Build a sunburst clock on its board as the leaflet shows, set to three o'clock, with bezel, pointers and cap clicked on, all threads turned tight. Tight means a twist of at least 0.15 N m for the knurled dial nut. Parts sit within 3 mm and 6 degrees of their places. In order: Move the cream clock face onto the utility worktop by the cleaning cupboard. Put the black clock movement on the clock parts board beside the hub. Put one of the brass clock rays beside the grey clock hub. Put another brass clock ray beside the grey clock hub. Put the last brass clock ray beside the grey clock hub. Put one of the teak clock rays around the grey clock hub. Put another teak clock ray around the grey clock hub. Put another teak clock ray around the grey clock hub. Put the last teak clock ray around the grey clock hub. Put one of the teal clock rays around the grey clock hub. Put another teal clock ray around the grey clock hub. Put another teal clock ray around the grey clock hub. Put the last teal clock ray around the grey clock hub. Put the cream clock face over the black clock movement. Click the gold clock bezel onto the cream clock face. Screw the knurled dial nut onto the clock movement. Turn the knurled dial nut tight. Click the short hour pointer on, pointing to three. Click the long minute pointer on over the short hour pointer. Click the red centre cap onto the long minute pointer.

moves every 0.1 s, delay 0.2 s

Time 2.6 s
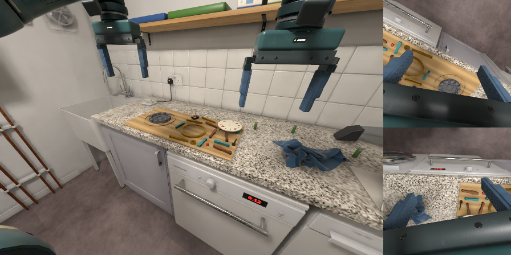C530 R542528313501600500402500522110e588487256 L450519354500600499402500521110e418498295 E513529

hold
R500497500 L500497500
R500491500e500491500 L500491500e500491500
R500483500e500482500 L500483500e500482500
R500476500e500477500 L500476500e501477500
R500474500e499478500 L500474500e503477500
R500476500e499479500 L500476500e502478500
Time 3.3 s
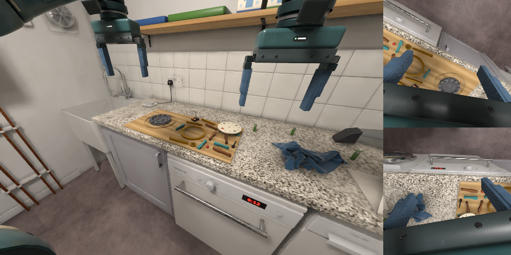C530 R542527313501600500402500522110e588487256 L450518354500600499402500521110e418497295 E513529

R500478500e500479500 L500478500e501479500
R500479500e500479500 L500480500e500479500
R500482500e501479500 L500482500e498480500
R500489500e502482500 L500488500e495484500
hold
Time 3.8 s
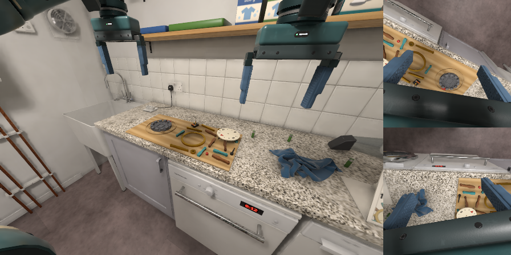C530 R542526313501600500402500522110e587487256 L450518354500600499402500521110e419497295 E513529

R500500500
hold
hold
hold
B501501499
B505505497
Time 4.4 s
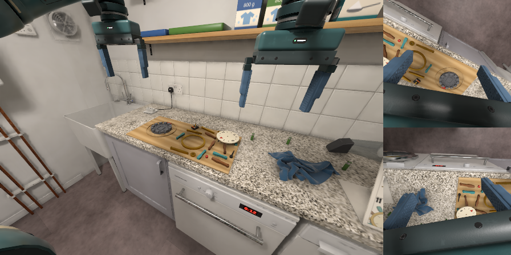C530 R542528313500600500402500522110e588487256 L450519354500600499402500521110e418498296 E513529

B510510493
B516516488
B522521484
B527525480
B531529477
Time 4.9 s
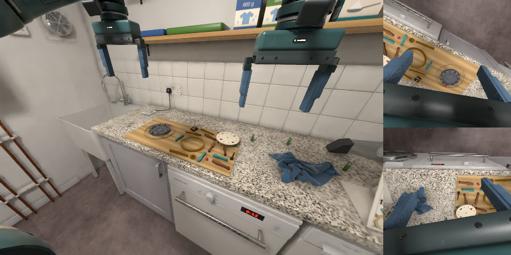C529 R542528313500600501402500522110e588487256 L450519354500600500402500521110e418498296 E513529

B535532475
B537535474
B538536473
B539536472
B539535472
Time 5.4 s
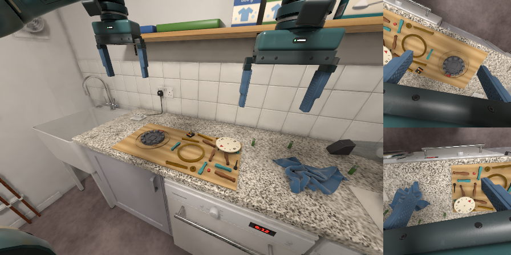C530 R542528313500600500402500522110e588487256 L450519354500600499402500521110e418498295 E513529

B537534473
B535533474
B532530477
B527526480
B522521483
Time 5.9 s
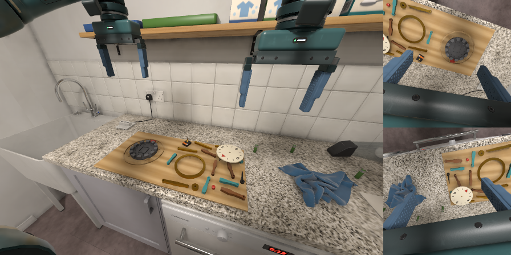C530 R542528313501600500402500522110e588487256 L450519354500600499402500521110e418498295 E513529

B517516487
B512511492
B506506496
hold
hold
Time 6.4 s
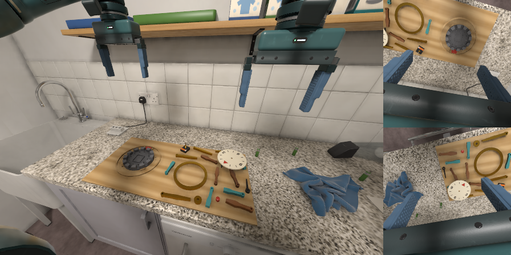C530 R542528313501600500402501522110e588487255 L450519354500600499402500521110e418498295 E513529

hold
hold
hold
hold
hold
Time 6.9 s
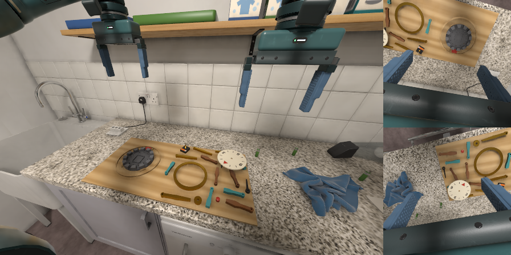C530 R542528313501600500402500522110e588487256 L450519354500600499402500521110e418498296 E513529

E496501
E477507
E445516
E411526
E385533
E376536
E385534
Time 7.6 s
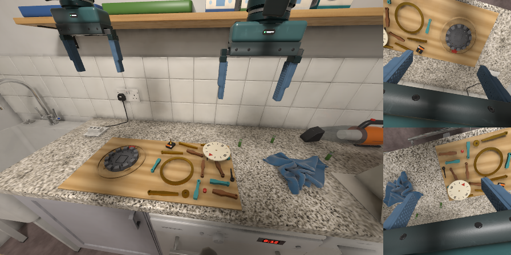C534 R520526321500600500400500498110e578486276 L421517339500600499400500498110e404496274 E500533

E411526
hold
hold
hold
hold
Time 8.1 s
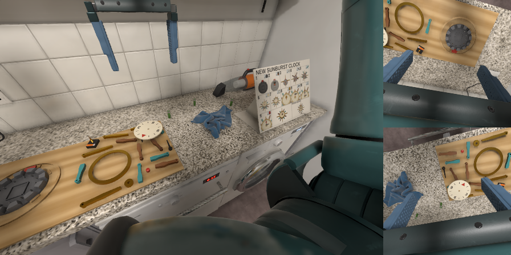C542 R472523319500600501413500450110e545482308 L377514287500600499414500450110e393493222 E471542

hold
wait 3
L499499499
L497498497501499500500
L494496494503498501500
L491495491504498501500
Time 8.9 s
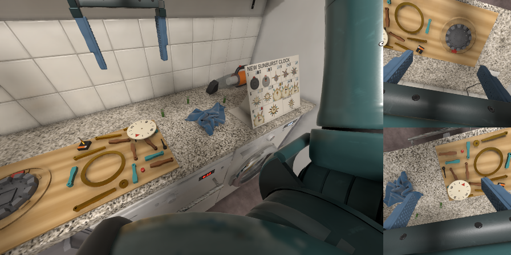C542 R471523319500600501414500449110e544482308 L376514285500600500414500448110e393493221 E470542

L489493488505498501500
L487492486506497501500e497498479
L485491483508496501500e497498474
L483491480509496501500e495501471
L481491477510495501500e494504468
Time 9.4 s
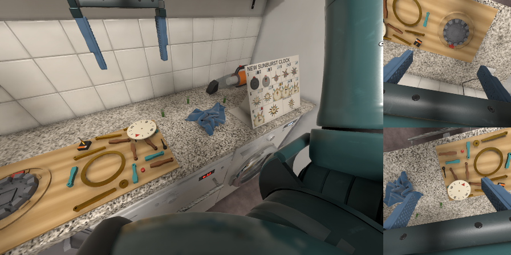C542 R471523319500600501414500449110e544482308 L370510279498599510417504444110e391492211 E470542

L480492475511495501500e494506465
L480493474513495500500e494510463
L480495473514495500500e494513461
L480497472515496499500e494517460
L482499473516496499500e494522460
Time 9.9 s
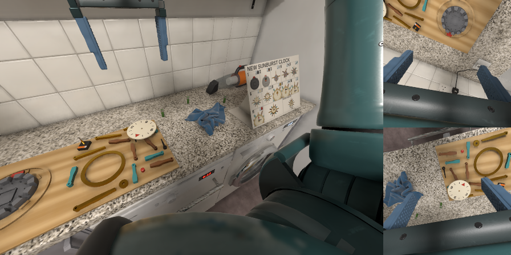C542 R471523319500600501414500449110e544482308 L360506266495595531422516439110e388496192 E470542

L483502475516497498500e494527462
L485504478517498498500e494532464
L488507482519499498500e493538467
L492509487520500497500e493542472
L496509493521502496500e493546478
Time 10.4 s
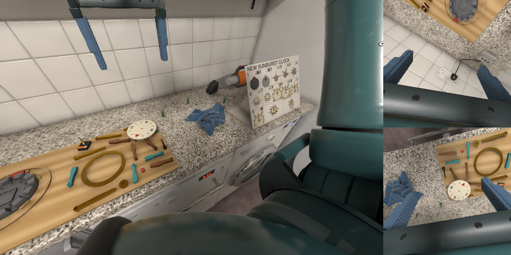C542 R471523319500600501414500449110e544482308 L351508253495581559426537444110e384512172 E470542

L501509501522503496500e492550485
L506508508522504495500e491552494
L510506515521503491500
Re501500500 L512506521519502486500e492545510
L514506527515501480500e492540515
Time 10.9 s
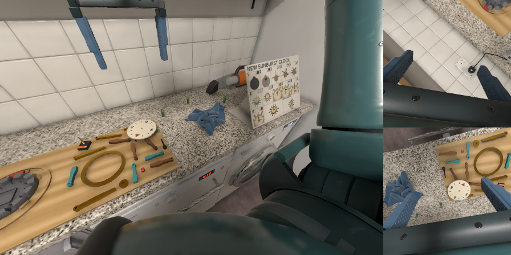C542 R471523319500600501414500449110e544482309 L353512255505551586429562467110e380538166 E470542

L518506534512501475500e491534523
L522509539507503474500e491530529
L525516542501505477500e491525534
L526525542495507483500e492518534
L527534540490509489500e494512531
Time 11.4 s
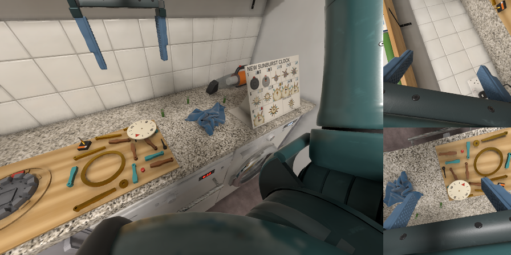C542 R471523319500600501414501449110e544482309 L365518276527530592462591481110e376555179 E470542

L528538538487510494500e495507531
L531539536486511497500e495502532
L534538534486511500500e496500532
L537535530485511501500e497498532
L538533527485511503500e498494532
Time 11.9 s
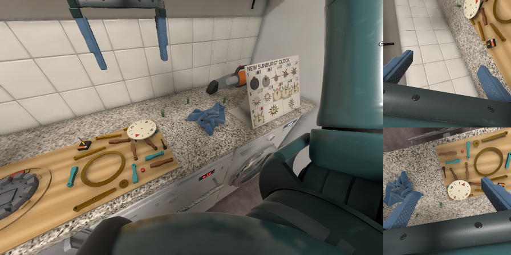C542 R471523319500600501414501449110e544482308 L379536294544545578465588468110e373558196 E470542

L537532524485510504500e499491531
L536530520485510506500e500489530
L534528516485509508500e501487529
L531527513486508509500e502485529
L528525510486507510500e503483527
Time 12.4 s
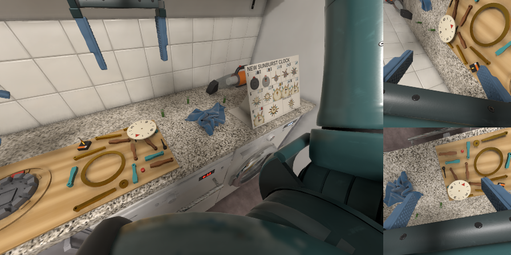C542 R471523319500600501414501449110e544482308 L399552306551568553451573453110e372554213 E470542

L523524507487507511500e504483525
L519522504488506512500e504480522
L515521502488505513500e504480520
L511518501489504513500e506480518
L508516500490503513500e506479516
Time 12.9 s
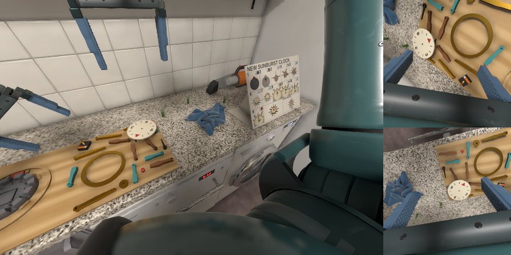C542 R471523319500600501414501449110e544482308 L410565309540587528432549445110e374544225 E470542

L504515498490502512500e506483514
L501512497491502512500e506484512
L499510498493501512500e506483510
L498508497494501511500e506484509
L496507497494500510500e506486509
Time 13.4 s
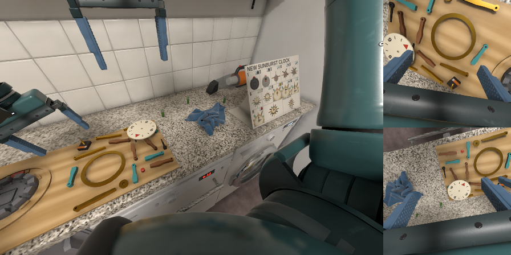C542 R471523319500600501414500449110e544482308 L412572308519597511422522442110e377535233 E470542

L495506497495500509500e505487506
L495504498496500508500e505488506
L496503498496500506500e504491504
L497502498497500505500e504493505
L497502498498500504500
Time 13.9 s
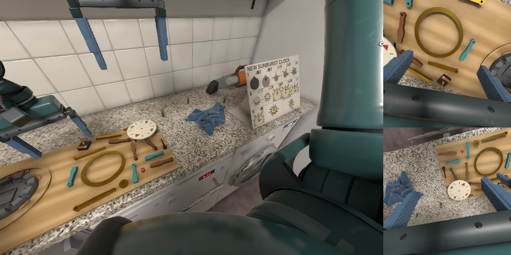C542 R471523319500600501414500449110e544482308 L410575307504600502419505441110e380528236 E470542

L498500499499500503500
hold
L500500500
hold
hold
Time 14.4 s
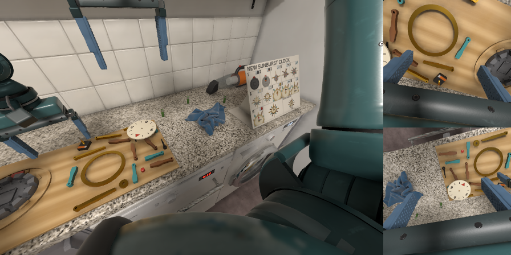C542 R471523319500600501414500449110e544482308 L409575306500600500419500441110e381527237 E470542

R499502501500500500470 L499501501
R495512506500499500500 L495505507498500502500
R490524513 L490511515497500504500
R485538521500498500500 L485519525497500503500
R482547525500497500500e483517516 L482524532
R480552527500496500500e480519517 L481527533
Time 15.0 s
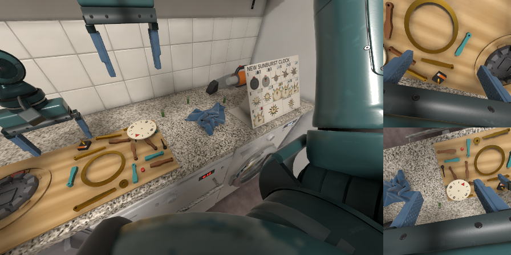C542 R467532324500600501415500448080e541486313 L405579312496600497419495441110e383529243 E470542

R479551527500497500500e478522517 L482527530
R479552527500497500500e477525517 L487523522
R479552527501497500500e476527515 L492518513
R480552527501497501500e476529514 L496509506
R480551526500497501500e475531512 L499503502
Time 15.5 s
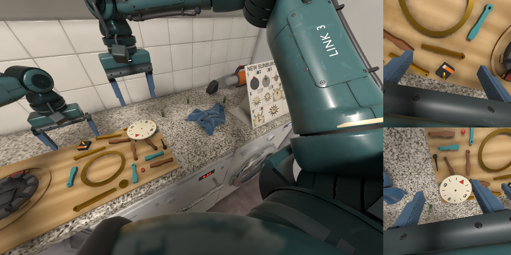C542 R455562339501600500418501442080e529498321 L397593325496600496419495441110e389535252 E470542

R480552527500497501500
R479552527501496500500
R480552526501497500500e474547509
R482549524501497500500e476547505
R486540519e479536499
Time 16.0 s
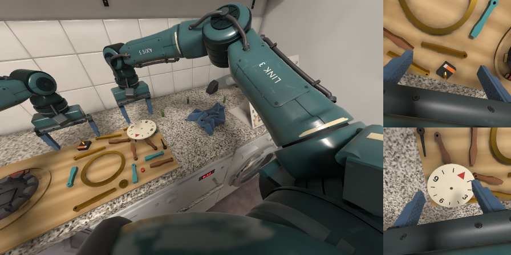C542 R446586352501600500421501438080e515518327 L397593326496600497419495441110e390536253 E470542

R490528513501499501500
R495514506501499501500
hold
hold
hold
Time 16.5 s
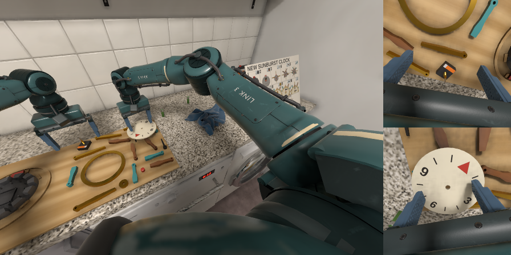C542 R441599357500600500423500436080e508530326 L397593326496600497419495441110e390536253 E470542

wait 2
R499506501
R498512501
R498512501
R499508500
R500505500
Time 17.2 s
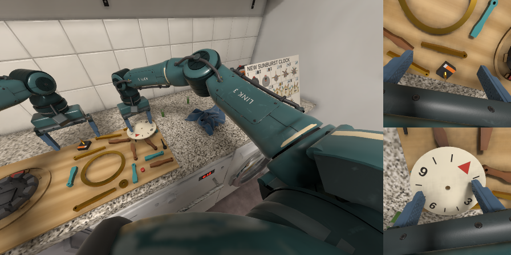C542 R441602358500600501423500436080e507532326 L397593326496600497419495441110e390536253 E470542

R500504500500502500500
R500504500500513500500
R500504500500526500500 L500501500
R500504500500540500500
R500504499500550500500
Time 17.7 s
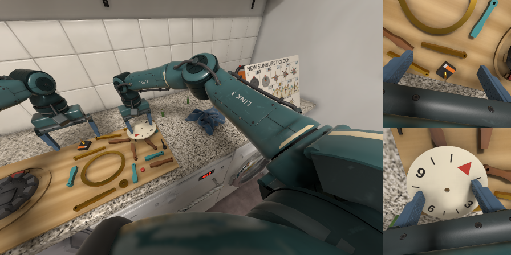C542 R440604358499600501416500446080e507533326 L397593326496600497419495441110e390536253 E470542

R500504499500556500500
R500504499500557500500
R500504500500557500500
R500504500500557500500e501504501
R500504500500556500500e501506502
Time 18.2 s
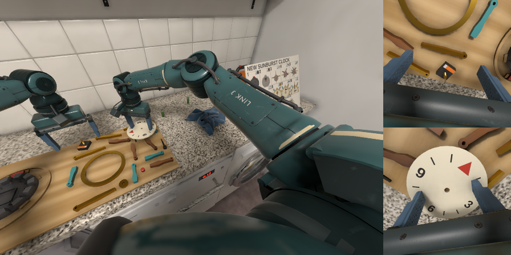C542 R440604358500600501406500535080e506531325 L397593326496600497419495441110e389536253 E470542

R500504500500557500500e500502500
R500504500500557500500e500502500
R500504500500557500500e501502500
R500504500500556500500
R501504500501553500500
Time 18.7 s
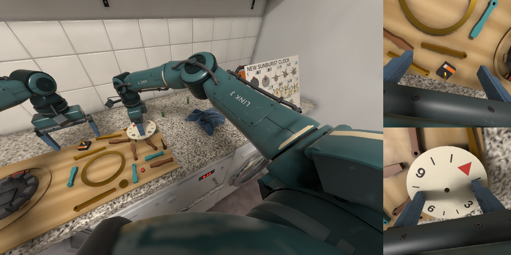C542 R440604358500600500481500598080e506533326 L397593326496600497419495441110e390536253 E470542

R501504500501544500500e502502502
R501503501500532500500
R500499501500517500500
R501494501500503500530
R505491503500484500500
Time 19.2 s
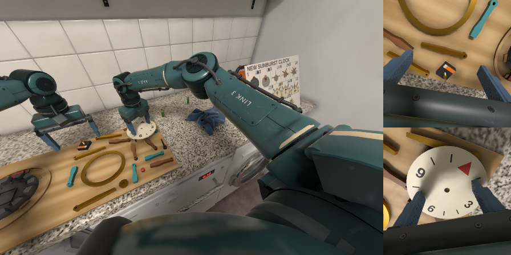C542 R440604358500600500554500584080e506532326 L397593326496600497419495441110e389536253 E470542

R510491507500466500500 L502500501
R514494510500455500500 L509501507
R515496512500450500500 L517504513
R516499512500448499500 L527507520e520501520
R515501510500451499500 L531510524
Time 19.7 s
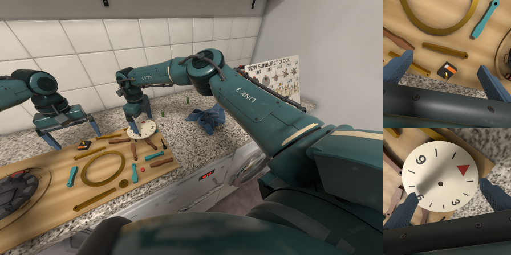C542 R445600361500600500508500600110e512531329 L400593328496600497419495441110e392536256 E470542

R512502508500461500500 L526512520501499501500
R508503506500473500500 L517512513
R504502503500486500500 L508507506
hold
hold
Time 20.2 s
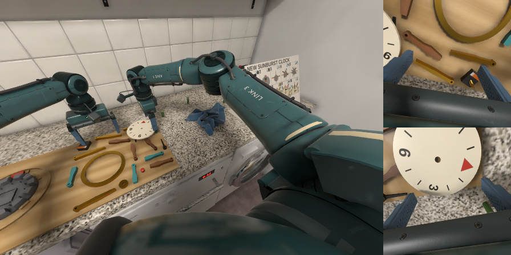C542 R451601365500600501442499582110e517533331 L412599337495600497420495440110e401539264 E470542

R500500499500500500500
hold
R500500500
L500501500
R499502501 L502505501
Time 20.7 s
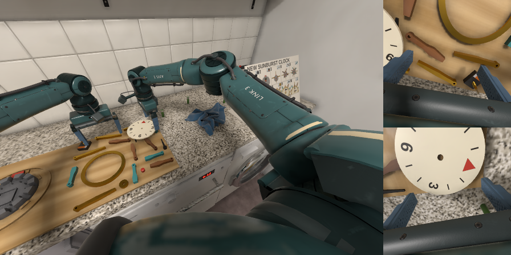C542 R451601366500600501441499581110e517533331 L412599337496600497420495440110e401539264 E470542

R499504501500499500500 L505509503
R499504502 L507512504
R499504502500499500500 L506512503500499500500
R499506501 L504511502
R499508500 L501509501
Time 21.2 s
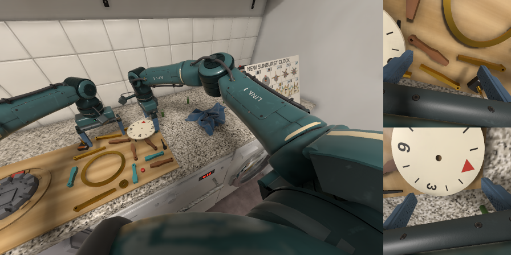C542 R451602366500600501440499580110e516534331 L414603338496600497420495440110e403541266 E470542

R500507500 L500506500
R500504500 L500503500
hold
L500501500
R500500500500500500463
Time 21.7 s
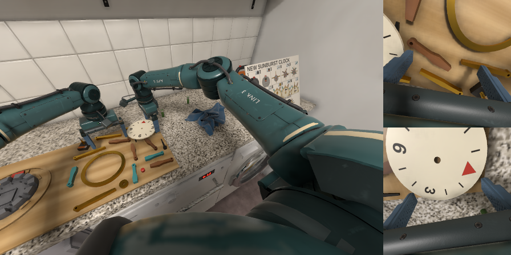C542 R450605366500600501440499580110e515535331 L415606338496600497420495440110e403543266 E470542

hold
hold
hold
hold
hold
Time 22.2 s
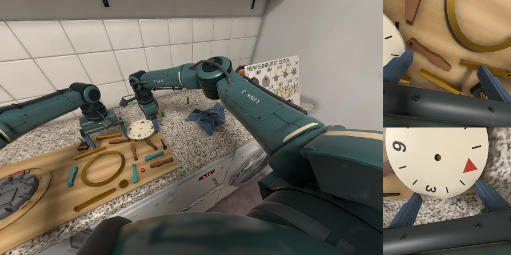C542 R451605367500600501440499580083e515535331 L414606338495600497421495440110e403543266 E470542

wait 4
R497499498 L503499502
R497497498 L503496502
R497490498 L503489501
R498483498 L504483501
R498478498 L504478501
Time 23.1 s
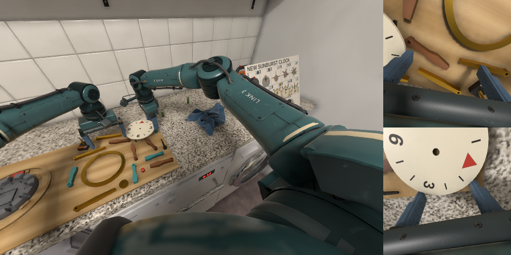C542 R451604367501600501440499580075e516535331 L414605338495600497421494439109e403542266 E470542

R497478498 L503477501e502485502
R497479497 L503479501
R497482497 L503482502
R498489498 L504489502
hold
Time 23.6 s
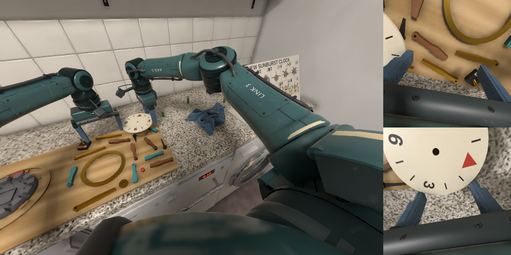C542 R451592367501600501440499580075e516529331 L414593338495600497421494439109e403536266 E470542

R497499498
L503499501
L503499501
hold
B500502501
B501505504
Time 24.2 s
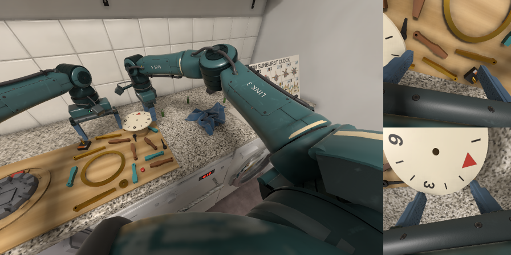C542 R451592367501600501440499580075e516529330 L414593338495600497421494439109e403536265 E470542

B502509507
B503514509
B503518511
B504521514
B505524516
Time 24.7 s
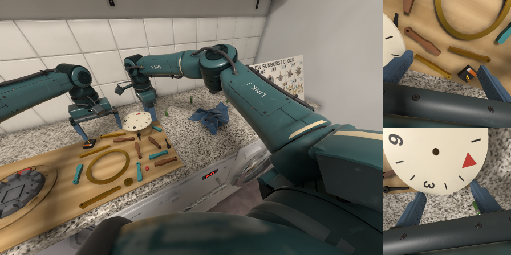C542 R451592367501600501440499580075e515529330 L414593338495600496421494439109e402535264 E470542

B505527518
B505530520
B506532522
B507535523
B507537525
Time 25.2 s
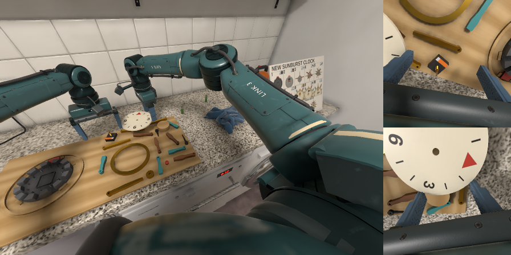C542 R451592367501600501440499580075e516529330 L414593338495600497421494439109e403536266 E470542

B507538526
B507539526
B507540526
B507540527
B507540527
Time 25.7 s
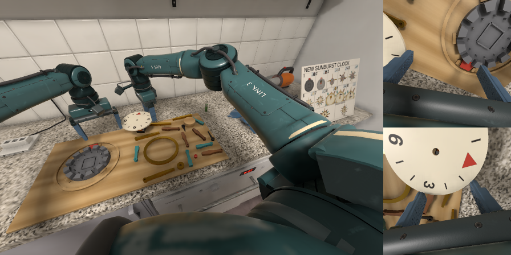C542 R451592367501600501440499580075e513529330 L414593338495600497421494439109e401536264 E470542

B507539526
B507538525
B506536525
B506535524
B506533522
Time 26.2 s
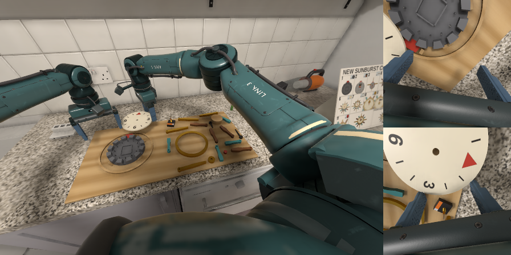C542 R451592367501600501440500580075e513529330 L414593338495600497421494439109e401536264 E470542

B506531520
B505528518
B505524516
B504521514
B503517512
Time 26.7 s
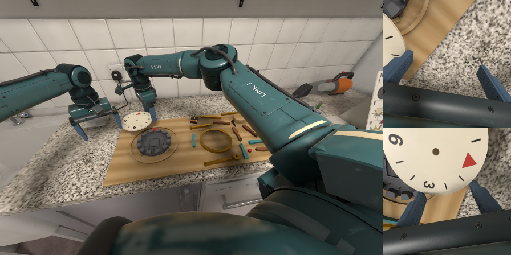C542 R451592367501600501440500580075e515529330 L414593338495600497421494439109e402536265 E470542

B502514510
B502510507
B501506504
hold
hold
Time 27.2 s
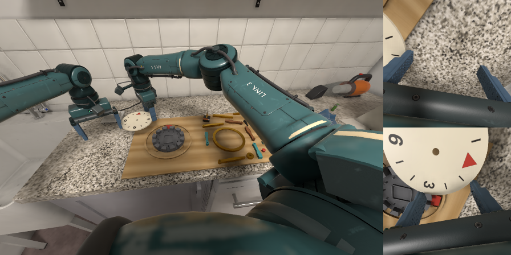C542 R451592367501600501440500580075e516529330 L414593338495600497421494439109e403536265 E470542

R491502488 L497502492
R484505478 L490505481
R478506470 L485506474
R478506469 L484507473500501499500
R478507469 L484508473
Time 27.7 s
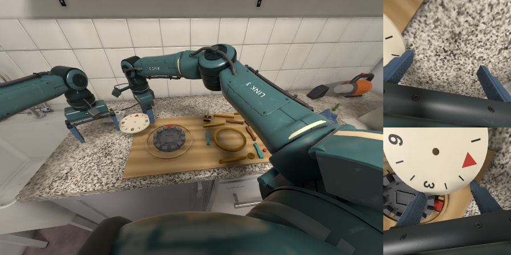C542 R448593362501600501440499580074e515529329 L411594332495600497421494439109e396536259 E470542

R478508468499500501500 L484508473
R477509468 L484508473e479500474
R477509468 L484509473e480501472
R478509469 L485510473e482502473
R478510468 L485511473
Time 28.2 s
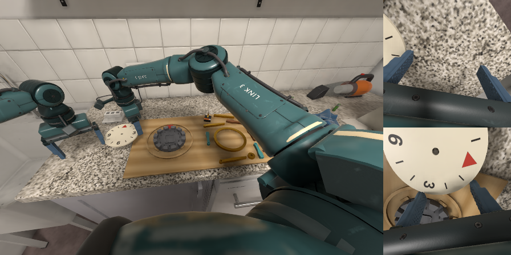C542 R438598347501600501440500580074e508530326 L401599318495600496420493440109e384537245 E470542

R478511469 L485511474
R478512469499501501500 L485512474
R478514469 L485515475
R479516471 L487517476
R483518476 L490518481
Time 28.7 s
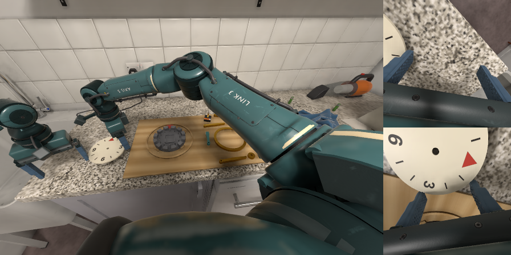C542 R428603332502600501441500581074e499533321 L391604303494600496421493440109e376539231 E470542

R487519482 L495518487501502498500
R492514489 L499515495
R495509494 L502509499
R496505497 L504505502
R496504497 L504505502500500499500
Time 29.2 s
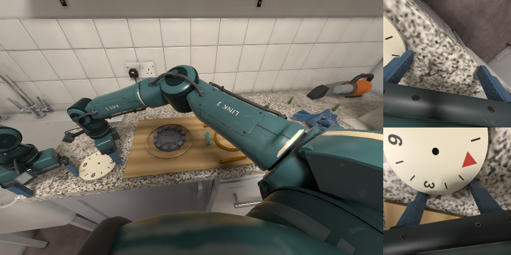C542 R423612324502600501441500581074e495537318 L386613295495600497420494441109e374543224 E470542

R496504497 L504506502
hold
hold
R500502501499500501509 L501503501
R502499505 L499499501e501496501
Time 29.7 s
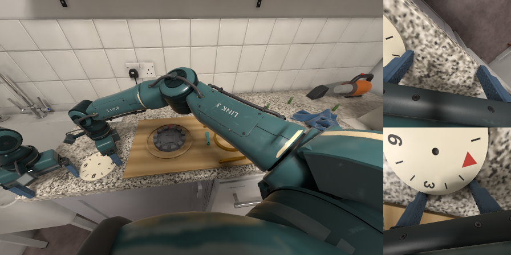C542 R423612324501600501441500581074e494538318 L385613296496600497420495440109e374543225 E470542

R503494506500500501500 L499488501
R505489505500500501460 L500477501
R520486512500496500500 L500473499
R537485522500492500500 L500476499
R550487530500490500500e547481527 L500485500
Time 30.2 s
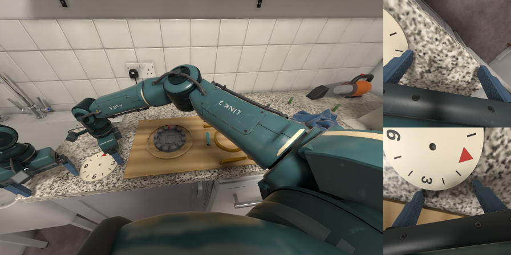C542 R427609327500600501439500579073e499535321 L385607296496600497420495441110e374541224 E470542

R554488532499489500500e551482524 Le502495501
R555489532499488499500
R555489532500488499500 L500500500
R556491532500489499500
R556491532499489500500
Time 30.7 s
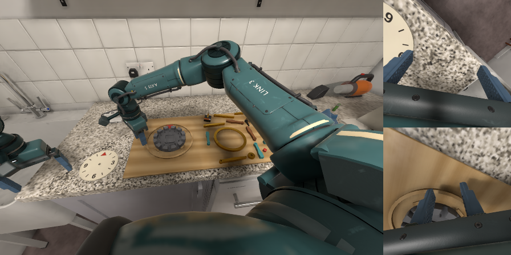C542 R451603342500600501426499567043e526526333 L385602295496600497420495441110e374538223 E470542

R556491532499488500500
R555492532500488499500e547496501
R555492532500488499500e544496498
R555492532500489499500
R556493532500489499500
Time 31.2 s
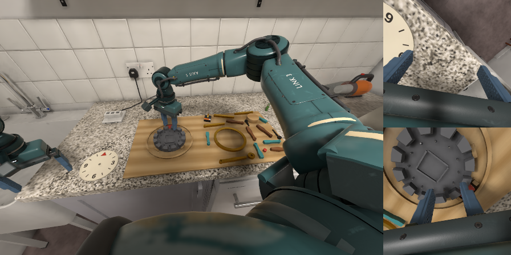C542 R483598361499600501412499547043e552525336 L385602295496600497420495441110e374538223 E470542

R555494533500488500500
R554496532500488500500
R552498530500489499500
R541502524500492499500
R528504516500494499500e510503497
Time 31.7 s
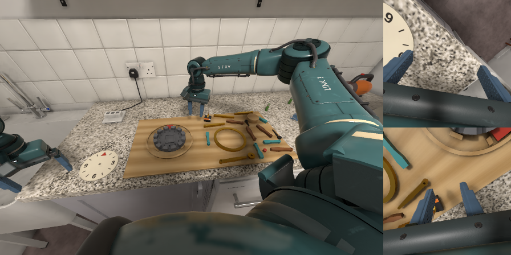C542 R509595377499600500405499530043e571528333 L385602295496600497420495441110e374538223 E470542

R514503508e504499498
R505501503
hold
R500500500500500500500
R500502500
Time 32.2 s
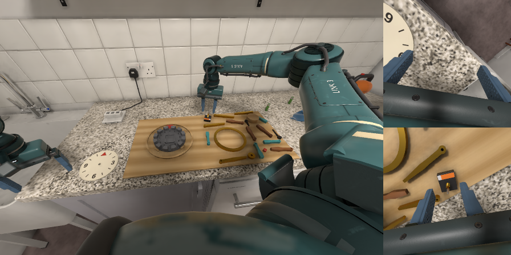C542 R520596383500600500403500523043e574529332 L385602295496600497420495440110e374538223 E470542

R500510501
R501518502
R501523503
R501523503500499500500
R500519502
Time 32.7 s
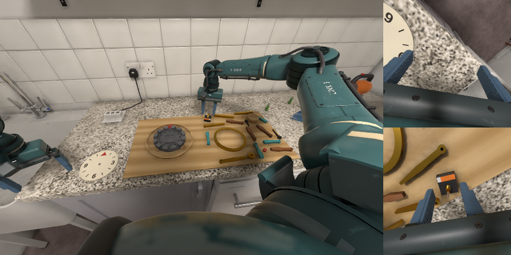C542 R520602384500600500403500523043e573531333 L385602295496600497420495441110e374538223 E470542

R500514500
R500508500
R500504500
hold
hold
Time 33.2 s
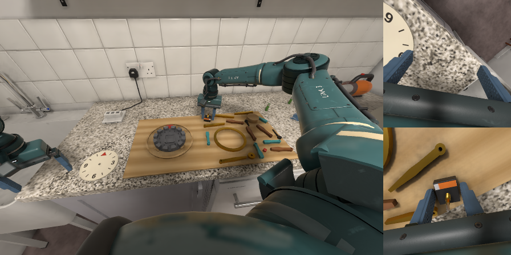C542 R520609384500600500402500522043e572534334 L385602295496600497420495441110e374538223 E470542

R500499500500500500460
R500499500500500500460
R500500500500500500460
hold
hold
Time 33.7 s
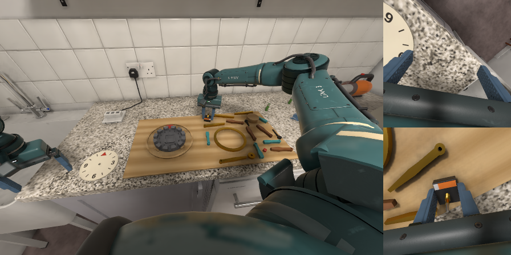C542 R520609384500600500402500522035e572534334 L385602295496600497420495441110e374538223 E470542

hold
R500494500
R497489498
R482486485501496500500
R465487471500492500500e491488501
R453489462500490500500
R449492460500489500500
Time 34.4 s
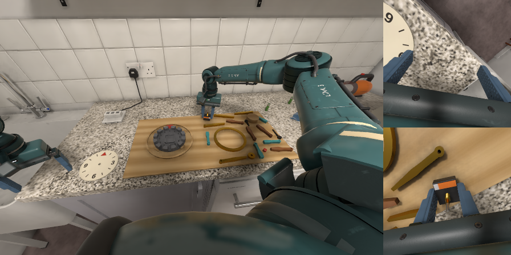C542 R515605380500600501402500518035e571531334 L385602295496600497420495441110e374538223 E470542

R448494459500489500500
R448495458499489500500e468491505
R449498457499489500500e464492504
R451501460500489500500e463495503
R461506468500491500500e469500502
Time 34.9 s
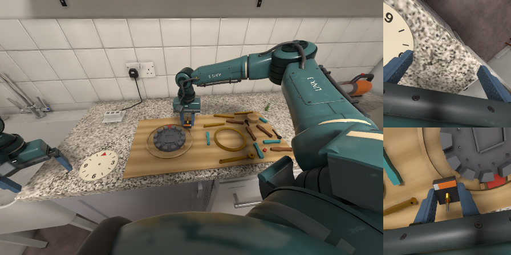C542 R489601358501600501400501499035e556526336 L385602295496600497420495441110e374538223 E470542

R474508479499494501500e478502501
R487506489e488504501
Re497500500
hold
hold
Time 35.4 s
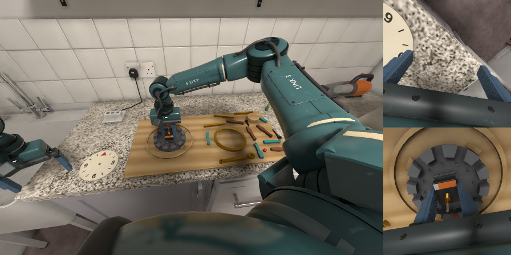C542 R474603346500600500401500487035e545527336 L385602295496600497420495441110e374538223 E470542

hold
R501502501
R501503502500499500500
R501504502
R500504501
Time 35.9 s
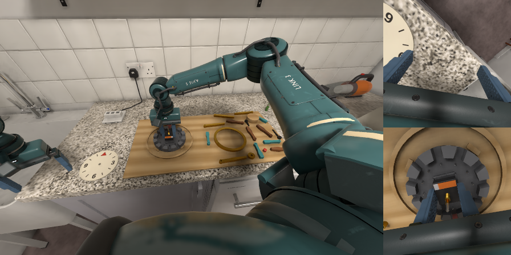C542 R474604346500600500401500487035e545527337 L385602295496600497420495441110e374538223 E470542

R500505500
R500505500
R500505500
R500504500
R500500500
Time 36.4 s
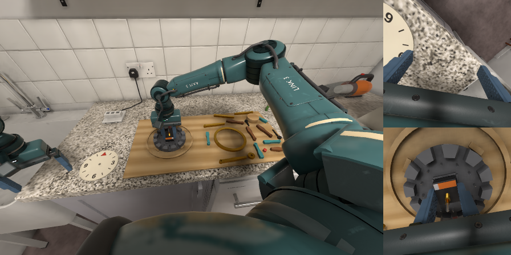C542 R475606346500600500401500487035e545528337 L385602295496600497420495440110e374538224 E470542

hold
hold
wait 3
R499499499500500501500
R499498499
R499498500
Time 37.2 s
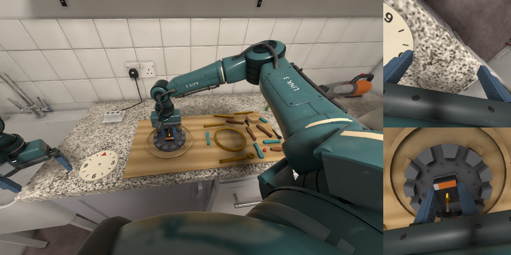C542 R475606346500600500401500487035e545528337 L385602295496600497420495441110e374538223 E470542

hold
R500500500
R500502500
R500504500
R500505500
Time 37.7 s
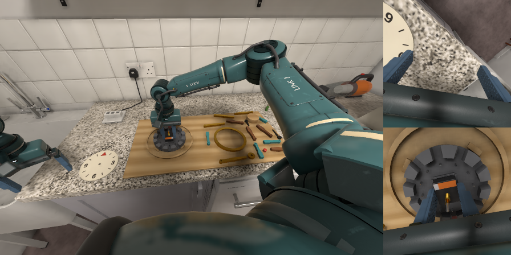C542 R474606346499600500401499486035e546528337 L385602295496600497420495441110e374538223 E470542

R500500500
hold
hold
hold
hold
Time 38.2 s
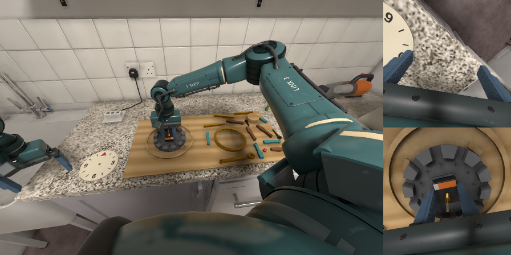C542 R474606346499600500401499486035e545528337 L385602295496600497420495441110e374538223 E470542

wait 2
R500499500
R500498500
hold
R501499501
R501501501
R501503501
R500505500
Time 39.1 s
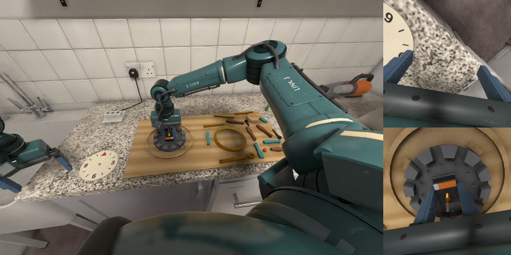C542 R474606346499600500401499486035e546528337 L385602295496600497420495441110e374538223 E470542

R500505500
R500504500
hold
R500500500
hold
hold
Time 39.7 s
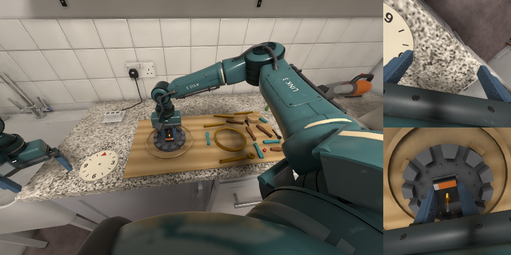C542 R474607346499600500401499486035e545529337 L385602295496600497420495441110e374538223 E470542

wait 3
R500500500500500500510
R500500500500500500508
hold
hold
R500496500
R500487500
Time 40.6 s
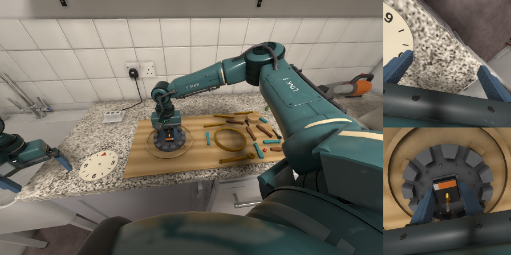C542 R474607346499600500401499486043e545529337 L385602295496600497420495441110e374538223 E470542

R500476500
R500465500
R509462505500508499476
R528468514499524499500
R546482522499539500500e541490493
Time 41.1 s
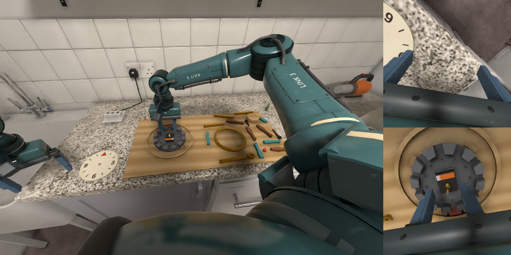C542 R476594347500600501400500491040e549523336 L385602295496600497420495441110e374538224 E470542

R557496526500547500500
R559507527500550499500
R560513527500550499500
R559518526500549500500
R557521525500548500500
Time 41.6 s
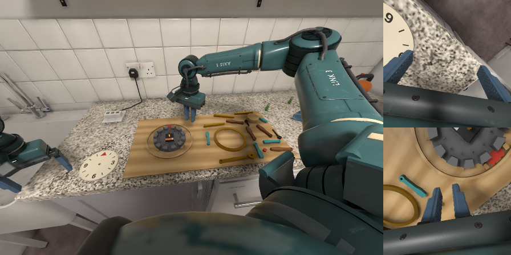C542 R507593362500600500431500573019e572523332 L385602295496600497420495441110e374538223 E470542

R549522522500542499500
R536521517500530499500
R521516510500518499500
R509508504
hold
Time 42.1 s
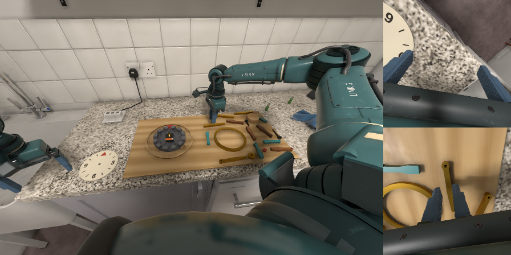C542 R526603371500600499482500598019e584530328 L385602295496600497420495441110e374538223 E470542

hold
hold
R502507501501500500500
R505513501e504511500
R504516500e504513500
R502513500e501510501
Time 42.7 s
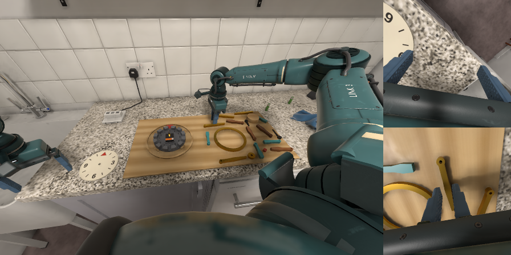C542 R527605371500600500482500598019e585532328 L385602295496600497420495440110e374538224 E470542

R500508501
R500503500
hold
R500500500500500500481
hold
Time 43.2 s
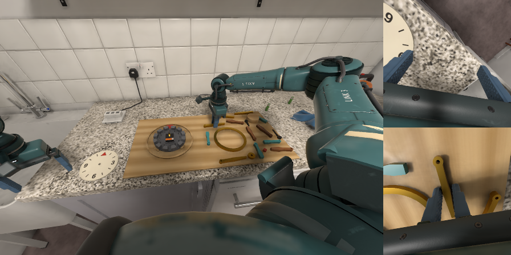C542 R527609371500600501482499598019e586534328 L385602295496600497420495441110e374538223 E470542

hold
hold
hold
hold
R500494500
R497488498
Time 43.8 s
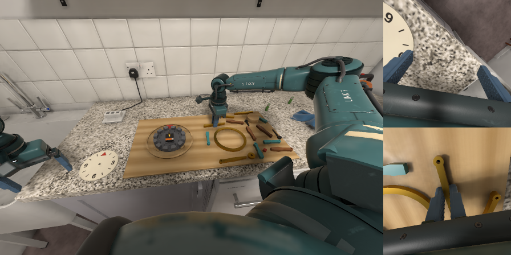C542 R527609371500600501482499598010e585534328 L385602295496600497420495441110e374538223 E470542

R484485489
R470485480500501500500
R461487473500502500500
R456489470500503500500
R456494469e474490510
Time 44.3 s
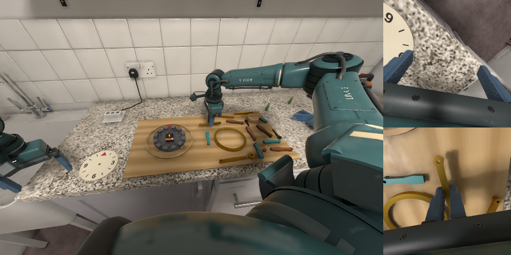C542 R517602364500600501483499599010e582532329 L385602295496600497420495440110e374538223 E470542

R459498471499502501500e471491510
R469503478
R480507486
R491506493500500500500
R497502498
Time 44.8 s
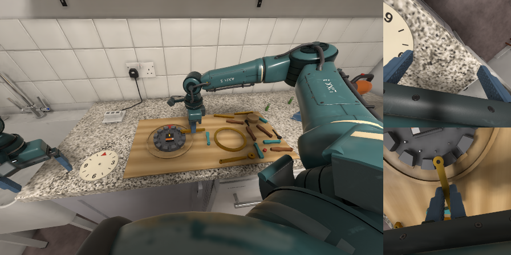C542 R498603350500600500486500599010e570528334 L385602295496600497420495441110e374538223 E470542

hold
hold
R500501501
R500502501500501500500
R500504501
R500505501
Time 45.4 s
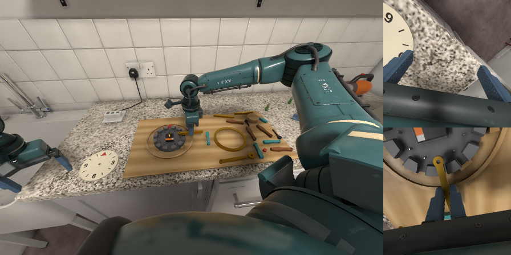C542 R498603350500600500487500599010e569529334 L385602295496600497420495441110e374538223 E470542

R500505500
R500505500
R500505500
R500505500
R500505500
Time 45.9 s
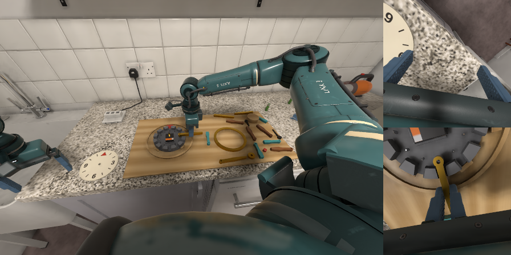C542 R498606351500600500487500599010e568530334 L385602295496600497420495441110e374538223 E470542

R500505500
R500504500
hold
R500501500
hold
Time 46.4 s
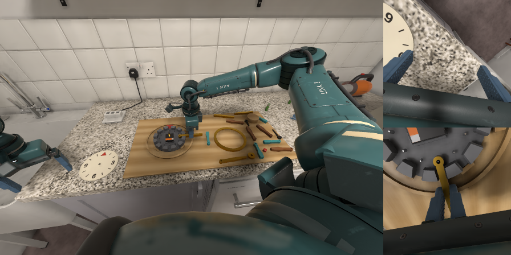C542 R498608351500600500487500599010e568531335 L385602295496600497420495440110e374538224 E470542

hold
R500501500500500500510
R500501500500500500508
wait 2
R500495500
R500487500
R509482509500502500500
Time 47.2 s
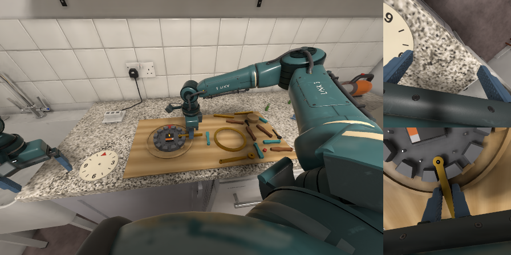C542 R498608351500600500487500599018e568531334 L385602295496600497420495441110e374538223 E470542

R526484524500505500500
R541489537500508500500
R548493542500509500500e528503489
R549495543500509500500e523502490
R549497542500509500500e516503493
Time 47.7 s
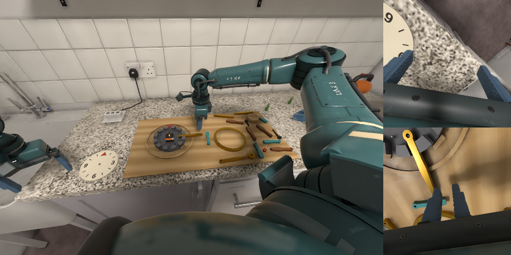C542 R515600366499600500499500600018e578530331 L385602295496600497420495441110e374538223 E470542

R549500542500509499500
R548502542500509499500
R542504536501508500500
R530508526501506500500
R518509515
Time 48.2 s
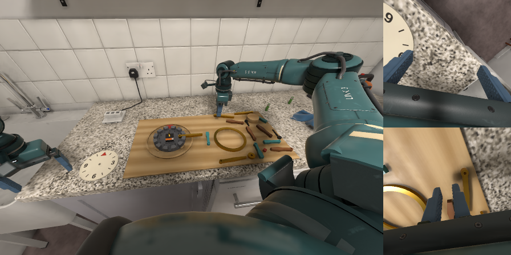C542 R537600386499600500513500599018e584533328 L385602295496600497420495441110e374538223 E470542

R507505507
hold
hold
R499500500500501500500
hold
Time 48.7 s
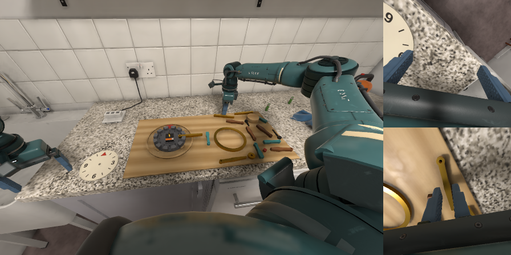C542 R541603390499600500516500599018e584535329 L385602295496600497420495440110e374538223 E470542

hold
R502506499
R505513499
R504516499
R502514500
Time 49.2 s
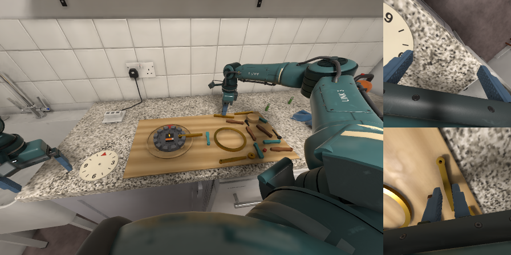C542 R542606390499600500516500599018e584536329 L385602295496600497420495441110e374538223 E470542

R500508500
R500503500
R500501500
R500501500500500500481
hold
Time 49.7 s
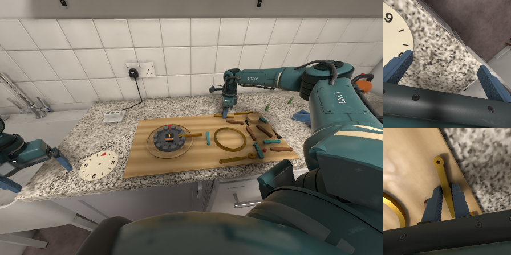C542 R543609390499600500516500599018e584537329 L385602295496600497420495441110e374538224 E470542

hold
hold
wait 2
R500494500
R496488499500497499500
R477486494500483500500e492490503
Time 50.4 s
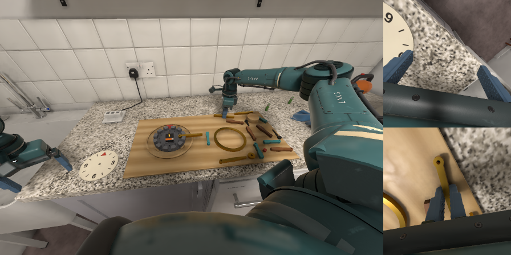C542 R543609390499600500516500599010e584537329 L385602295496600497420495441110e374538223 E470542

R455487490500467500500
R441489486500457500500
R436492485500454500500
R436494484500452500500
R436495484500452500500
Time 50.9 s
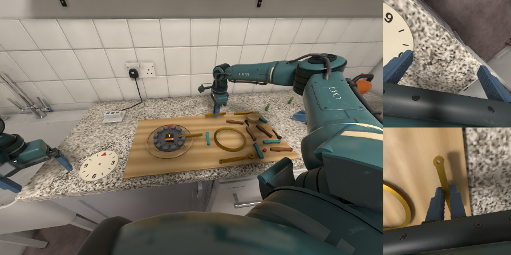C542 R524603385500600500468500595010e574533333 L385602295496600497420495441110e374538223 E470542

R435495484500452500500
R435497484499452500500e453497507
R435499484499451500500
R439501486500454501500
R451505488500463501500
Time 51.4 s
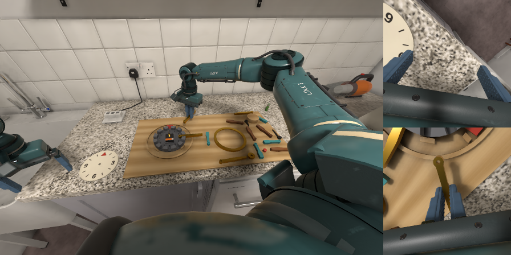C542 R490601376501600500406501535010e550532338 L385602295496600497420495441110e374538223 E470542

R468508492500475500500
R484506496500487500500
R495502499
hold
hold
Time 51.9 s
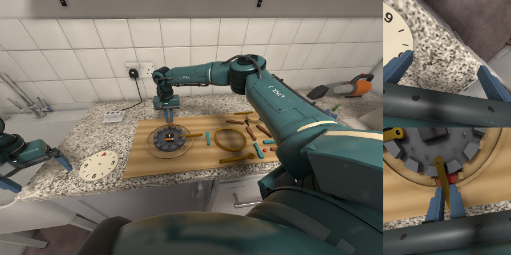C542 R471603371500600500401500486010e537535337 L385602295496600497420495441110e374538223 E470542

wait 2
R500501500
R500503500
R500505499
R500505499
R500505500
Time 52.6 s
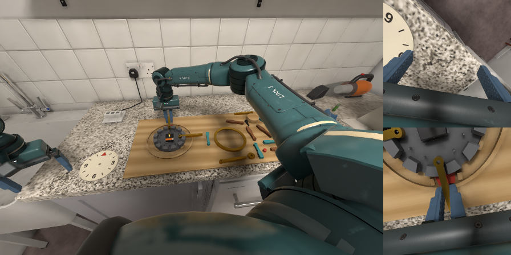C542 R471604371500600500401500487010e537536337 L385602295496600497420495441110e374538223 E470542

R500505500500500501500
R500505500
R500504500
R500504500
R500504500
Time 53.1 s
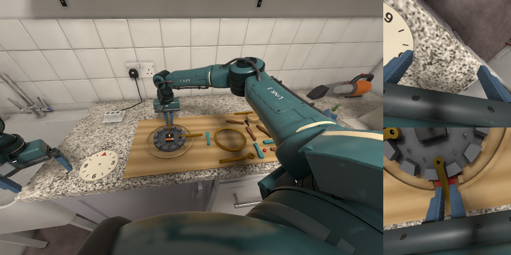C542 R471607371499600500401499487010e537537337 L385602295496600497420495441110e374538223 E470542

R500503500
hold
hold
hold
R500500500500500500510
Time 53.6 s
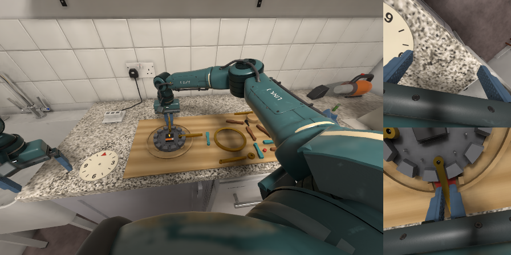C542 R471608371499600500401499487010e537538338 L385602295496600497420495441110e374538223 E470542

R500500500500500500508
hold
hold
R500495500
R500487500
R513483503500506500500
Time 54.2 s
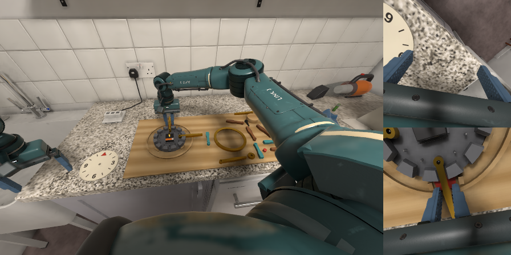C542 R471607371499600500401499487018e537538337 L385602295496600497420495441110e374538223 E470542

R536486509500517500500
R556491514500525500500
R564494516500528500500e551492497
R564496516500528500500e548494494
R564497516500528500500e545497492
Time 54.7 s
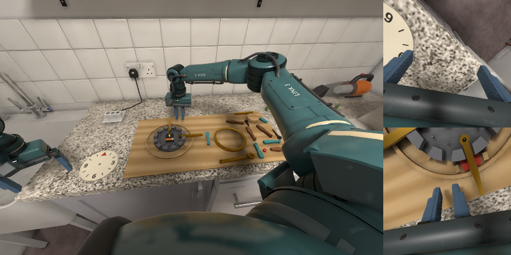C542 R494601377499600501403499523018e554533337 L385602295496600497420495441110e374538223 E470542

R565498516500529500500
R565498516499529500500
R565498516500529499500
R565499516500528499500
R565500516500528500500
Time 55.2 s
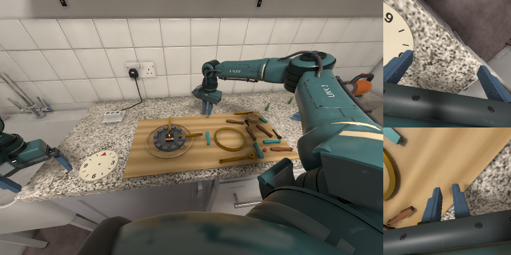C542 R525600385499600501424499565018e577533332 L385602295496600497420495441110e374538223 E470542

R565500516500529500500e524501487
R564501516500528499500
R563503516500528499500
R555506513500524500500
R541508510500518500500
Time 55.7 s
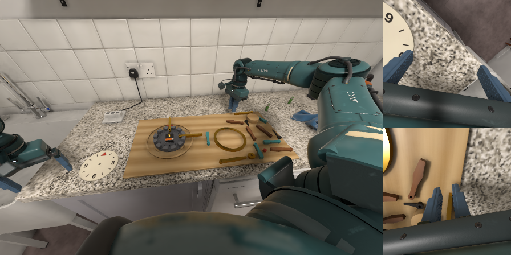C542 R559600394500600501467499594018e589536326 L385602295496600497420495440110e374538224 E470542

R524507506500511499500
R509503503
hold
R500500500
hold
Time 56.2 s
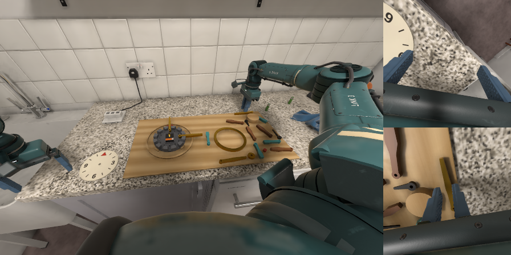C542 R571603397500600500485500599018e590537325 L385602295496600497420495440110e374538223 E470542

R501504500
R503510502
R503514502
R502514501
R500510500
R500506500
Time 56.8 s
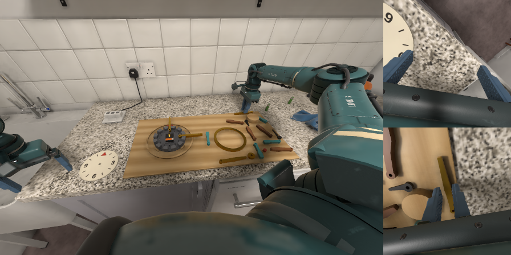C542 R572608398500600500484500599018e590539326 L385602295496600497420495441110e374538223 E470542

hold
hold
R500500500500500500481
hold
hold
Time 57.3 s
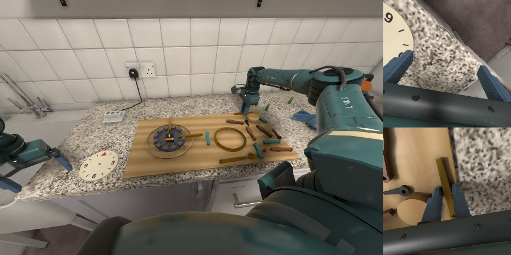C542 R572610398500600500484500599018e589540326 L385602295496600497420495441110e374538223 E470542

hold
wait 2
R500494500
R496488499
R480485492
R461486483
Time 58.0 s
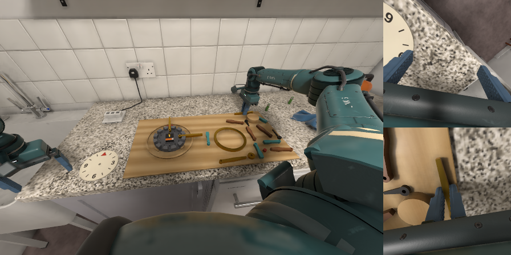C542 R571608398500600500484500599010e590539326 L385602295496600497420495441110e374538223 E470542

R448487478
R444488477500501501500e497489500
R443490476
R442490475
R442490475
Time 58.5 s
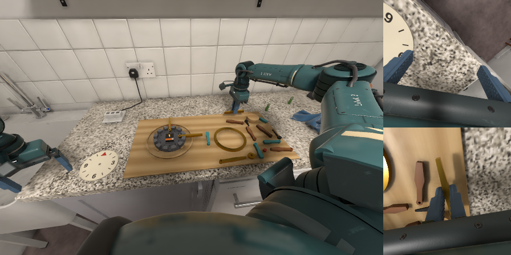C542 R546600386500600501485499599010e589534325 L385602295496600497420495440110e374538223 E470542

R442491476
R442492476
R442493475e471489512
R442493475e467488512
R441493475500501500500e463488511
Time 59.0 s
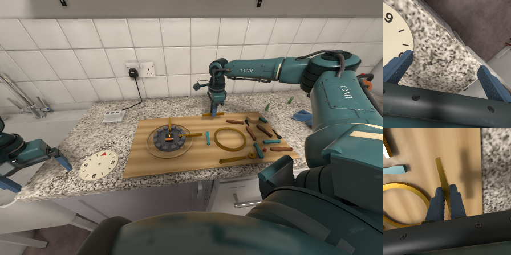C542 R519596374500600501485499599010e578530331 L385602295496600497420495441110e374538223 E470542

R441495475
R442496476
R443497476
R442498476500500501500
R442501475e451497501
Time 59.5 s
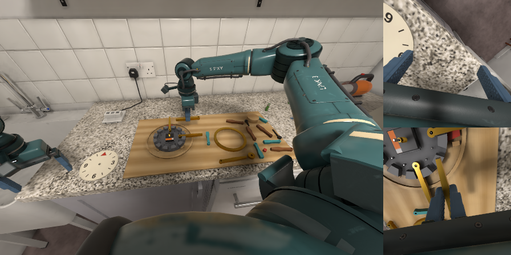C542 R488593361500600501486499599010e555526336 L385602295496600497420495441110e374538223 E470542

R443504475e449499498
R445510476e450503495
R449516478500501501500
R463520485
R480521492
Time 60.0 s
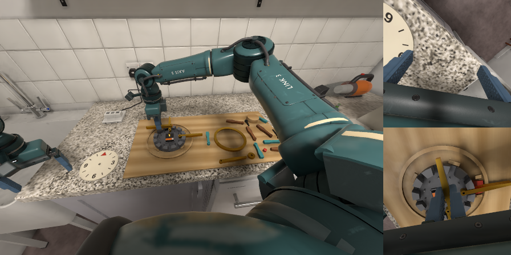C542 R458596347500600500486500599010e529527334 L385602295496600497420495441110e374538224 E470542

R493514497
hold
R500500500
hold
hold
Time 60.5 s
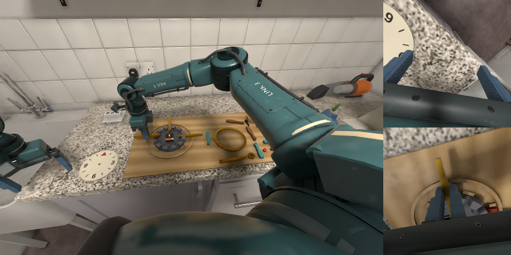C542 R451603344499600501487499599010e523531333 L385602295496600497420495441110e374538223 E470542

R500501500
R500503500
R500504500
R500505500
R500505500
R500505500
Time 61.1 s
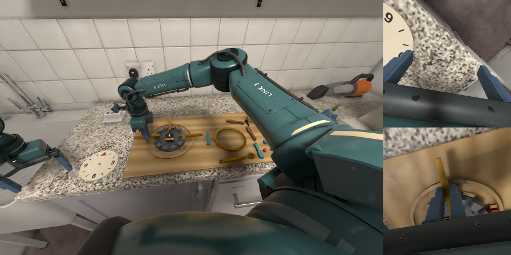C542 R450604344499600500487499599010e523531334 L385602295496600497420495441110e374538223 E470542

R500505500
R500505500
R500505500
R500505500
hold
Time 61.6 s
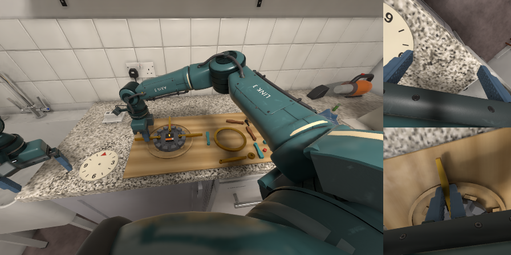C542 R450607344499600501487499599010e523533334 L385602295496600497420495441110e374538223 E470542

hold
hold
R500501500500500500510
R500501500500500500508
hold
hold
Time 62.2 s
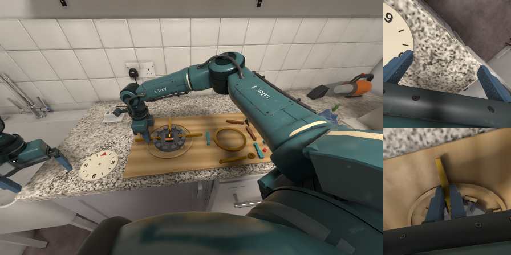C542 R450608344499600501487499599016e523533334 L385602295496600497420495441110e374538223 E470542

R500495500
R500486500
R513483496
R536486489500499500500
R556491485
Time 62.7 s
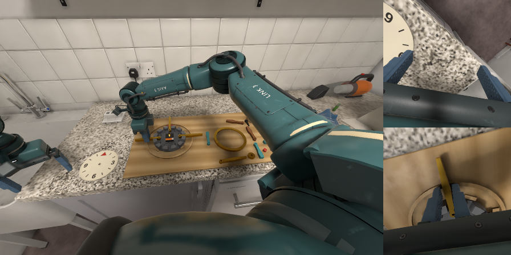C542 R452604343499600501487499599018e525531334 L386602295496600497420495441110e374538223 E470542

R563494482
R564496481499499499500
R565497480e563493495
R566498481499499499500e564495489
R566499481500499500500
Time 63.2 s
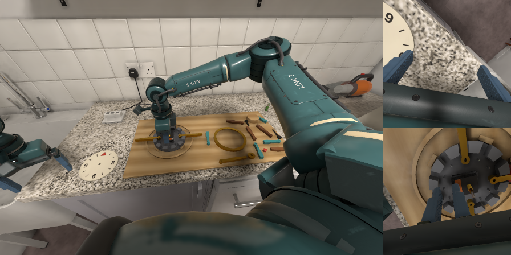C542 R480601336499600501485499599018e557525336 L385602295496600497420495441110e374538223 E470542

R566500480500498500500
R565500481499498499500
R566502481
R565504481499499499500
R556506483
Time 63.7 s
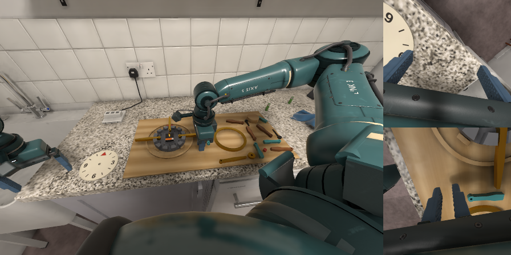C542 R515600326499600501483499598018e593531323 L385602295496600497420495441110e374538223 E470542

R543509487
R526508493
R512505497
hold
hold
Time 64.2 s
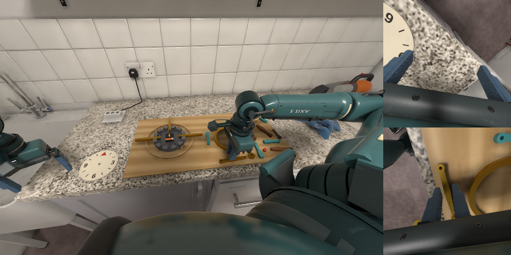C542 R537603320499600501482499598018e611544305 L385602295496600497420495441110e374538223 E470542

hold
R505505501500499500500
R509510502
R507513501
R503512500
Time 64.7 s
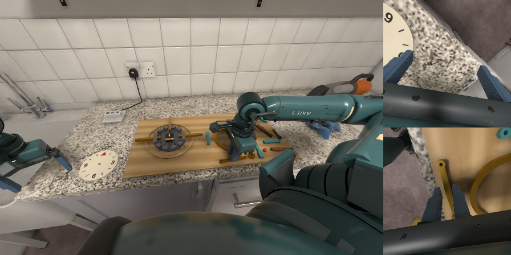C542 R539605320499600500481499598018e613545303 L385602295496600497420495440110e374538223 E470542

R500508500
R500504500
hold
hold
R500500500500500499481
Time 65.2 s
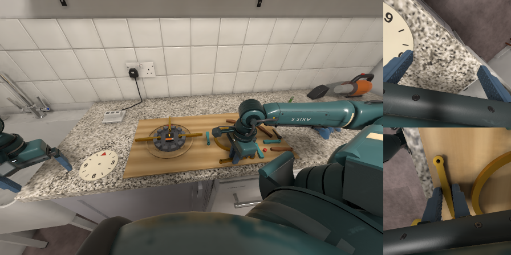C542 R540609320499600500481499598018e613545302 L385602295496600497420495441110e374538223 E470542

hold
R500500500500500500500
hold
hold
hold
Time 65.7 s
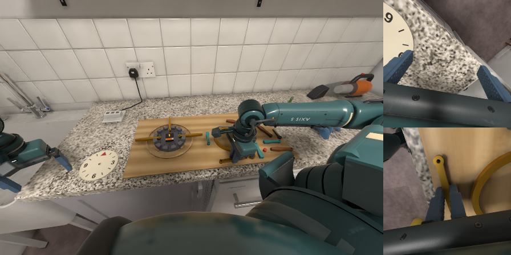C542 R540609320500600500481499598010e613545303 L385602295496600497420495441110e374538223 E470542

R499494500
R496488500500503500500
R477486502500517500500
R455487504500533500500
R441489505500544500500e443471557
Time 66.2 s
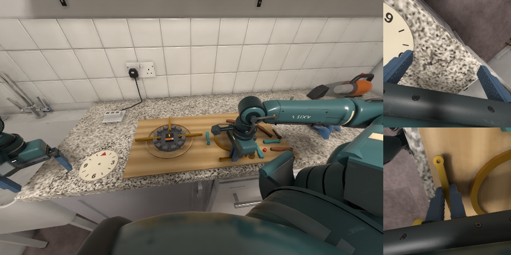C542 R536605320499600501491499600010e610543307 L385602295496600497420495441110e374538224 E470542

R436492504500548500500e437476551
R434494504500550501500
R432494505500552501500
R430496505500553501500
R431499505500552500500e428491519
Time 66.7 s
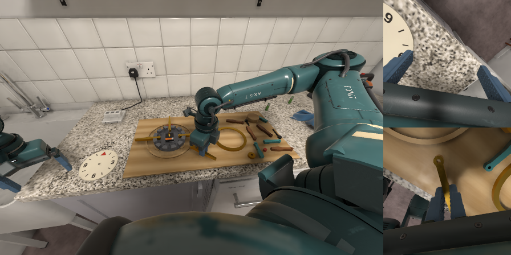C542 R503601322500600500569500572010e576530332 L385601295496600497420495441110e374537223 E470542

R444503504500542500500e440493510
R460507503501530501500e460500505
R479507502501517501500e480504502
Re491500500
hold
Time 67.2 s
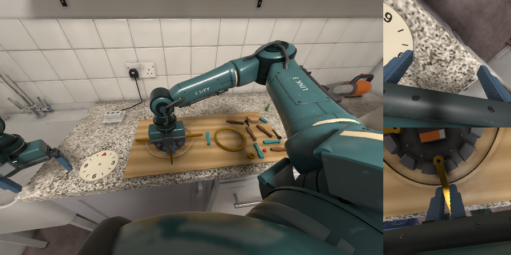C542 R477603323500600500599500514010e549528337 L385602295496600497420495441110e374538223 E470542

hold
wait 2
R500501500
R500502500
R500504501
R500505501
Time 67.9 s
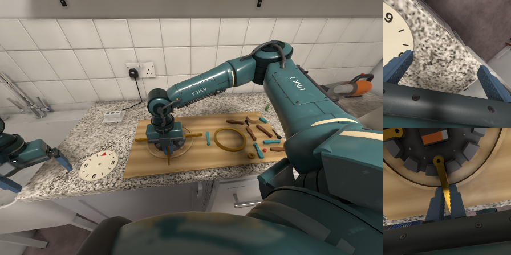C542 R478603323500600500599500514010e549528337 L385602295496600497420495441110e374538223 E470542

R500505500
R500504500
R500505500
R500505500
R500505500
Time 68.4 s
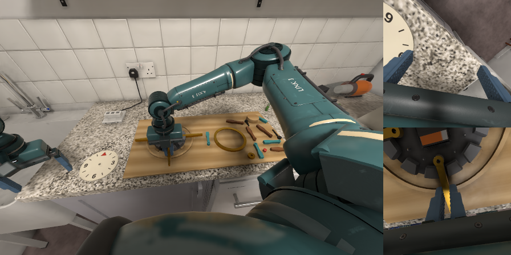C542 R478606324500600500599500514010e548530337 L385602295496600497420495440110e374538223 E470542

R500504500
R500504500
hold
R500501500
hold
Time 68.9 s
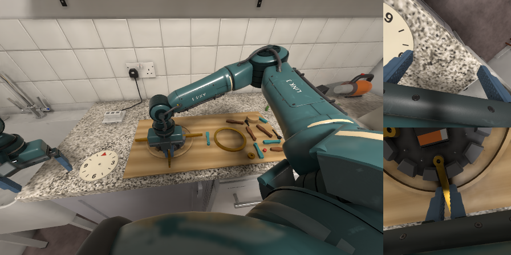C542 R478608323500600500599500514010e548530337 L385602295496600497420495441110e374538223 E470542

hold
R500501500500501500510
R500501500500501500508
R500501500500500500500
hold
R500496500
R500488500
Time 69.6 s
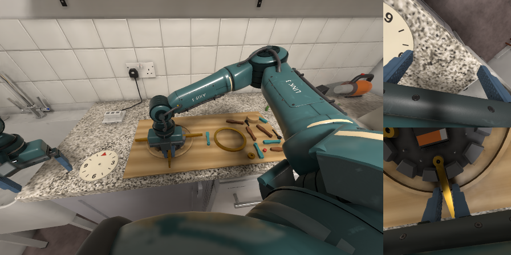C542 R478608323500600500599500513018e548531337 L385602295496600497420495441110e374538223 E470542

R507483506500505500506
R524486517500517500500
R540491528500529500500
R548494534500534500500
R549495535500536500500
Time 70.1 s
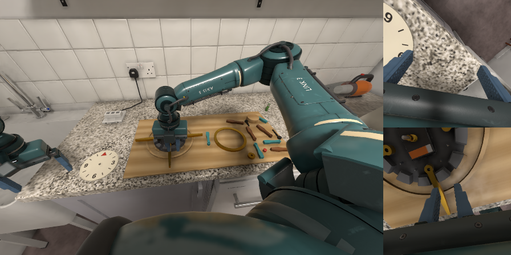C542 R487602330500600501600501491024e559528336 L385602295496600497420495441110e374538223 E470542

R549497534500536499500e547502485
R549497535500536499500e543502483
R550498535500536499500
R550498535500535499500
R550499535500536500500
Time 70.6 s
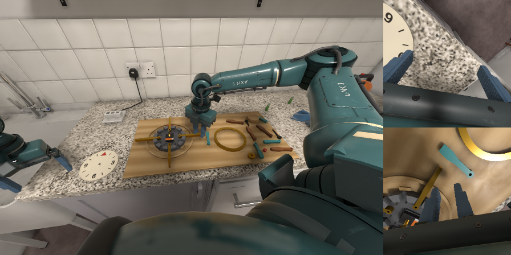C542 R512600349499600500573501432024e583531328 L385602295496600497420495441110e374538223 E470542

R549499534500536500500
R550500535500536499500
R549501535500535499500e515505489
R548504534501535499500e511502491
R543505530501531499500
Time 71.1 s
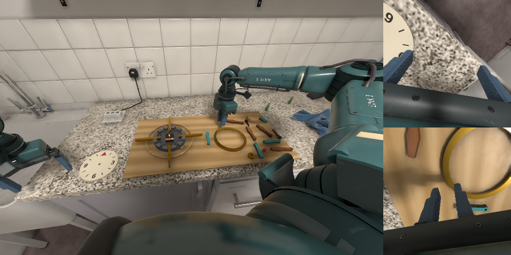C542 R538600368499600500516500401024e596536320 L385602295496600497420495441110e374538223 E470542

R533507522500523499500
R520507514500514500500
R508505507501506500500
hold
hold
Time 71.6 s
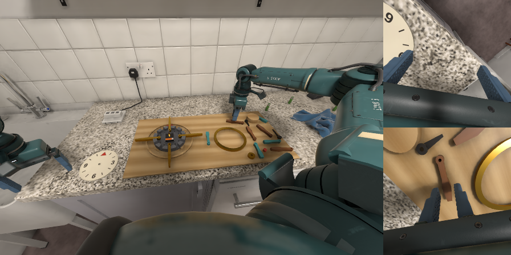C542 R553602378499600500479500402024e598537319 L385602295496600497420495441110e374538223 E470542

hold
R498507500
R496513500
R497516501
R499513501
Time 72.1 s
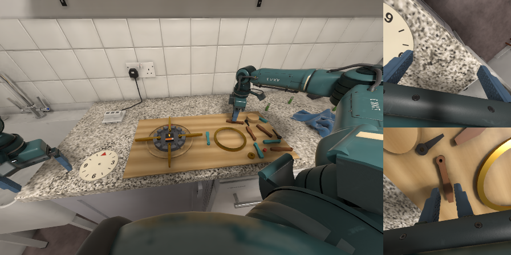C542 R552606378500600501479500402024e598537319 L385602295496600497420495440110e374538223 E470542

R500508500
R500503500
hold
hold
R500500500500501500475
hold
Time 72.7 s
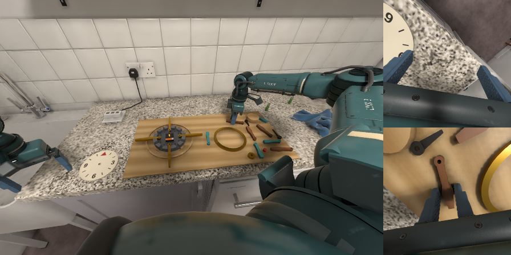C542 R552609378500600501479500402024e597538320 L385602295496600497420495441110e374538223 E470542

hold
hold
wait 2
R500494500
R497489498500498500500
R480487488500490500500
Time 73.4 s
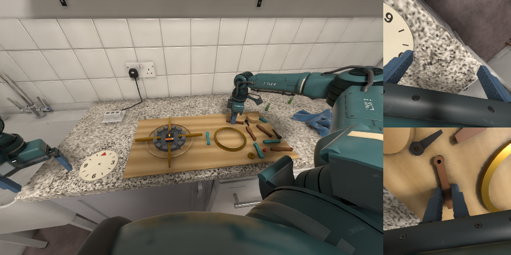C542 R552608378500600501478500402016e597538320 L385602295496600497420495441110e374538223 E470542

R460489477500482500500
R447491470500477500500e485491511
R444493467499475500500e480489514
R444495466499474500500e477489515
R444496466499474500500
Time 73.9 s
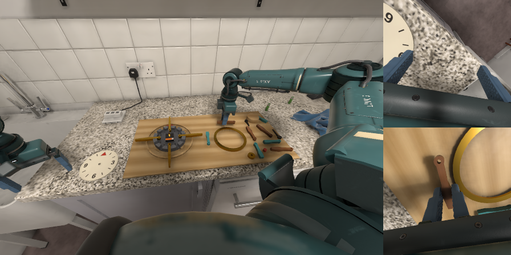C542 R532603366500600501510501401016e592534323 L385602295496600497420495441110e374538224 E470542

R443496466500474501500
R443496466500474501500
R443497466499474501500
R443497467499474500500e454489515
R443498466500474500500
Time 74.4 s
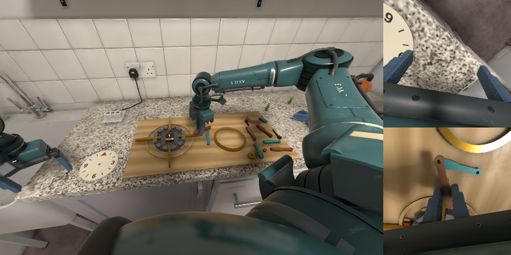C542 R502601348500600500555500417016e574530332 L385602295496600497420495441110e374538224 E470542

R443499466500474501500
R444501466500474501500
R446502469500475501500
R457505475500481500500
R470507482500487500500
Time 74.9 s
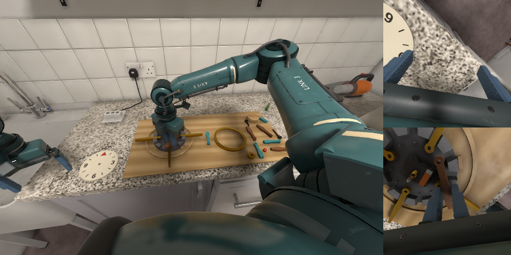C542 R473601330500600501587500451016e546528337 L385602295496600497420495441110e374538223 E470542

R486505491500493501500
R496502498
R500500500
hold
R500500500
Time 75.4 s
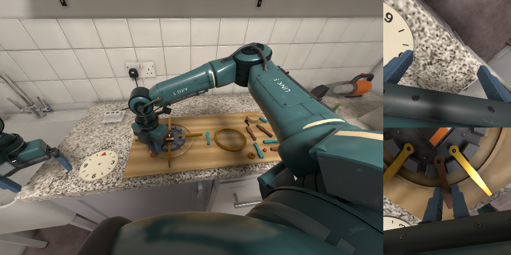C542 R465603325499600500593501462016e537529336 L385602295496600497420495441110e374538223 E470542

R501501500
R501503501500499500500
R500505501
R500505501
R500505500
R500505500e499499500
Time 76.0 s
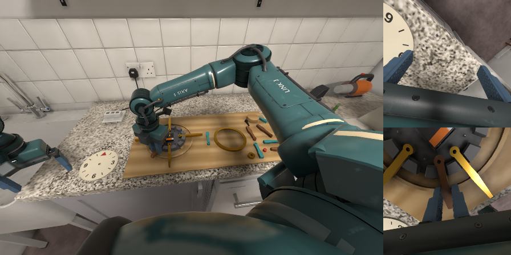C542 R465604325500600500593501463016e537530337 L385602295496600497420495441110e374538223 E470542

R500505500
R500504500
R500505500
R500505500
hold
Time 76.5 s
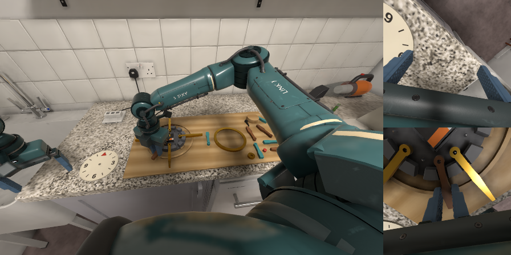C542 R465607325499600500593501463016e537531337 L385602295496600497420495440110e374538224 E470542

hold
hold
R500501500500500500510
R500501500500500500508
hold
hold
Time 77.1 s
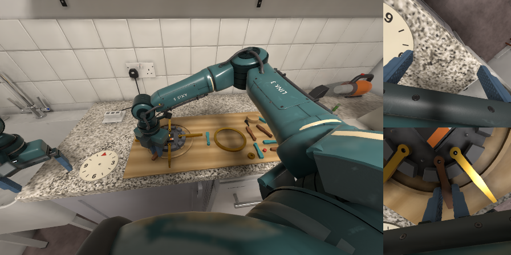C542 R465608325499600501593501463024e536531337 L385602295496600497420495441110e374538223 E470542

R500495500
R500486500
R513483501500504500500
R536487502500510500500
R555493503500515500500
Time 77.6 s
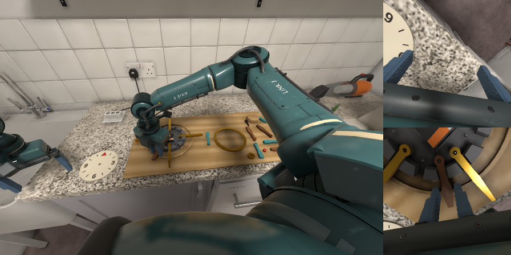C542 R466605325499600501593501463024e539529337 L385602295496600497420495441110e374538223 E470542

R563495503500517500500
R564496503499518499500e565497489
R564497503499518499500
R565498503500518499500
R565498503500518500500
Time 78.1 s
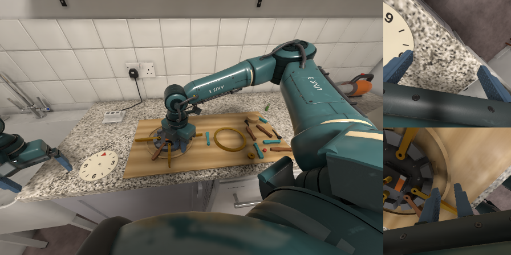C542 R495601327499600500579501438024e571527333 L385602295496600497420495441110e374538223 E470542

R564498503500518500500
R565499503499518499500
R565500503499517499500
R565500503500517499500
R565500504500518499500
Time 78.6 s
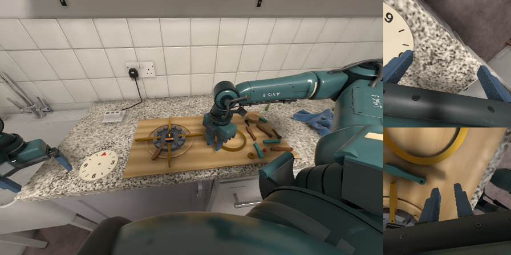C542 R528600329499600500555501416024e606539312 L385602295496600497420495441110e374538223 E470542

R565500504500518499500
R565501503500518499500e521533442
R565502503500518498500e514531446
R565503503499518499500e509519452
R565504504499517499500e507506458
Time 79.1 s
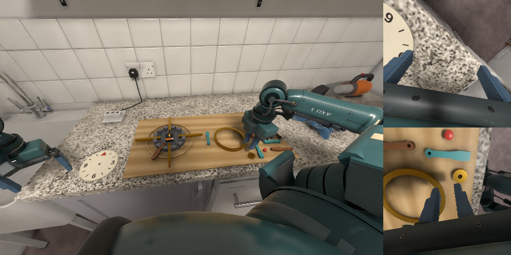C542 R562600331499600501525501403024e621557281 L385602295496600497420495441110e374538223 E470542

R556506503500515499500e505495468
R542507502500511499500e504493477
R526506501500507499500
R512503502
R503501501
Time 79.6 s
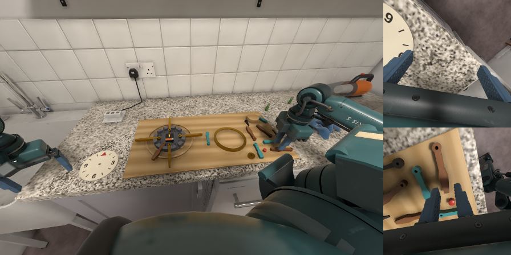C542 R589603333499600500500500400024e624557266 L385602295496600497420495440110e374538224 E470542

R500500500500500499500
hold
R499504501
R498509502
R498513502
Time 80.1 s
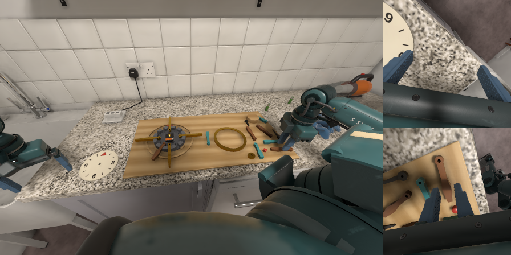C542 R591603333500600500498500400024e624557266 L385602295496600497420495440110e374538223 E470542

R499513500
R499510500
R500506500
hold
hold
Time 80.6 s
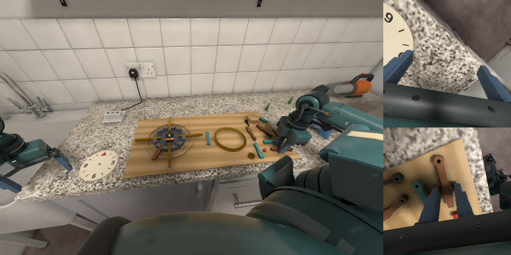C542 R590609333500600500498500400024e624556266 L385602295496600497420495441110e374538223 E470542

R500500500500500500476
hold
hold
hold
hold
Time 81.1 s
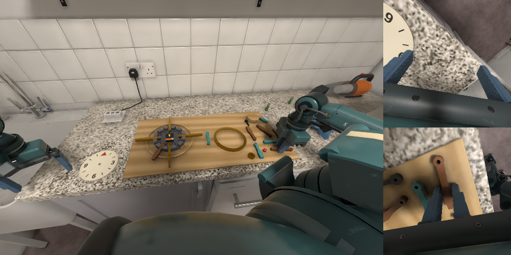C542 R590610333500600500498500400017e624556266 L385602295496600497420495441110e374538223 E470542

hold
R500494500
R496488500500497500500
R479484501500482500500e499499513
R460485503500466500500e498496526
R446488504500455500500e495491539
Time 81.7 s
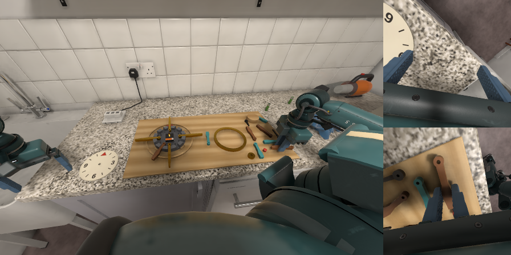C542 R586605334500600500509500400016e624556268 L385602295496600497420495441110e374538224 E470542

R440491504500450501500e493486544
R439493504500448501500e488483550
R439495504500448501500
R438497504500447501500
R437497504500447501500
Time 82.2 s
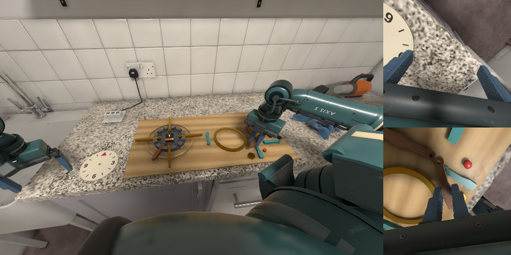C542 R556601335500600500583500445016e618548293 L385602295496600497420495441110e374538224 E470542

R438498504500448501500
R438499505500448501500e454478552
R437500505500447501500e449478548
R438500505500447501500e446482542
R439503504500449501500e445488535
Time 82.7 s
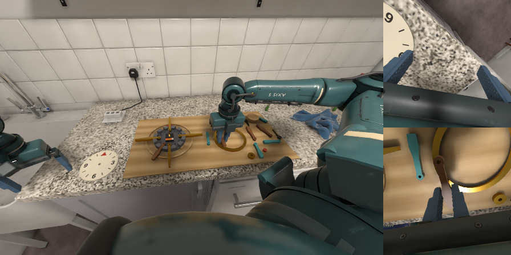C542 R523600337500600500593499538016e596537321 L385602295496600497420495441110e374538223 E470542

R442504505500452501500
R455507504500462501500
R470508503500474501500
R486506502500487501500
hold
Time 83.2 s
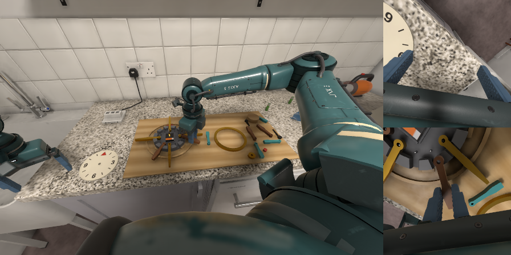C542 R498602338501600500541500591016e571533334 L385602295496600497420495441110e374538223 E470542

R499500501
hold
hold
R501501500
R501503501
R500504501
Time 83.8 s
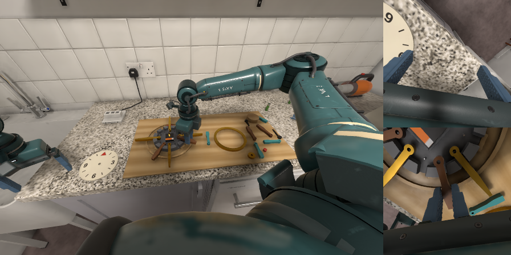C542 R496603338500600500538500592016e570534334 L385602295496600497420495441110e374538223 E470542

R500505500
R500505500
R500505500
R500505500
R500505500501500500500
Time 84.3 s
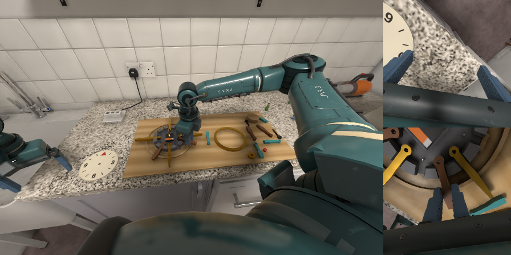C542 R496605338500600500538500592016e570535335 L385602295496600497420495441110e374538223 E470542

R500505500
R500505500
hold
R500501500
hold
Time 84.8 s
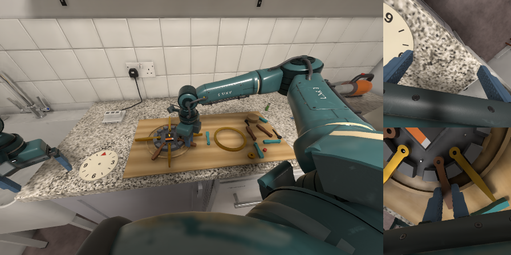C542 R496608338500600501538499592016e570536335 L385602295496600497420495441110e374538223 E470542

hold
R500500500500500500510
R500500500500500500508
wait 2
R500496500
R500487500
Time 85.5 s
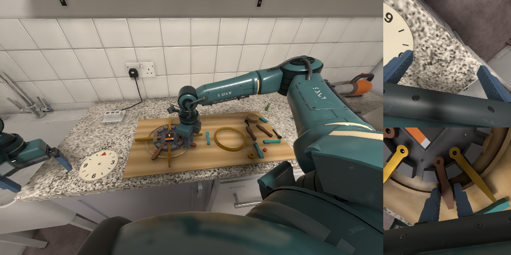C542 R496608338500600501538499592024e570536335 L385602295496600497420495441110e374538223 E470542

R513483504499489500500
R536485510499470500500
R554490515500456500500e552500477
R560493515500450500500
R560496515500449500500
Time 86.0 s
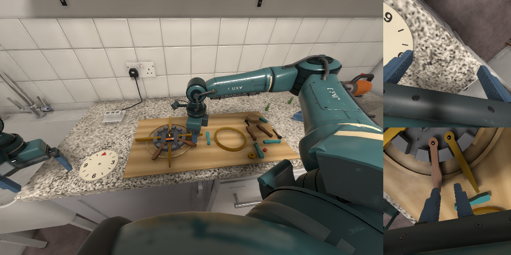C542 R509601342500600501502499600024e583535329 L385602295496600497420495441110e374538223 E470542

R559497516500450500500
R559498516500451500500
R559499516500451499500
R558500515500451499500
R558501515500451499500
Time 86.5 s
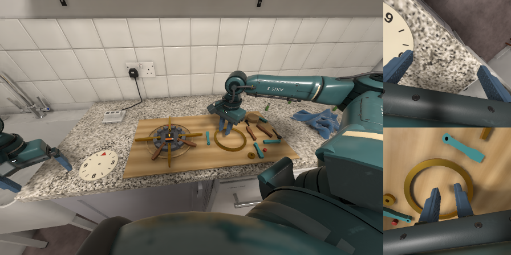C542 R540599351499600501423499564024e605541312 L385602295496600497420495441110e374538223 E470542

R557503515500452500500
R547506513500460500500
R533509509500471499500
R518508505500483499500
hold
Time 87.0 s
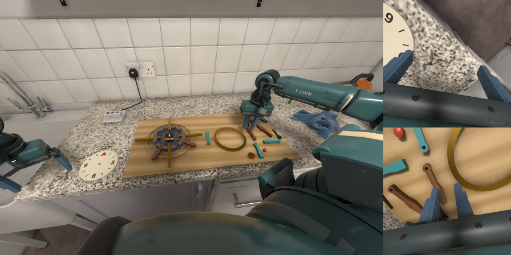C542 R566602358499600500400499495024e614545300 L385602295496600497420495440110e374538223 E470542

hold
hold
R500500500
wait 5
R501506503
R502512505
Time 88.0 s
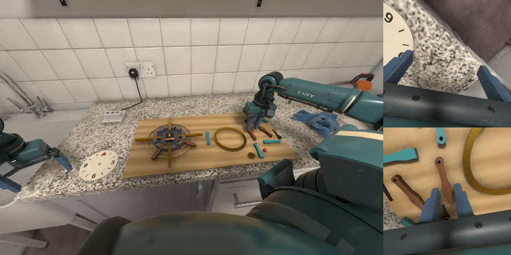C542 R568603358500600500401500489024e615545299 L385602295496600497420495441110e374538223 E470542

R502515504
R501513502
R500508501
hold
R500501500
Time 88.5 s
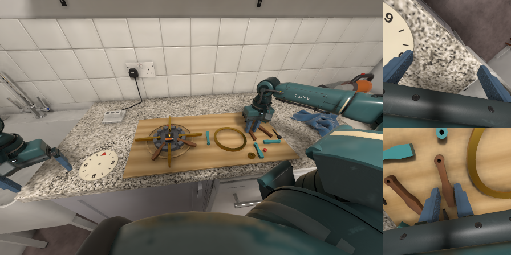C542 R568609360500600500401500489024e614545301 L385602295496600497420495441110e374538223 E470542

R500500500500500500476
hold
hold
hold
hold
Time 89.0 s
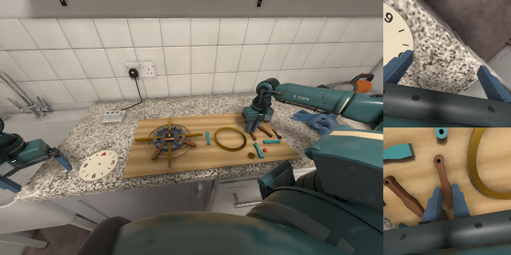C542 R568609360500600500401500489016e614545301 L385602295496600497420495441110e374538223 E470542

hold
R500494500
R496489500
R477487502500504500500
R456489506500508500500
R442491508500510499500e472487536
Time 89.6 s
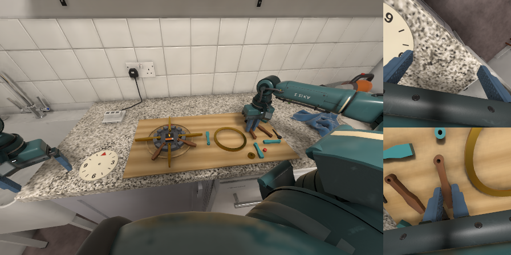C542 R565605360499600500400499491016e613544303 L385602295496600497420495441110e374538224 E470542

R437493508500510500500e466484539
R435494508500510501500e460484540
R436495508501511500500e458486536
R435495508501511500500
R436496508500511501500
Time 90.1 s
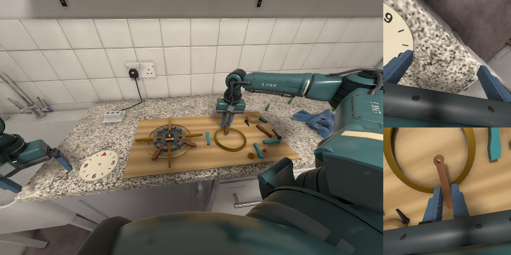C542 R532602364500600500400500510016e594537322 L385602295496600497420495440110e374538223 E470542

R436497508500511501500
R436499508500511501500
R436500508501511500500
R440502508501510500500
R452505506501508500500e453500508
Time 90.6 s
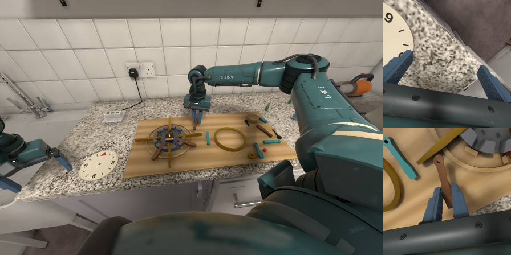C542 R498600368500600500405500530016e565534336 L385602295496600497420495441110e374538223 E470542

R467507504500505501500
R485505503500503501500
R496503501
hold
hold
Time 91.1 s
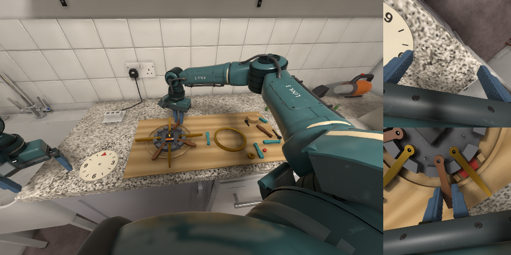C542 R483603369500600500408500538016e550535338 L385602295496600497420495441110e374538223 E470542

hold
R501501501501499500500
R501502501
R500504501
R500505501
R500505500
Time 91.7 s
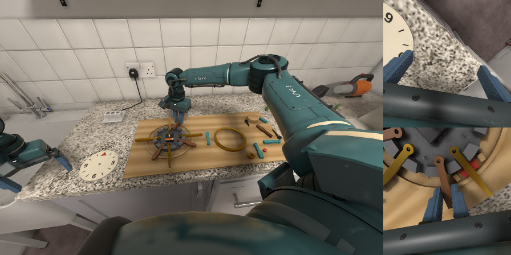C542 R483604369500600501407499538016e551536338 L385602295496600497420495441110e374538224 E470542

R500504500
R500505500
R500505500
R500505500
R500504500
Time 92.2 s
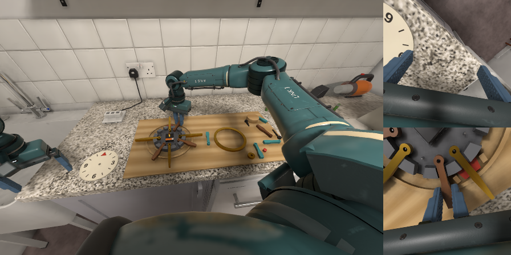C542 R483607370499600501407499538016e550537338 L385602295496600497420495441110e374538223 E470542

hold
R500501500
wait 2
R500500500500500500510
R500500500500500500509
hold
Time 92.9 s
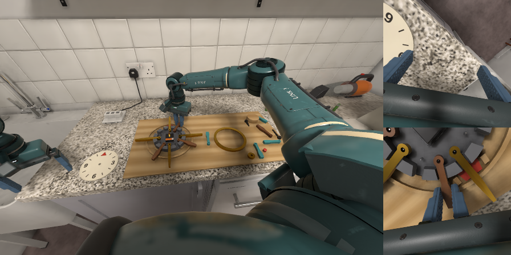C542 R483608370499600501407499538017e550538338 L385602295496600497420495441110e374538223 E470542

hold
R500495500
R500487500
R513483499500509500500
R537487498500524500500
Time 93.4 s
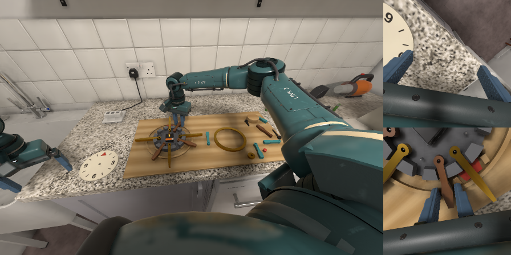C542 R483606370499600501407499537025e551537338 L385602295496600497420495441110e374538223 E470542

R557492497499536500500
R564495496499542500500
R564495497500543500500e556497481
R565497497500543500500e554499477
R566498496499543500500
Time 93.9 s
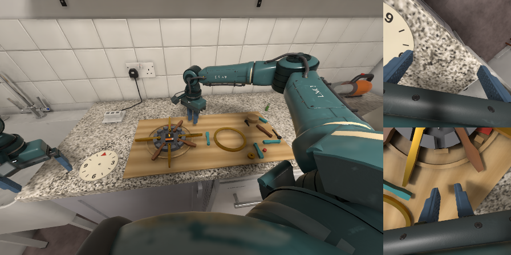C542 R507601368499600501440499580025e576534332 L385602295496600497420495441110e374538223 E470542

R566498496499543500500
R565499496499543499500
R565499496500544499500
R565500497500543499500
R565500497500543500500
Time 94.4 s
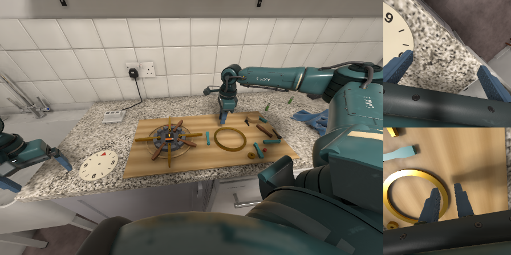C542 R541599367499600500514500599025e601538317 L385602295496600497420495441110e374538223 E470542

R565502497500543500500
R564503496499542499500
R556506496499537499500
R541508498500527499500
R524507499500516499500
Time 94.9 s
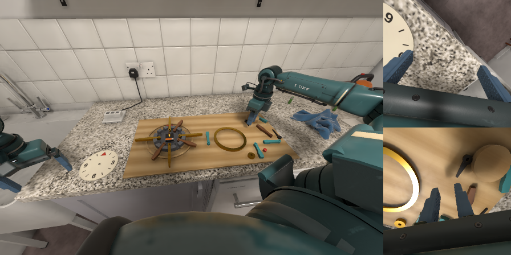C542 R575600366499600500580500560025e615545300 L385602295496600497420495441110e374538223 E470542

R509504500
R502501500500501500500
hold
hold
R501507498
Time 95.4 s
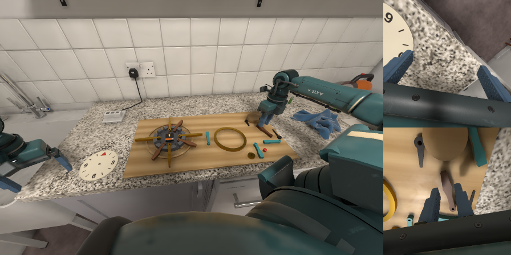C542 R584603365499600500590500543025e616546297 L385602295496600497420495440110e374538223 E470542

R501513496
R501515496
R501513498
R501509499
R500504500
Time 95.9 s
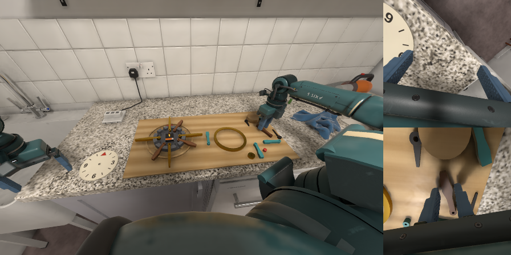C542 R585609364499600500590500543025e616547296 L385602295496600497420495441110e374538223 E470542

hold
hold
R500500500500500500475
hold
hold
hold
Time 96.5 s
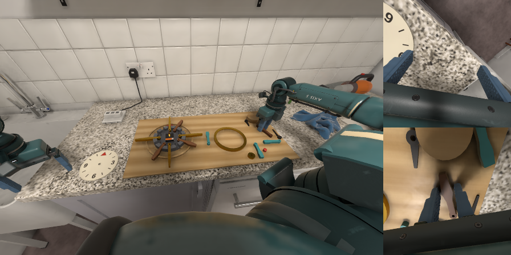C542 R585609364499600500590500543018e616547296 L385602295496600497420495441110e374538223 E470542

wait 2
R500494500
R496488500500499500500
R476487500500496500500
R453490499500493500500
R438493497500490500500
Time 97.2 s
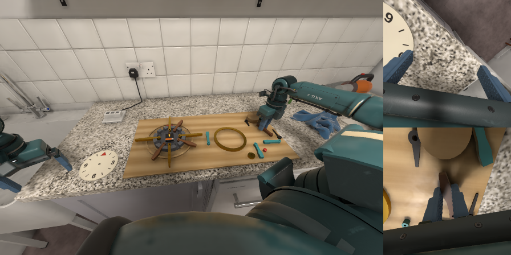C542 R583606364499600501590500544016e616546297 L385602295496600497420495441110e374538224 E470542

R434494497500489500500
R433496497500489500500e475485535 Le501500500
R432496497500490500500e469481536
R433495497500490501500
R433496497500489501500
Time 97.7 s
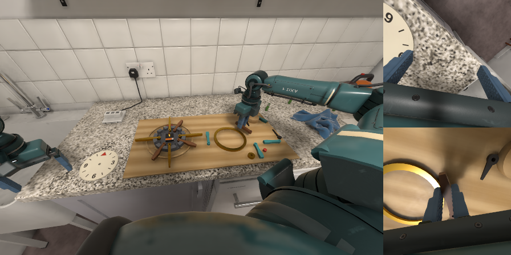C542 R550603362500600501580499560016e604540314 L385602295496600497420495441110e374538223 E470542

R432497496500489501500
R432497497500489501500
R432498497500489500500e446487528
R433498497500490500500
R433498497500490501500
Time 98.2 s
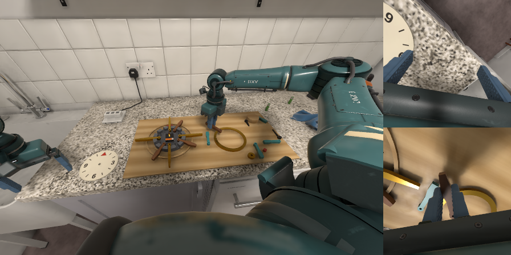C542 R515601360500600500567500574016e579533331 L385602295496600497420495441110e374538223 E470542

R432498497500489501500
R433499497501489501500
R433500497501489501500
R433501497501489500500
R436502497500490500500
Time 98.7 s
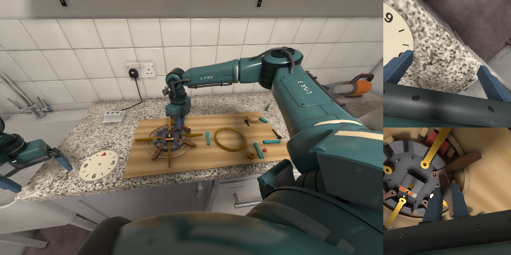C542 R479601358500600500551500586016e547532338 L385602295496600497420495441110e374538223 E470542

R449505498501492501500
R465507499501494501500
R483504501
hold
hold
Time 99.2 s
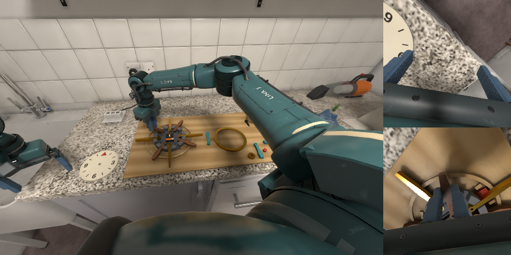C542 R452603356500600500538500593016e523536334 L385602295496600497420495440110e374538223 E470542

R501500501
hold
R500502501
R500503501
R500504501
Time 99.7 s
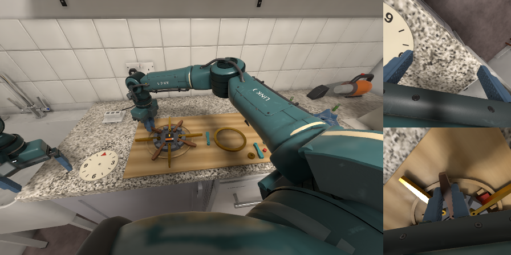C542 R452603356499600501538500593016e523537334 L385602295496600497420495441110e374538223 E470542

R501505501
R501506500
R500506500
R500505500
R500505500
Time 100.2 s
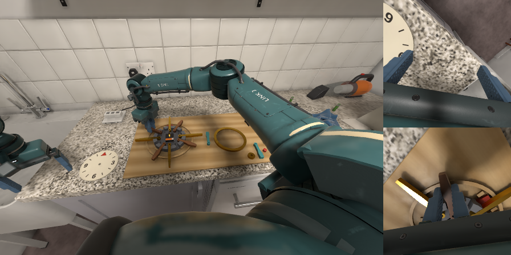C542 R452605356500600501538500593016e523538334 L385602295496600497420495441110e374538223 E470542

R500505500
R500505500
hold
hold
R500500500
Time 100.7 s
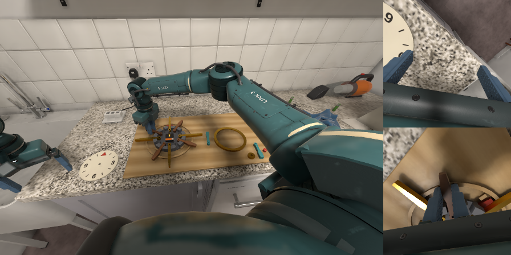C542 R452608356500600501538500593016e523539334 L385602295496600497420495440110e374538223 E470542

hold
R500500500500500500510
R500500500500500500508
hold
hold
R500498500
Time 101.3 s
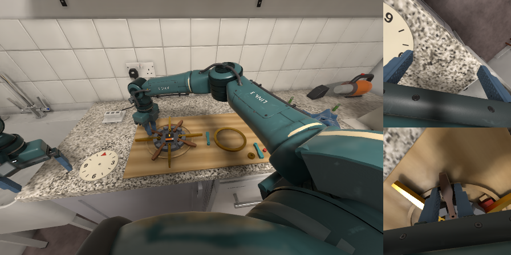C542 R452608356500600501538500593024e523539334 L385602295496600497420495441110e374538223 E470542

R500491500
R503482500500502500500e504487500
R517473498500510500500
R535468496500520500500
R550473495499529500500
R559481494499534500500
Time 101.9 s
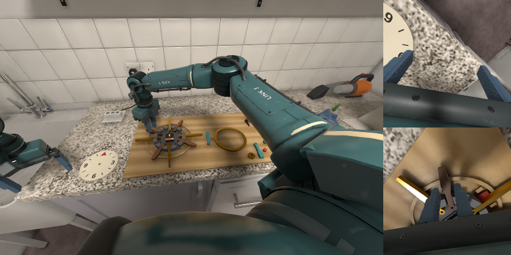C542 R457599356500600501547499588024e531531336 L386602295496600497420495441110e374538223 E470542

R562489493499537500500
R563492493500537499500
R564495493499537499500
R564496493499538500500e562497484
R564498493499538500500
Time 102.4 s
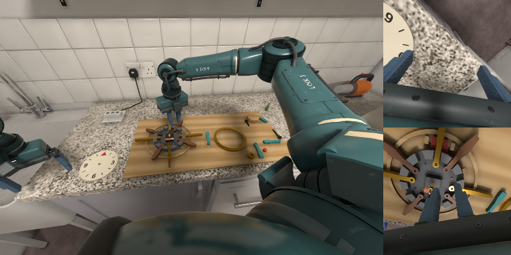C542 R488591353499600501590500544024e564526335 L385602295496600497420495441110e374538223 E470542

R564499493499538499500
R565501493499538499500
R564502493499538499500
R565503493500538499500
R565504492500537499500
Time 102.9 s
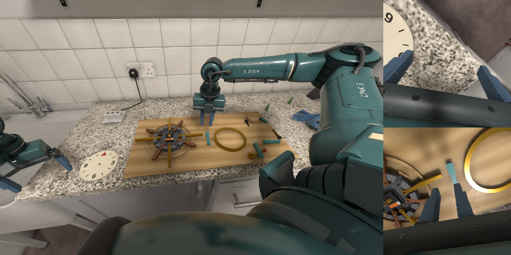C542 R521590350499600501597501477024e595531321 L385602295496600497420495441110e374538223 E470542

R565506492499537499500
R564507493499538499500
R564509494499538499500
R564510493499537499500e522534453
R563514493500536499500e516533454
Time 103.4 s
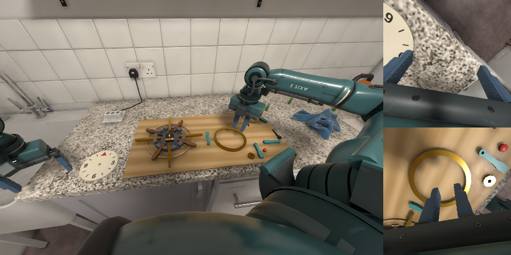C542 R554593346499600501561501421024e616547298 L385602295496600497420495441110e374538223 E470542

R558517494500534499500e511526459
R545519495499526499500e506517470
R528518496499516499500
R513511499500507499500
R505505500
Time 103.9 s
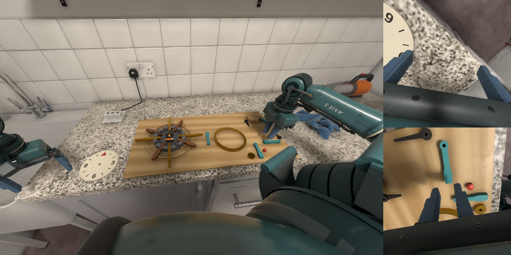C542 R582601344498600500510500401024e621560279 L385602295496600497420495440110e374538223 E470542

R501501500500500499500
hold
R500501500
R498506500
R497513500
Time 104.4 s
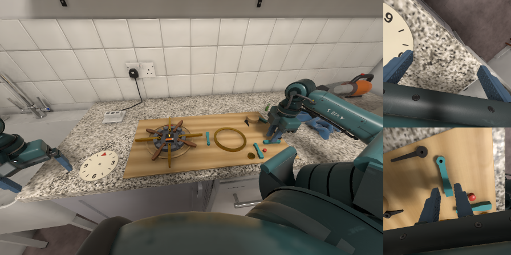C542 R584603343500600500506500400024e621560279 L385602295496600497420495440110e374538223 E470542

R498515500
R499513500
R500508500
R500503500
R500501500
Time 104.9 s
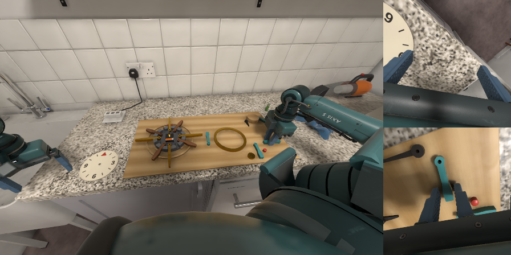C542 R583609343500600500506500400024e621559278 L385602295496600497420495441110e374538223 E470542

R500500500500500500476
R500500500
hold
hold
hold
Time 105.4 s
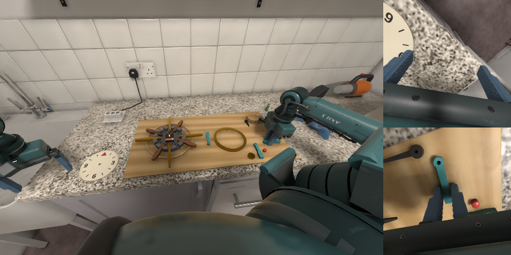C542 R583610343500600500506500400015e621559278 L385602295496600497420495441110e374538223 E470542

hold
R500494500
R496488500e499502503
R479481499500498500500e498499511
R460478498500495500500
R444481496500492500500
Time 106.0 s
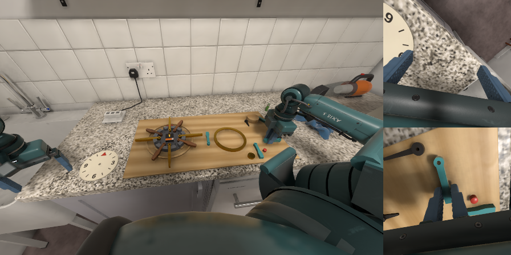C542 R580605343500600501507501400014e621559280 L385602295496600497420495441110e374538223 E470542

R437488495500491500500
R434493495500491501500
R434495496499492501500
R434496496499492501500
R433498495500491501500e458462550
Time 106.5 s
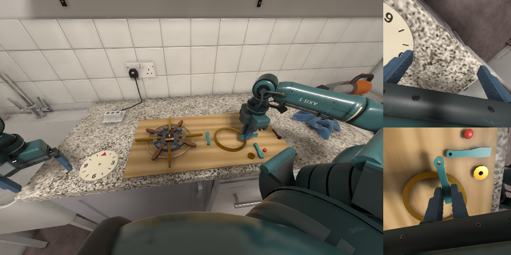C542 R548598341500600501522500402014e613545303 L385602295496600497420495441110e374538223 E470542

R433499495500491501500e451464547
R434498496501491501500e445468542
R432500496500491501500
R433501496500491501500
R432502496500491501500
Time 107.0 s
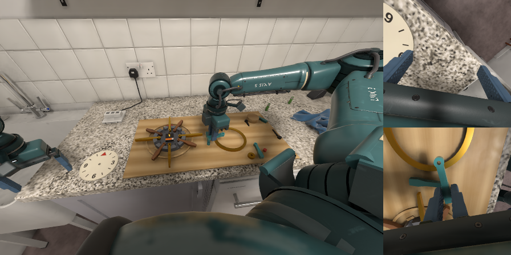C542 R513597337501600501538500407014e586527326 L385602295496600497420495441110e374538223 E470542

R432502496500491501500
R432503496500491501500e433494514
R433504496500491501500
R433505496501491501500
R437507496501492501500
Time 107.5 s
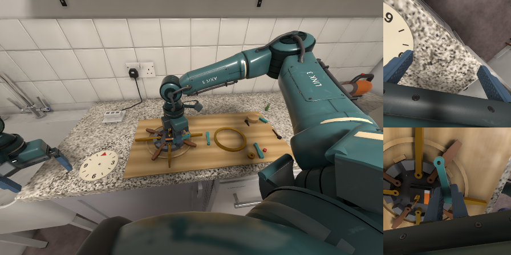C542 R475599334501600500554499416014e550523336 L385602295496600497420495441110e374538223 E470542

R449509497500493501500
R464510499500495501500
R482506500
R494502501
hold
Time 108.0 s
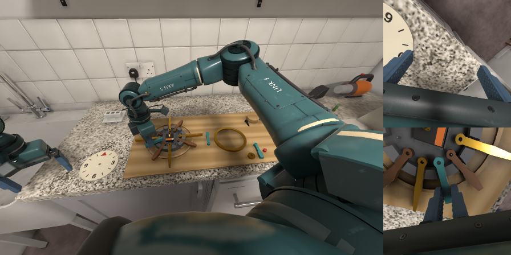C542 R456603332500600500561500421014e528528334 L385602295496600497420495441110e374538223 E470542

hold
hold
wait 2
R501502501
R501504501
R501505501
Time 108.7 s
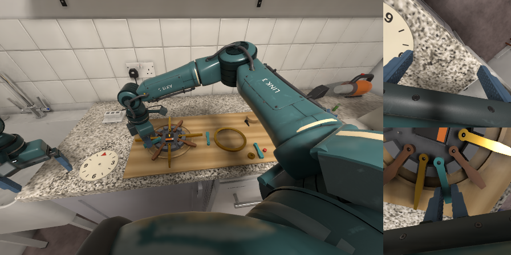C542 R456603333500600500561500421014e528528334 L385602295496600497420495441110e374538223 E470542

R500505500
R500505500
R500505500
R500505500
R500505500
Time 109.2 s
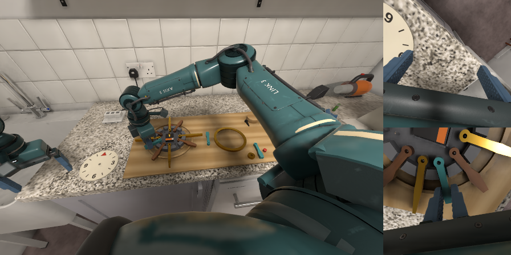C542 R456606333500600500561500421014e528530335 L385602295496600497420495441110e374538223 E470542

R500506500
hold
R500502500
hold
hold
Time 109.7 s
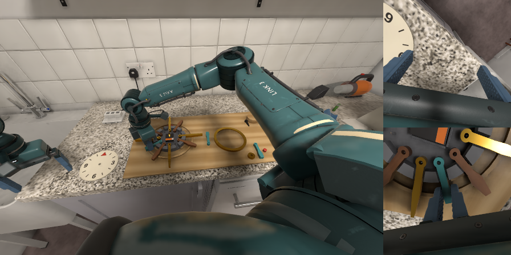C542 R456608333500600500561500421014e527531335 L385602295496600497420495440110e374538223 E470542

R500501500500500500510
R500501500500500500508
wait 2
R500495500
R500487500
R513483500500497501500
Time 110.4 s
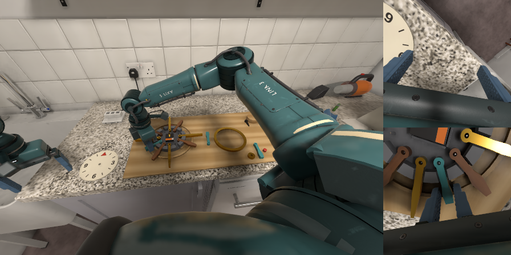C542 R456608333500600500561500421022e527530335 L385602295496600497420495441110e374538223 E470542

R536486499500491501500
R555491498500487500500
R563494497500485499500e560491501
R565496496500485499500e563495497
R564497496499485500500e565499492
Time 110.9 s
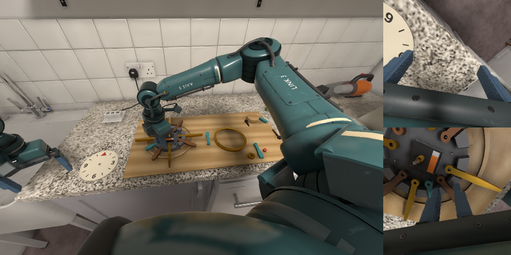C542 R475601332499600501573501432022e548525336 L385602295496600497420495441110e374538223 E470542

R565498497499484500500
R565498497500484499500
R566498496500484499500
R565499496500485499500
R565500497500485499500
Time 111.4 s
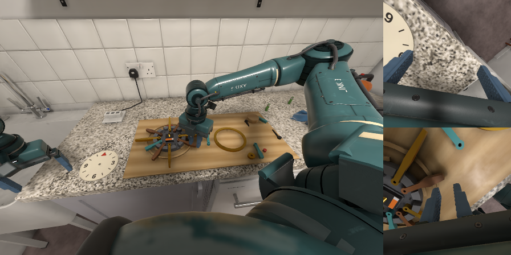C542 R509600331499600501589501455022e583529328 L385602295496600497420495441110e374538223 E470542

R565500497499484499500
R565500497499484499500
R565501497500485499500
R565502497500485499500e535544436
R564503497500484499500e525543436
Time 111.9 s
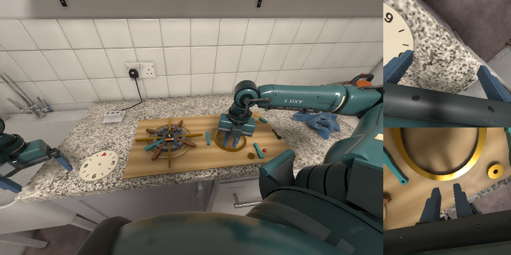C542 R543600330499600501598501481022e614545301 L385602295496600497420495441110e374538223 E470542

R555506497500486499500e515532446
R543509497500490499500e509516459
R526507499500494499500e505504477
R512503500
hold
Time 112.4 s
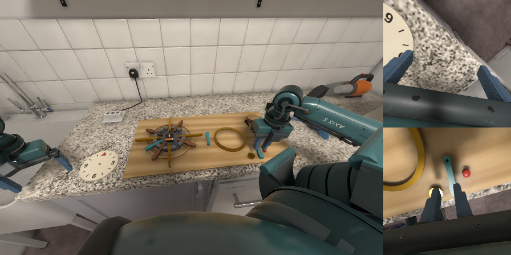C542 R568603329499600501600501502022e622559276 L385602295496600497420495440110e374538224 E470542

hold
hold
R499508497
R499514494
R499516495
R500513498
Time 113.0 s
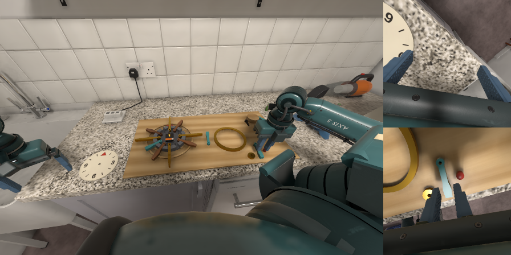C542 R568605328499600501600500503022e622559275 L385602295496600497420495440110e374538223 E470542

R500508500
R500504500
hold
hold
R500500500500501500477
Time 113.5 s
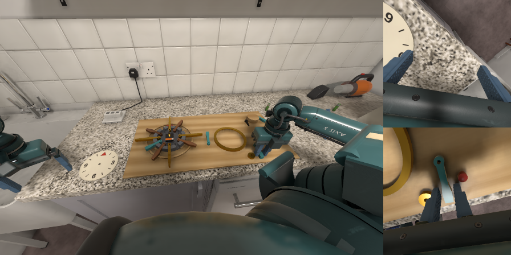C542 R568610327499600501600501502022e622558274 L385602295496600497420495441110e374538223 E470542

hold
hold
hold
hold
hold
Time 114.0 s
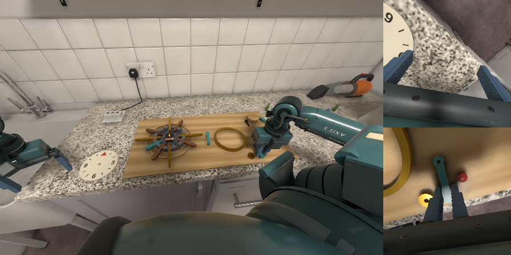C542 R568610327499600501600501502014e622558274 L385602295496600497420495441110e374538223 E470542

R500494501
R497488501500499500500
R480484501499495500500e496495522
R460484501500491500500e491488541
R447486502500488500500
R441490502500486500500
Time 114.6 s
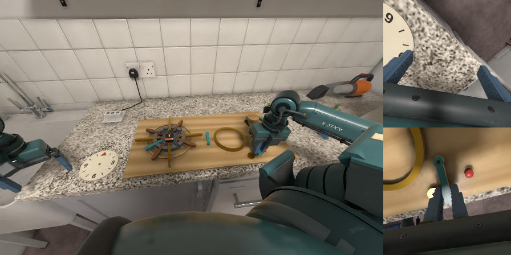C542 R560604327500600501600500508014e621556283 L385602295496600497420495440110e374538223 E470542

R439493502500486500500
R438496502500486501500
R438497502500486501500
R438498501500486501500e443467551
R437499501500486501500e439470544
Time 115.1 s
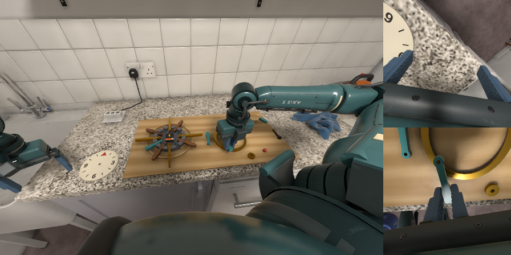C542 R529600328501600501594499533014e602537315 L385602295496600497420495441110e374538223 E470542

R438500502499486501500e437477536
R438502502500485501500e437485529
R441504502500486501500e440491522
R455507501500490501500
R470508501500493501500
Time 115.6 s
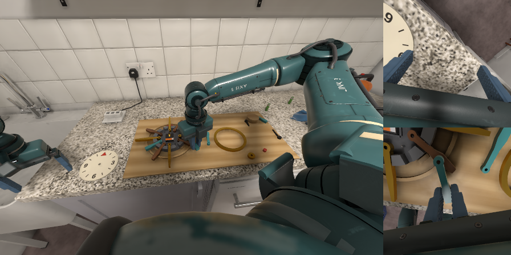C542 R497601328501600500583499556014e569526333 L385602295496600497420495441110e374538223 E470542

R485507501
hold
R499500501500500501500
hold
R500500500
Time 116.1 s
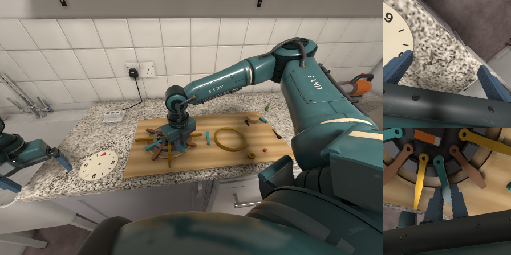C542 R489603328500600500579500561014e561526335 L385602295496600497420495441110e374538223 E470542

R500502500
R501503500
R501504500
R500505500
R500505500
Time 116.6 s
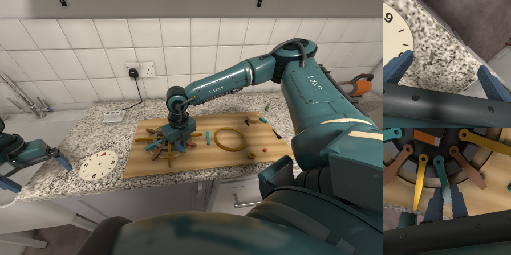C542 R489604328500600500579500561014e561527335 L385602295496600497420495441110e374538223 E470542

R500505500
R500505500
R500505500
R500505500
R500505500
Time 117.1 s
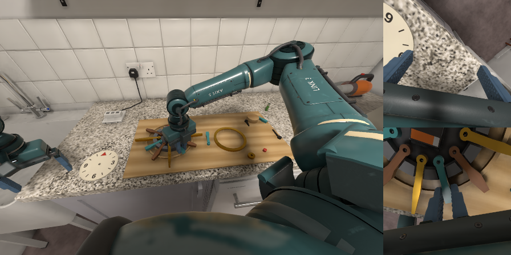C542 R489607328500600500579500561014e560528336 L385602295496600497420495441110e374538223 E470542

hold
hold
hold
R500501500500500500510
R500501500500500500508
hold
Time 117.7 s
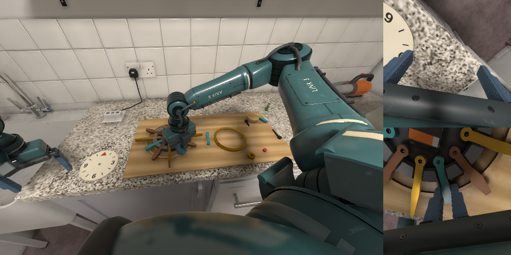C542 R489608328500600500579500561014e560529336 L385602295496600497420495441110e374538223 E470542

hold
R500495500
R500486500
R511479506
R530476515
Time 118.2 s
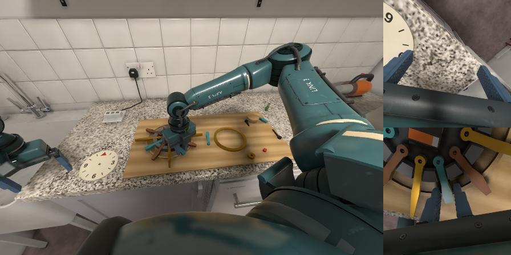C542 R489607328500600500579500561022e560528336 L385602295496600497420495441110e374538223 E470542

R547479524
R556486529e556504479
R560493530e555509475
R561496530e551513472
R561498530
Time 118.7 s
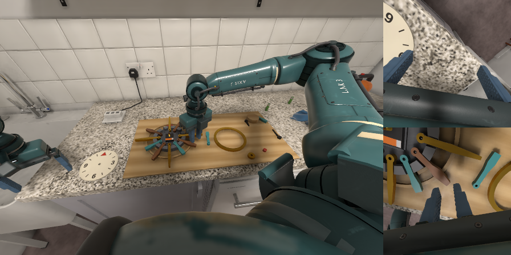C542 R512597341499600500579500561022e585529327 L385602295496600497420495441110e374538223 E470542

R561499531
R561500531
R560501531
R561502531
R561504531
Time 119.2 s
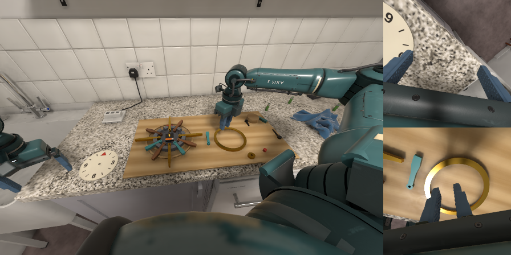C542 R541596355499600500579501561022e605538312 L385602295496600497420495441110e374538223 E470542

R561505531
R561505531
R560506531
R560508531
R551509527
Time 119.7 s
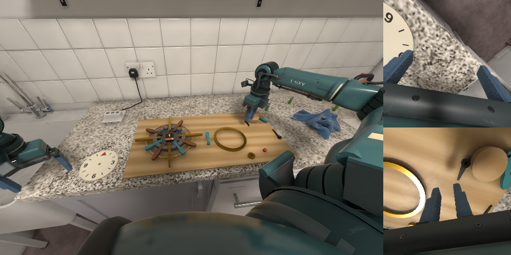C542 R573598372499600500579501561022e610543306 L385602295496600497420495441110e374538223 E470542

R539510520
R523508513e494496506
R509504507e496496504
R501501503e498498501
Re499500500
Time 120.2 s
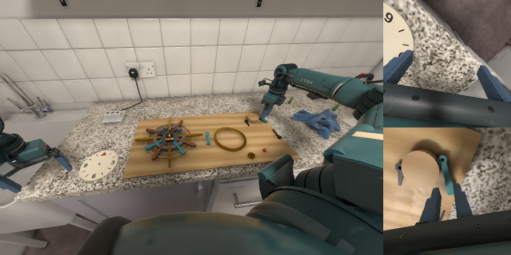C542 R593603382499600500579501561022e608542309 L385602295496600497420495441110e374538223 E470542

hold
hold
hold
R500507497
R501514495500499500500
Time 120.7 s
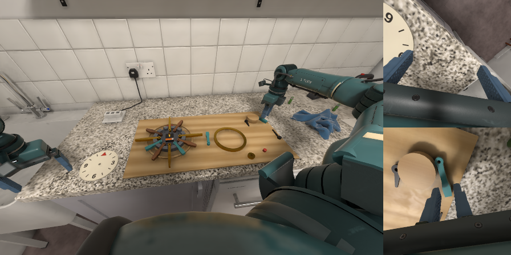C542 R593603383499600500579500561022e608541309 L385602295496600497420495441110e374538223 E470542

R502516496
R501513499
R500508500
R499504500
hold
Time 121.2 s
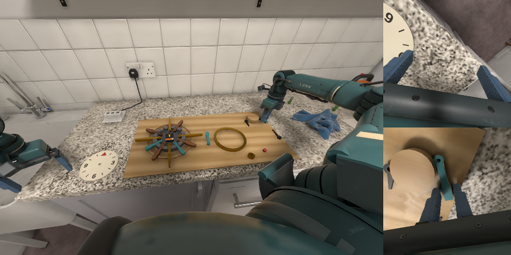C542 R593609381500600500579500562022e609542308 L385602295496600497420495441110e374538223 E470542

R500500500
R500499500500500500477
hold
R500500500
hold
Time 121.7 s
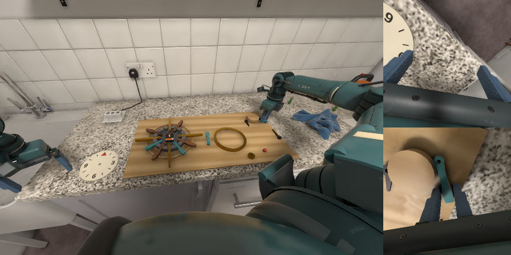C542 R593610381500600500579500562016e609542308 L385602295496600497420495441110e374538223 E470542

hold
hold
R500493500
R500485501
R500476501
R496473499500498500500
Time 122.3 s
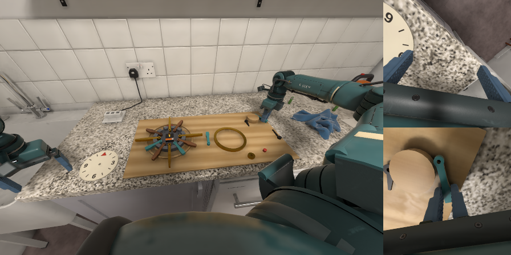C542 R593607381499600500579500562014e609542308 L385602295496600497420495441110e374538223 E470542

R473479495500489500500
R449489491500478500500
R437496489499472500500
R435498488499471500500
R436500489500471500500
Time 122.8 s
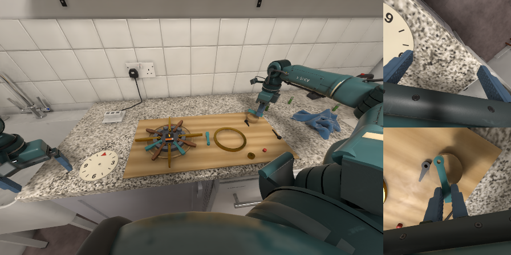C542 R573598377500600500555500583014e608541310 L385602295496600497420495440110e374538223 E470542

R435500489500471501500
R434500488500471501500e477488522
R435501488499471501500e472486524
R436502489500471501500e469487524
R436502489500472501500
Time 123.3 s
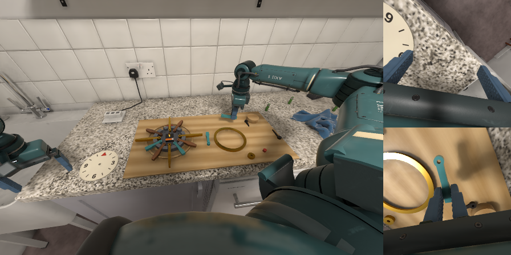C542 R538598371500600500505500600014e597536320 L385602295496600497420495441110e374538224 E470542

R436502488500472500500
R435504488500471500500
R436506489500472501500
R440507490500474501500e453496517
R453508491500479501500
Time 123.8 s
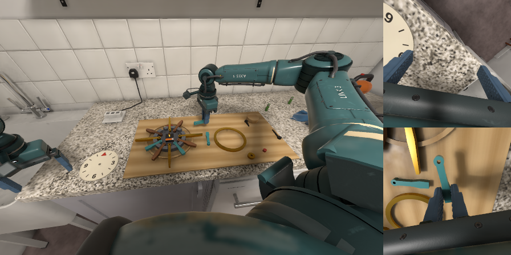C542 R508600365500600500459500591014e575532333 L385602295496600497420495441110e374538223 E470542

R468509494500485500500
R485507497
R495502499500498501500
hold
hold
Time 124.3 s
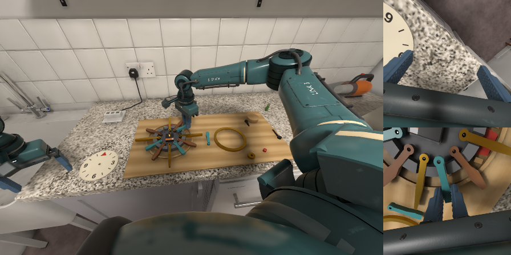C542 R493603362500600500439500579014e562532336 L385602295496600497420495441110e374538223 E470542

hold
R501502501
R501503501501499500500
R501504500
R500505500
R500505500
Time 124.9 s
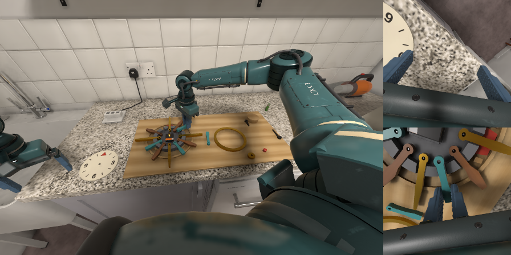C542 R493604362499600501438499579014e563533336 L385602295496600497420495441110e374538223 E470542

R500505500
R500505500
R500505500
R500505500
R500505500
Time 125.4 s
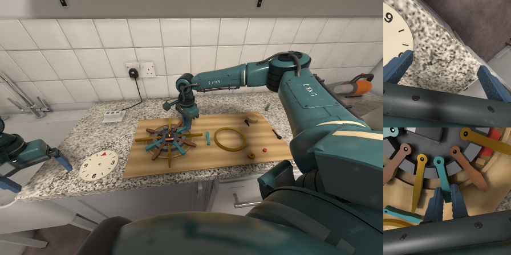C542 R493606362499600501438499579014e562534336 L385602295496600497420495440110e374538223 E470542

hold
hold
hold
R500500500500500500510
R500500500500500500508
hold
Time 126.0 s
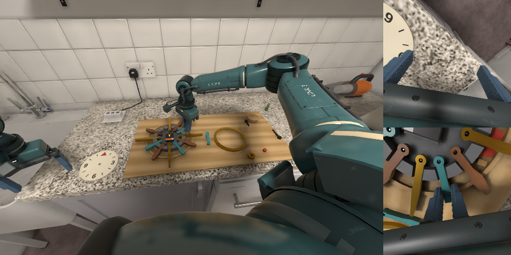C542 R493608362499600501438499579017e562534336 L385602295496600497420495441110e374538223 E470542

hold
R500496500
R500487500
R510481495500489500500
R527482487500470499497
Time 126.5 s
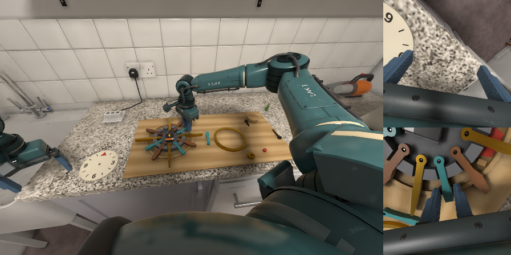C542 R493606362499600501438499579022e562533336 L385602295496600497420495441110e374538223 E470542

R542487481499455500500
R548494479499448500500e549501481
R542502480499454500500
R530509485500466499500
R518510491500480499500
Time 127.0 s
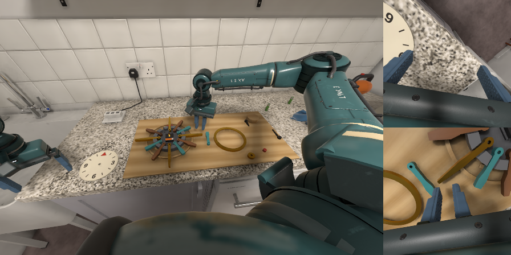C542 R512600353499600501402499517019e583533329 L385602295496600497420495441110e374538223 E470542

hold
R502502499499498500500
hold
hold
hold
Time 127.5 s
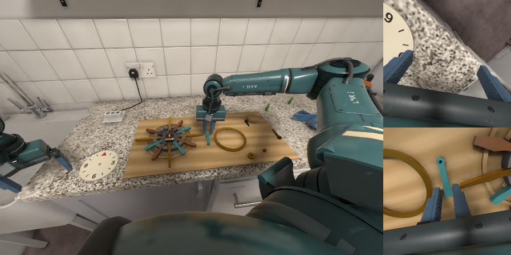C542 R517603351499600500400499499019e588535327 L385602295496600497420495440110e374538223 E470542

R500506503
R500513506
R501515505
R501513502
R500508500
hold
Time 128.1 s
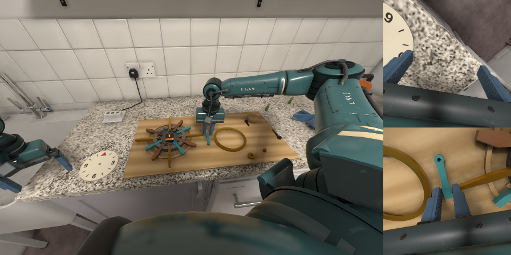C542 R517608353499600500400499499019e587537327 L385602295496600497420495441110e374538223 E470542

R500501500
R500500500500500499480
hold
R500500500
hold
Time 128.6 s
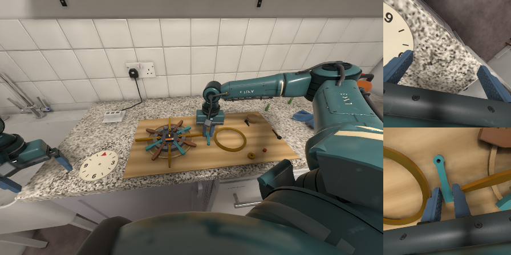C542 R517609353500600500400500499015e586537328 L385602295496600497420495441110e374538223 E470542

hold
hold
R500491500
R496482501
R479474505500494501500
R460472510500487500500e464484516
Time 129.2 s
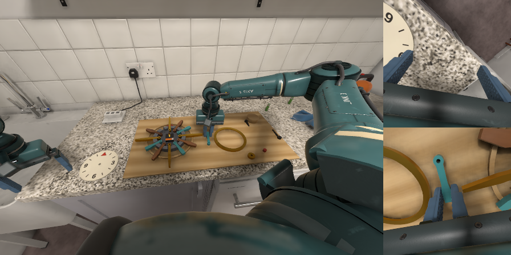C542 R517607353500600500400500499014e586536328 L385602295496600497420495441110e374538223 E470542

R444479514500482500500e449484520
R436489516501480500500
R434497516501478500500
R433502516500478500500
R434507516500478501500
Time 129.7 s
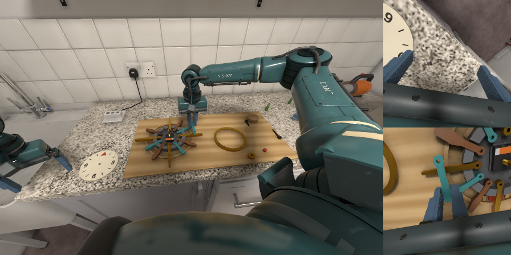C542 R489597359500600500405500468014e559530336 L385602295496600497420495441110e374538223 E470542

R437510515501480501500
R451513512501484501500
R468514508501489500500
R485510505
R495504503501498501500
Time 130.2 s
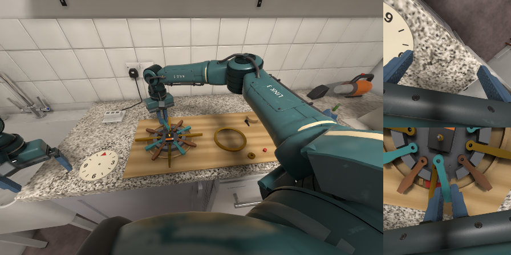C542 R461602365500600500420500440014e529537336 L385602295496600497420495441110e374538223 E470542

hold
R501501500500500500500
hold
hold
hold
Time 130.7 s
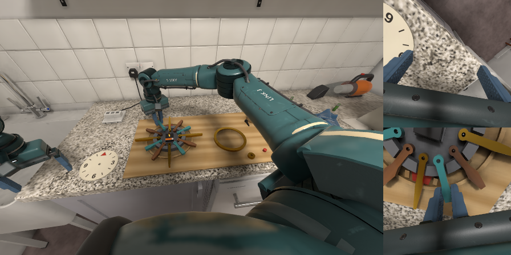C542 R459603366500600501421500439014e528538336 L385602295496600497420495441110e374538223 E470542

R500502501
R500504501
R500505501
R500505501
R500505500
R500505500
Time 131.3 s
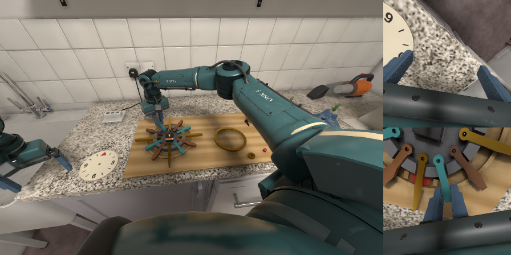C542 R459604366500600500421500439014e527539336 L385602295496600497420495441110e374538223 E470542

R500505500
R500505500
R500505500
R500504500
hold
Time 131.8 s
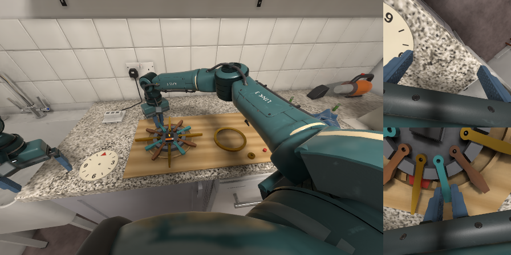C542 R459607366500600500421500439014e527540336 L385602295496600497420495441110e374538223 E470542

R500501500
hold
hold
R500501500500500500510
R500501500500500500508
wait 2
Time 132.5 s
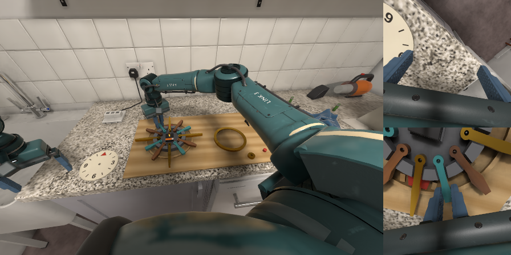C542 R459608366500600500421500439022e527541336 L385602295496600497420495441110e374538223 E470542

R500495500
R500487500
R491482491500510500540
R476483474500527500540e485487495
R463488460500541500540e476487491
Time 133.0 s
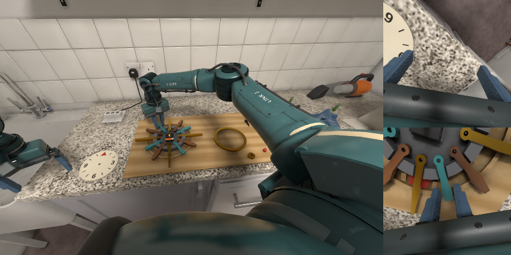C542 R459605366500600500420500440023e527538335 L385602295496600497420495441110e374538223 E470542

R457496453500548500540e468492488
R457502452500550500540e465495485
R456505451500551500540e464499482
R456507452500551500540e461501478 L498502498
R457511453500550501537e462505476 L495506495500498500500
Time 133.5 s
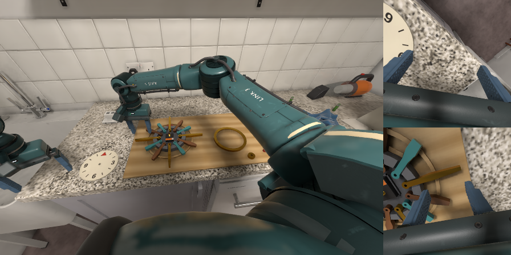C542 R440602344500600500401500514068e510534328 L385602295496600497420495441110e374538223 E470542

R463513459501543501500 L494509493
R474514471500531500500 L495510494500498500500
R485512483500518500500 L497508496
R494506493500507501500
hold
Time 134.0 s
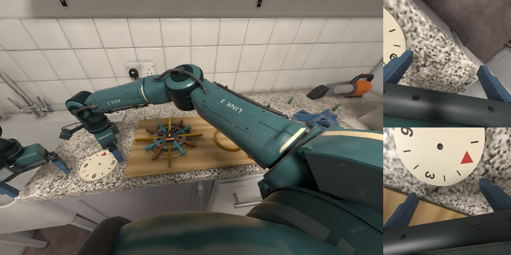C542 R422608324500600500436500576110e495538317 L383606293496600496421495438110e373540221 E470542

L500500500
R500500501500500500500
hold
hold
R500501500 L503504502
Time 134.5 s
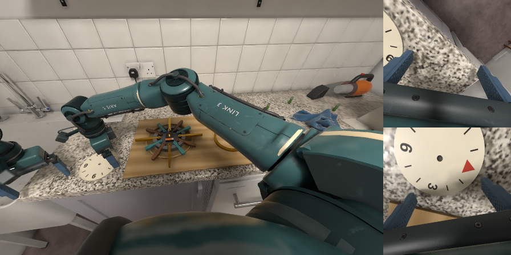C542 R421608323500600500438499579110e494538317 L383606293496600497421495438110e373540221 E470542

R500503500 L505508504
R500504501 L506511505
R501504501 L505511504
R501505501 L503510502
R500507500 L501509501
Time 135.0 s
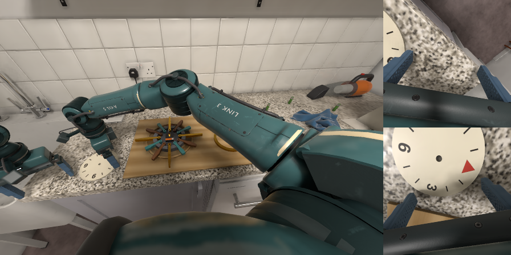C542 R421610323500600500438500579110e494539317 L385610294496600496421495438110e374542223 E470542

R500506500 L500507500
R500504500 L500504500
hold
R500501500
R500501500500500500464
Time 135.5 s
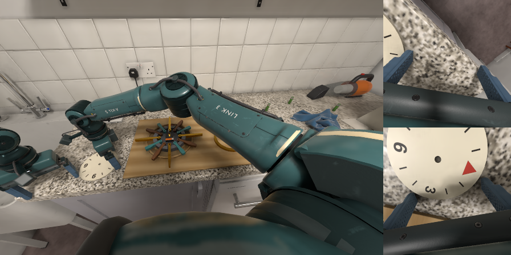C542 R421612323500600500438499578110e494540317 L385613294496600496421495438110e374543224 E470542

hold
hold
hold
hold
L501500501501500500500
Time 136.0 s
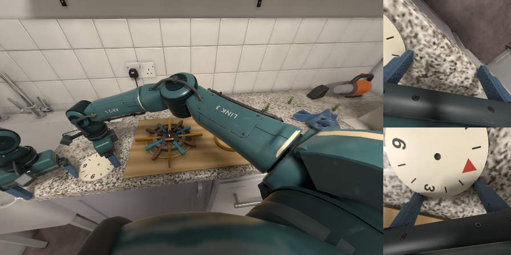C542 R422612324500600501438500579077e494540318 L385613294496600496422494438109e374543224 E470542

hold
hold
R498499497 L502499502
R498497497 L502497502
R497492498 L502492502
R498487498 L504486502e500492499
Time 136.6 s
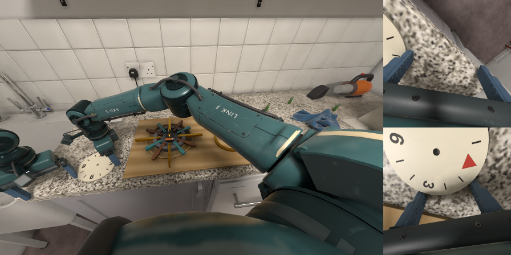C542 R422612324500600501438500579076e494540317 L385613294495600497422494438109e374543223 E470542

R503479500 L509479504e501489502
R510472503 L515473507e503486508
R518473508 L523473512
R524477511 L529477515
R529482513 L534483517
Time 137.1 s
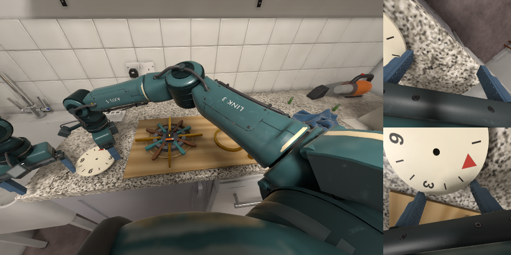C542 R426602326500600501438499578075e500533321 L389602296495600497422494438109e375537226 E470542

R530485513 L535486518
R531489514 L536489519
R532490514 L537490519
R533492514 L537492519
R532493514 L537493519e516494526
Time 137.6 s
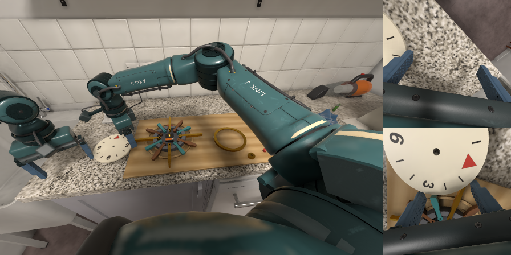C542 R443595334500600501438499579075e517527330 L406596305495600496422494438109e380535238 E470542

R532494515499501500500 L537494519e518494527
R532495515 L537495520e519495526
R532496515499500501500 L537496519
R533497514e533495504 L538497519501501499500
R533498514 L538498519
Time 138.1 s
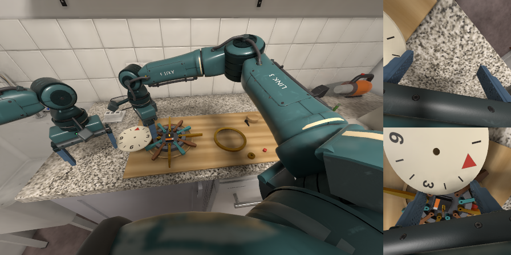C542 R461592343500600501439499579075e534525335 L423593314495600496422493438109e389532251 E470542

R533498514 L538499519
R533500515 L538500520
R532501514 L537501519
R527503512 L532503517
R521504509 L526505514
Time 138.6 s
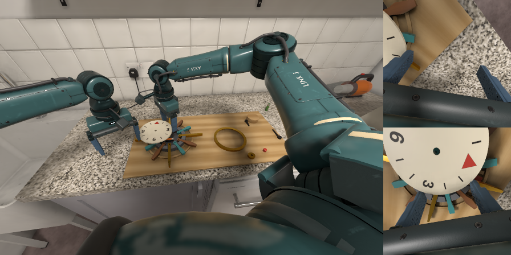C542 R480592353500600501439499579074e551524336 L443593324494600496421493438109e401533264 E470542

R511503504 L517503509e512500508
R503501500
R498500497
hold
L503500502
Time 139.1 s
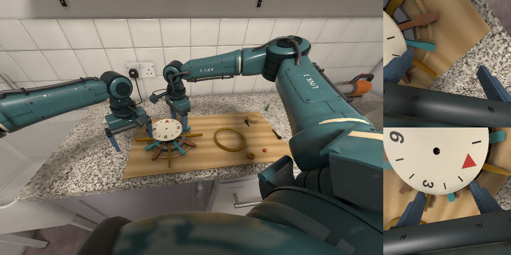C542 R485594356500600501439499579074e557526336 L448595327494600496421493438109e407534268 E470542

R498500498 L504500502
R499500499 L505500502
R500500499499498501500 L506500502501499499500
R500500499 L507500502
R500500499499498501500 L507500502501498499500
R499500499499497501500 L507501501
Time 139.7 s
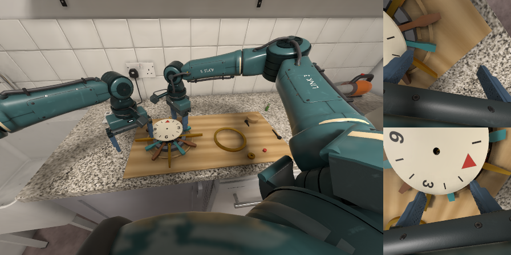C542 R486594356500600501439499579074e557526336 L449595327495600496422493438109e408534268 E470542

R498502498 L505502501
R498504498 L504504502
R498505498 L503505502
R497506497 L503505502
R497506497 L503505502
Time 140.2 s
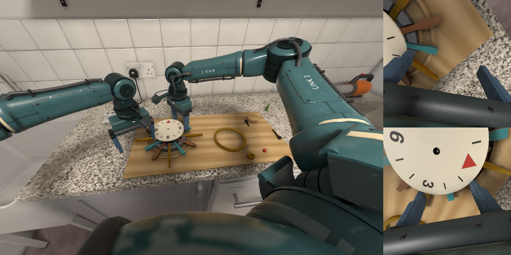C542 R487596357500600501437499578074e557527336 L450596327495600496423493437109e408535269 E470542

R497505497 L503505502
R497505497 L503505502
R497505497 L503506502
R497505497 L503506502
R497505497 L503505502
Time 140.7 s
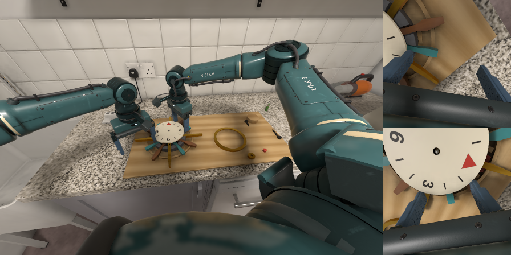C542 R487599357500600501437499578074e557528336 L450600327495600496423493437109e408537269 E470542

R497505497 L503505502
R497506497 L503505502
R497506497 L503505502
R497505497 L503505502
R497505497 L503505502
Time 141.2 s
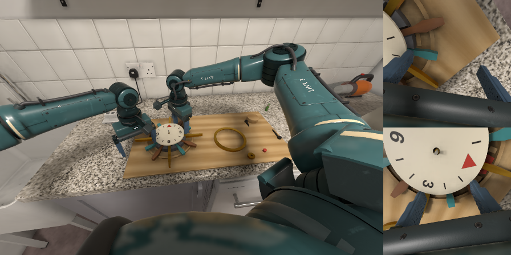C542 R487602357500600501437499578074e557530337 L450603327494600496423493437109e408538269 E470542

R497505497 L503505502
R497505497 L503505503
R497505497 L502505503
R497503497 L502503502
R500500500500500500500 L500500500500500500500
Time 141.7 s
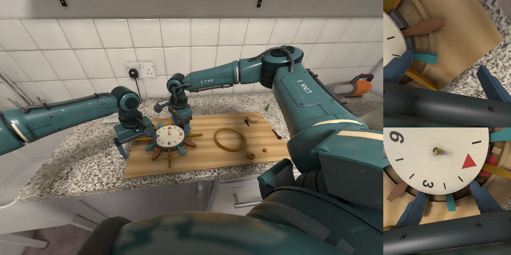C542 R487605357500600501437499578074e556531337 L450606327495600496423493437109e408540269 E470542

L501500501500500499500
L502500501
R499500499500500501497
R499500499500500500496
R499500499499499500490
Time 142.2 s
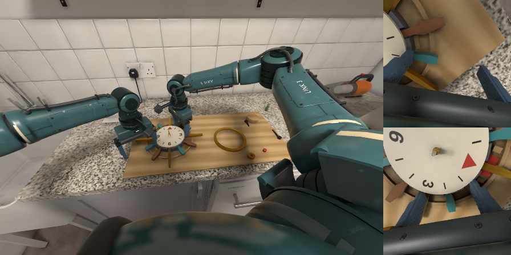C542 R487605357500600501438499578073e557531337 L450606327495600496423494437110e408540269 E470542

R499500499499499501509
R498500499 L502500502501500499500
R499500501499500502500 L501499500502500498500
R501496502 L501492499
R502490501499500501460 L500481499
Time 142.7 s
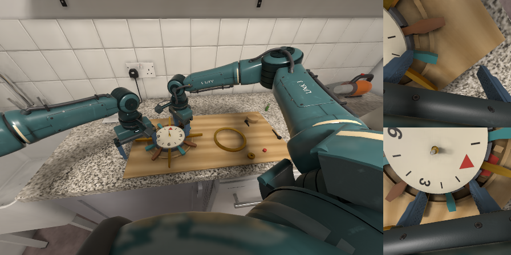C542 R487605357500600501437499578081e557531337 L450606327495600497423494436110e407540269 E470542

R515487500500497500460 L491470492
R535488499500492500460 L478462480
R552492499500488500460 L466463468
R559495499500486500460 L459470460e460482461
R561500499500486500465 L455478457e460486455
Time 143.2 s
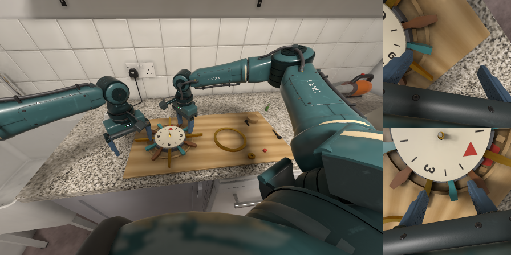C542 R497600357499600500431499573058e570530334 L444592321497600498423496437110e398533261 E470542

R558504499500486500500 L453482456e463491451
R548509498499489499500 L452486455e466496447
R532511499499493499500 L453488455
R517509500500496499500 L451489455
L451490454
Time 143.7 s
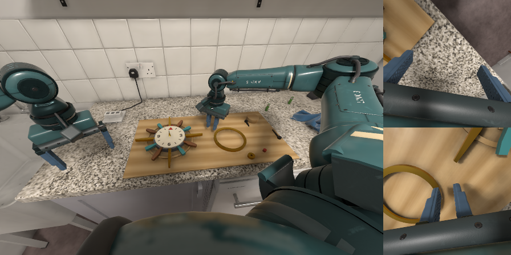C542 R525602357499600500417499555019e592535323 L421581299497600499423497437110e379529234 E470542

R501501500 L451492454
L452493455e490505442
L460495462
L470497472
L482499484
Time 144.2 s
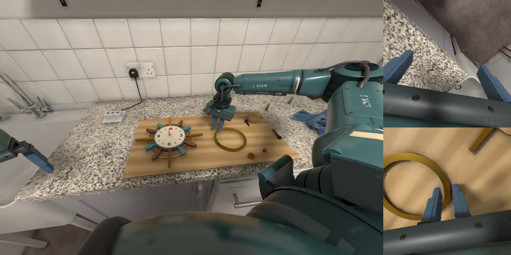C542 R528604357499600500415499553019e594536323 L396577275497600498423497436110e372532204 E470542

L493499494
hold
hold
R500506499
R501512499
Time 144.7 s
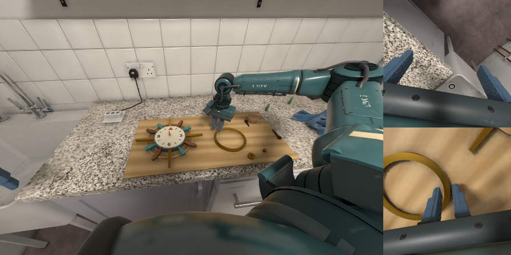C542 R528604357499600500415499553019e594536323 L390576269497600498423496436110e372533199 E470542

R501513499
R500509500
R500505500
hold
hold
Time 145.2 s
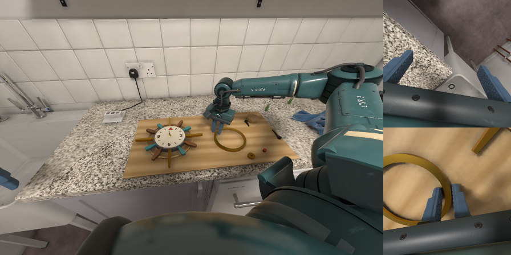C542 R528609357499600500415499553019e593537323 L390576269497600498423496436110e372533199 E470542

R500500500500500500481
hold
hold
hold
hold
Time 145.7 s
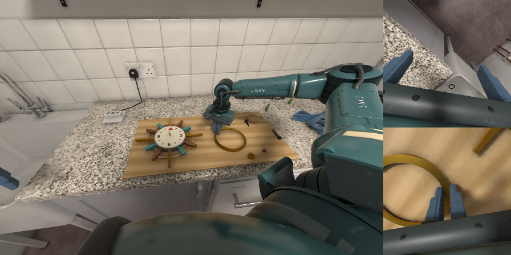C542 R528609357499600500415499553010e593537323 L390576269497600498423496436110e372533199 E470542

hold
R500491500
R496482500
R479477500
R459476500e470484518
R445478501e456480523 L499501500
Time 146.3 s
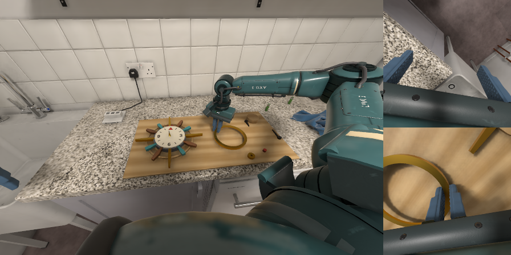C542 R525603357499600500415499553010e591535324 L390576269496600498423496436110e371533199 E470542

R440483501e448482523
R438487500
R438489499
R437490499
R438491500
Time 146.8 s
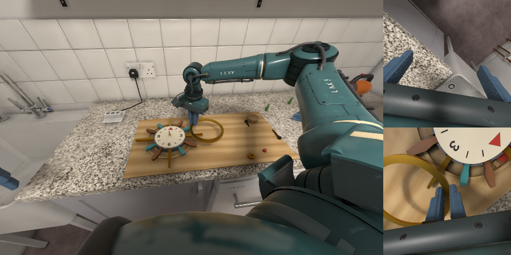C542 R494594357500600500415500553010e565527335 L390576269496600498423496436110e372533199 E470542

R439493500501501500500
R442496500
R455502500
R469506500e470503496
R486505501
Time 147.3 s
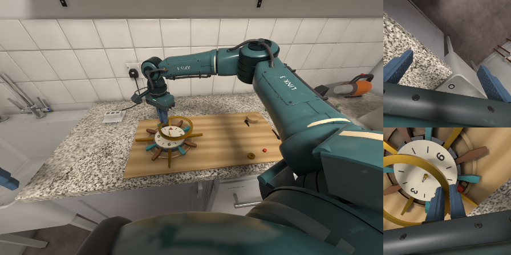C542 R464592356500600500416500554010e536528336 L390576269497600498423496436110e372533199 E470542

R496501501
hold
hold
R500500500
hold
R500501500
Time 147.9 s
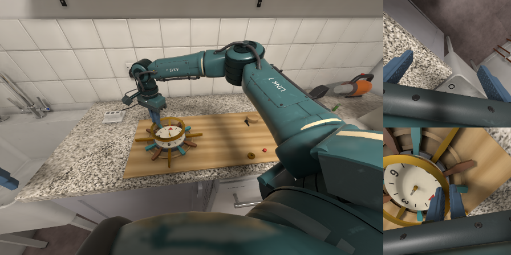C542 R460593356500600500416500554010e532528335 L390576269497600498423496436110e372533199 E470542

R501502500
R501504500
R501505500
R501505500
R500505500
R500505500
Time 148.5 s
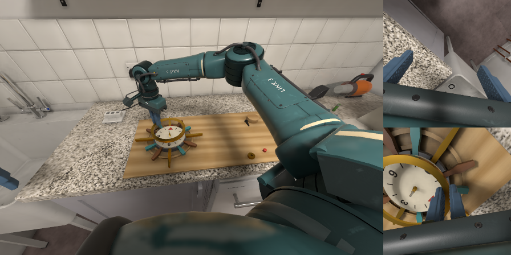C542 R461595356500600500416500554010e532529335 L390576269497600498423496436110e372533199 E470542

R500505500
R500505500
R500505500
R500505500
R500505500
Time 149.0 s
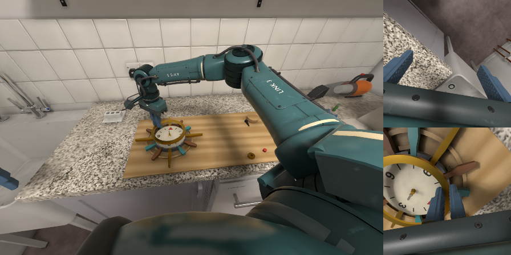C542 R460597356500600500416500554010e532530336 L390576269497600498423496436110e372533199 E470542

R500505500
R500505500
R500505500
R500505500
R500505500
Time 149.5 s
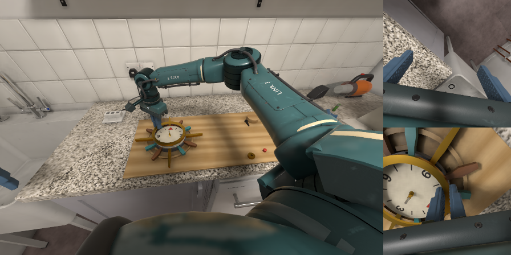C542 R460600356500600500416500554010e532531336 L390576269497600498423496436110e372533199 E470542

R500505500
R500505499
R500505499
R500504500
hold
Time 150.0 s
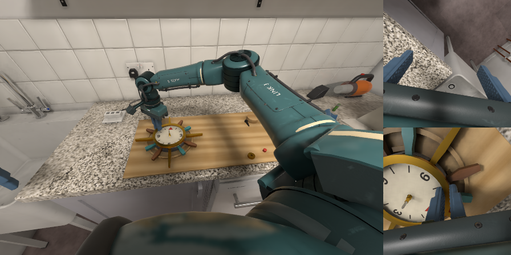C542 R460603356500600500416500554010e531533336 L390576269497600498423496436110e372533199 E470542

hold
hold
R500500500500500501510
R500500500500500501509
hold
hold
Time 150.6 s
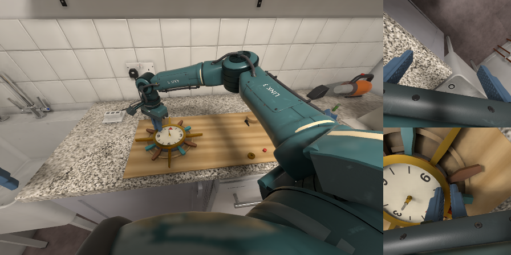C542 R461603356500600500416500554019e532533336 L390576269497600498423496436110e372533199 E470542

R500493500500500500540
R500479500500500500540
R504471497500489500540
R512474492500470500540
R518483489500455500540e523490501
R521493487500449500540e524495502
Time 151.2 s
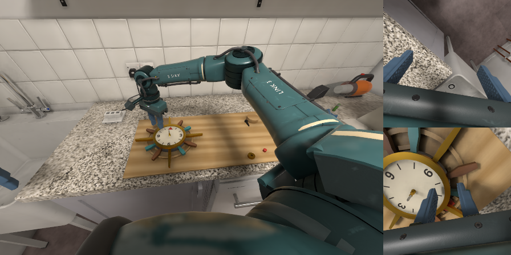C542 R462595355500600500410500544043e535529336 L390576269497600498423496436110e372533199 E470542

R521502487500449500540e523500502
R520510487500449500540
R517516489500458499535
R511520492500472499500
R506518496500485500500
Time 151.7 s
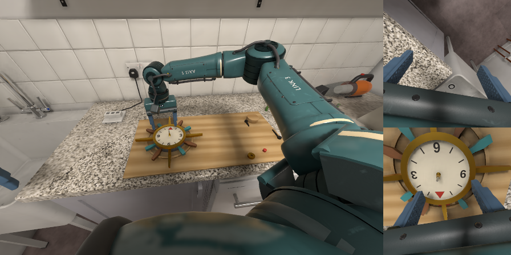C542 R472595348499600501410499457088e547529337 L390576269497600498423496436110e372533199 E470542

R502510499499494500500
hold
hold
hold
R500501500
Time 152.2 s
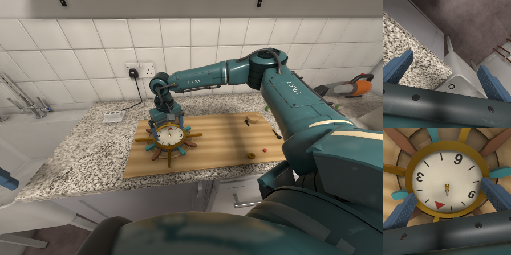C542 R475600347500600500420500440110e548532338 L390576269497600498423496436110e372533199 E470542

R500503499
R500505499
R500506500
R500506500
R500506500
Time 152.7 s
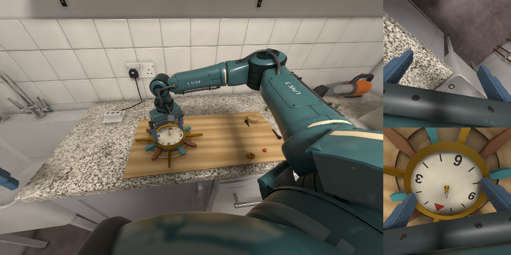C542 R475602347500600500420500440110e548533338 L390576269497600498423496436110e372533199 E470542

R500507500
R500509500500500500500
R501511500
R501514500
hold
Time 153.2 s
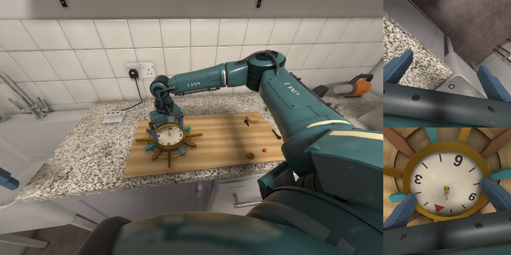C542 R474603347499600501420500440110e548533338 L390576269496600498423496436110e372533199 E470542

R501511500
R501508500
R500506500
R500504500
R500501500
R500499500
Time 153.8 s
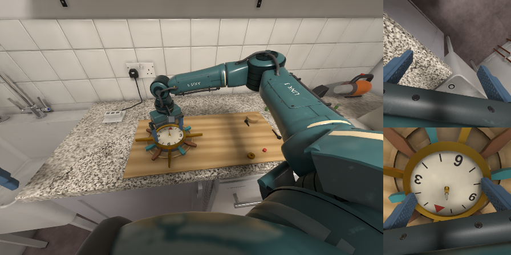C542 R474603347500600500420500440110e548533338 L390576269497600498423496436110e372533199 E470542

R500497500
R500496500
R500497500
hold
hold
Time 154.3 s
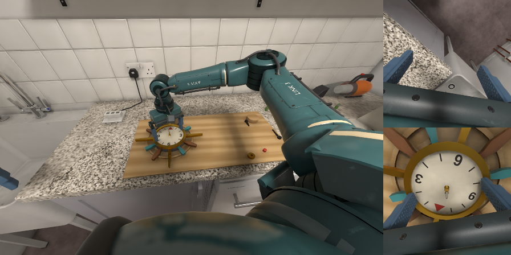C542 R475601347500600500420500440110e548533338 L390576269497600498423496436110e372533199 E470542

R501500500500500500478
R501501500
R501504500
R500506500
R500506500
R500504500
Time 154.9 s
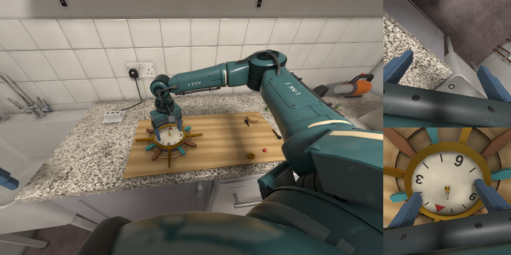C542 R475603347500600500420500440088e548533338 L390576269497600498423496436110e372533199 E470542

R500504500
R500504500
R500503500500498500500
R500503500500496500500
R500503500500495500500
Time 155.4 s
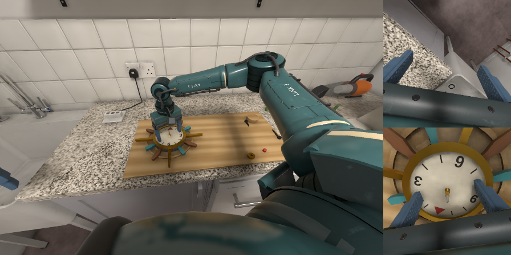C542 R475604347499600501420500439088e548534338 L390576269497600498423496436110e372533199 E470542

R501503500500495500500
R501501500
R501499500
R500494500
R500490499
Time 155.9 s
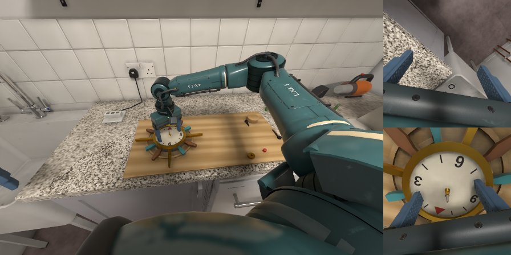C542 R475604347499600501424500435088e548534338 L390576269497600498423496436110e372533199 E470542

R500492499
hold
R500500501
hold
hold
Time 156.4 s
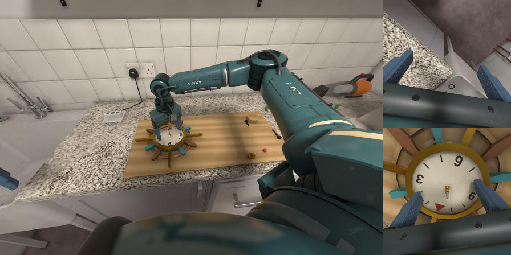C542 R475601347499600501424500435088e549533338 L390576269497600498423496436110e372533199 E470542

hold
R500494500
R503489499500500500460
R522489494500501500460e523490497
R544494488499503500460
R558497484499504500460
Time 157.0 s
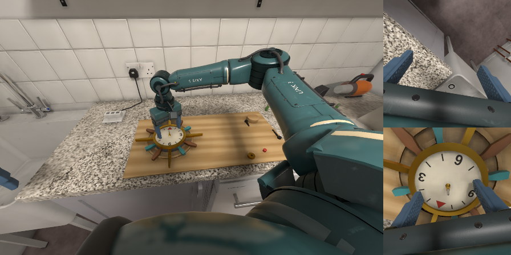C542 R481598345499600501424500435072e553531337 L390576269497600498423496436110e372533199 E470542

R562499482500504500467
R564501482500505499500
R564501482499505499500
R565502482499504499500
R565503481500504500500
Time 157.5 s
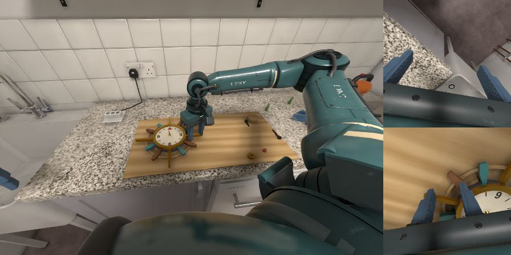C542 R510597338499600501419500441034e585533328 L390576269497600498423496436110e372533199 E470542

R564505481500505500500
R564506482499505499500
R564507483499504499500
R561508483499504499500e538529432
R548510486500503499500e524524444
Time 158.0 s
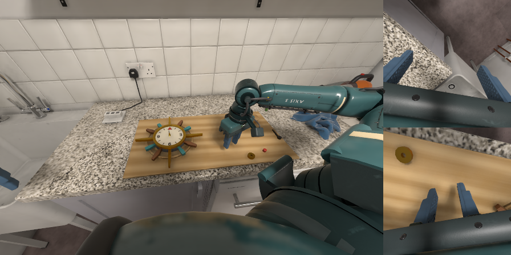C542 R544600329499600501415499448034e614545300 L390576269497600498423496436110e372533199 E470542

R532511490500502499500e513516461
R517508495
hold
hold
hold
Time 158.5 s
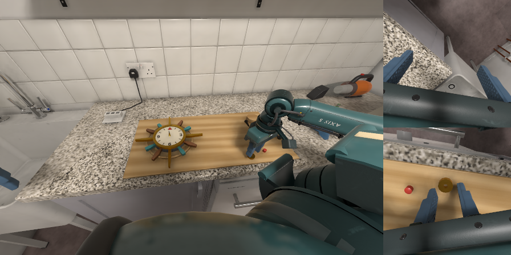C542 R558604325499600500413500451034e621553282 L390576269497600498423496436110e372533199 E470542

hold
R501507501
R502514502
R502515501
R501511500
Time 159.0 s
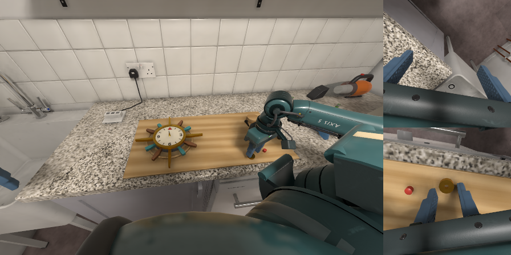C542 R559608325500600500413500451034e621552283 L390576269497600498423496436110e372533199 E470542

R500506500
hold
hold
R500500500500500500466
hold
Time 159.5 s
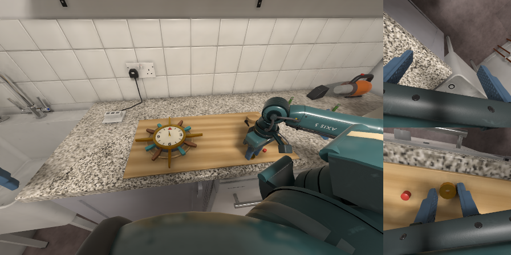C542 R559610325500600500413500451034e621552283 L390576269497600498423496436110e372533199 E470542

hold
hold
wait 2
R500495500
R496489501500499500500
R478484506500496500500
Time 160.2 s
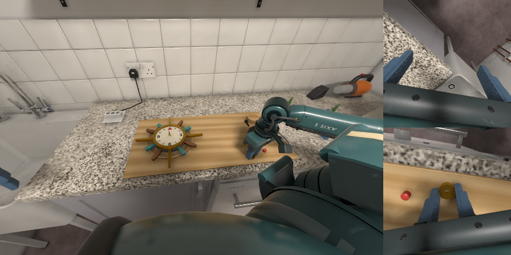C542 R559609325500600500413500451026e621552283 L390576269497600498423496436110e372533199 E470542

R457483512500493500500
R443484516500491500500
R438486517500490500500
R436487517500490501500
R436487518500490501500e446471553
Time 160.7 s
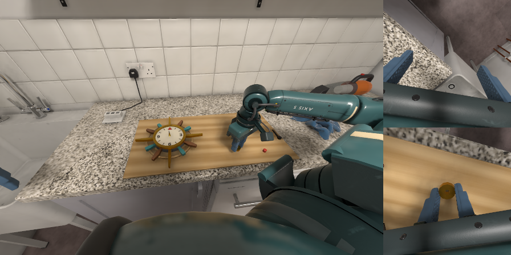C542 R534600332501600500421501439026e609542308 L390576269496600498423496436110e372533199 E470542

R436488518500490501500
R436488518501490501500
R436490518500489501500
R436491518500489501500
R436493518501489501500e437490518
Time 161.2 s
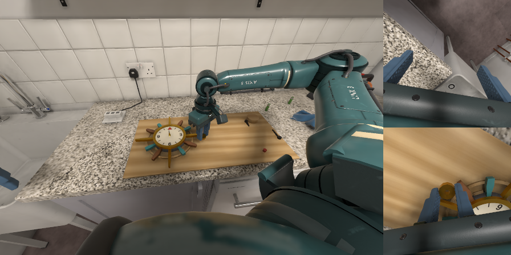C542 R500594340500600500434500425026e578530331 L390576269496600498423496436110e372533199 E470542

R439495517501490501500
R452499514501492501500
R467504510500495500500 L500500500
R483504507
R495502503501499501500
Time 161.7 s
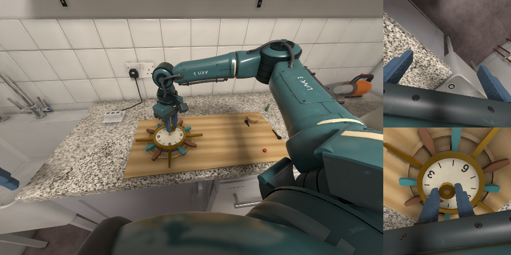C542 R476593346500600500445500417026e550528337 L390576269496600498423496436110e372533199 E470542

hold
hold
hold
hold
hold
R501502501
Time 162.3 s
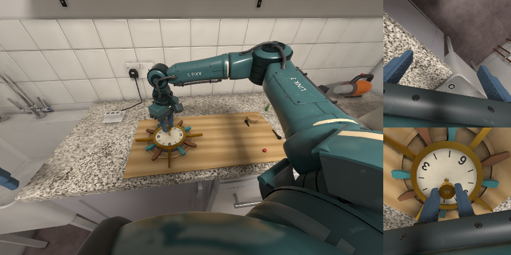C542 R474594347499600501445500416026e549529337 L390576269497600498423496436110e372533199 E470542

R501504501
R501505500
R500505500
R500505500
R500506500
R500506500
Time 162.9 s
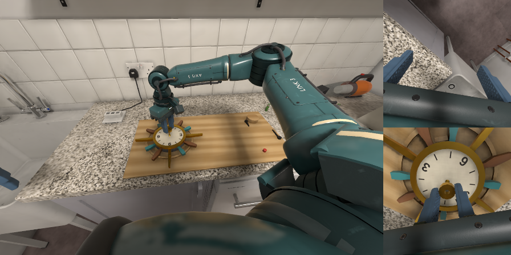C542 R475596347499600501445500416026e549530337 L390576269497600498423496436110e372533199 E470542

R500505500
R500505500
R500506500
R500506500
R500505500
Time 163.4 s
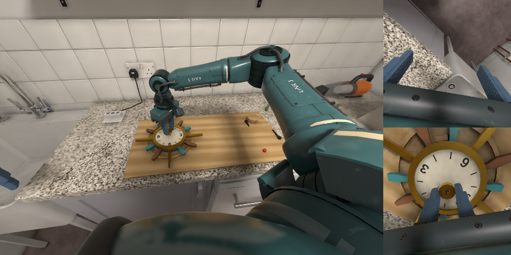C542 R475599347499600501445500416026e549531337 L390576269497600498423496436110e372533199 E470542

R500505500
R500506500
R500506500
R500504500
hold
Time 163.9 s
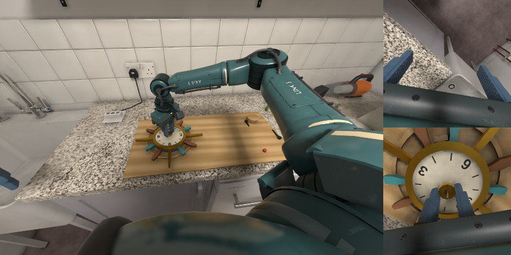C542 R475602347499600501445500416026e548533338 L390576269497600498423496436110e372533199 E470542

hold
R500501500500523499500
R501501500500546499500e498494499
R501501500500557500500
R501501500500557500500
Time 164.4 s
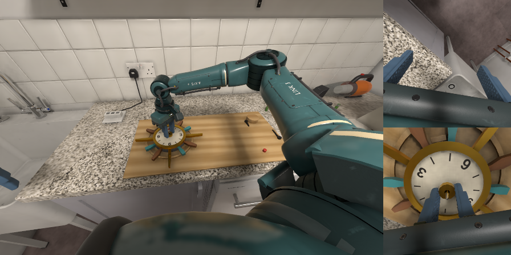C542 R475602347500600500428500430026e548532338 L390576269497600498423496436110e372533199 E470542

R501501500500557500500
R501501500500558500500e498494499
R501501500500558500500
R501501500500557499500
R501501500500557499500
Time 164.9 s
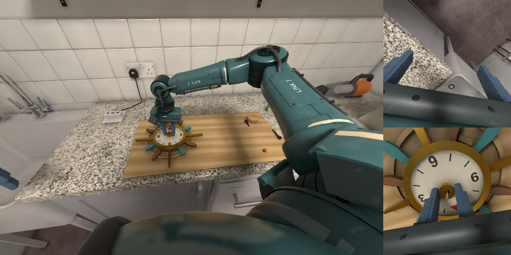C542 R475602347499600501404499527026e548529337 L390576269497600498423496436110e372533199 E470542

R501501500500558500500e498494499
R501501500500558500500
R500501500499558500500
R500501500499558500500e497492498
R500501500500558500500
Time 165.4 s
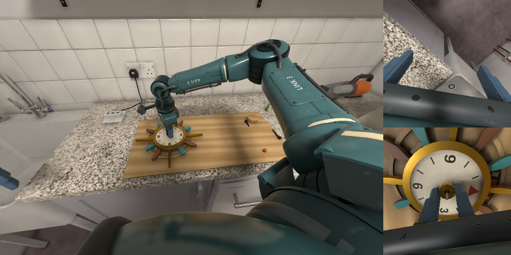C542 R475603347499600501475499597026e547527337 L390576269497600498423496436110e372533199 E470542

R500501500500557499500
R500501500500557500500
R500501500500558500500
R500501500500558500500
R500501500500557500500e496491497
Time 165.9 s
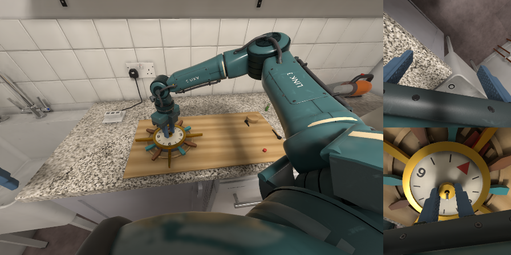C542 R475603347500600501571500570026e545523336 L390576269497600498423496436110e372533199 E470542

R500501500500557500500
R500501500500558500500
R500501500500558500500
R500501500500558500500e500500500
R500501500500553500500
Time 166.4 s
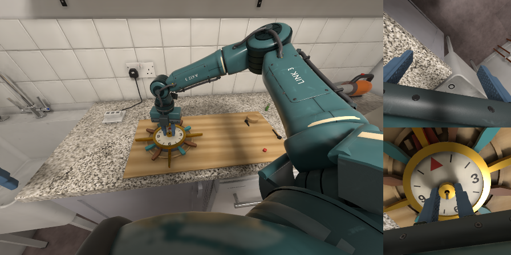C542 R475602347500600500596500473026e543519334 L390576269497600498423496436110e372533199 E470542

R500501501500534500500
R500501501500514500500
hold
hold
R500500500500500500500
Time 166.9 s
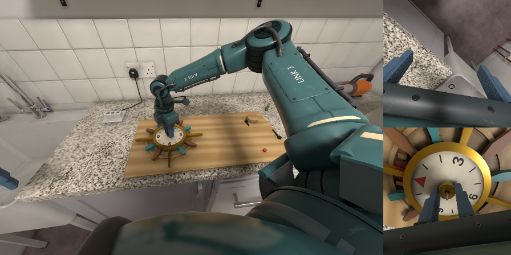C542 R475602347500600500562500422026e543519334 L390576269497600498423496436110e372533199 E470542

hold
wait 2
R500500500500500500510
R500500500500500500508
hold
hold
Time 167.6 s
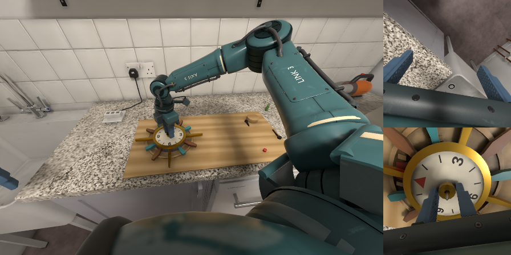C542 R475602347500600500562500422035e543519334 L390576269497600498423496436110e372533199 E470542

R500500500500498500500
R500500500501480500500
R500500500501457500500
R500500500500444500500
R500500500500442500500
R500500501500441500500
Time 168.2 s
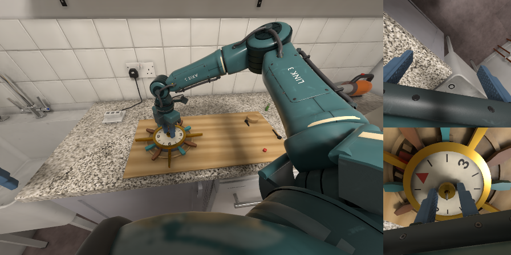C542 R475602347500600501588500452034e544521335 L390576269497600498423496436110e372533199 E470542

R500501500500441500500e502507502
R500500500500442500500
R500500500500441500500
R501500500500441500500
R500500500500441500500e502504501
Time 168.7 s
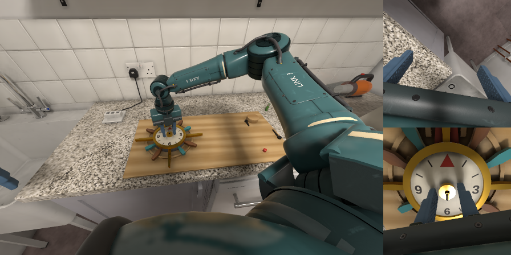C542 R475602347500600501584500554034e546526336 L390576269497600498423496436110e372533199 E470542

R500500500500441500500
R499500500500441500500
R500500500500441500500
R500500500500441500500
R501500500500441500500e502502500
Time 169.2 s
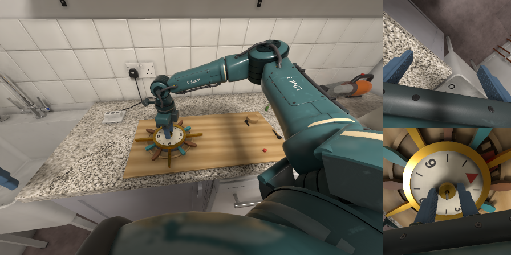C542 R475602347500600501492499600034e547529337 L390576269497600498423496436110e372533199 E470542

R500499500500441500500
R500499500500441500500
R500500500500442500500
R501501500500442499500
R500500500500441500500e499503501
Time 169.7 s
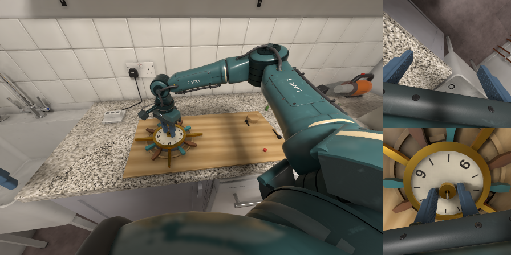C542 R475602347499600501409499541034e548531337 L390576269497600498423496436110e372533199 E470542

R500500500500441500500
R500500500500443500466
R500500500500460500500
R500499501500483500500
hold
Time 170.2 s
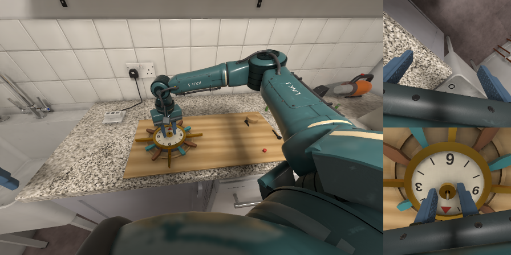C542 R475602347499600500418500443028e549533338 L390576269497600498423496436110e372533199 E470542

R500500500500502500500
R500500500500519500500
R500500500500542500500e498494499
R500500500500555500500
R500500500500558499500
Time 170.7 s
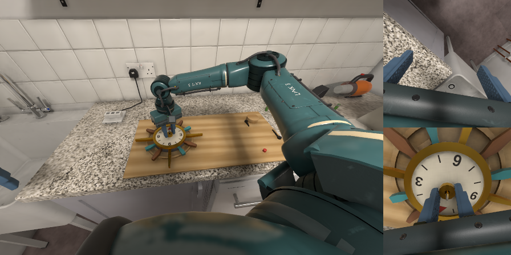C542 R475602347499600500412499453026e548533338 L390576269497600498423496436110e372533199 E470542

R500500500500559500500
R500500500500559500500e499494499
R501500501500559500500
R501500501500559500500
R501500500500559500500
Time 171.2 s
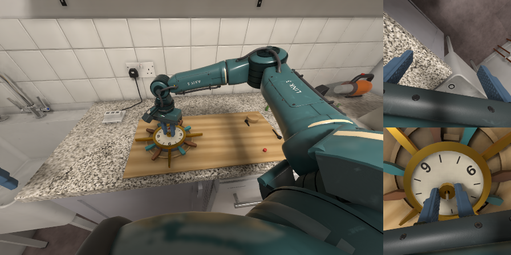C542 R475602347499600500416499554026e547530337 L390576269497600498423496436110e372533199 E470542

R501500500500558499500e498494499
R501500500500559499500
R501500500500559499500
R501499500500559500500e498491498
R501499500500559499500
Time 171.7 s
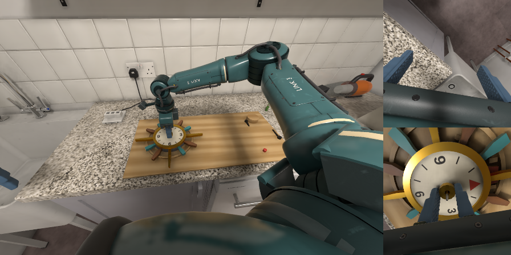C542 R475602347499600500507500600026e547528337 L390576269497600498423496436110e372533199 E470542

R500500500500558499500
R500500500500559499500
R500499500501559500500
R500499500500559500500
R500500500500559500500e496490497
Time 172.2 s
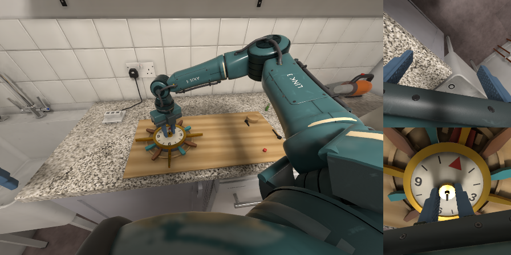C542 R475602347500600500595500532026e546524336 L390576269497600498423496436110e372533199 E470542

R500500500500559500500
R500499500500558500500
R500499500500557500500
R500499500500540500500
R500500500500518500500
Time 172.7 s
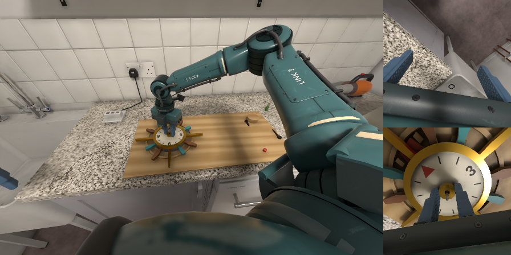C542 R475602347499600500581501441026e544520335 L390576269497600498423496436110e372533199 E470542

hold
hold
R499499500500499500510
R499499500500500500508
R500500500500500500500
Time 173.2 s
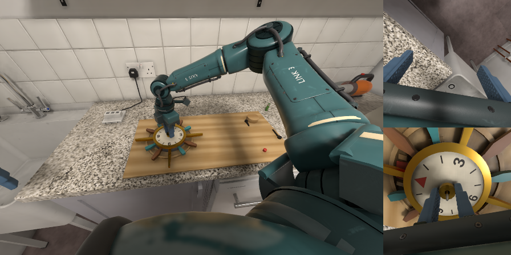C542 R475602347500600500563501422026e544519334 L390576269497600498423496436110e372533199 E470542

hold
R501500500500498500500
R500500500500481500500
R500500500500458500500
R500500500500444500500
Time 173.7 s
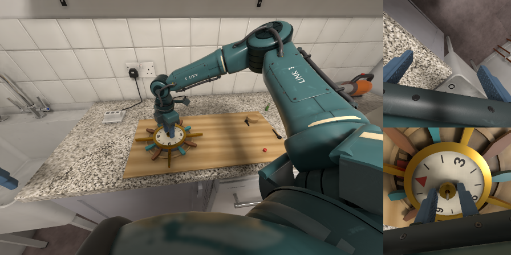C542 R475602347499600500566501425034e544520335 L390576269497600498423496436110e372533199 E470542

R500501500500442500500e502506502
R500500500500441500500
R500500500500441500500
R500500500500441500500
R500500500500441500500
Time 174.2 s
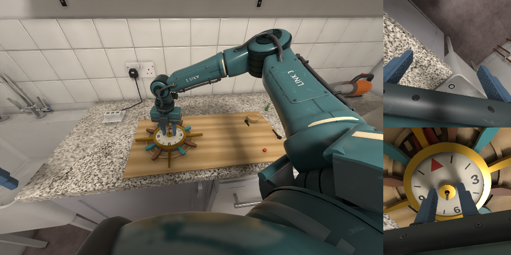C542 R475602347499600500599501515034e546524336 L390576269497600498423496436110e372533199 E470542

R500501500500441500500e502504501
R500500500500441500500
R500500499500441500500
R500500500500442500500
R500500500500441500500
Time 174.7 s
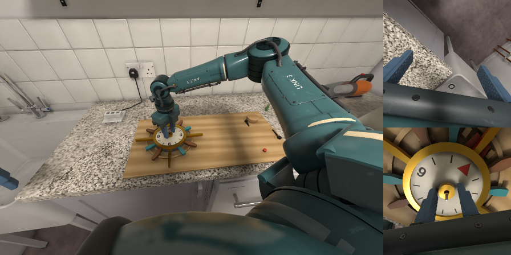C542 R475602347500600500524500597034e547527337 L390576269497600498423496436110e372533199 E470542

R500500500500441500500e501505501
R500501500500441500500
R500500500500441500500
R501500500500441500500e502502500
R500500500500442500500
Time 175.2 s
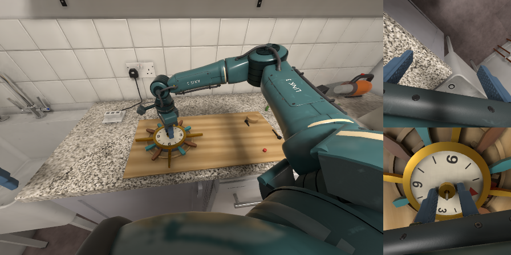C542 R475602347500600501434499575034e548531337 L390576269497600498423496436110e372533199 E470542

R500500500500441500500
R500500500499441500500
R500500500499441500500
R500500500500443500466e501500500
R500501500500460500500
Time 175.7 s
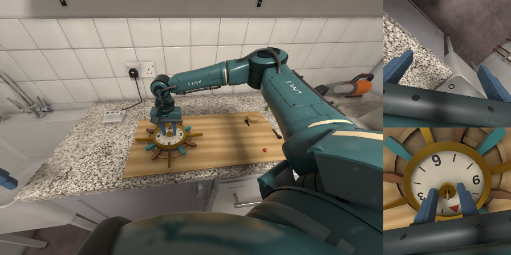C542 R475602347499600500402499478034e548533338 L389576269497600498423496436110e372533199 E470542

R499500500500482500500
hold
hold
hold
R501500500500502500500
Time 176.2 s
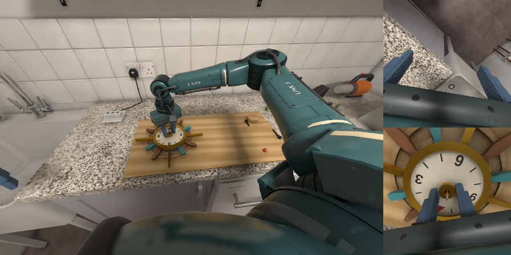C542 R475602347500600500423500436027e548532338 L390576269497600498423496436110e372533199 E470542

R500500500500519500500
R500500500500542500500
R500500500500556500500
R500500500500558500500
R500500500500559500500e499493499
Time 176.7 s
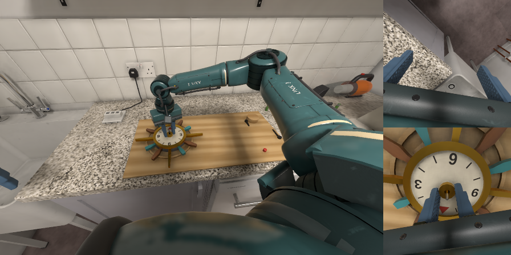C542 R475602347499600500404499471026e548532338 L390576269497600498423496436110e372533199 E470542

R500500500500559500500
R500500500500559500500
R500500500500559500500
R500500500500559500500
R500500500500559500500e497494499
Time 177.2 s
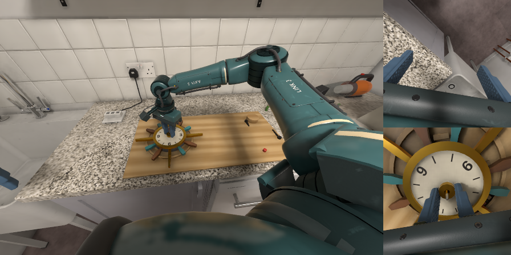C542 R475602347499600500429499570026e548530337 L390576269497600498423496436110e372533199 E470542

R500500500500558500500
R500500500500559500500
R500500500500559500500e496494499
R500500500500559500500
R500500501500559500500
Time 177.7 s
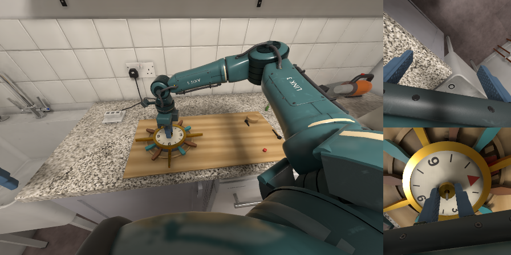C542 R475603347500600500527500596026e547527337 L390576269497600498423496436110e372533199 E470542

R500500501500558500500
R500500501500559500500e496492498
R500500501501559500500
R500500501501559500500
R500500500500559500500
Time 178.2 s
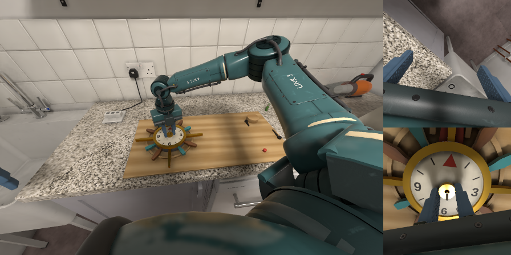C542 R475603347500600500597500523026e545524336 L390576269497600498423496436110e372533199 E470542

R500500501500560500500e495490497
R500500501500557500500
R500500500500540500500
R500499500500517500500
hold
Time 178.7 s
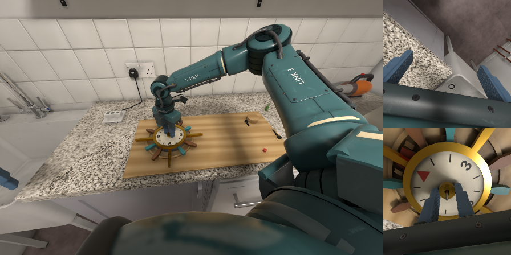C542 R475603347499600500569500428026e544520335 L390576269497600498423496436110e372533199 E470542

hold
hold
hold
R500500500500500500510
R500500500500500500508
hold
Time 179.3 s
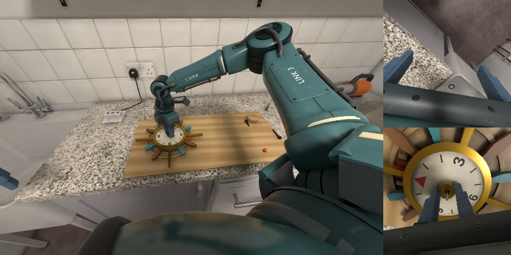C542 R475603347500600500564500423035e544520335 L390576269497600498423496436110e372533199 E470542

hold
R500500500500491500500
R500500500500469500500
R500500500500450500500
R500501500500443500500
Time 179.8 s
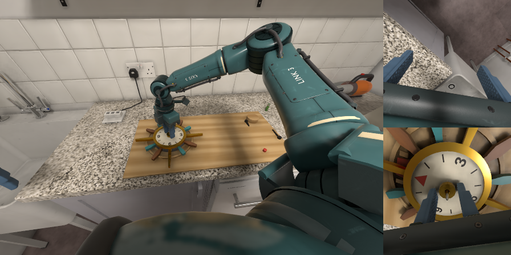C542 R475602347500600500578501437034e544521335 L390576269497600498423496436110e372533199 E470542

R500500500500441500500
R500501500500441500500e502504501
R500500500500441500500
R500500500500441500500
R500500500500441500500
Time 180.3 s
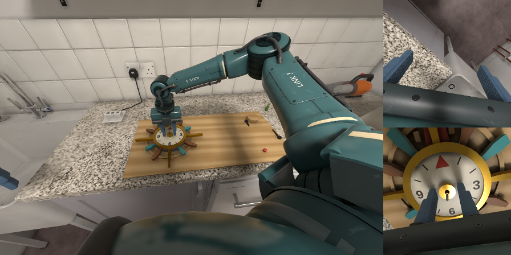C542 R475603347500600500593500536034e545524336 L390576269497600498423496436110e372533199 E470542

R500501500500442500500
R500500500500441500500
R500500500500441500500e502504501
R500500500500441500500
R500501500500441500500
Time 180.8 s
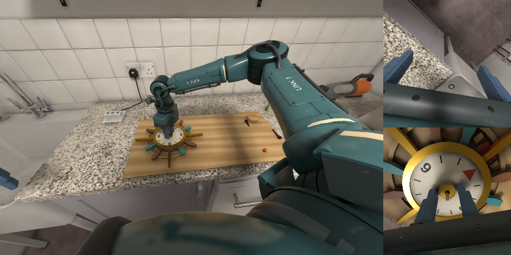C542 R475603347500600500512500599034e547528337 L390576269497600498423496436110e372533199 E470542

R500501500500441500500
R500500500500442500500e501502500
R500500500500442500500
R500500500500441500500
R500500500499440500500
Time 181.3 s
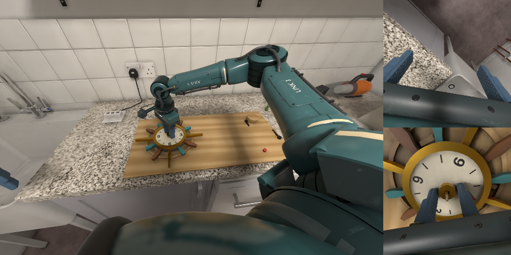C542 R475603347500600501419499559034e547530337 L390576269497600498423496436110e372533199 E470542

R500500500499441500500
R500500500500442500500e501501500
R500500500500442500500
R500500500500450500500
R500501500500471500500
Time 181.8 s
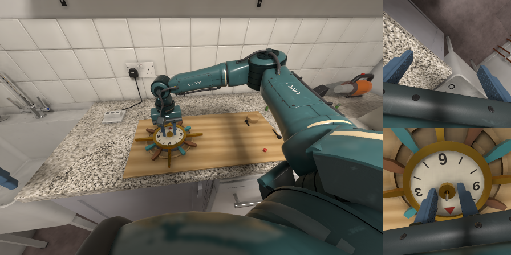C542 R475602347499600500410500457034e548532338 L390576269497600498423496436110e372533199 E470542

hold
hold
R500499500500500500466
hold
R500500500
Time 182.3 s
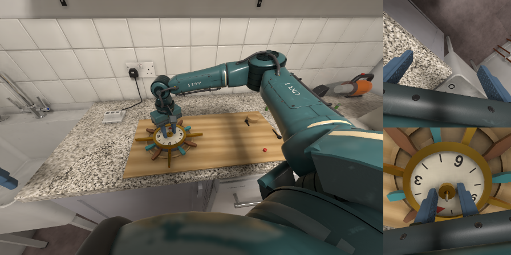C542 R475603347500600500424500436028e548533338 L390576269497600498423496436110e372533199 E470542

hold
R500500500500502500500
R500500500500519500500
R500500500500541500500
R500500500500554500500e499493499
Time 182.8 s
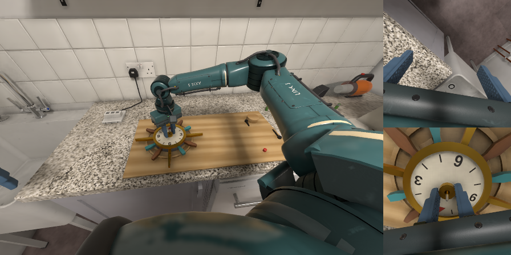C542 R475602347499600500417500444026e548533338 L390576269497600498423496436110e372533199 E470542

R500500500500557500500
R500500500500557499500
R500500500500558499500
R500500500500558500500
R500500500501557500500
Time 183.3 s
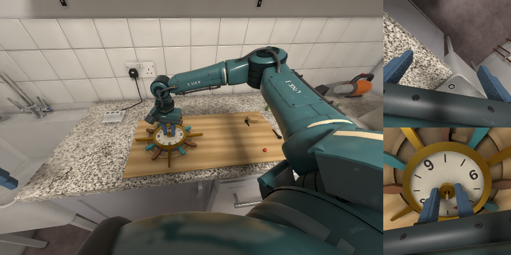C542 R475603347500600500409500541026e547531337 L390576269497600498423496436110e372533199 E470542

R500500500500557500500e499493499
R500500500500558500500
R500500500500558500500
R500500500500557500500
R500500500500557500500e498492498
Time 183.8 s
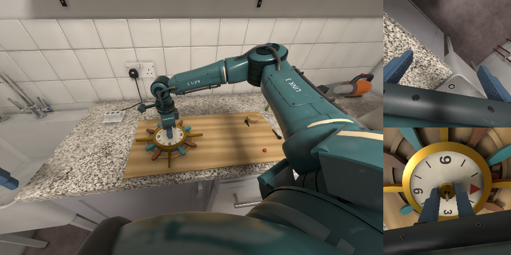C542 R475603347500600500500500600026e547529337 L390576269497600498423496436110e372533199 E470542

R500500500500558500500
R500500500500558500500
R500500500500557500500
R500500500500558500500
R500500500500557500500
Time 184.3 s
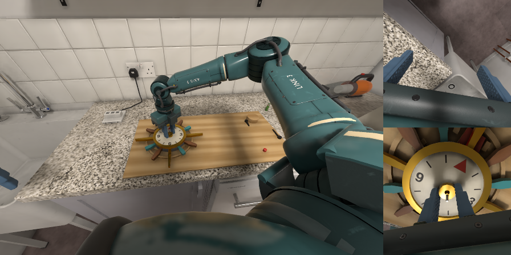C542 R475603347499600500581500559026e546526336 L390576269497600498423496436110e372533199 E470542

R500500500500557500500e496491498
R500500500500557500500
R500500501500551500500
R500500501500542500500
R500500501500537500500
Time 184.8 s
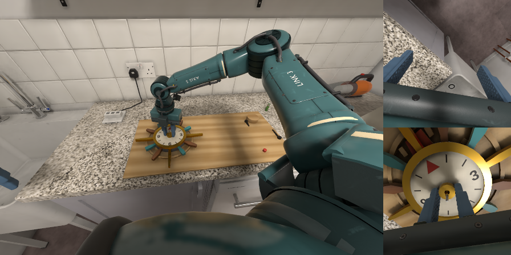C542 R475603347500600500590500456026e545522336 L390576269497600498423496436110e372533199 E470542

R500500500500535500500
R500500500500525500500
hold
hold
hold
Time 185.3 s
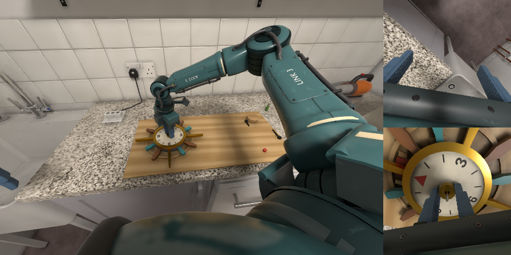C542 R475603347500600500565500424026e544521335 L390576269497600498423496436110e372533199 E470542

R500500500500501500510
R500500500500501500508
hold
hold
R500498500
R500493500
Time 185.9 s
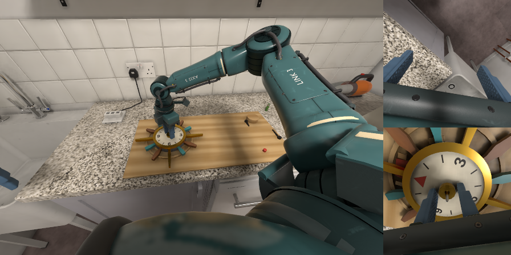C542 R475603347500600500564500424034e544521335 L390576269497600498423496436110e372533199 E470542

R507486503500494500490
R525480509500479500500
R543480514500463500500e544495496
R555486518500453500500e553502494
R560494520500448500500e555508491
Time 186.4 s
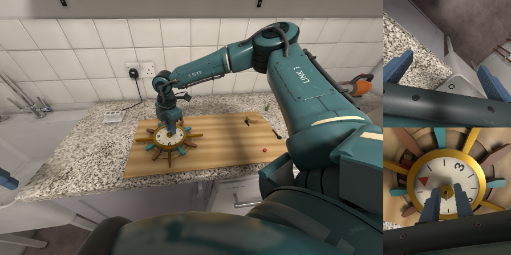C542 R482597350500600500579500438024e555519334 L390576269497600498423496436110e372533199 E470542

R562499521500446500500
R562500521500445500500
R560502520500446499500e548530486
R559503520500447499500e543531484
R561506520500448499500e537521481
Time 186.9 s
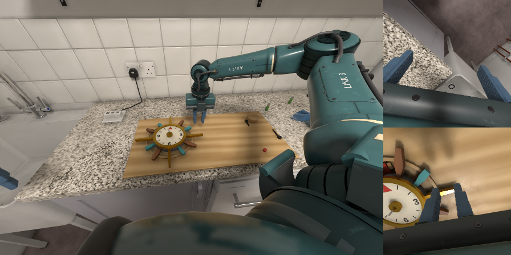C542 R513594360499600500596501528024e583527328 L389576269497600498423496436110e372533199 E470542

R559506520500448500500
R558506520500449500500
R557507519500450500500
R557509518500450499500
R555511518500451499500
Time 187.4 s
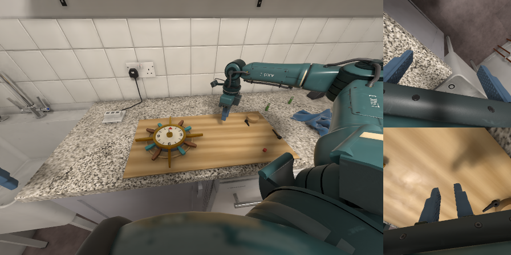C542 R544597372499600500535500594024e599536318 L390576269497600498423496436110e372533199 E470542

R546512515500459500500
R534513511501470500500
R518509506501483500500
R506503503500493500500
hold
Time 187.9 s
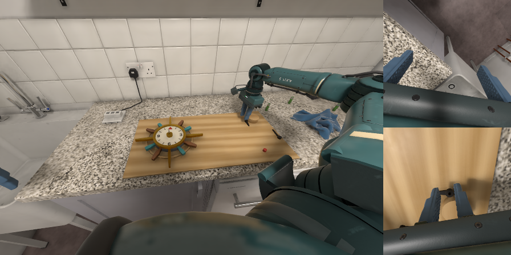C542 R567603379499600501466499594024e604540314 L389576269497600498423496436110e372533199 E470542

R499500500
hold
hold
R503508500
R506515500500499500500
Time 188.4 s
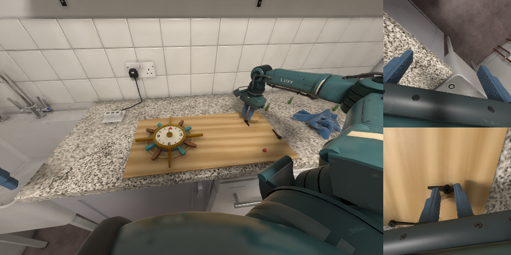C542 R568603380499600500463500593024e604540314 L390576269497600498423496436110e372533199 E470542

R505515500
R502509500
R500505500
hold
hold
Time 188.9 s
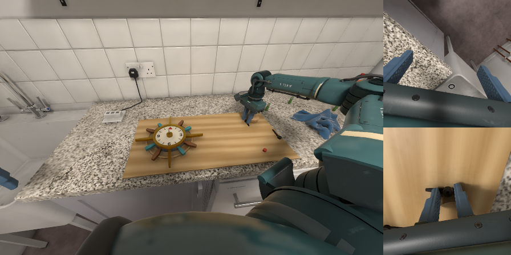C542 R570609380499600500462500592024e604541314 L390576269497600498423496436110e372533199 E470542

R500500500500500500476
hold
hold
hold
hold
hold
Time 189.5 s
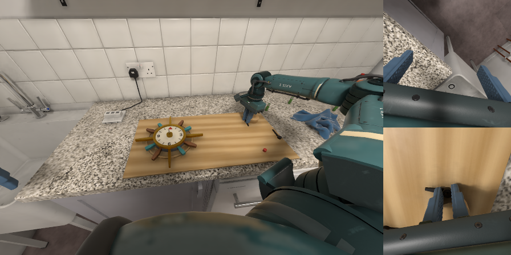C542 R569609380499600500462500592015e604541314 L390576269497600498423496436110e372533199 E470542

R500493500
R500486500
R499476501
R495472499500498500500
R475476492500488500500e496491503
R453484484500477499500
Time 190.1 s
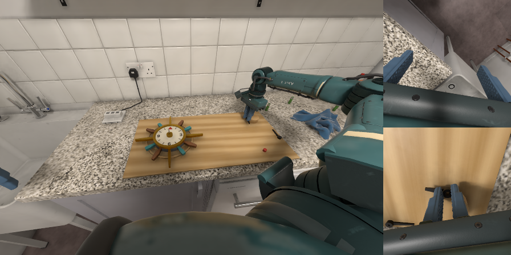C542 R569600380499600501461499592015e604540313 L390576269497600498423496436110e372533199 E470542

R441489480500471499500
R439492479500471500500
R439494479499471501500
R439494479499470501500e474488520
R438495479500470501500e469485521
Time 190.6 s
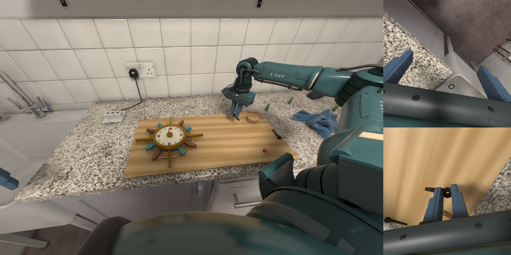C542 R541594370500600501423500564015e597536320 L390576269497600498423496436110e372533199 E470542

R439494480500471501500
R439495479500471500500
R438496479500470500500
R439497479500470500500
R439498480500470501500e452492515
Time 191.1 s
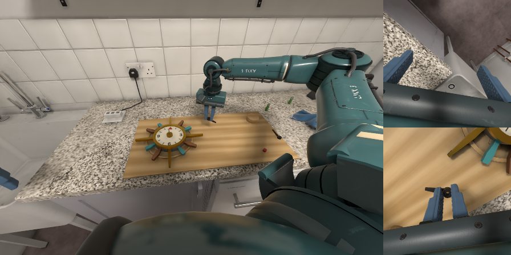C542 R512592359500600501402500519015e578529331 L390576269496600498423496436110e372533199 E470542

R439499480500471501500e450492512
R443501480500473500500
R455504484500478500500
R469506490500485501500
R485505495500492501500
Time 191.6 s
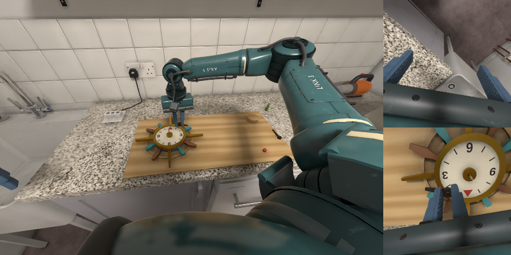C542 R481591348501600501405501468015e553527336 L390576269496600498423496436110e372533199 E470542

R495502498
R500500500
hold
hold
hold
R501501500500499500500
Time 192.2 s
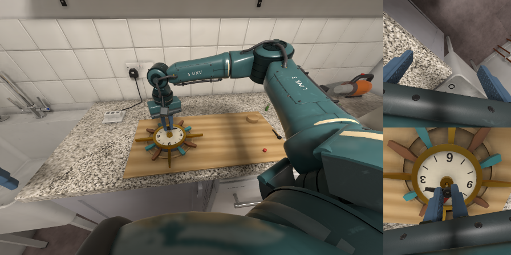C542 R475593346500600501409500458015e549528337 L390576269497600498423496436110e372533199 E470542

R501502501500496500500
R501504501500495500500
R500505501
R500506500
R500506500
R500505500
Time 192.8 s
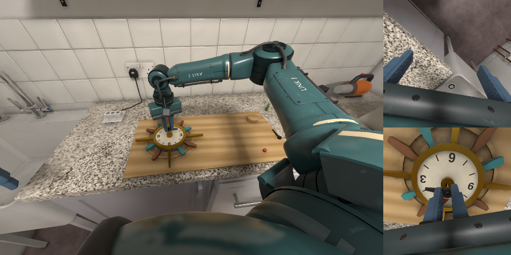C542 R475595346500600501411500454015e549529337 L390576269497600498423496436110e372533199 E470542

R500505500
R500506500
R500506500
R500506500
R500506500
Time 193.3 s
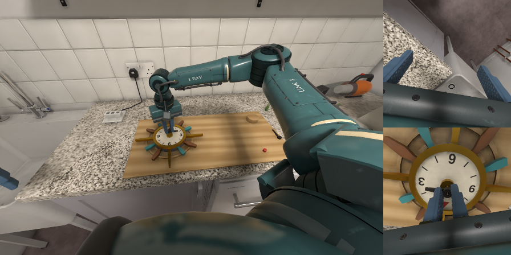C542 R475598346500600501411500454015e549530337 L390576269497600498423496436110e372533199 E470542

R500506500
R500508500
R500507500
R500507500
R500509500
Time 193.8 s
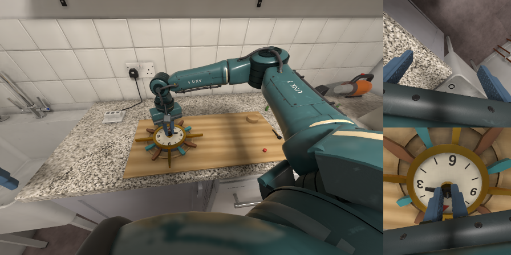C542 R475600347500600501411500454015e549531338 L390576269497600498423496436110e372533199 E470542

R500511500
hold
R500509501
R500507501
R500505500
R500503500
R500501500
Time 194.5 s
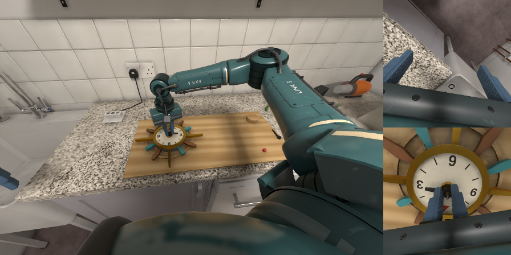C542 R475600347500600501411500454015e548532338 L389576269497600498423496436110e372533199 E470542

R500500501
hold
hold
R500500500500500500510
R500500500500500500509
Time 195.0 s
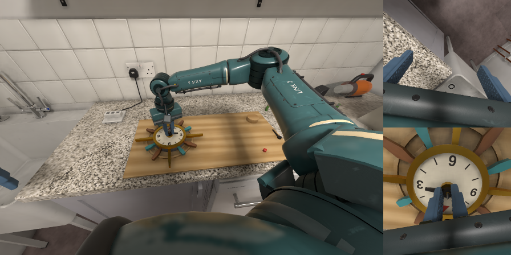C542 R475600346500600501411500454015e549532338 L390576269497600498423496436110e372533199 E470542

hold
hold
R500493500
R500480500e501488498
R513476501500511500500e516484496
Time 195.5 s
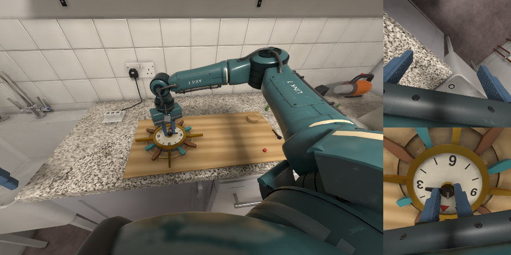C542 R475599346500600501411500454024e549531337 L390576269497600498423496436110e372533199 E470542

R538485501500531500500
R557496502499546500500
R563501502499551500500
R563502501500552500500
R563503501500552500500e557506477
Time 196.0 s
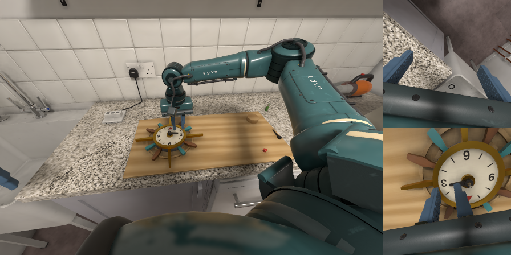C542 R492593347499600501400499500024e569528334 L389576269497600498423496436110e372533199 E470542

R564503501499553499500
R563503501499553499500
R562504501500552499500
R563504501500552500500
R564505501500552500500
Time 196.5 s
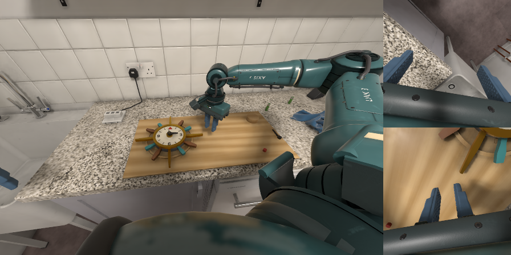C542 R525594348499600500442499581024e598534319 L390576269497600498423496436110e372533199 E470542

R563505502499551499500
R563505502499552499500
R562505502500552499500
R563506502500552499500e517525462
R563507502499551499500
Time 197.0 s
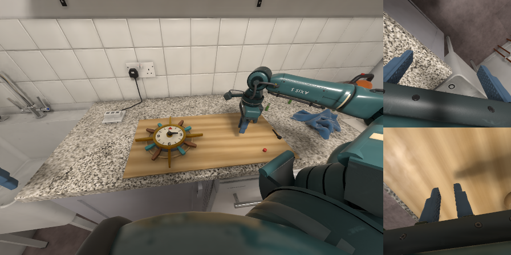C542 R558597349499600500533500594024e616547297 L390576269497600498423496436110e372533199 E470542

R562508502499551499500
R562509502500550498500e507514473
R553510501500543499500e504513479
R540511501500532499500
R523508501500519499500
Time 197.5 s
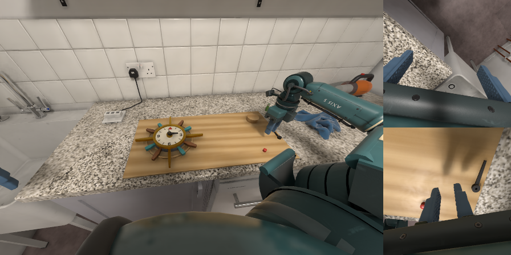C542 R591601350499600500595501531024e621557281 L390576269497600498423496436110e372533199 E470542

R509504501500508499500
R502500501
hold
hold
R501507501500499500500
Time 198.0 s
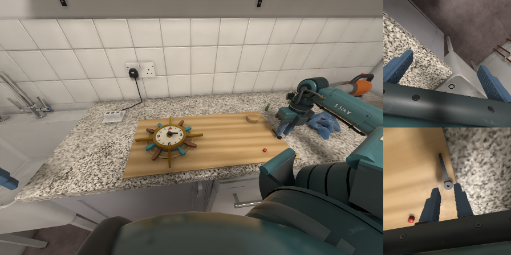C542 R599604351500600500600500507024e621558279 L390576269497600498423496436110e372533199 E470542

R502514501500498500500
R502514500500498500500
R500510500
R500506500
R500503500
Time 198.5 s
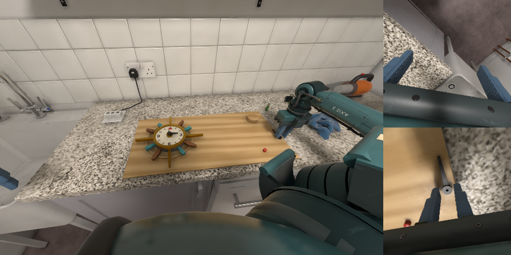C542 R600608351500600500600500509024e621557279 L390576269497600498423496436110e372533199 E470542

hold
hold
R500500500500500500476
hold
hold
hold
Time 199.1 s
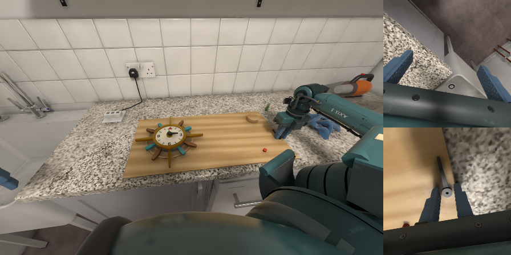C542 R600610351500600500600500509018e622557279 L390576269497600498423496436110e372533199 E470542

hold
hold
R500494500
R496488500
R477486500e498501507
R456487500
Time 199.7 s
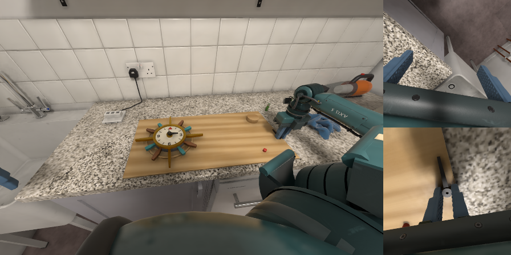C542 R599608351500600500600500509016e622557279 L390576269497600498423496436110e372533199 E470542

R443488500500499500500
R437490499
R436490499
R436491499
R436491498500499501500
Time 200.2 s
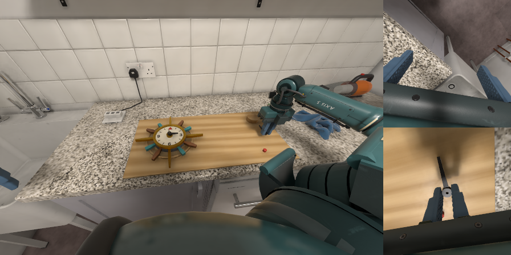C542 R574602351500600500599500510016e618551292 L390576269497600498423496436110e372533199 E470542

R436491499
R436491499
R436492499e463469542
R435492499500499500500e457470541
R436491500e451472538
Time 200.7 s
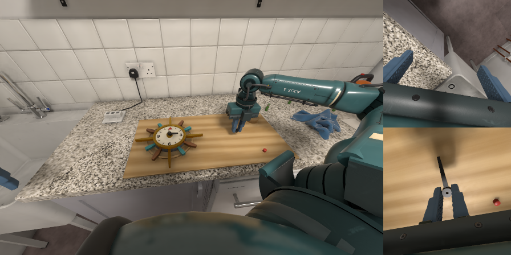C542 R540597349500600500599500511016e603537314 L390576269496600498423496436110e372533199 E470542

R435493499
R436493500
R436494500
R436495500501499501500
R436496500e442489514
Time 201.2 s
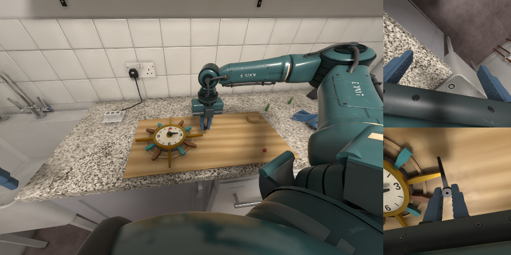C542 R503593348501600500599500512016e575526331 L390576269496600498423496436110e372533199 E470542

R440498499
R452501499
R466504500
R484503501
R495501501
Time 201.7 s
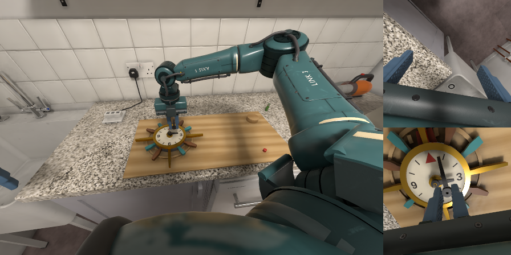C542 R477593347500600500599500513016e549523336 L390576269497600498423496436110e372533199 E470542

hold
R501500500500499500500
hold
hold
hold
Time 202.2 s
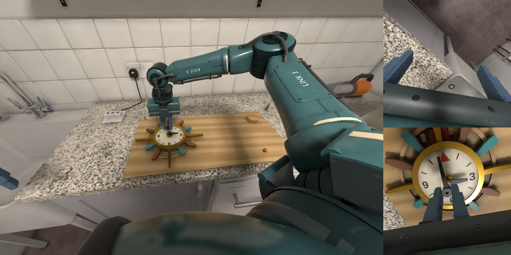C542 R474593347500600500599500514016e547524336 L390576269497600498423496436110e372533199 E470542

R501501501500501500500
R501503502500502500500
R501505501500502500500
R501505500
R500505500
R500506500
R500506500
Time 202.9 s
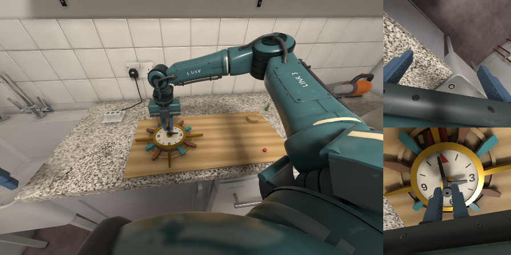C542 R475595347500600500599500511016e548525336 L390576269497600498423496436110e372533199 E470542

R500506501
R500505500
R500505500
R500505500
R500505500
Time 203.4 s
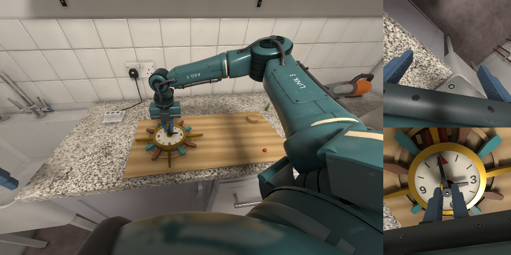C542 R475598347500600500599500511016e547526336 L390576269497600498423496436110e372533199 E470542

R500506500
R500508500
R500510500
R500512500
R500510501
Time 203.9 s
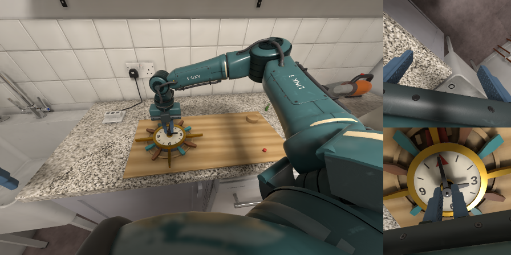C542 R475599348499600501599501511016e547527337 L389576269496600498423496436110e372533199 E470542

R500508501
R500506501
R500504501
R500502501
R500500501
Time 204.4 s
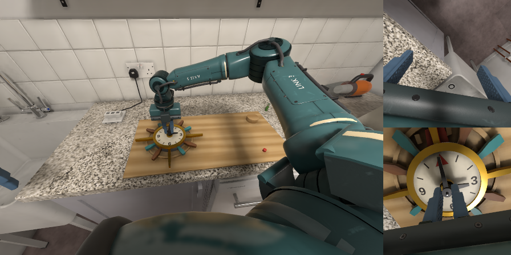C542 R475599347500600500599500512016e547526337 L390576269497600498423496436110e372533199 E470542

hold
hold
R500500501500500500510
R500500501500500500508
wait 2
R500499499
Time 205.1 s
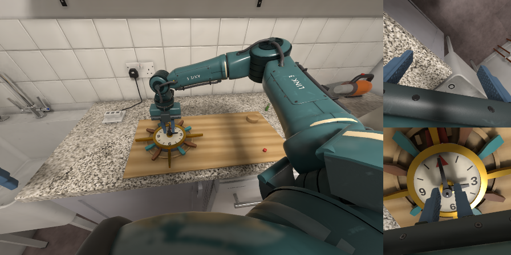C542 R475599348500600500599500512024e547527337 L390576269497600498423496436110e372533199 E470542

R500491499
R503483499500500500497
R522479497
R543480493
R559486491e559492488
R565495489
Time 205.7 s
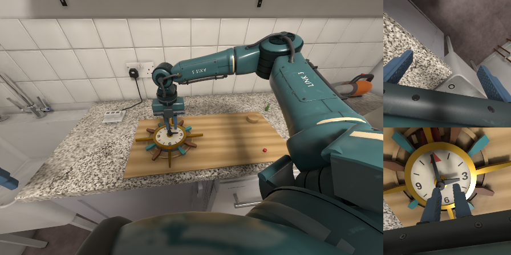C542 R484591346500600501599500512021e557523335 L390576269497600498423496436110e372533199 E470542

R566501489
R567504489
R568506489
R567508489
R566508489500499499500
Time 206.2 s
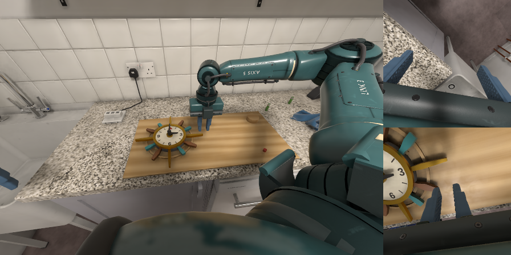C542 R518591341499600501599501512021e591529323 L390576269497600498423496436110e372533199 E470542

R566509489
R567511489
R567513489499500499500
R565514489e525543439
R562516489499499499500e518532441
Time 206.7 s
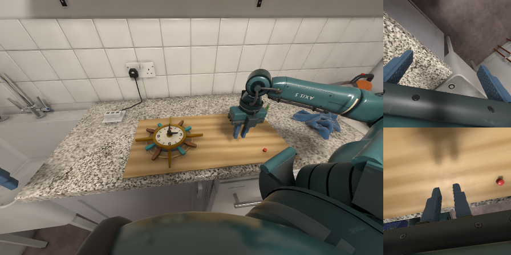C542 R553596336499600501599501512021e616549296 L389576269497600498423496436110e372533199 E470542

R549516492e511516455
R536515494e506507469
R518509498
hold
hold
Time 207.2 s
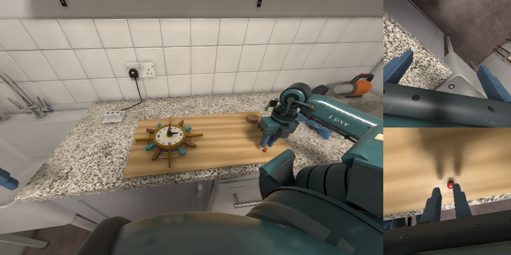C542 R575603333499600500599501513021e622559275 L390576269497600498423496436110e372533199 E470542

hold
R500506499
R501513498
R501515499
R500513500
R500508500
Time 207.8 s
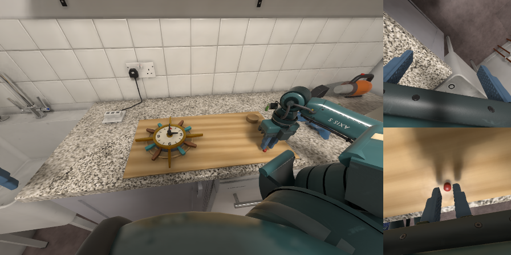C542 R575607332500600500599500513021e622559274 L390576269497600498423496436110e372533199 E470542

R500504500
hold
hold
R500500500500500500479
hold
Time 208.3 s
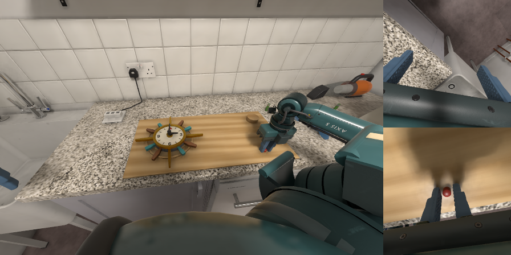C542 R575610332500600500599500513021e622558274 L390576269497600498423496436110e372533199 E470542

hold
hold
hold
hold
R500494500
R496488500e500502502
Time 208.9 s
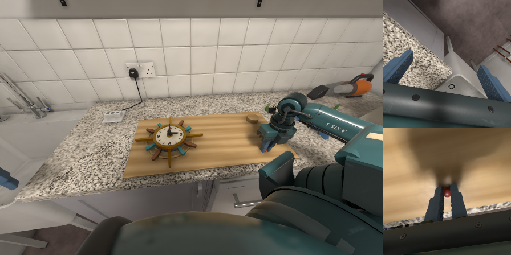C542 R575610332500600500599500513013e622558274 L390576269497600498423496436110e372533199 E470542

R476485504e497497521
R455485508
R441486511
R437487511
R435488510
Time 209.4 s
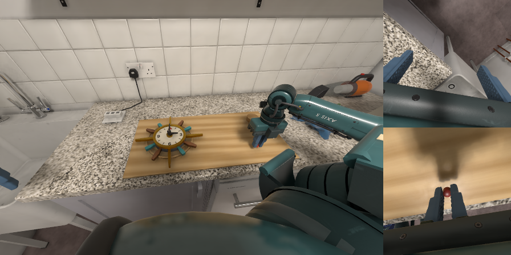C542 R559603335500600500599500513013e619552289 L390576269496600498423496436110e372533199 E470542

R435489510
R434489511
R434490511e447465549
R434490511501501501500e442469542
R434490512e440474535
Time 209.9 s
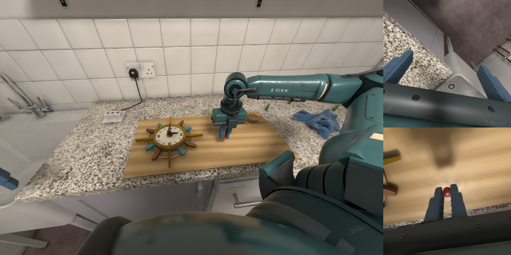C542 R525597340501600500599499513013e597533320 L390576269496600498423496436110e372533199 E470542

R433491512e437481529
R434493512e436487523
R434494511e435492518
R436496511e439495512
R449500509
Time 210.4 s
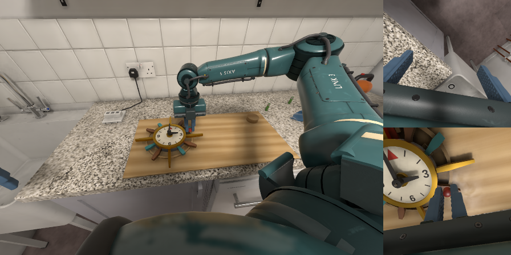C542 R491592345501600500599499512013e563523334 L390576269496600498423496436110e372533199 E470542

R465504507
R482504504
hold
hold
hold
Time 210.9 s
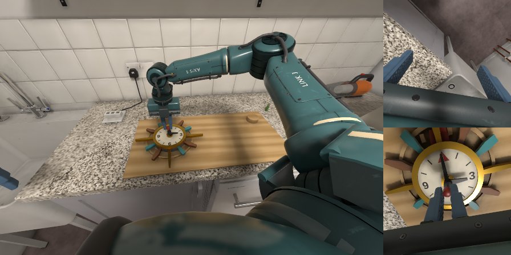C542 R474593347500600500599500512013e547524336 L390576269497600498423496436110e372533199 E470542

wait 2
R501501501
R502503501
R502505501
R501505501
R500505500
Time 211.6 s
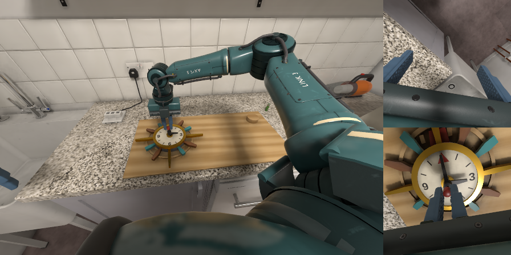C542 R475594348500600500599500512013e548525336 L390576269497600498423496436110e372533199 E470542

R500505500
R500505500
R500505500
R500506501
R500507501
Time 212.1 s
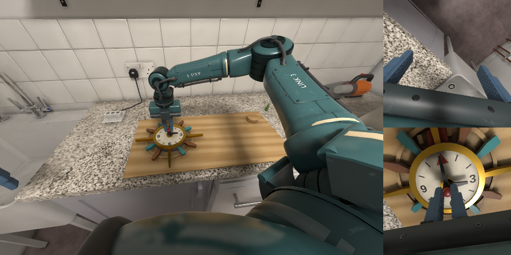C542 R475597348500600500599500512013e547526336 L390576269497600498423496436110e372533199 E470542

R500509501
R500510501
R500509501
R500507501
R500505501
R500503501
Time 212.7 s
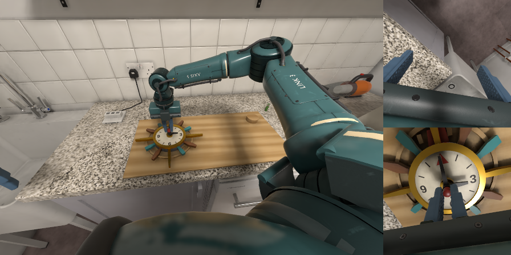C542 R475597348499600500599500512013e547526337 L389576269496600498423496436110e372533199 E470542

R500501501
R500499501
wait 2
R500499501501500500510
R500499501501500500508
hold
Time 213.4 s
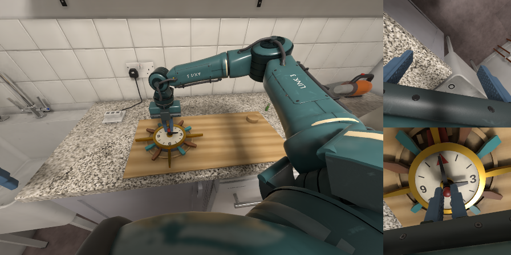C542 R475597348500600500599500512013e548526336 L390576269497600498423496436110e372533199 E470542

hold
hold
R500493500
R500481500500500500540
R499467504500500500540
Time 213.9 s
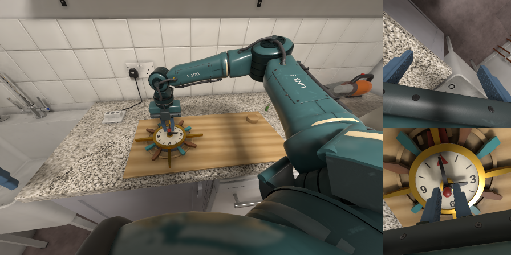C542 R475596348500600501599500512021e548525336 L390576269497600498423496436110e372533199 E470542

R498457510499500500540
R498455516499500500535
R497457521
R497465521
R498475517
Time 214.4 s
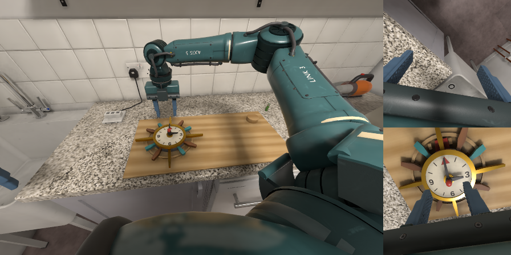C542 R474575354499600500599501513062e547518334 L390576269497600498423496436110e372533199 E470542

R499487511
R500495504
R500499501
hold
hold
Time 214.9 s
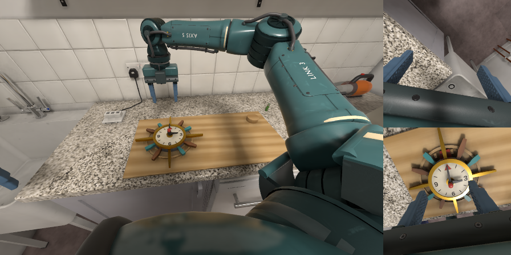C542 R473568359500600500599500513070e544516334 L390576269497600498423496436110e372533199 E470542

hold
hold
hold
hold
hold
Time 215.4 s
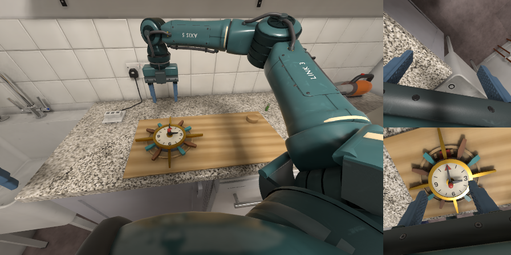C542 R473568359500600500599500513070e544516334 L390576269497600498423496436110e372533199 E470542

hold
hold
hold
hold
hold
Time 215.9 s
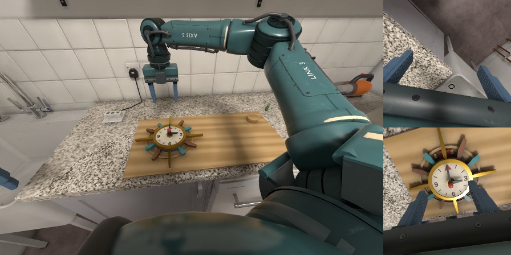C542 R473568359500600500599500513070e544516333 L390576269497600498423496436110e372533199 E470542

done
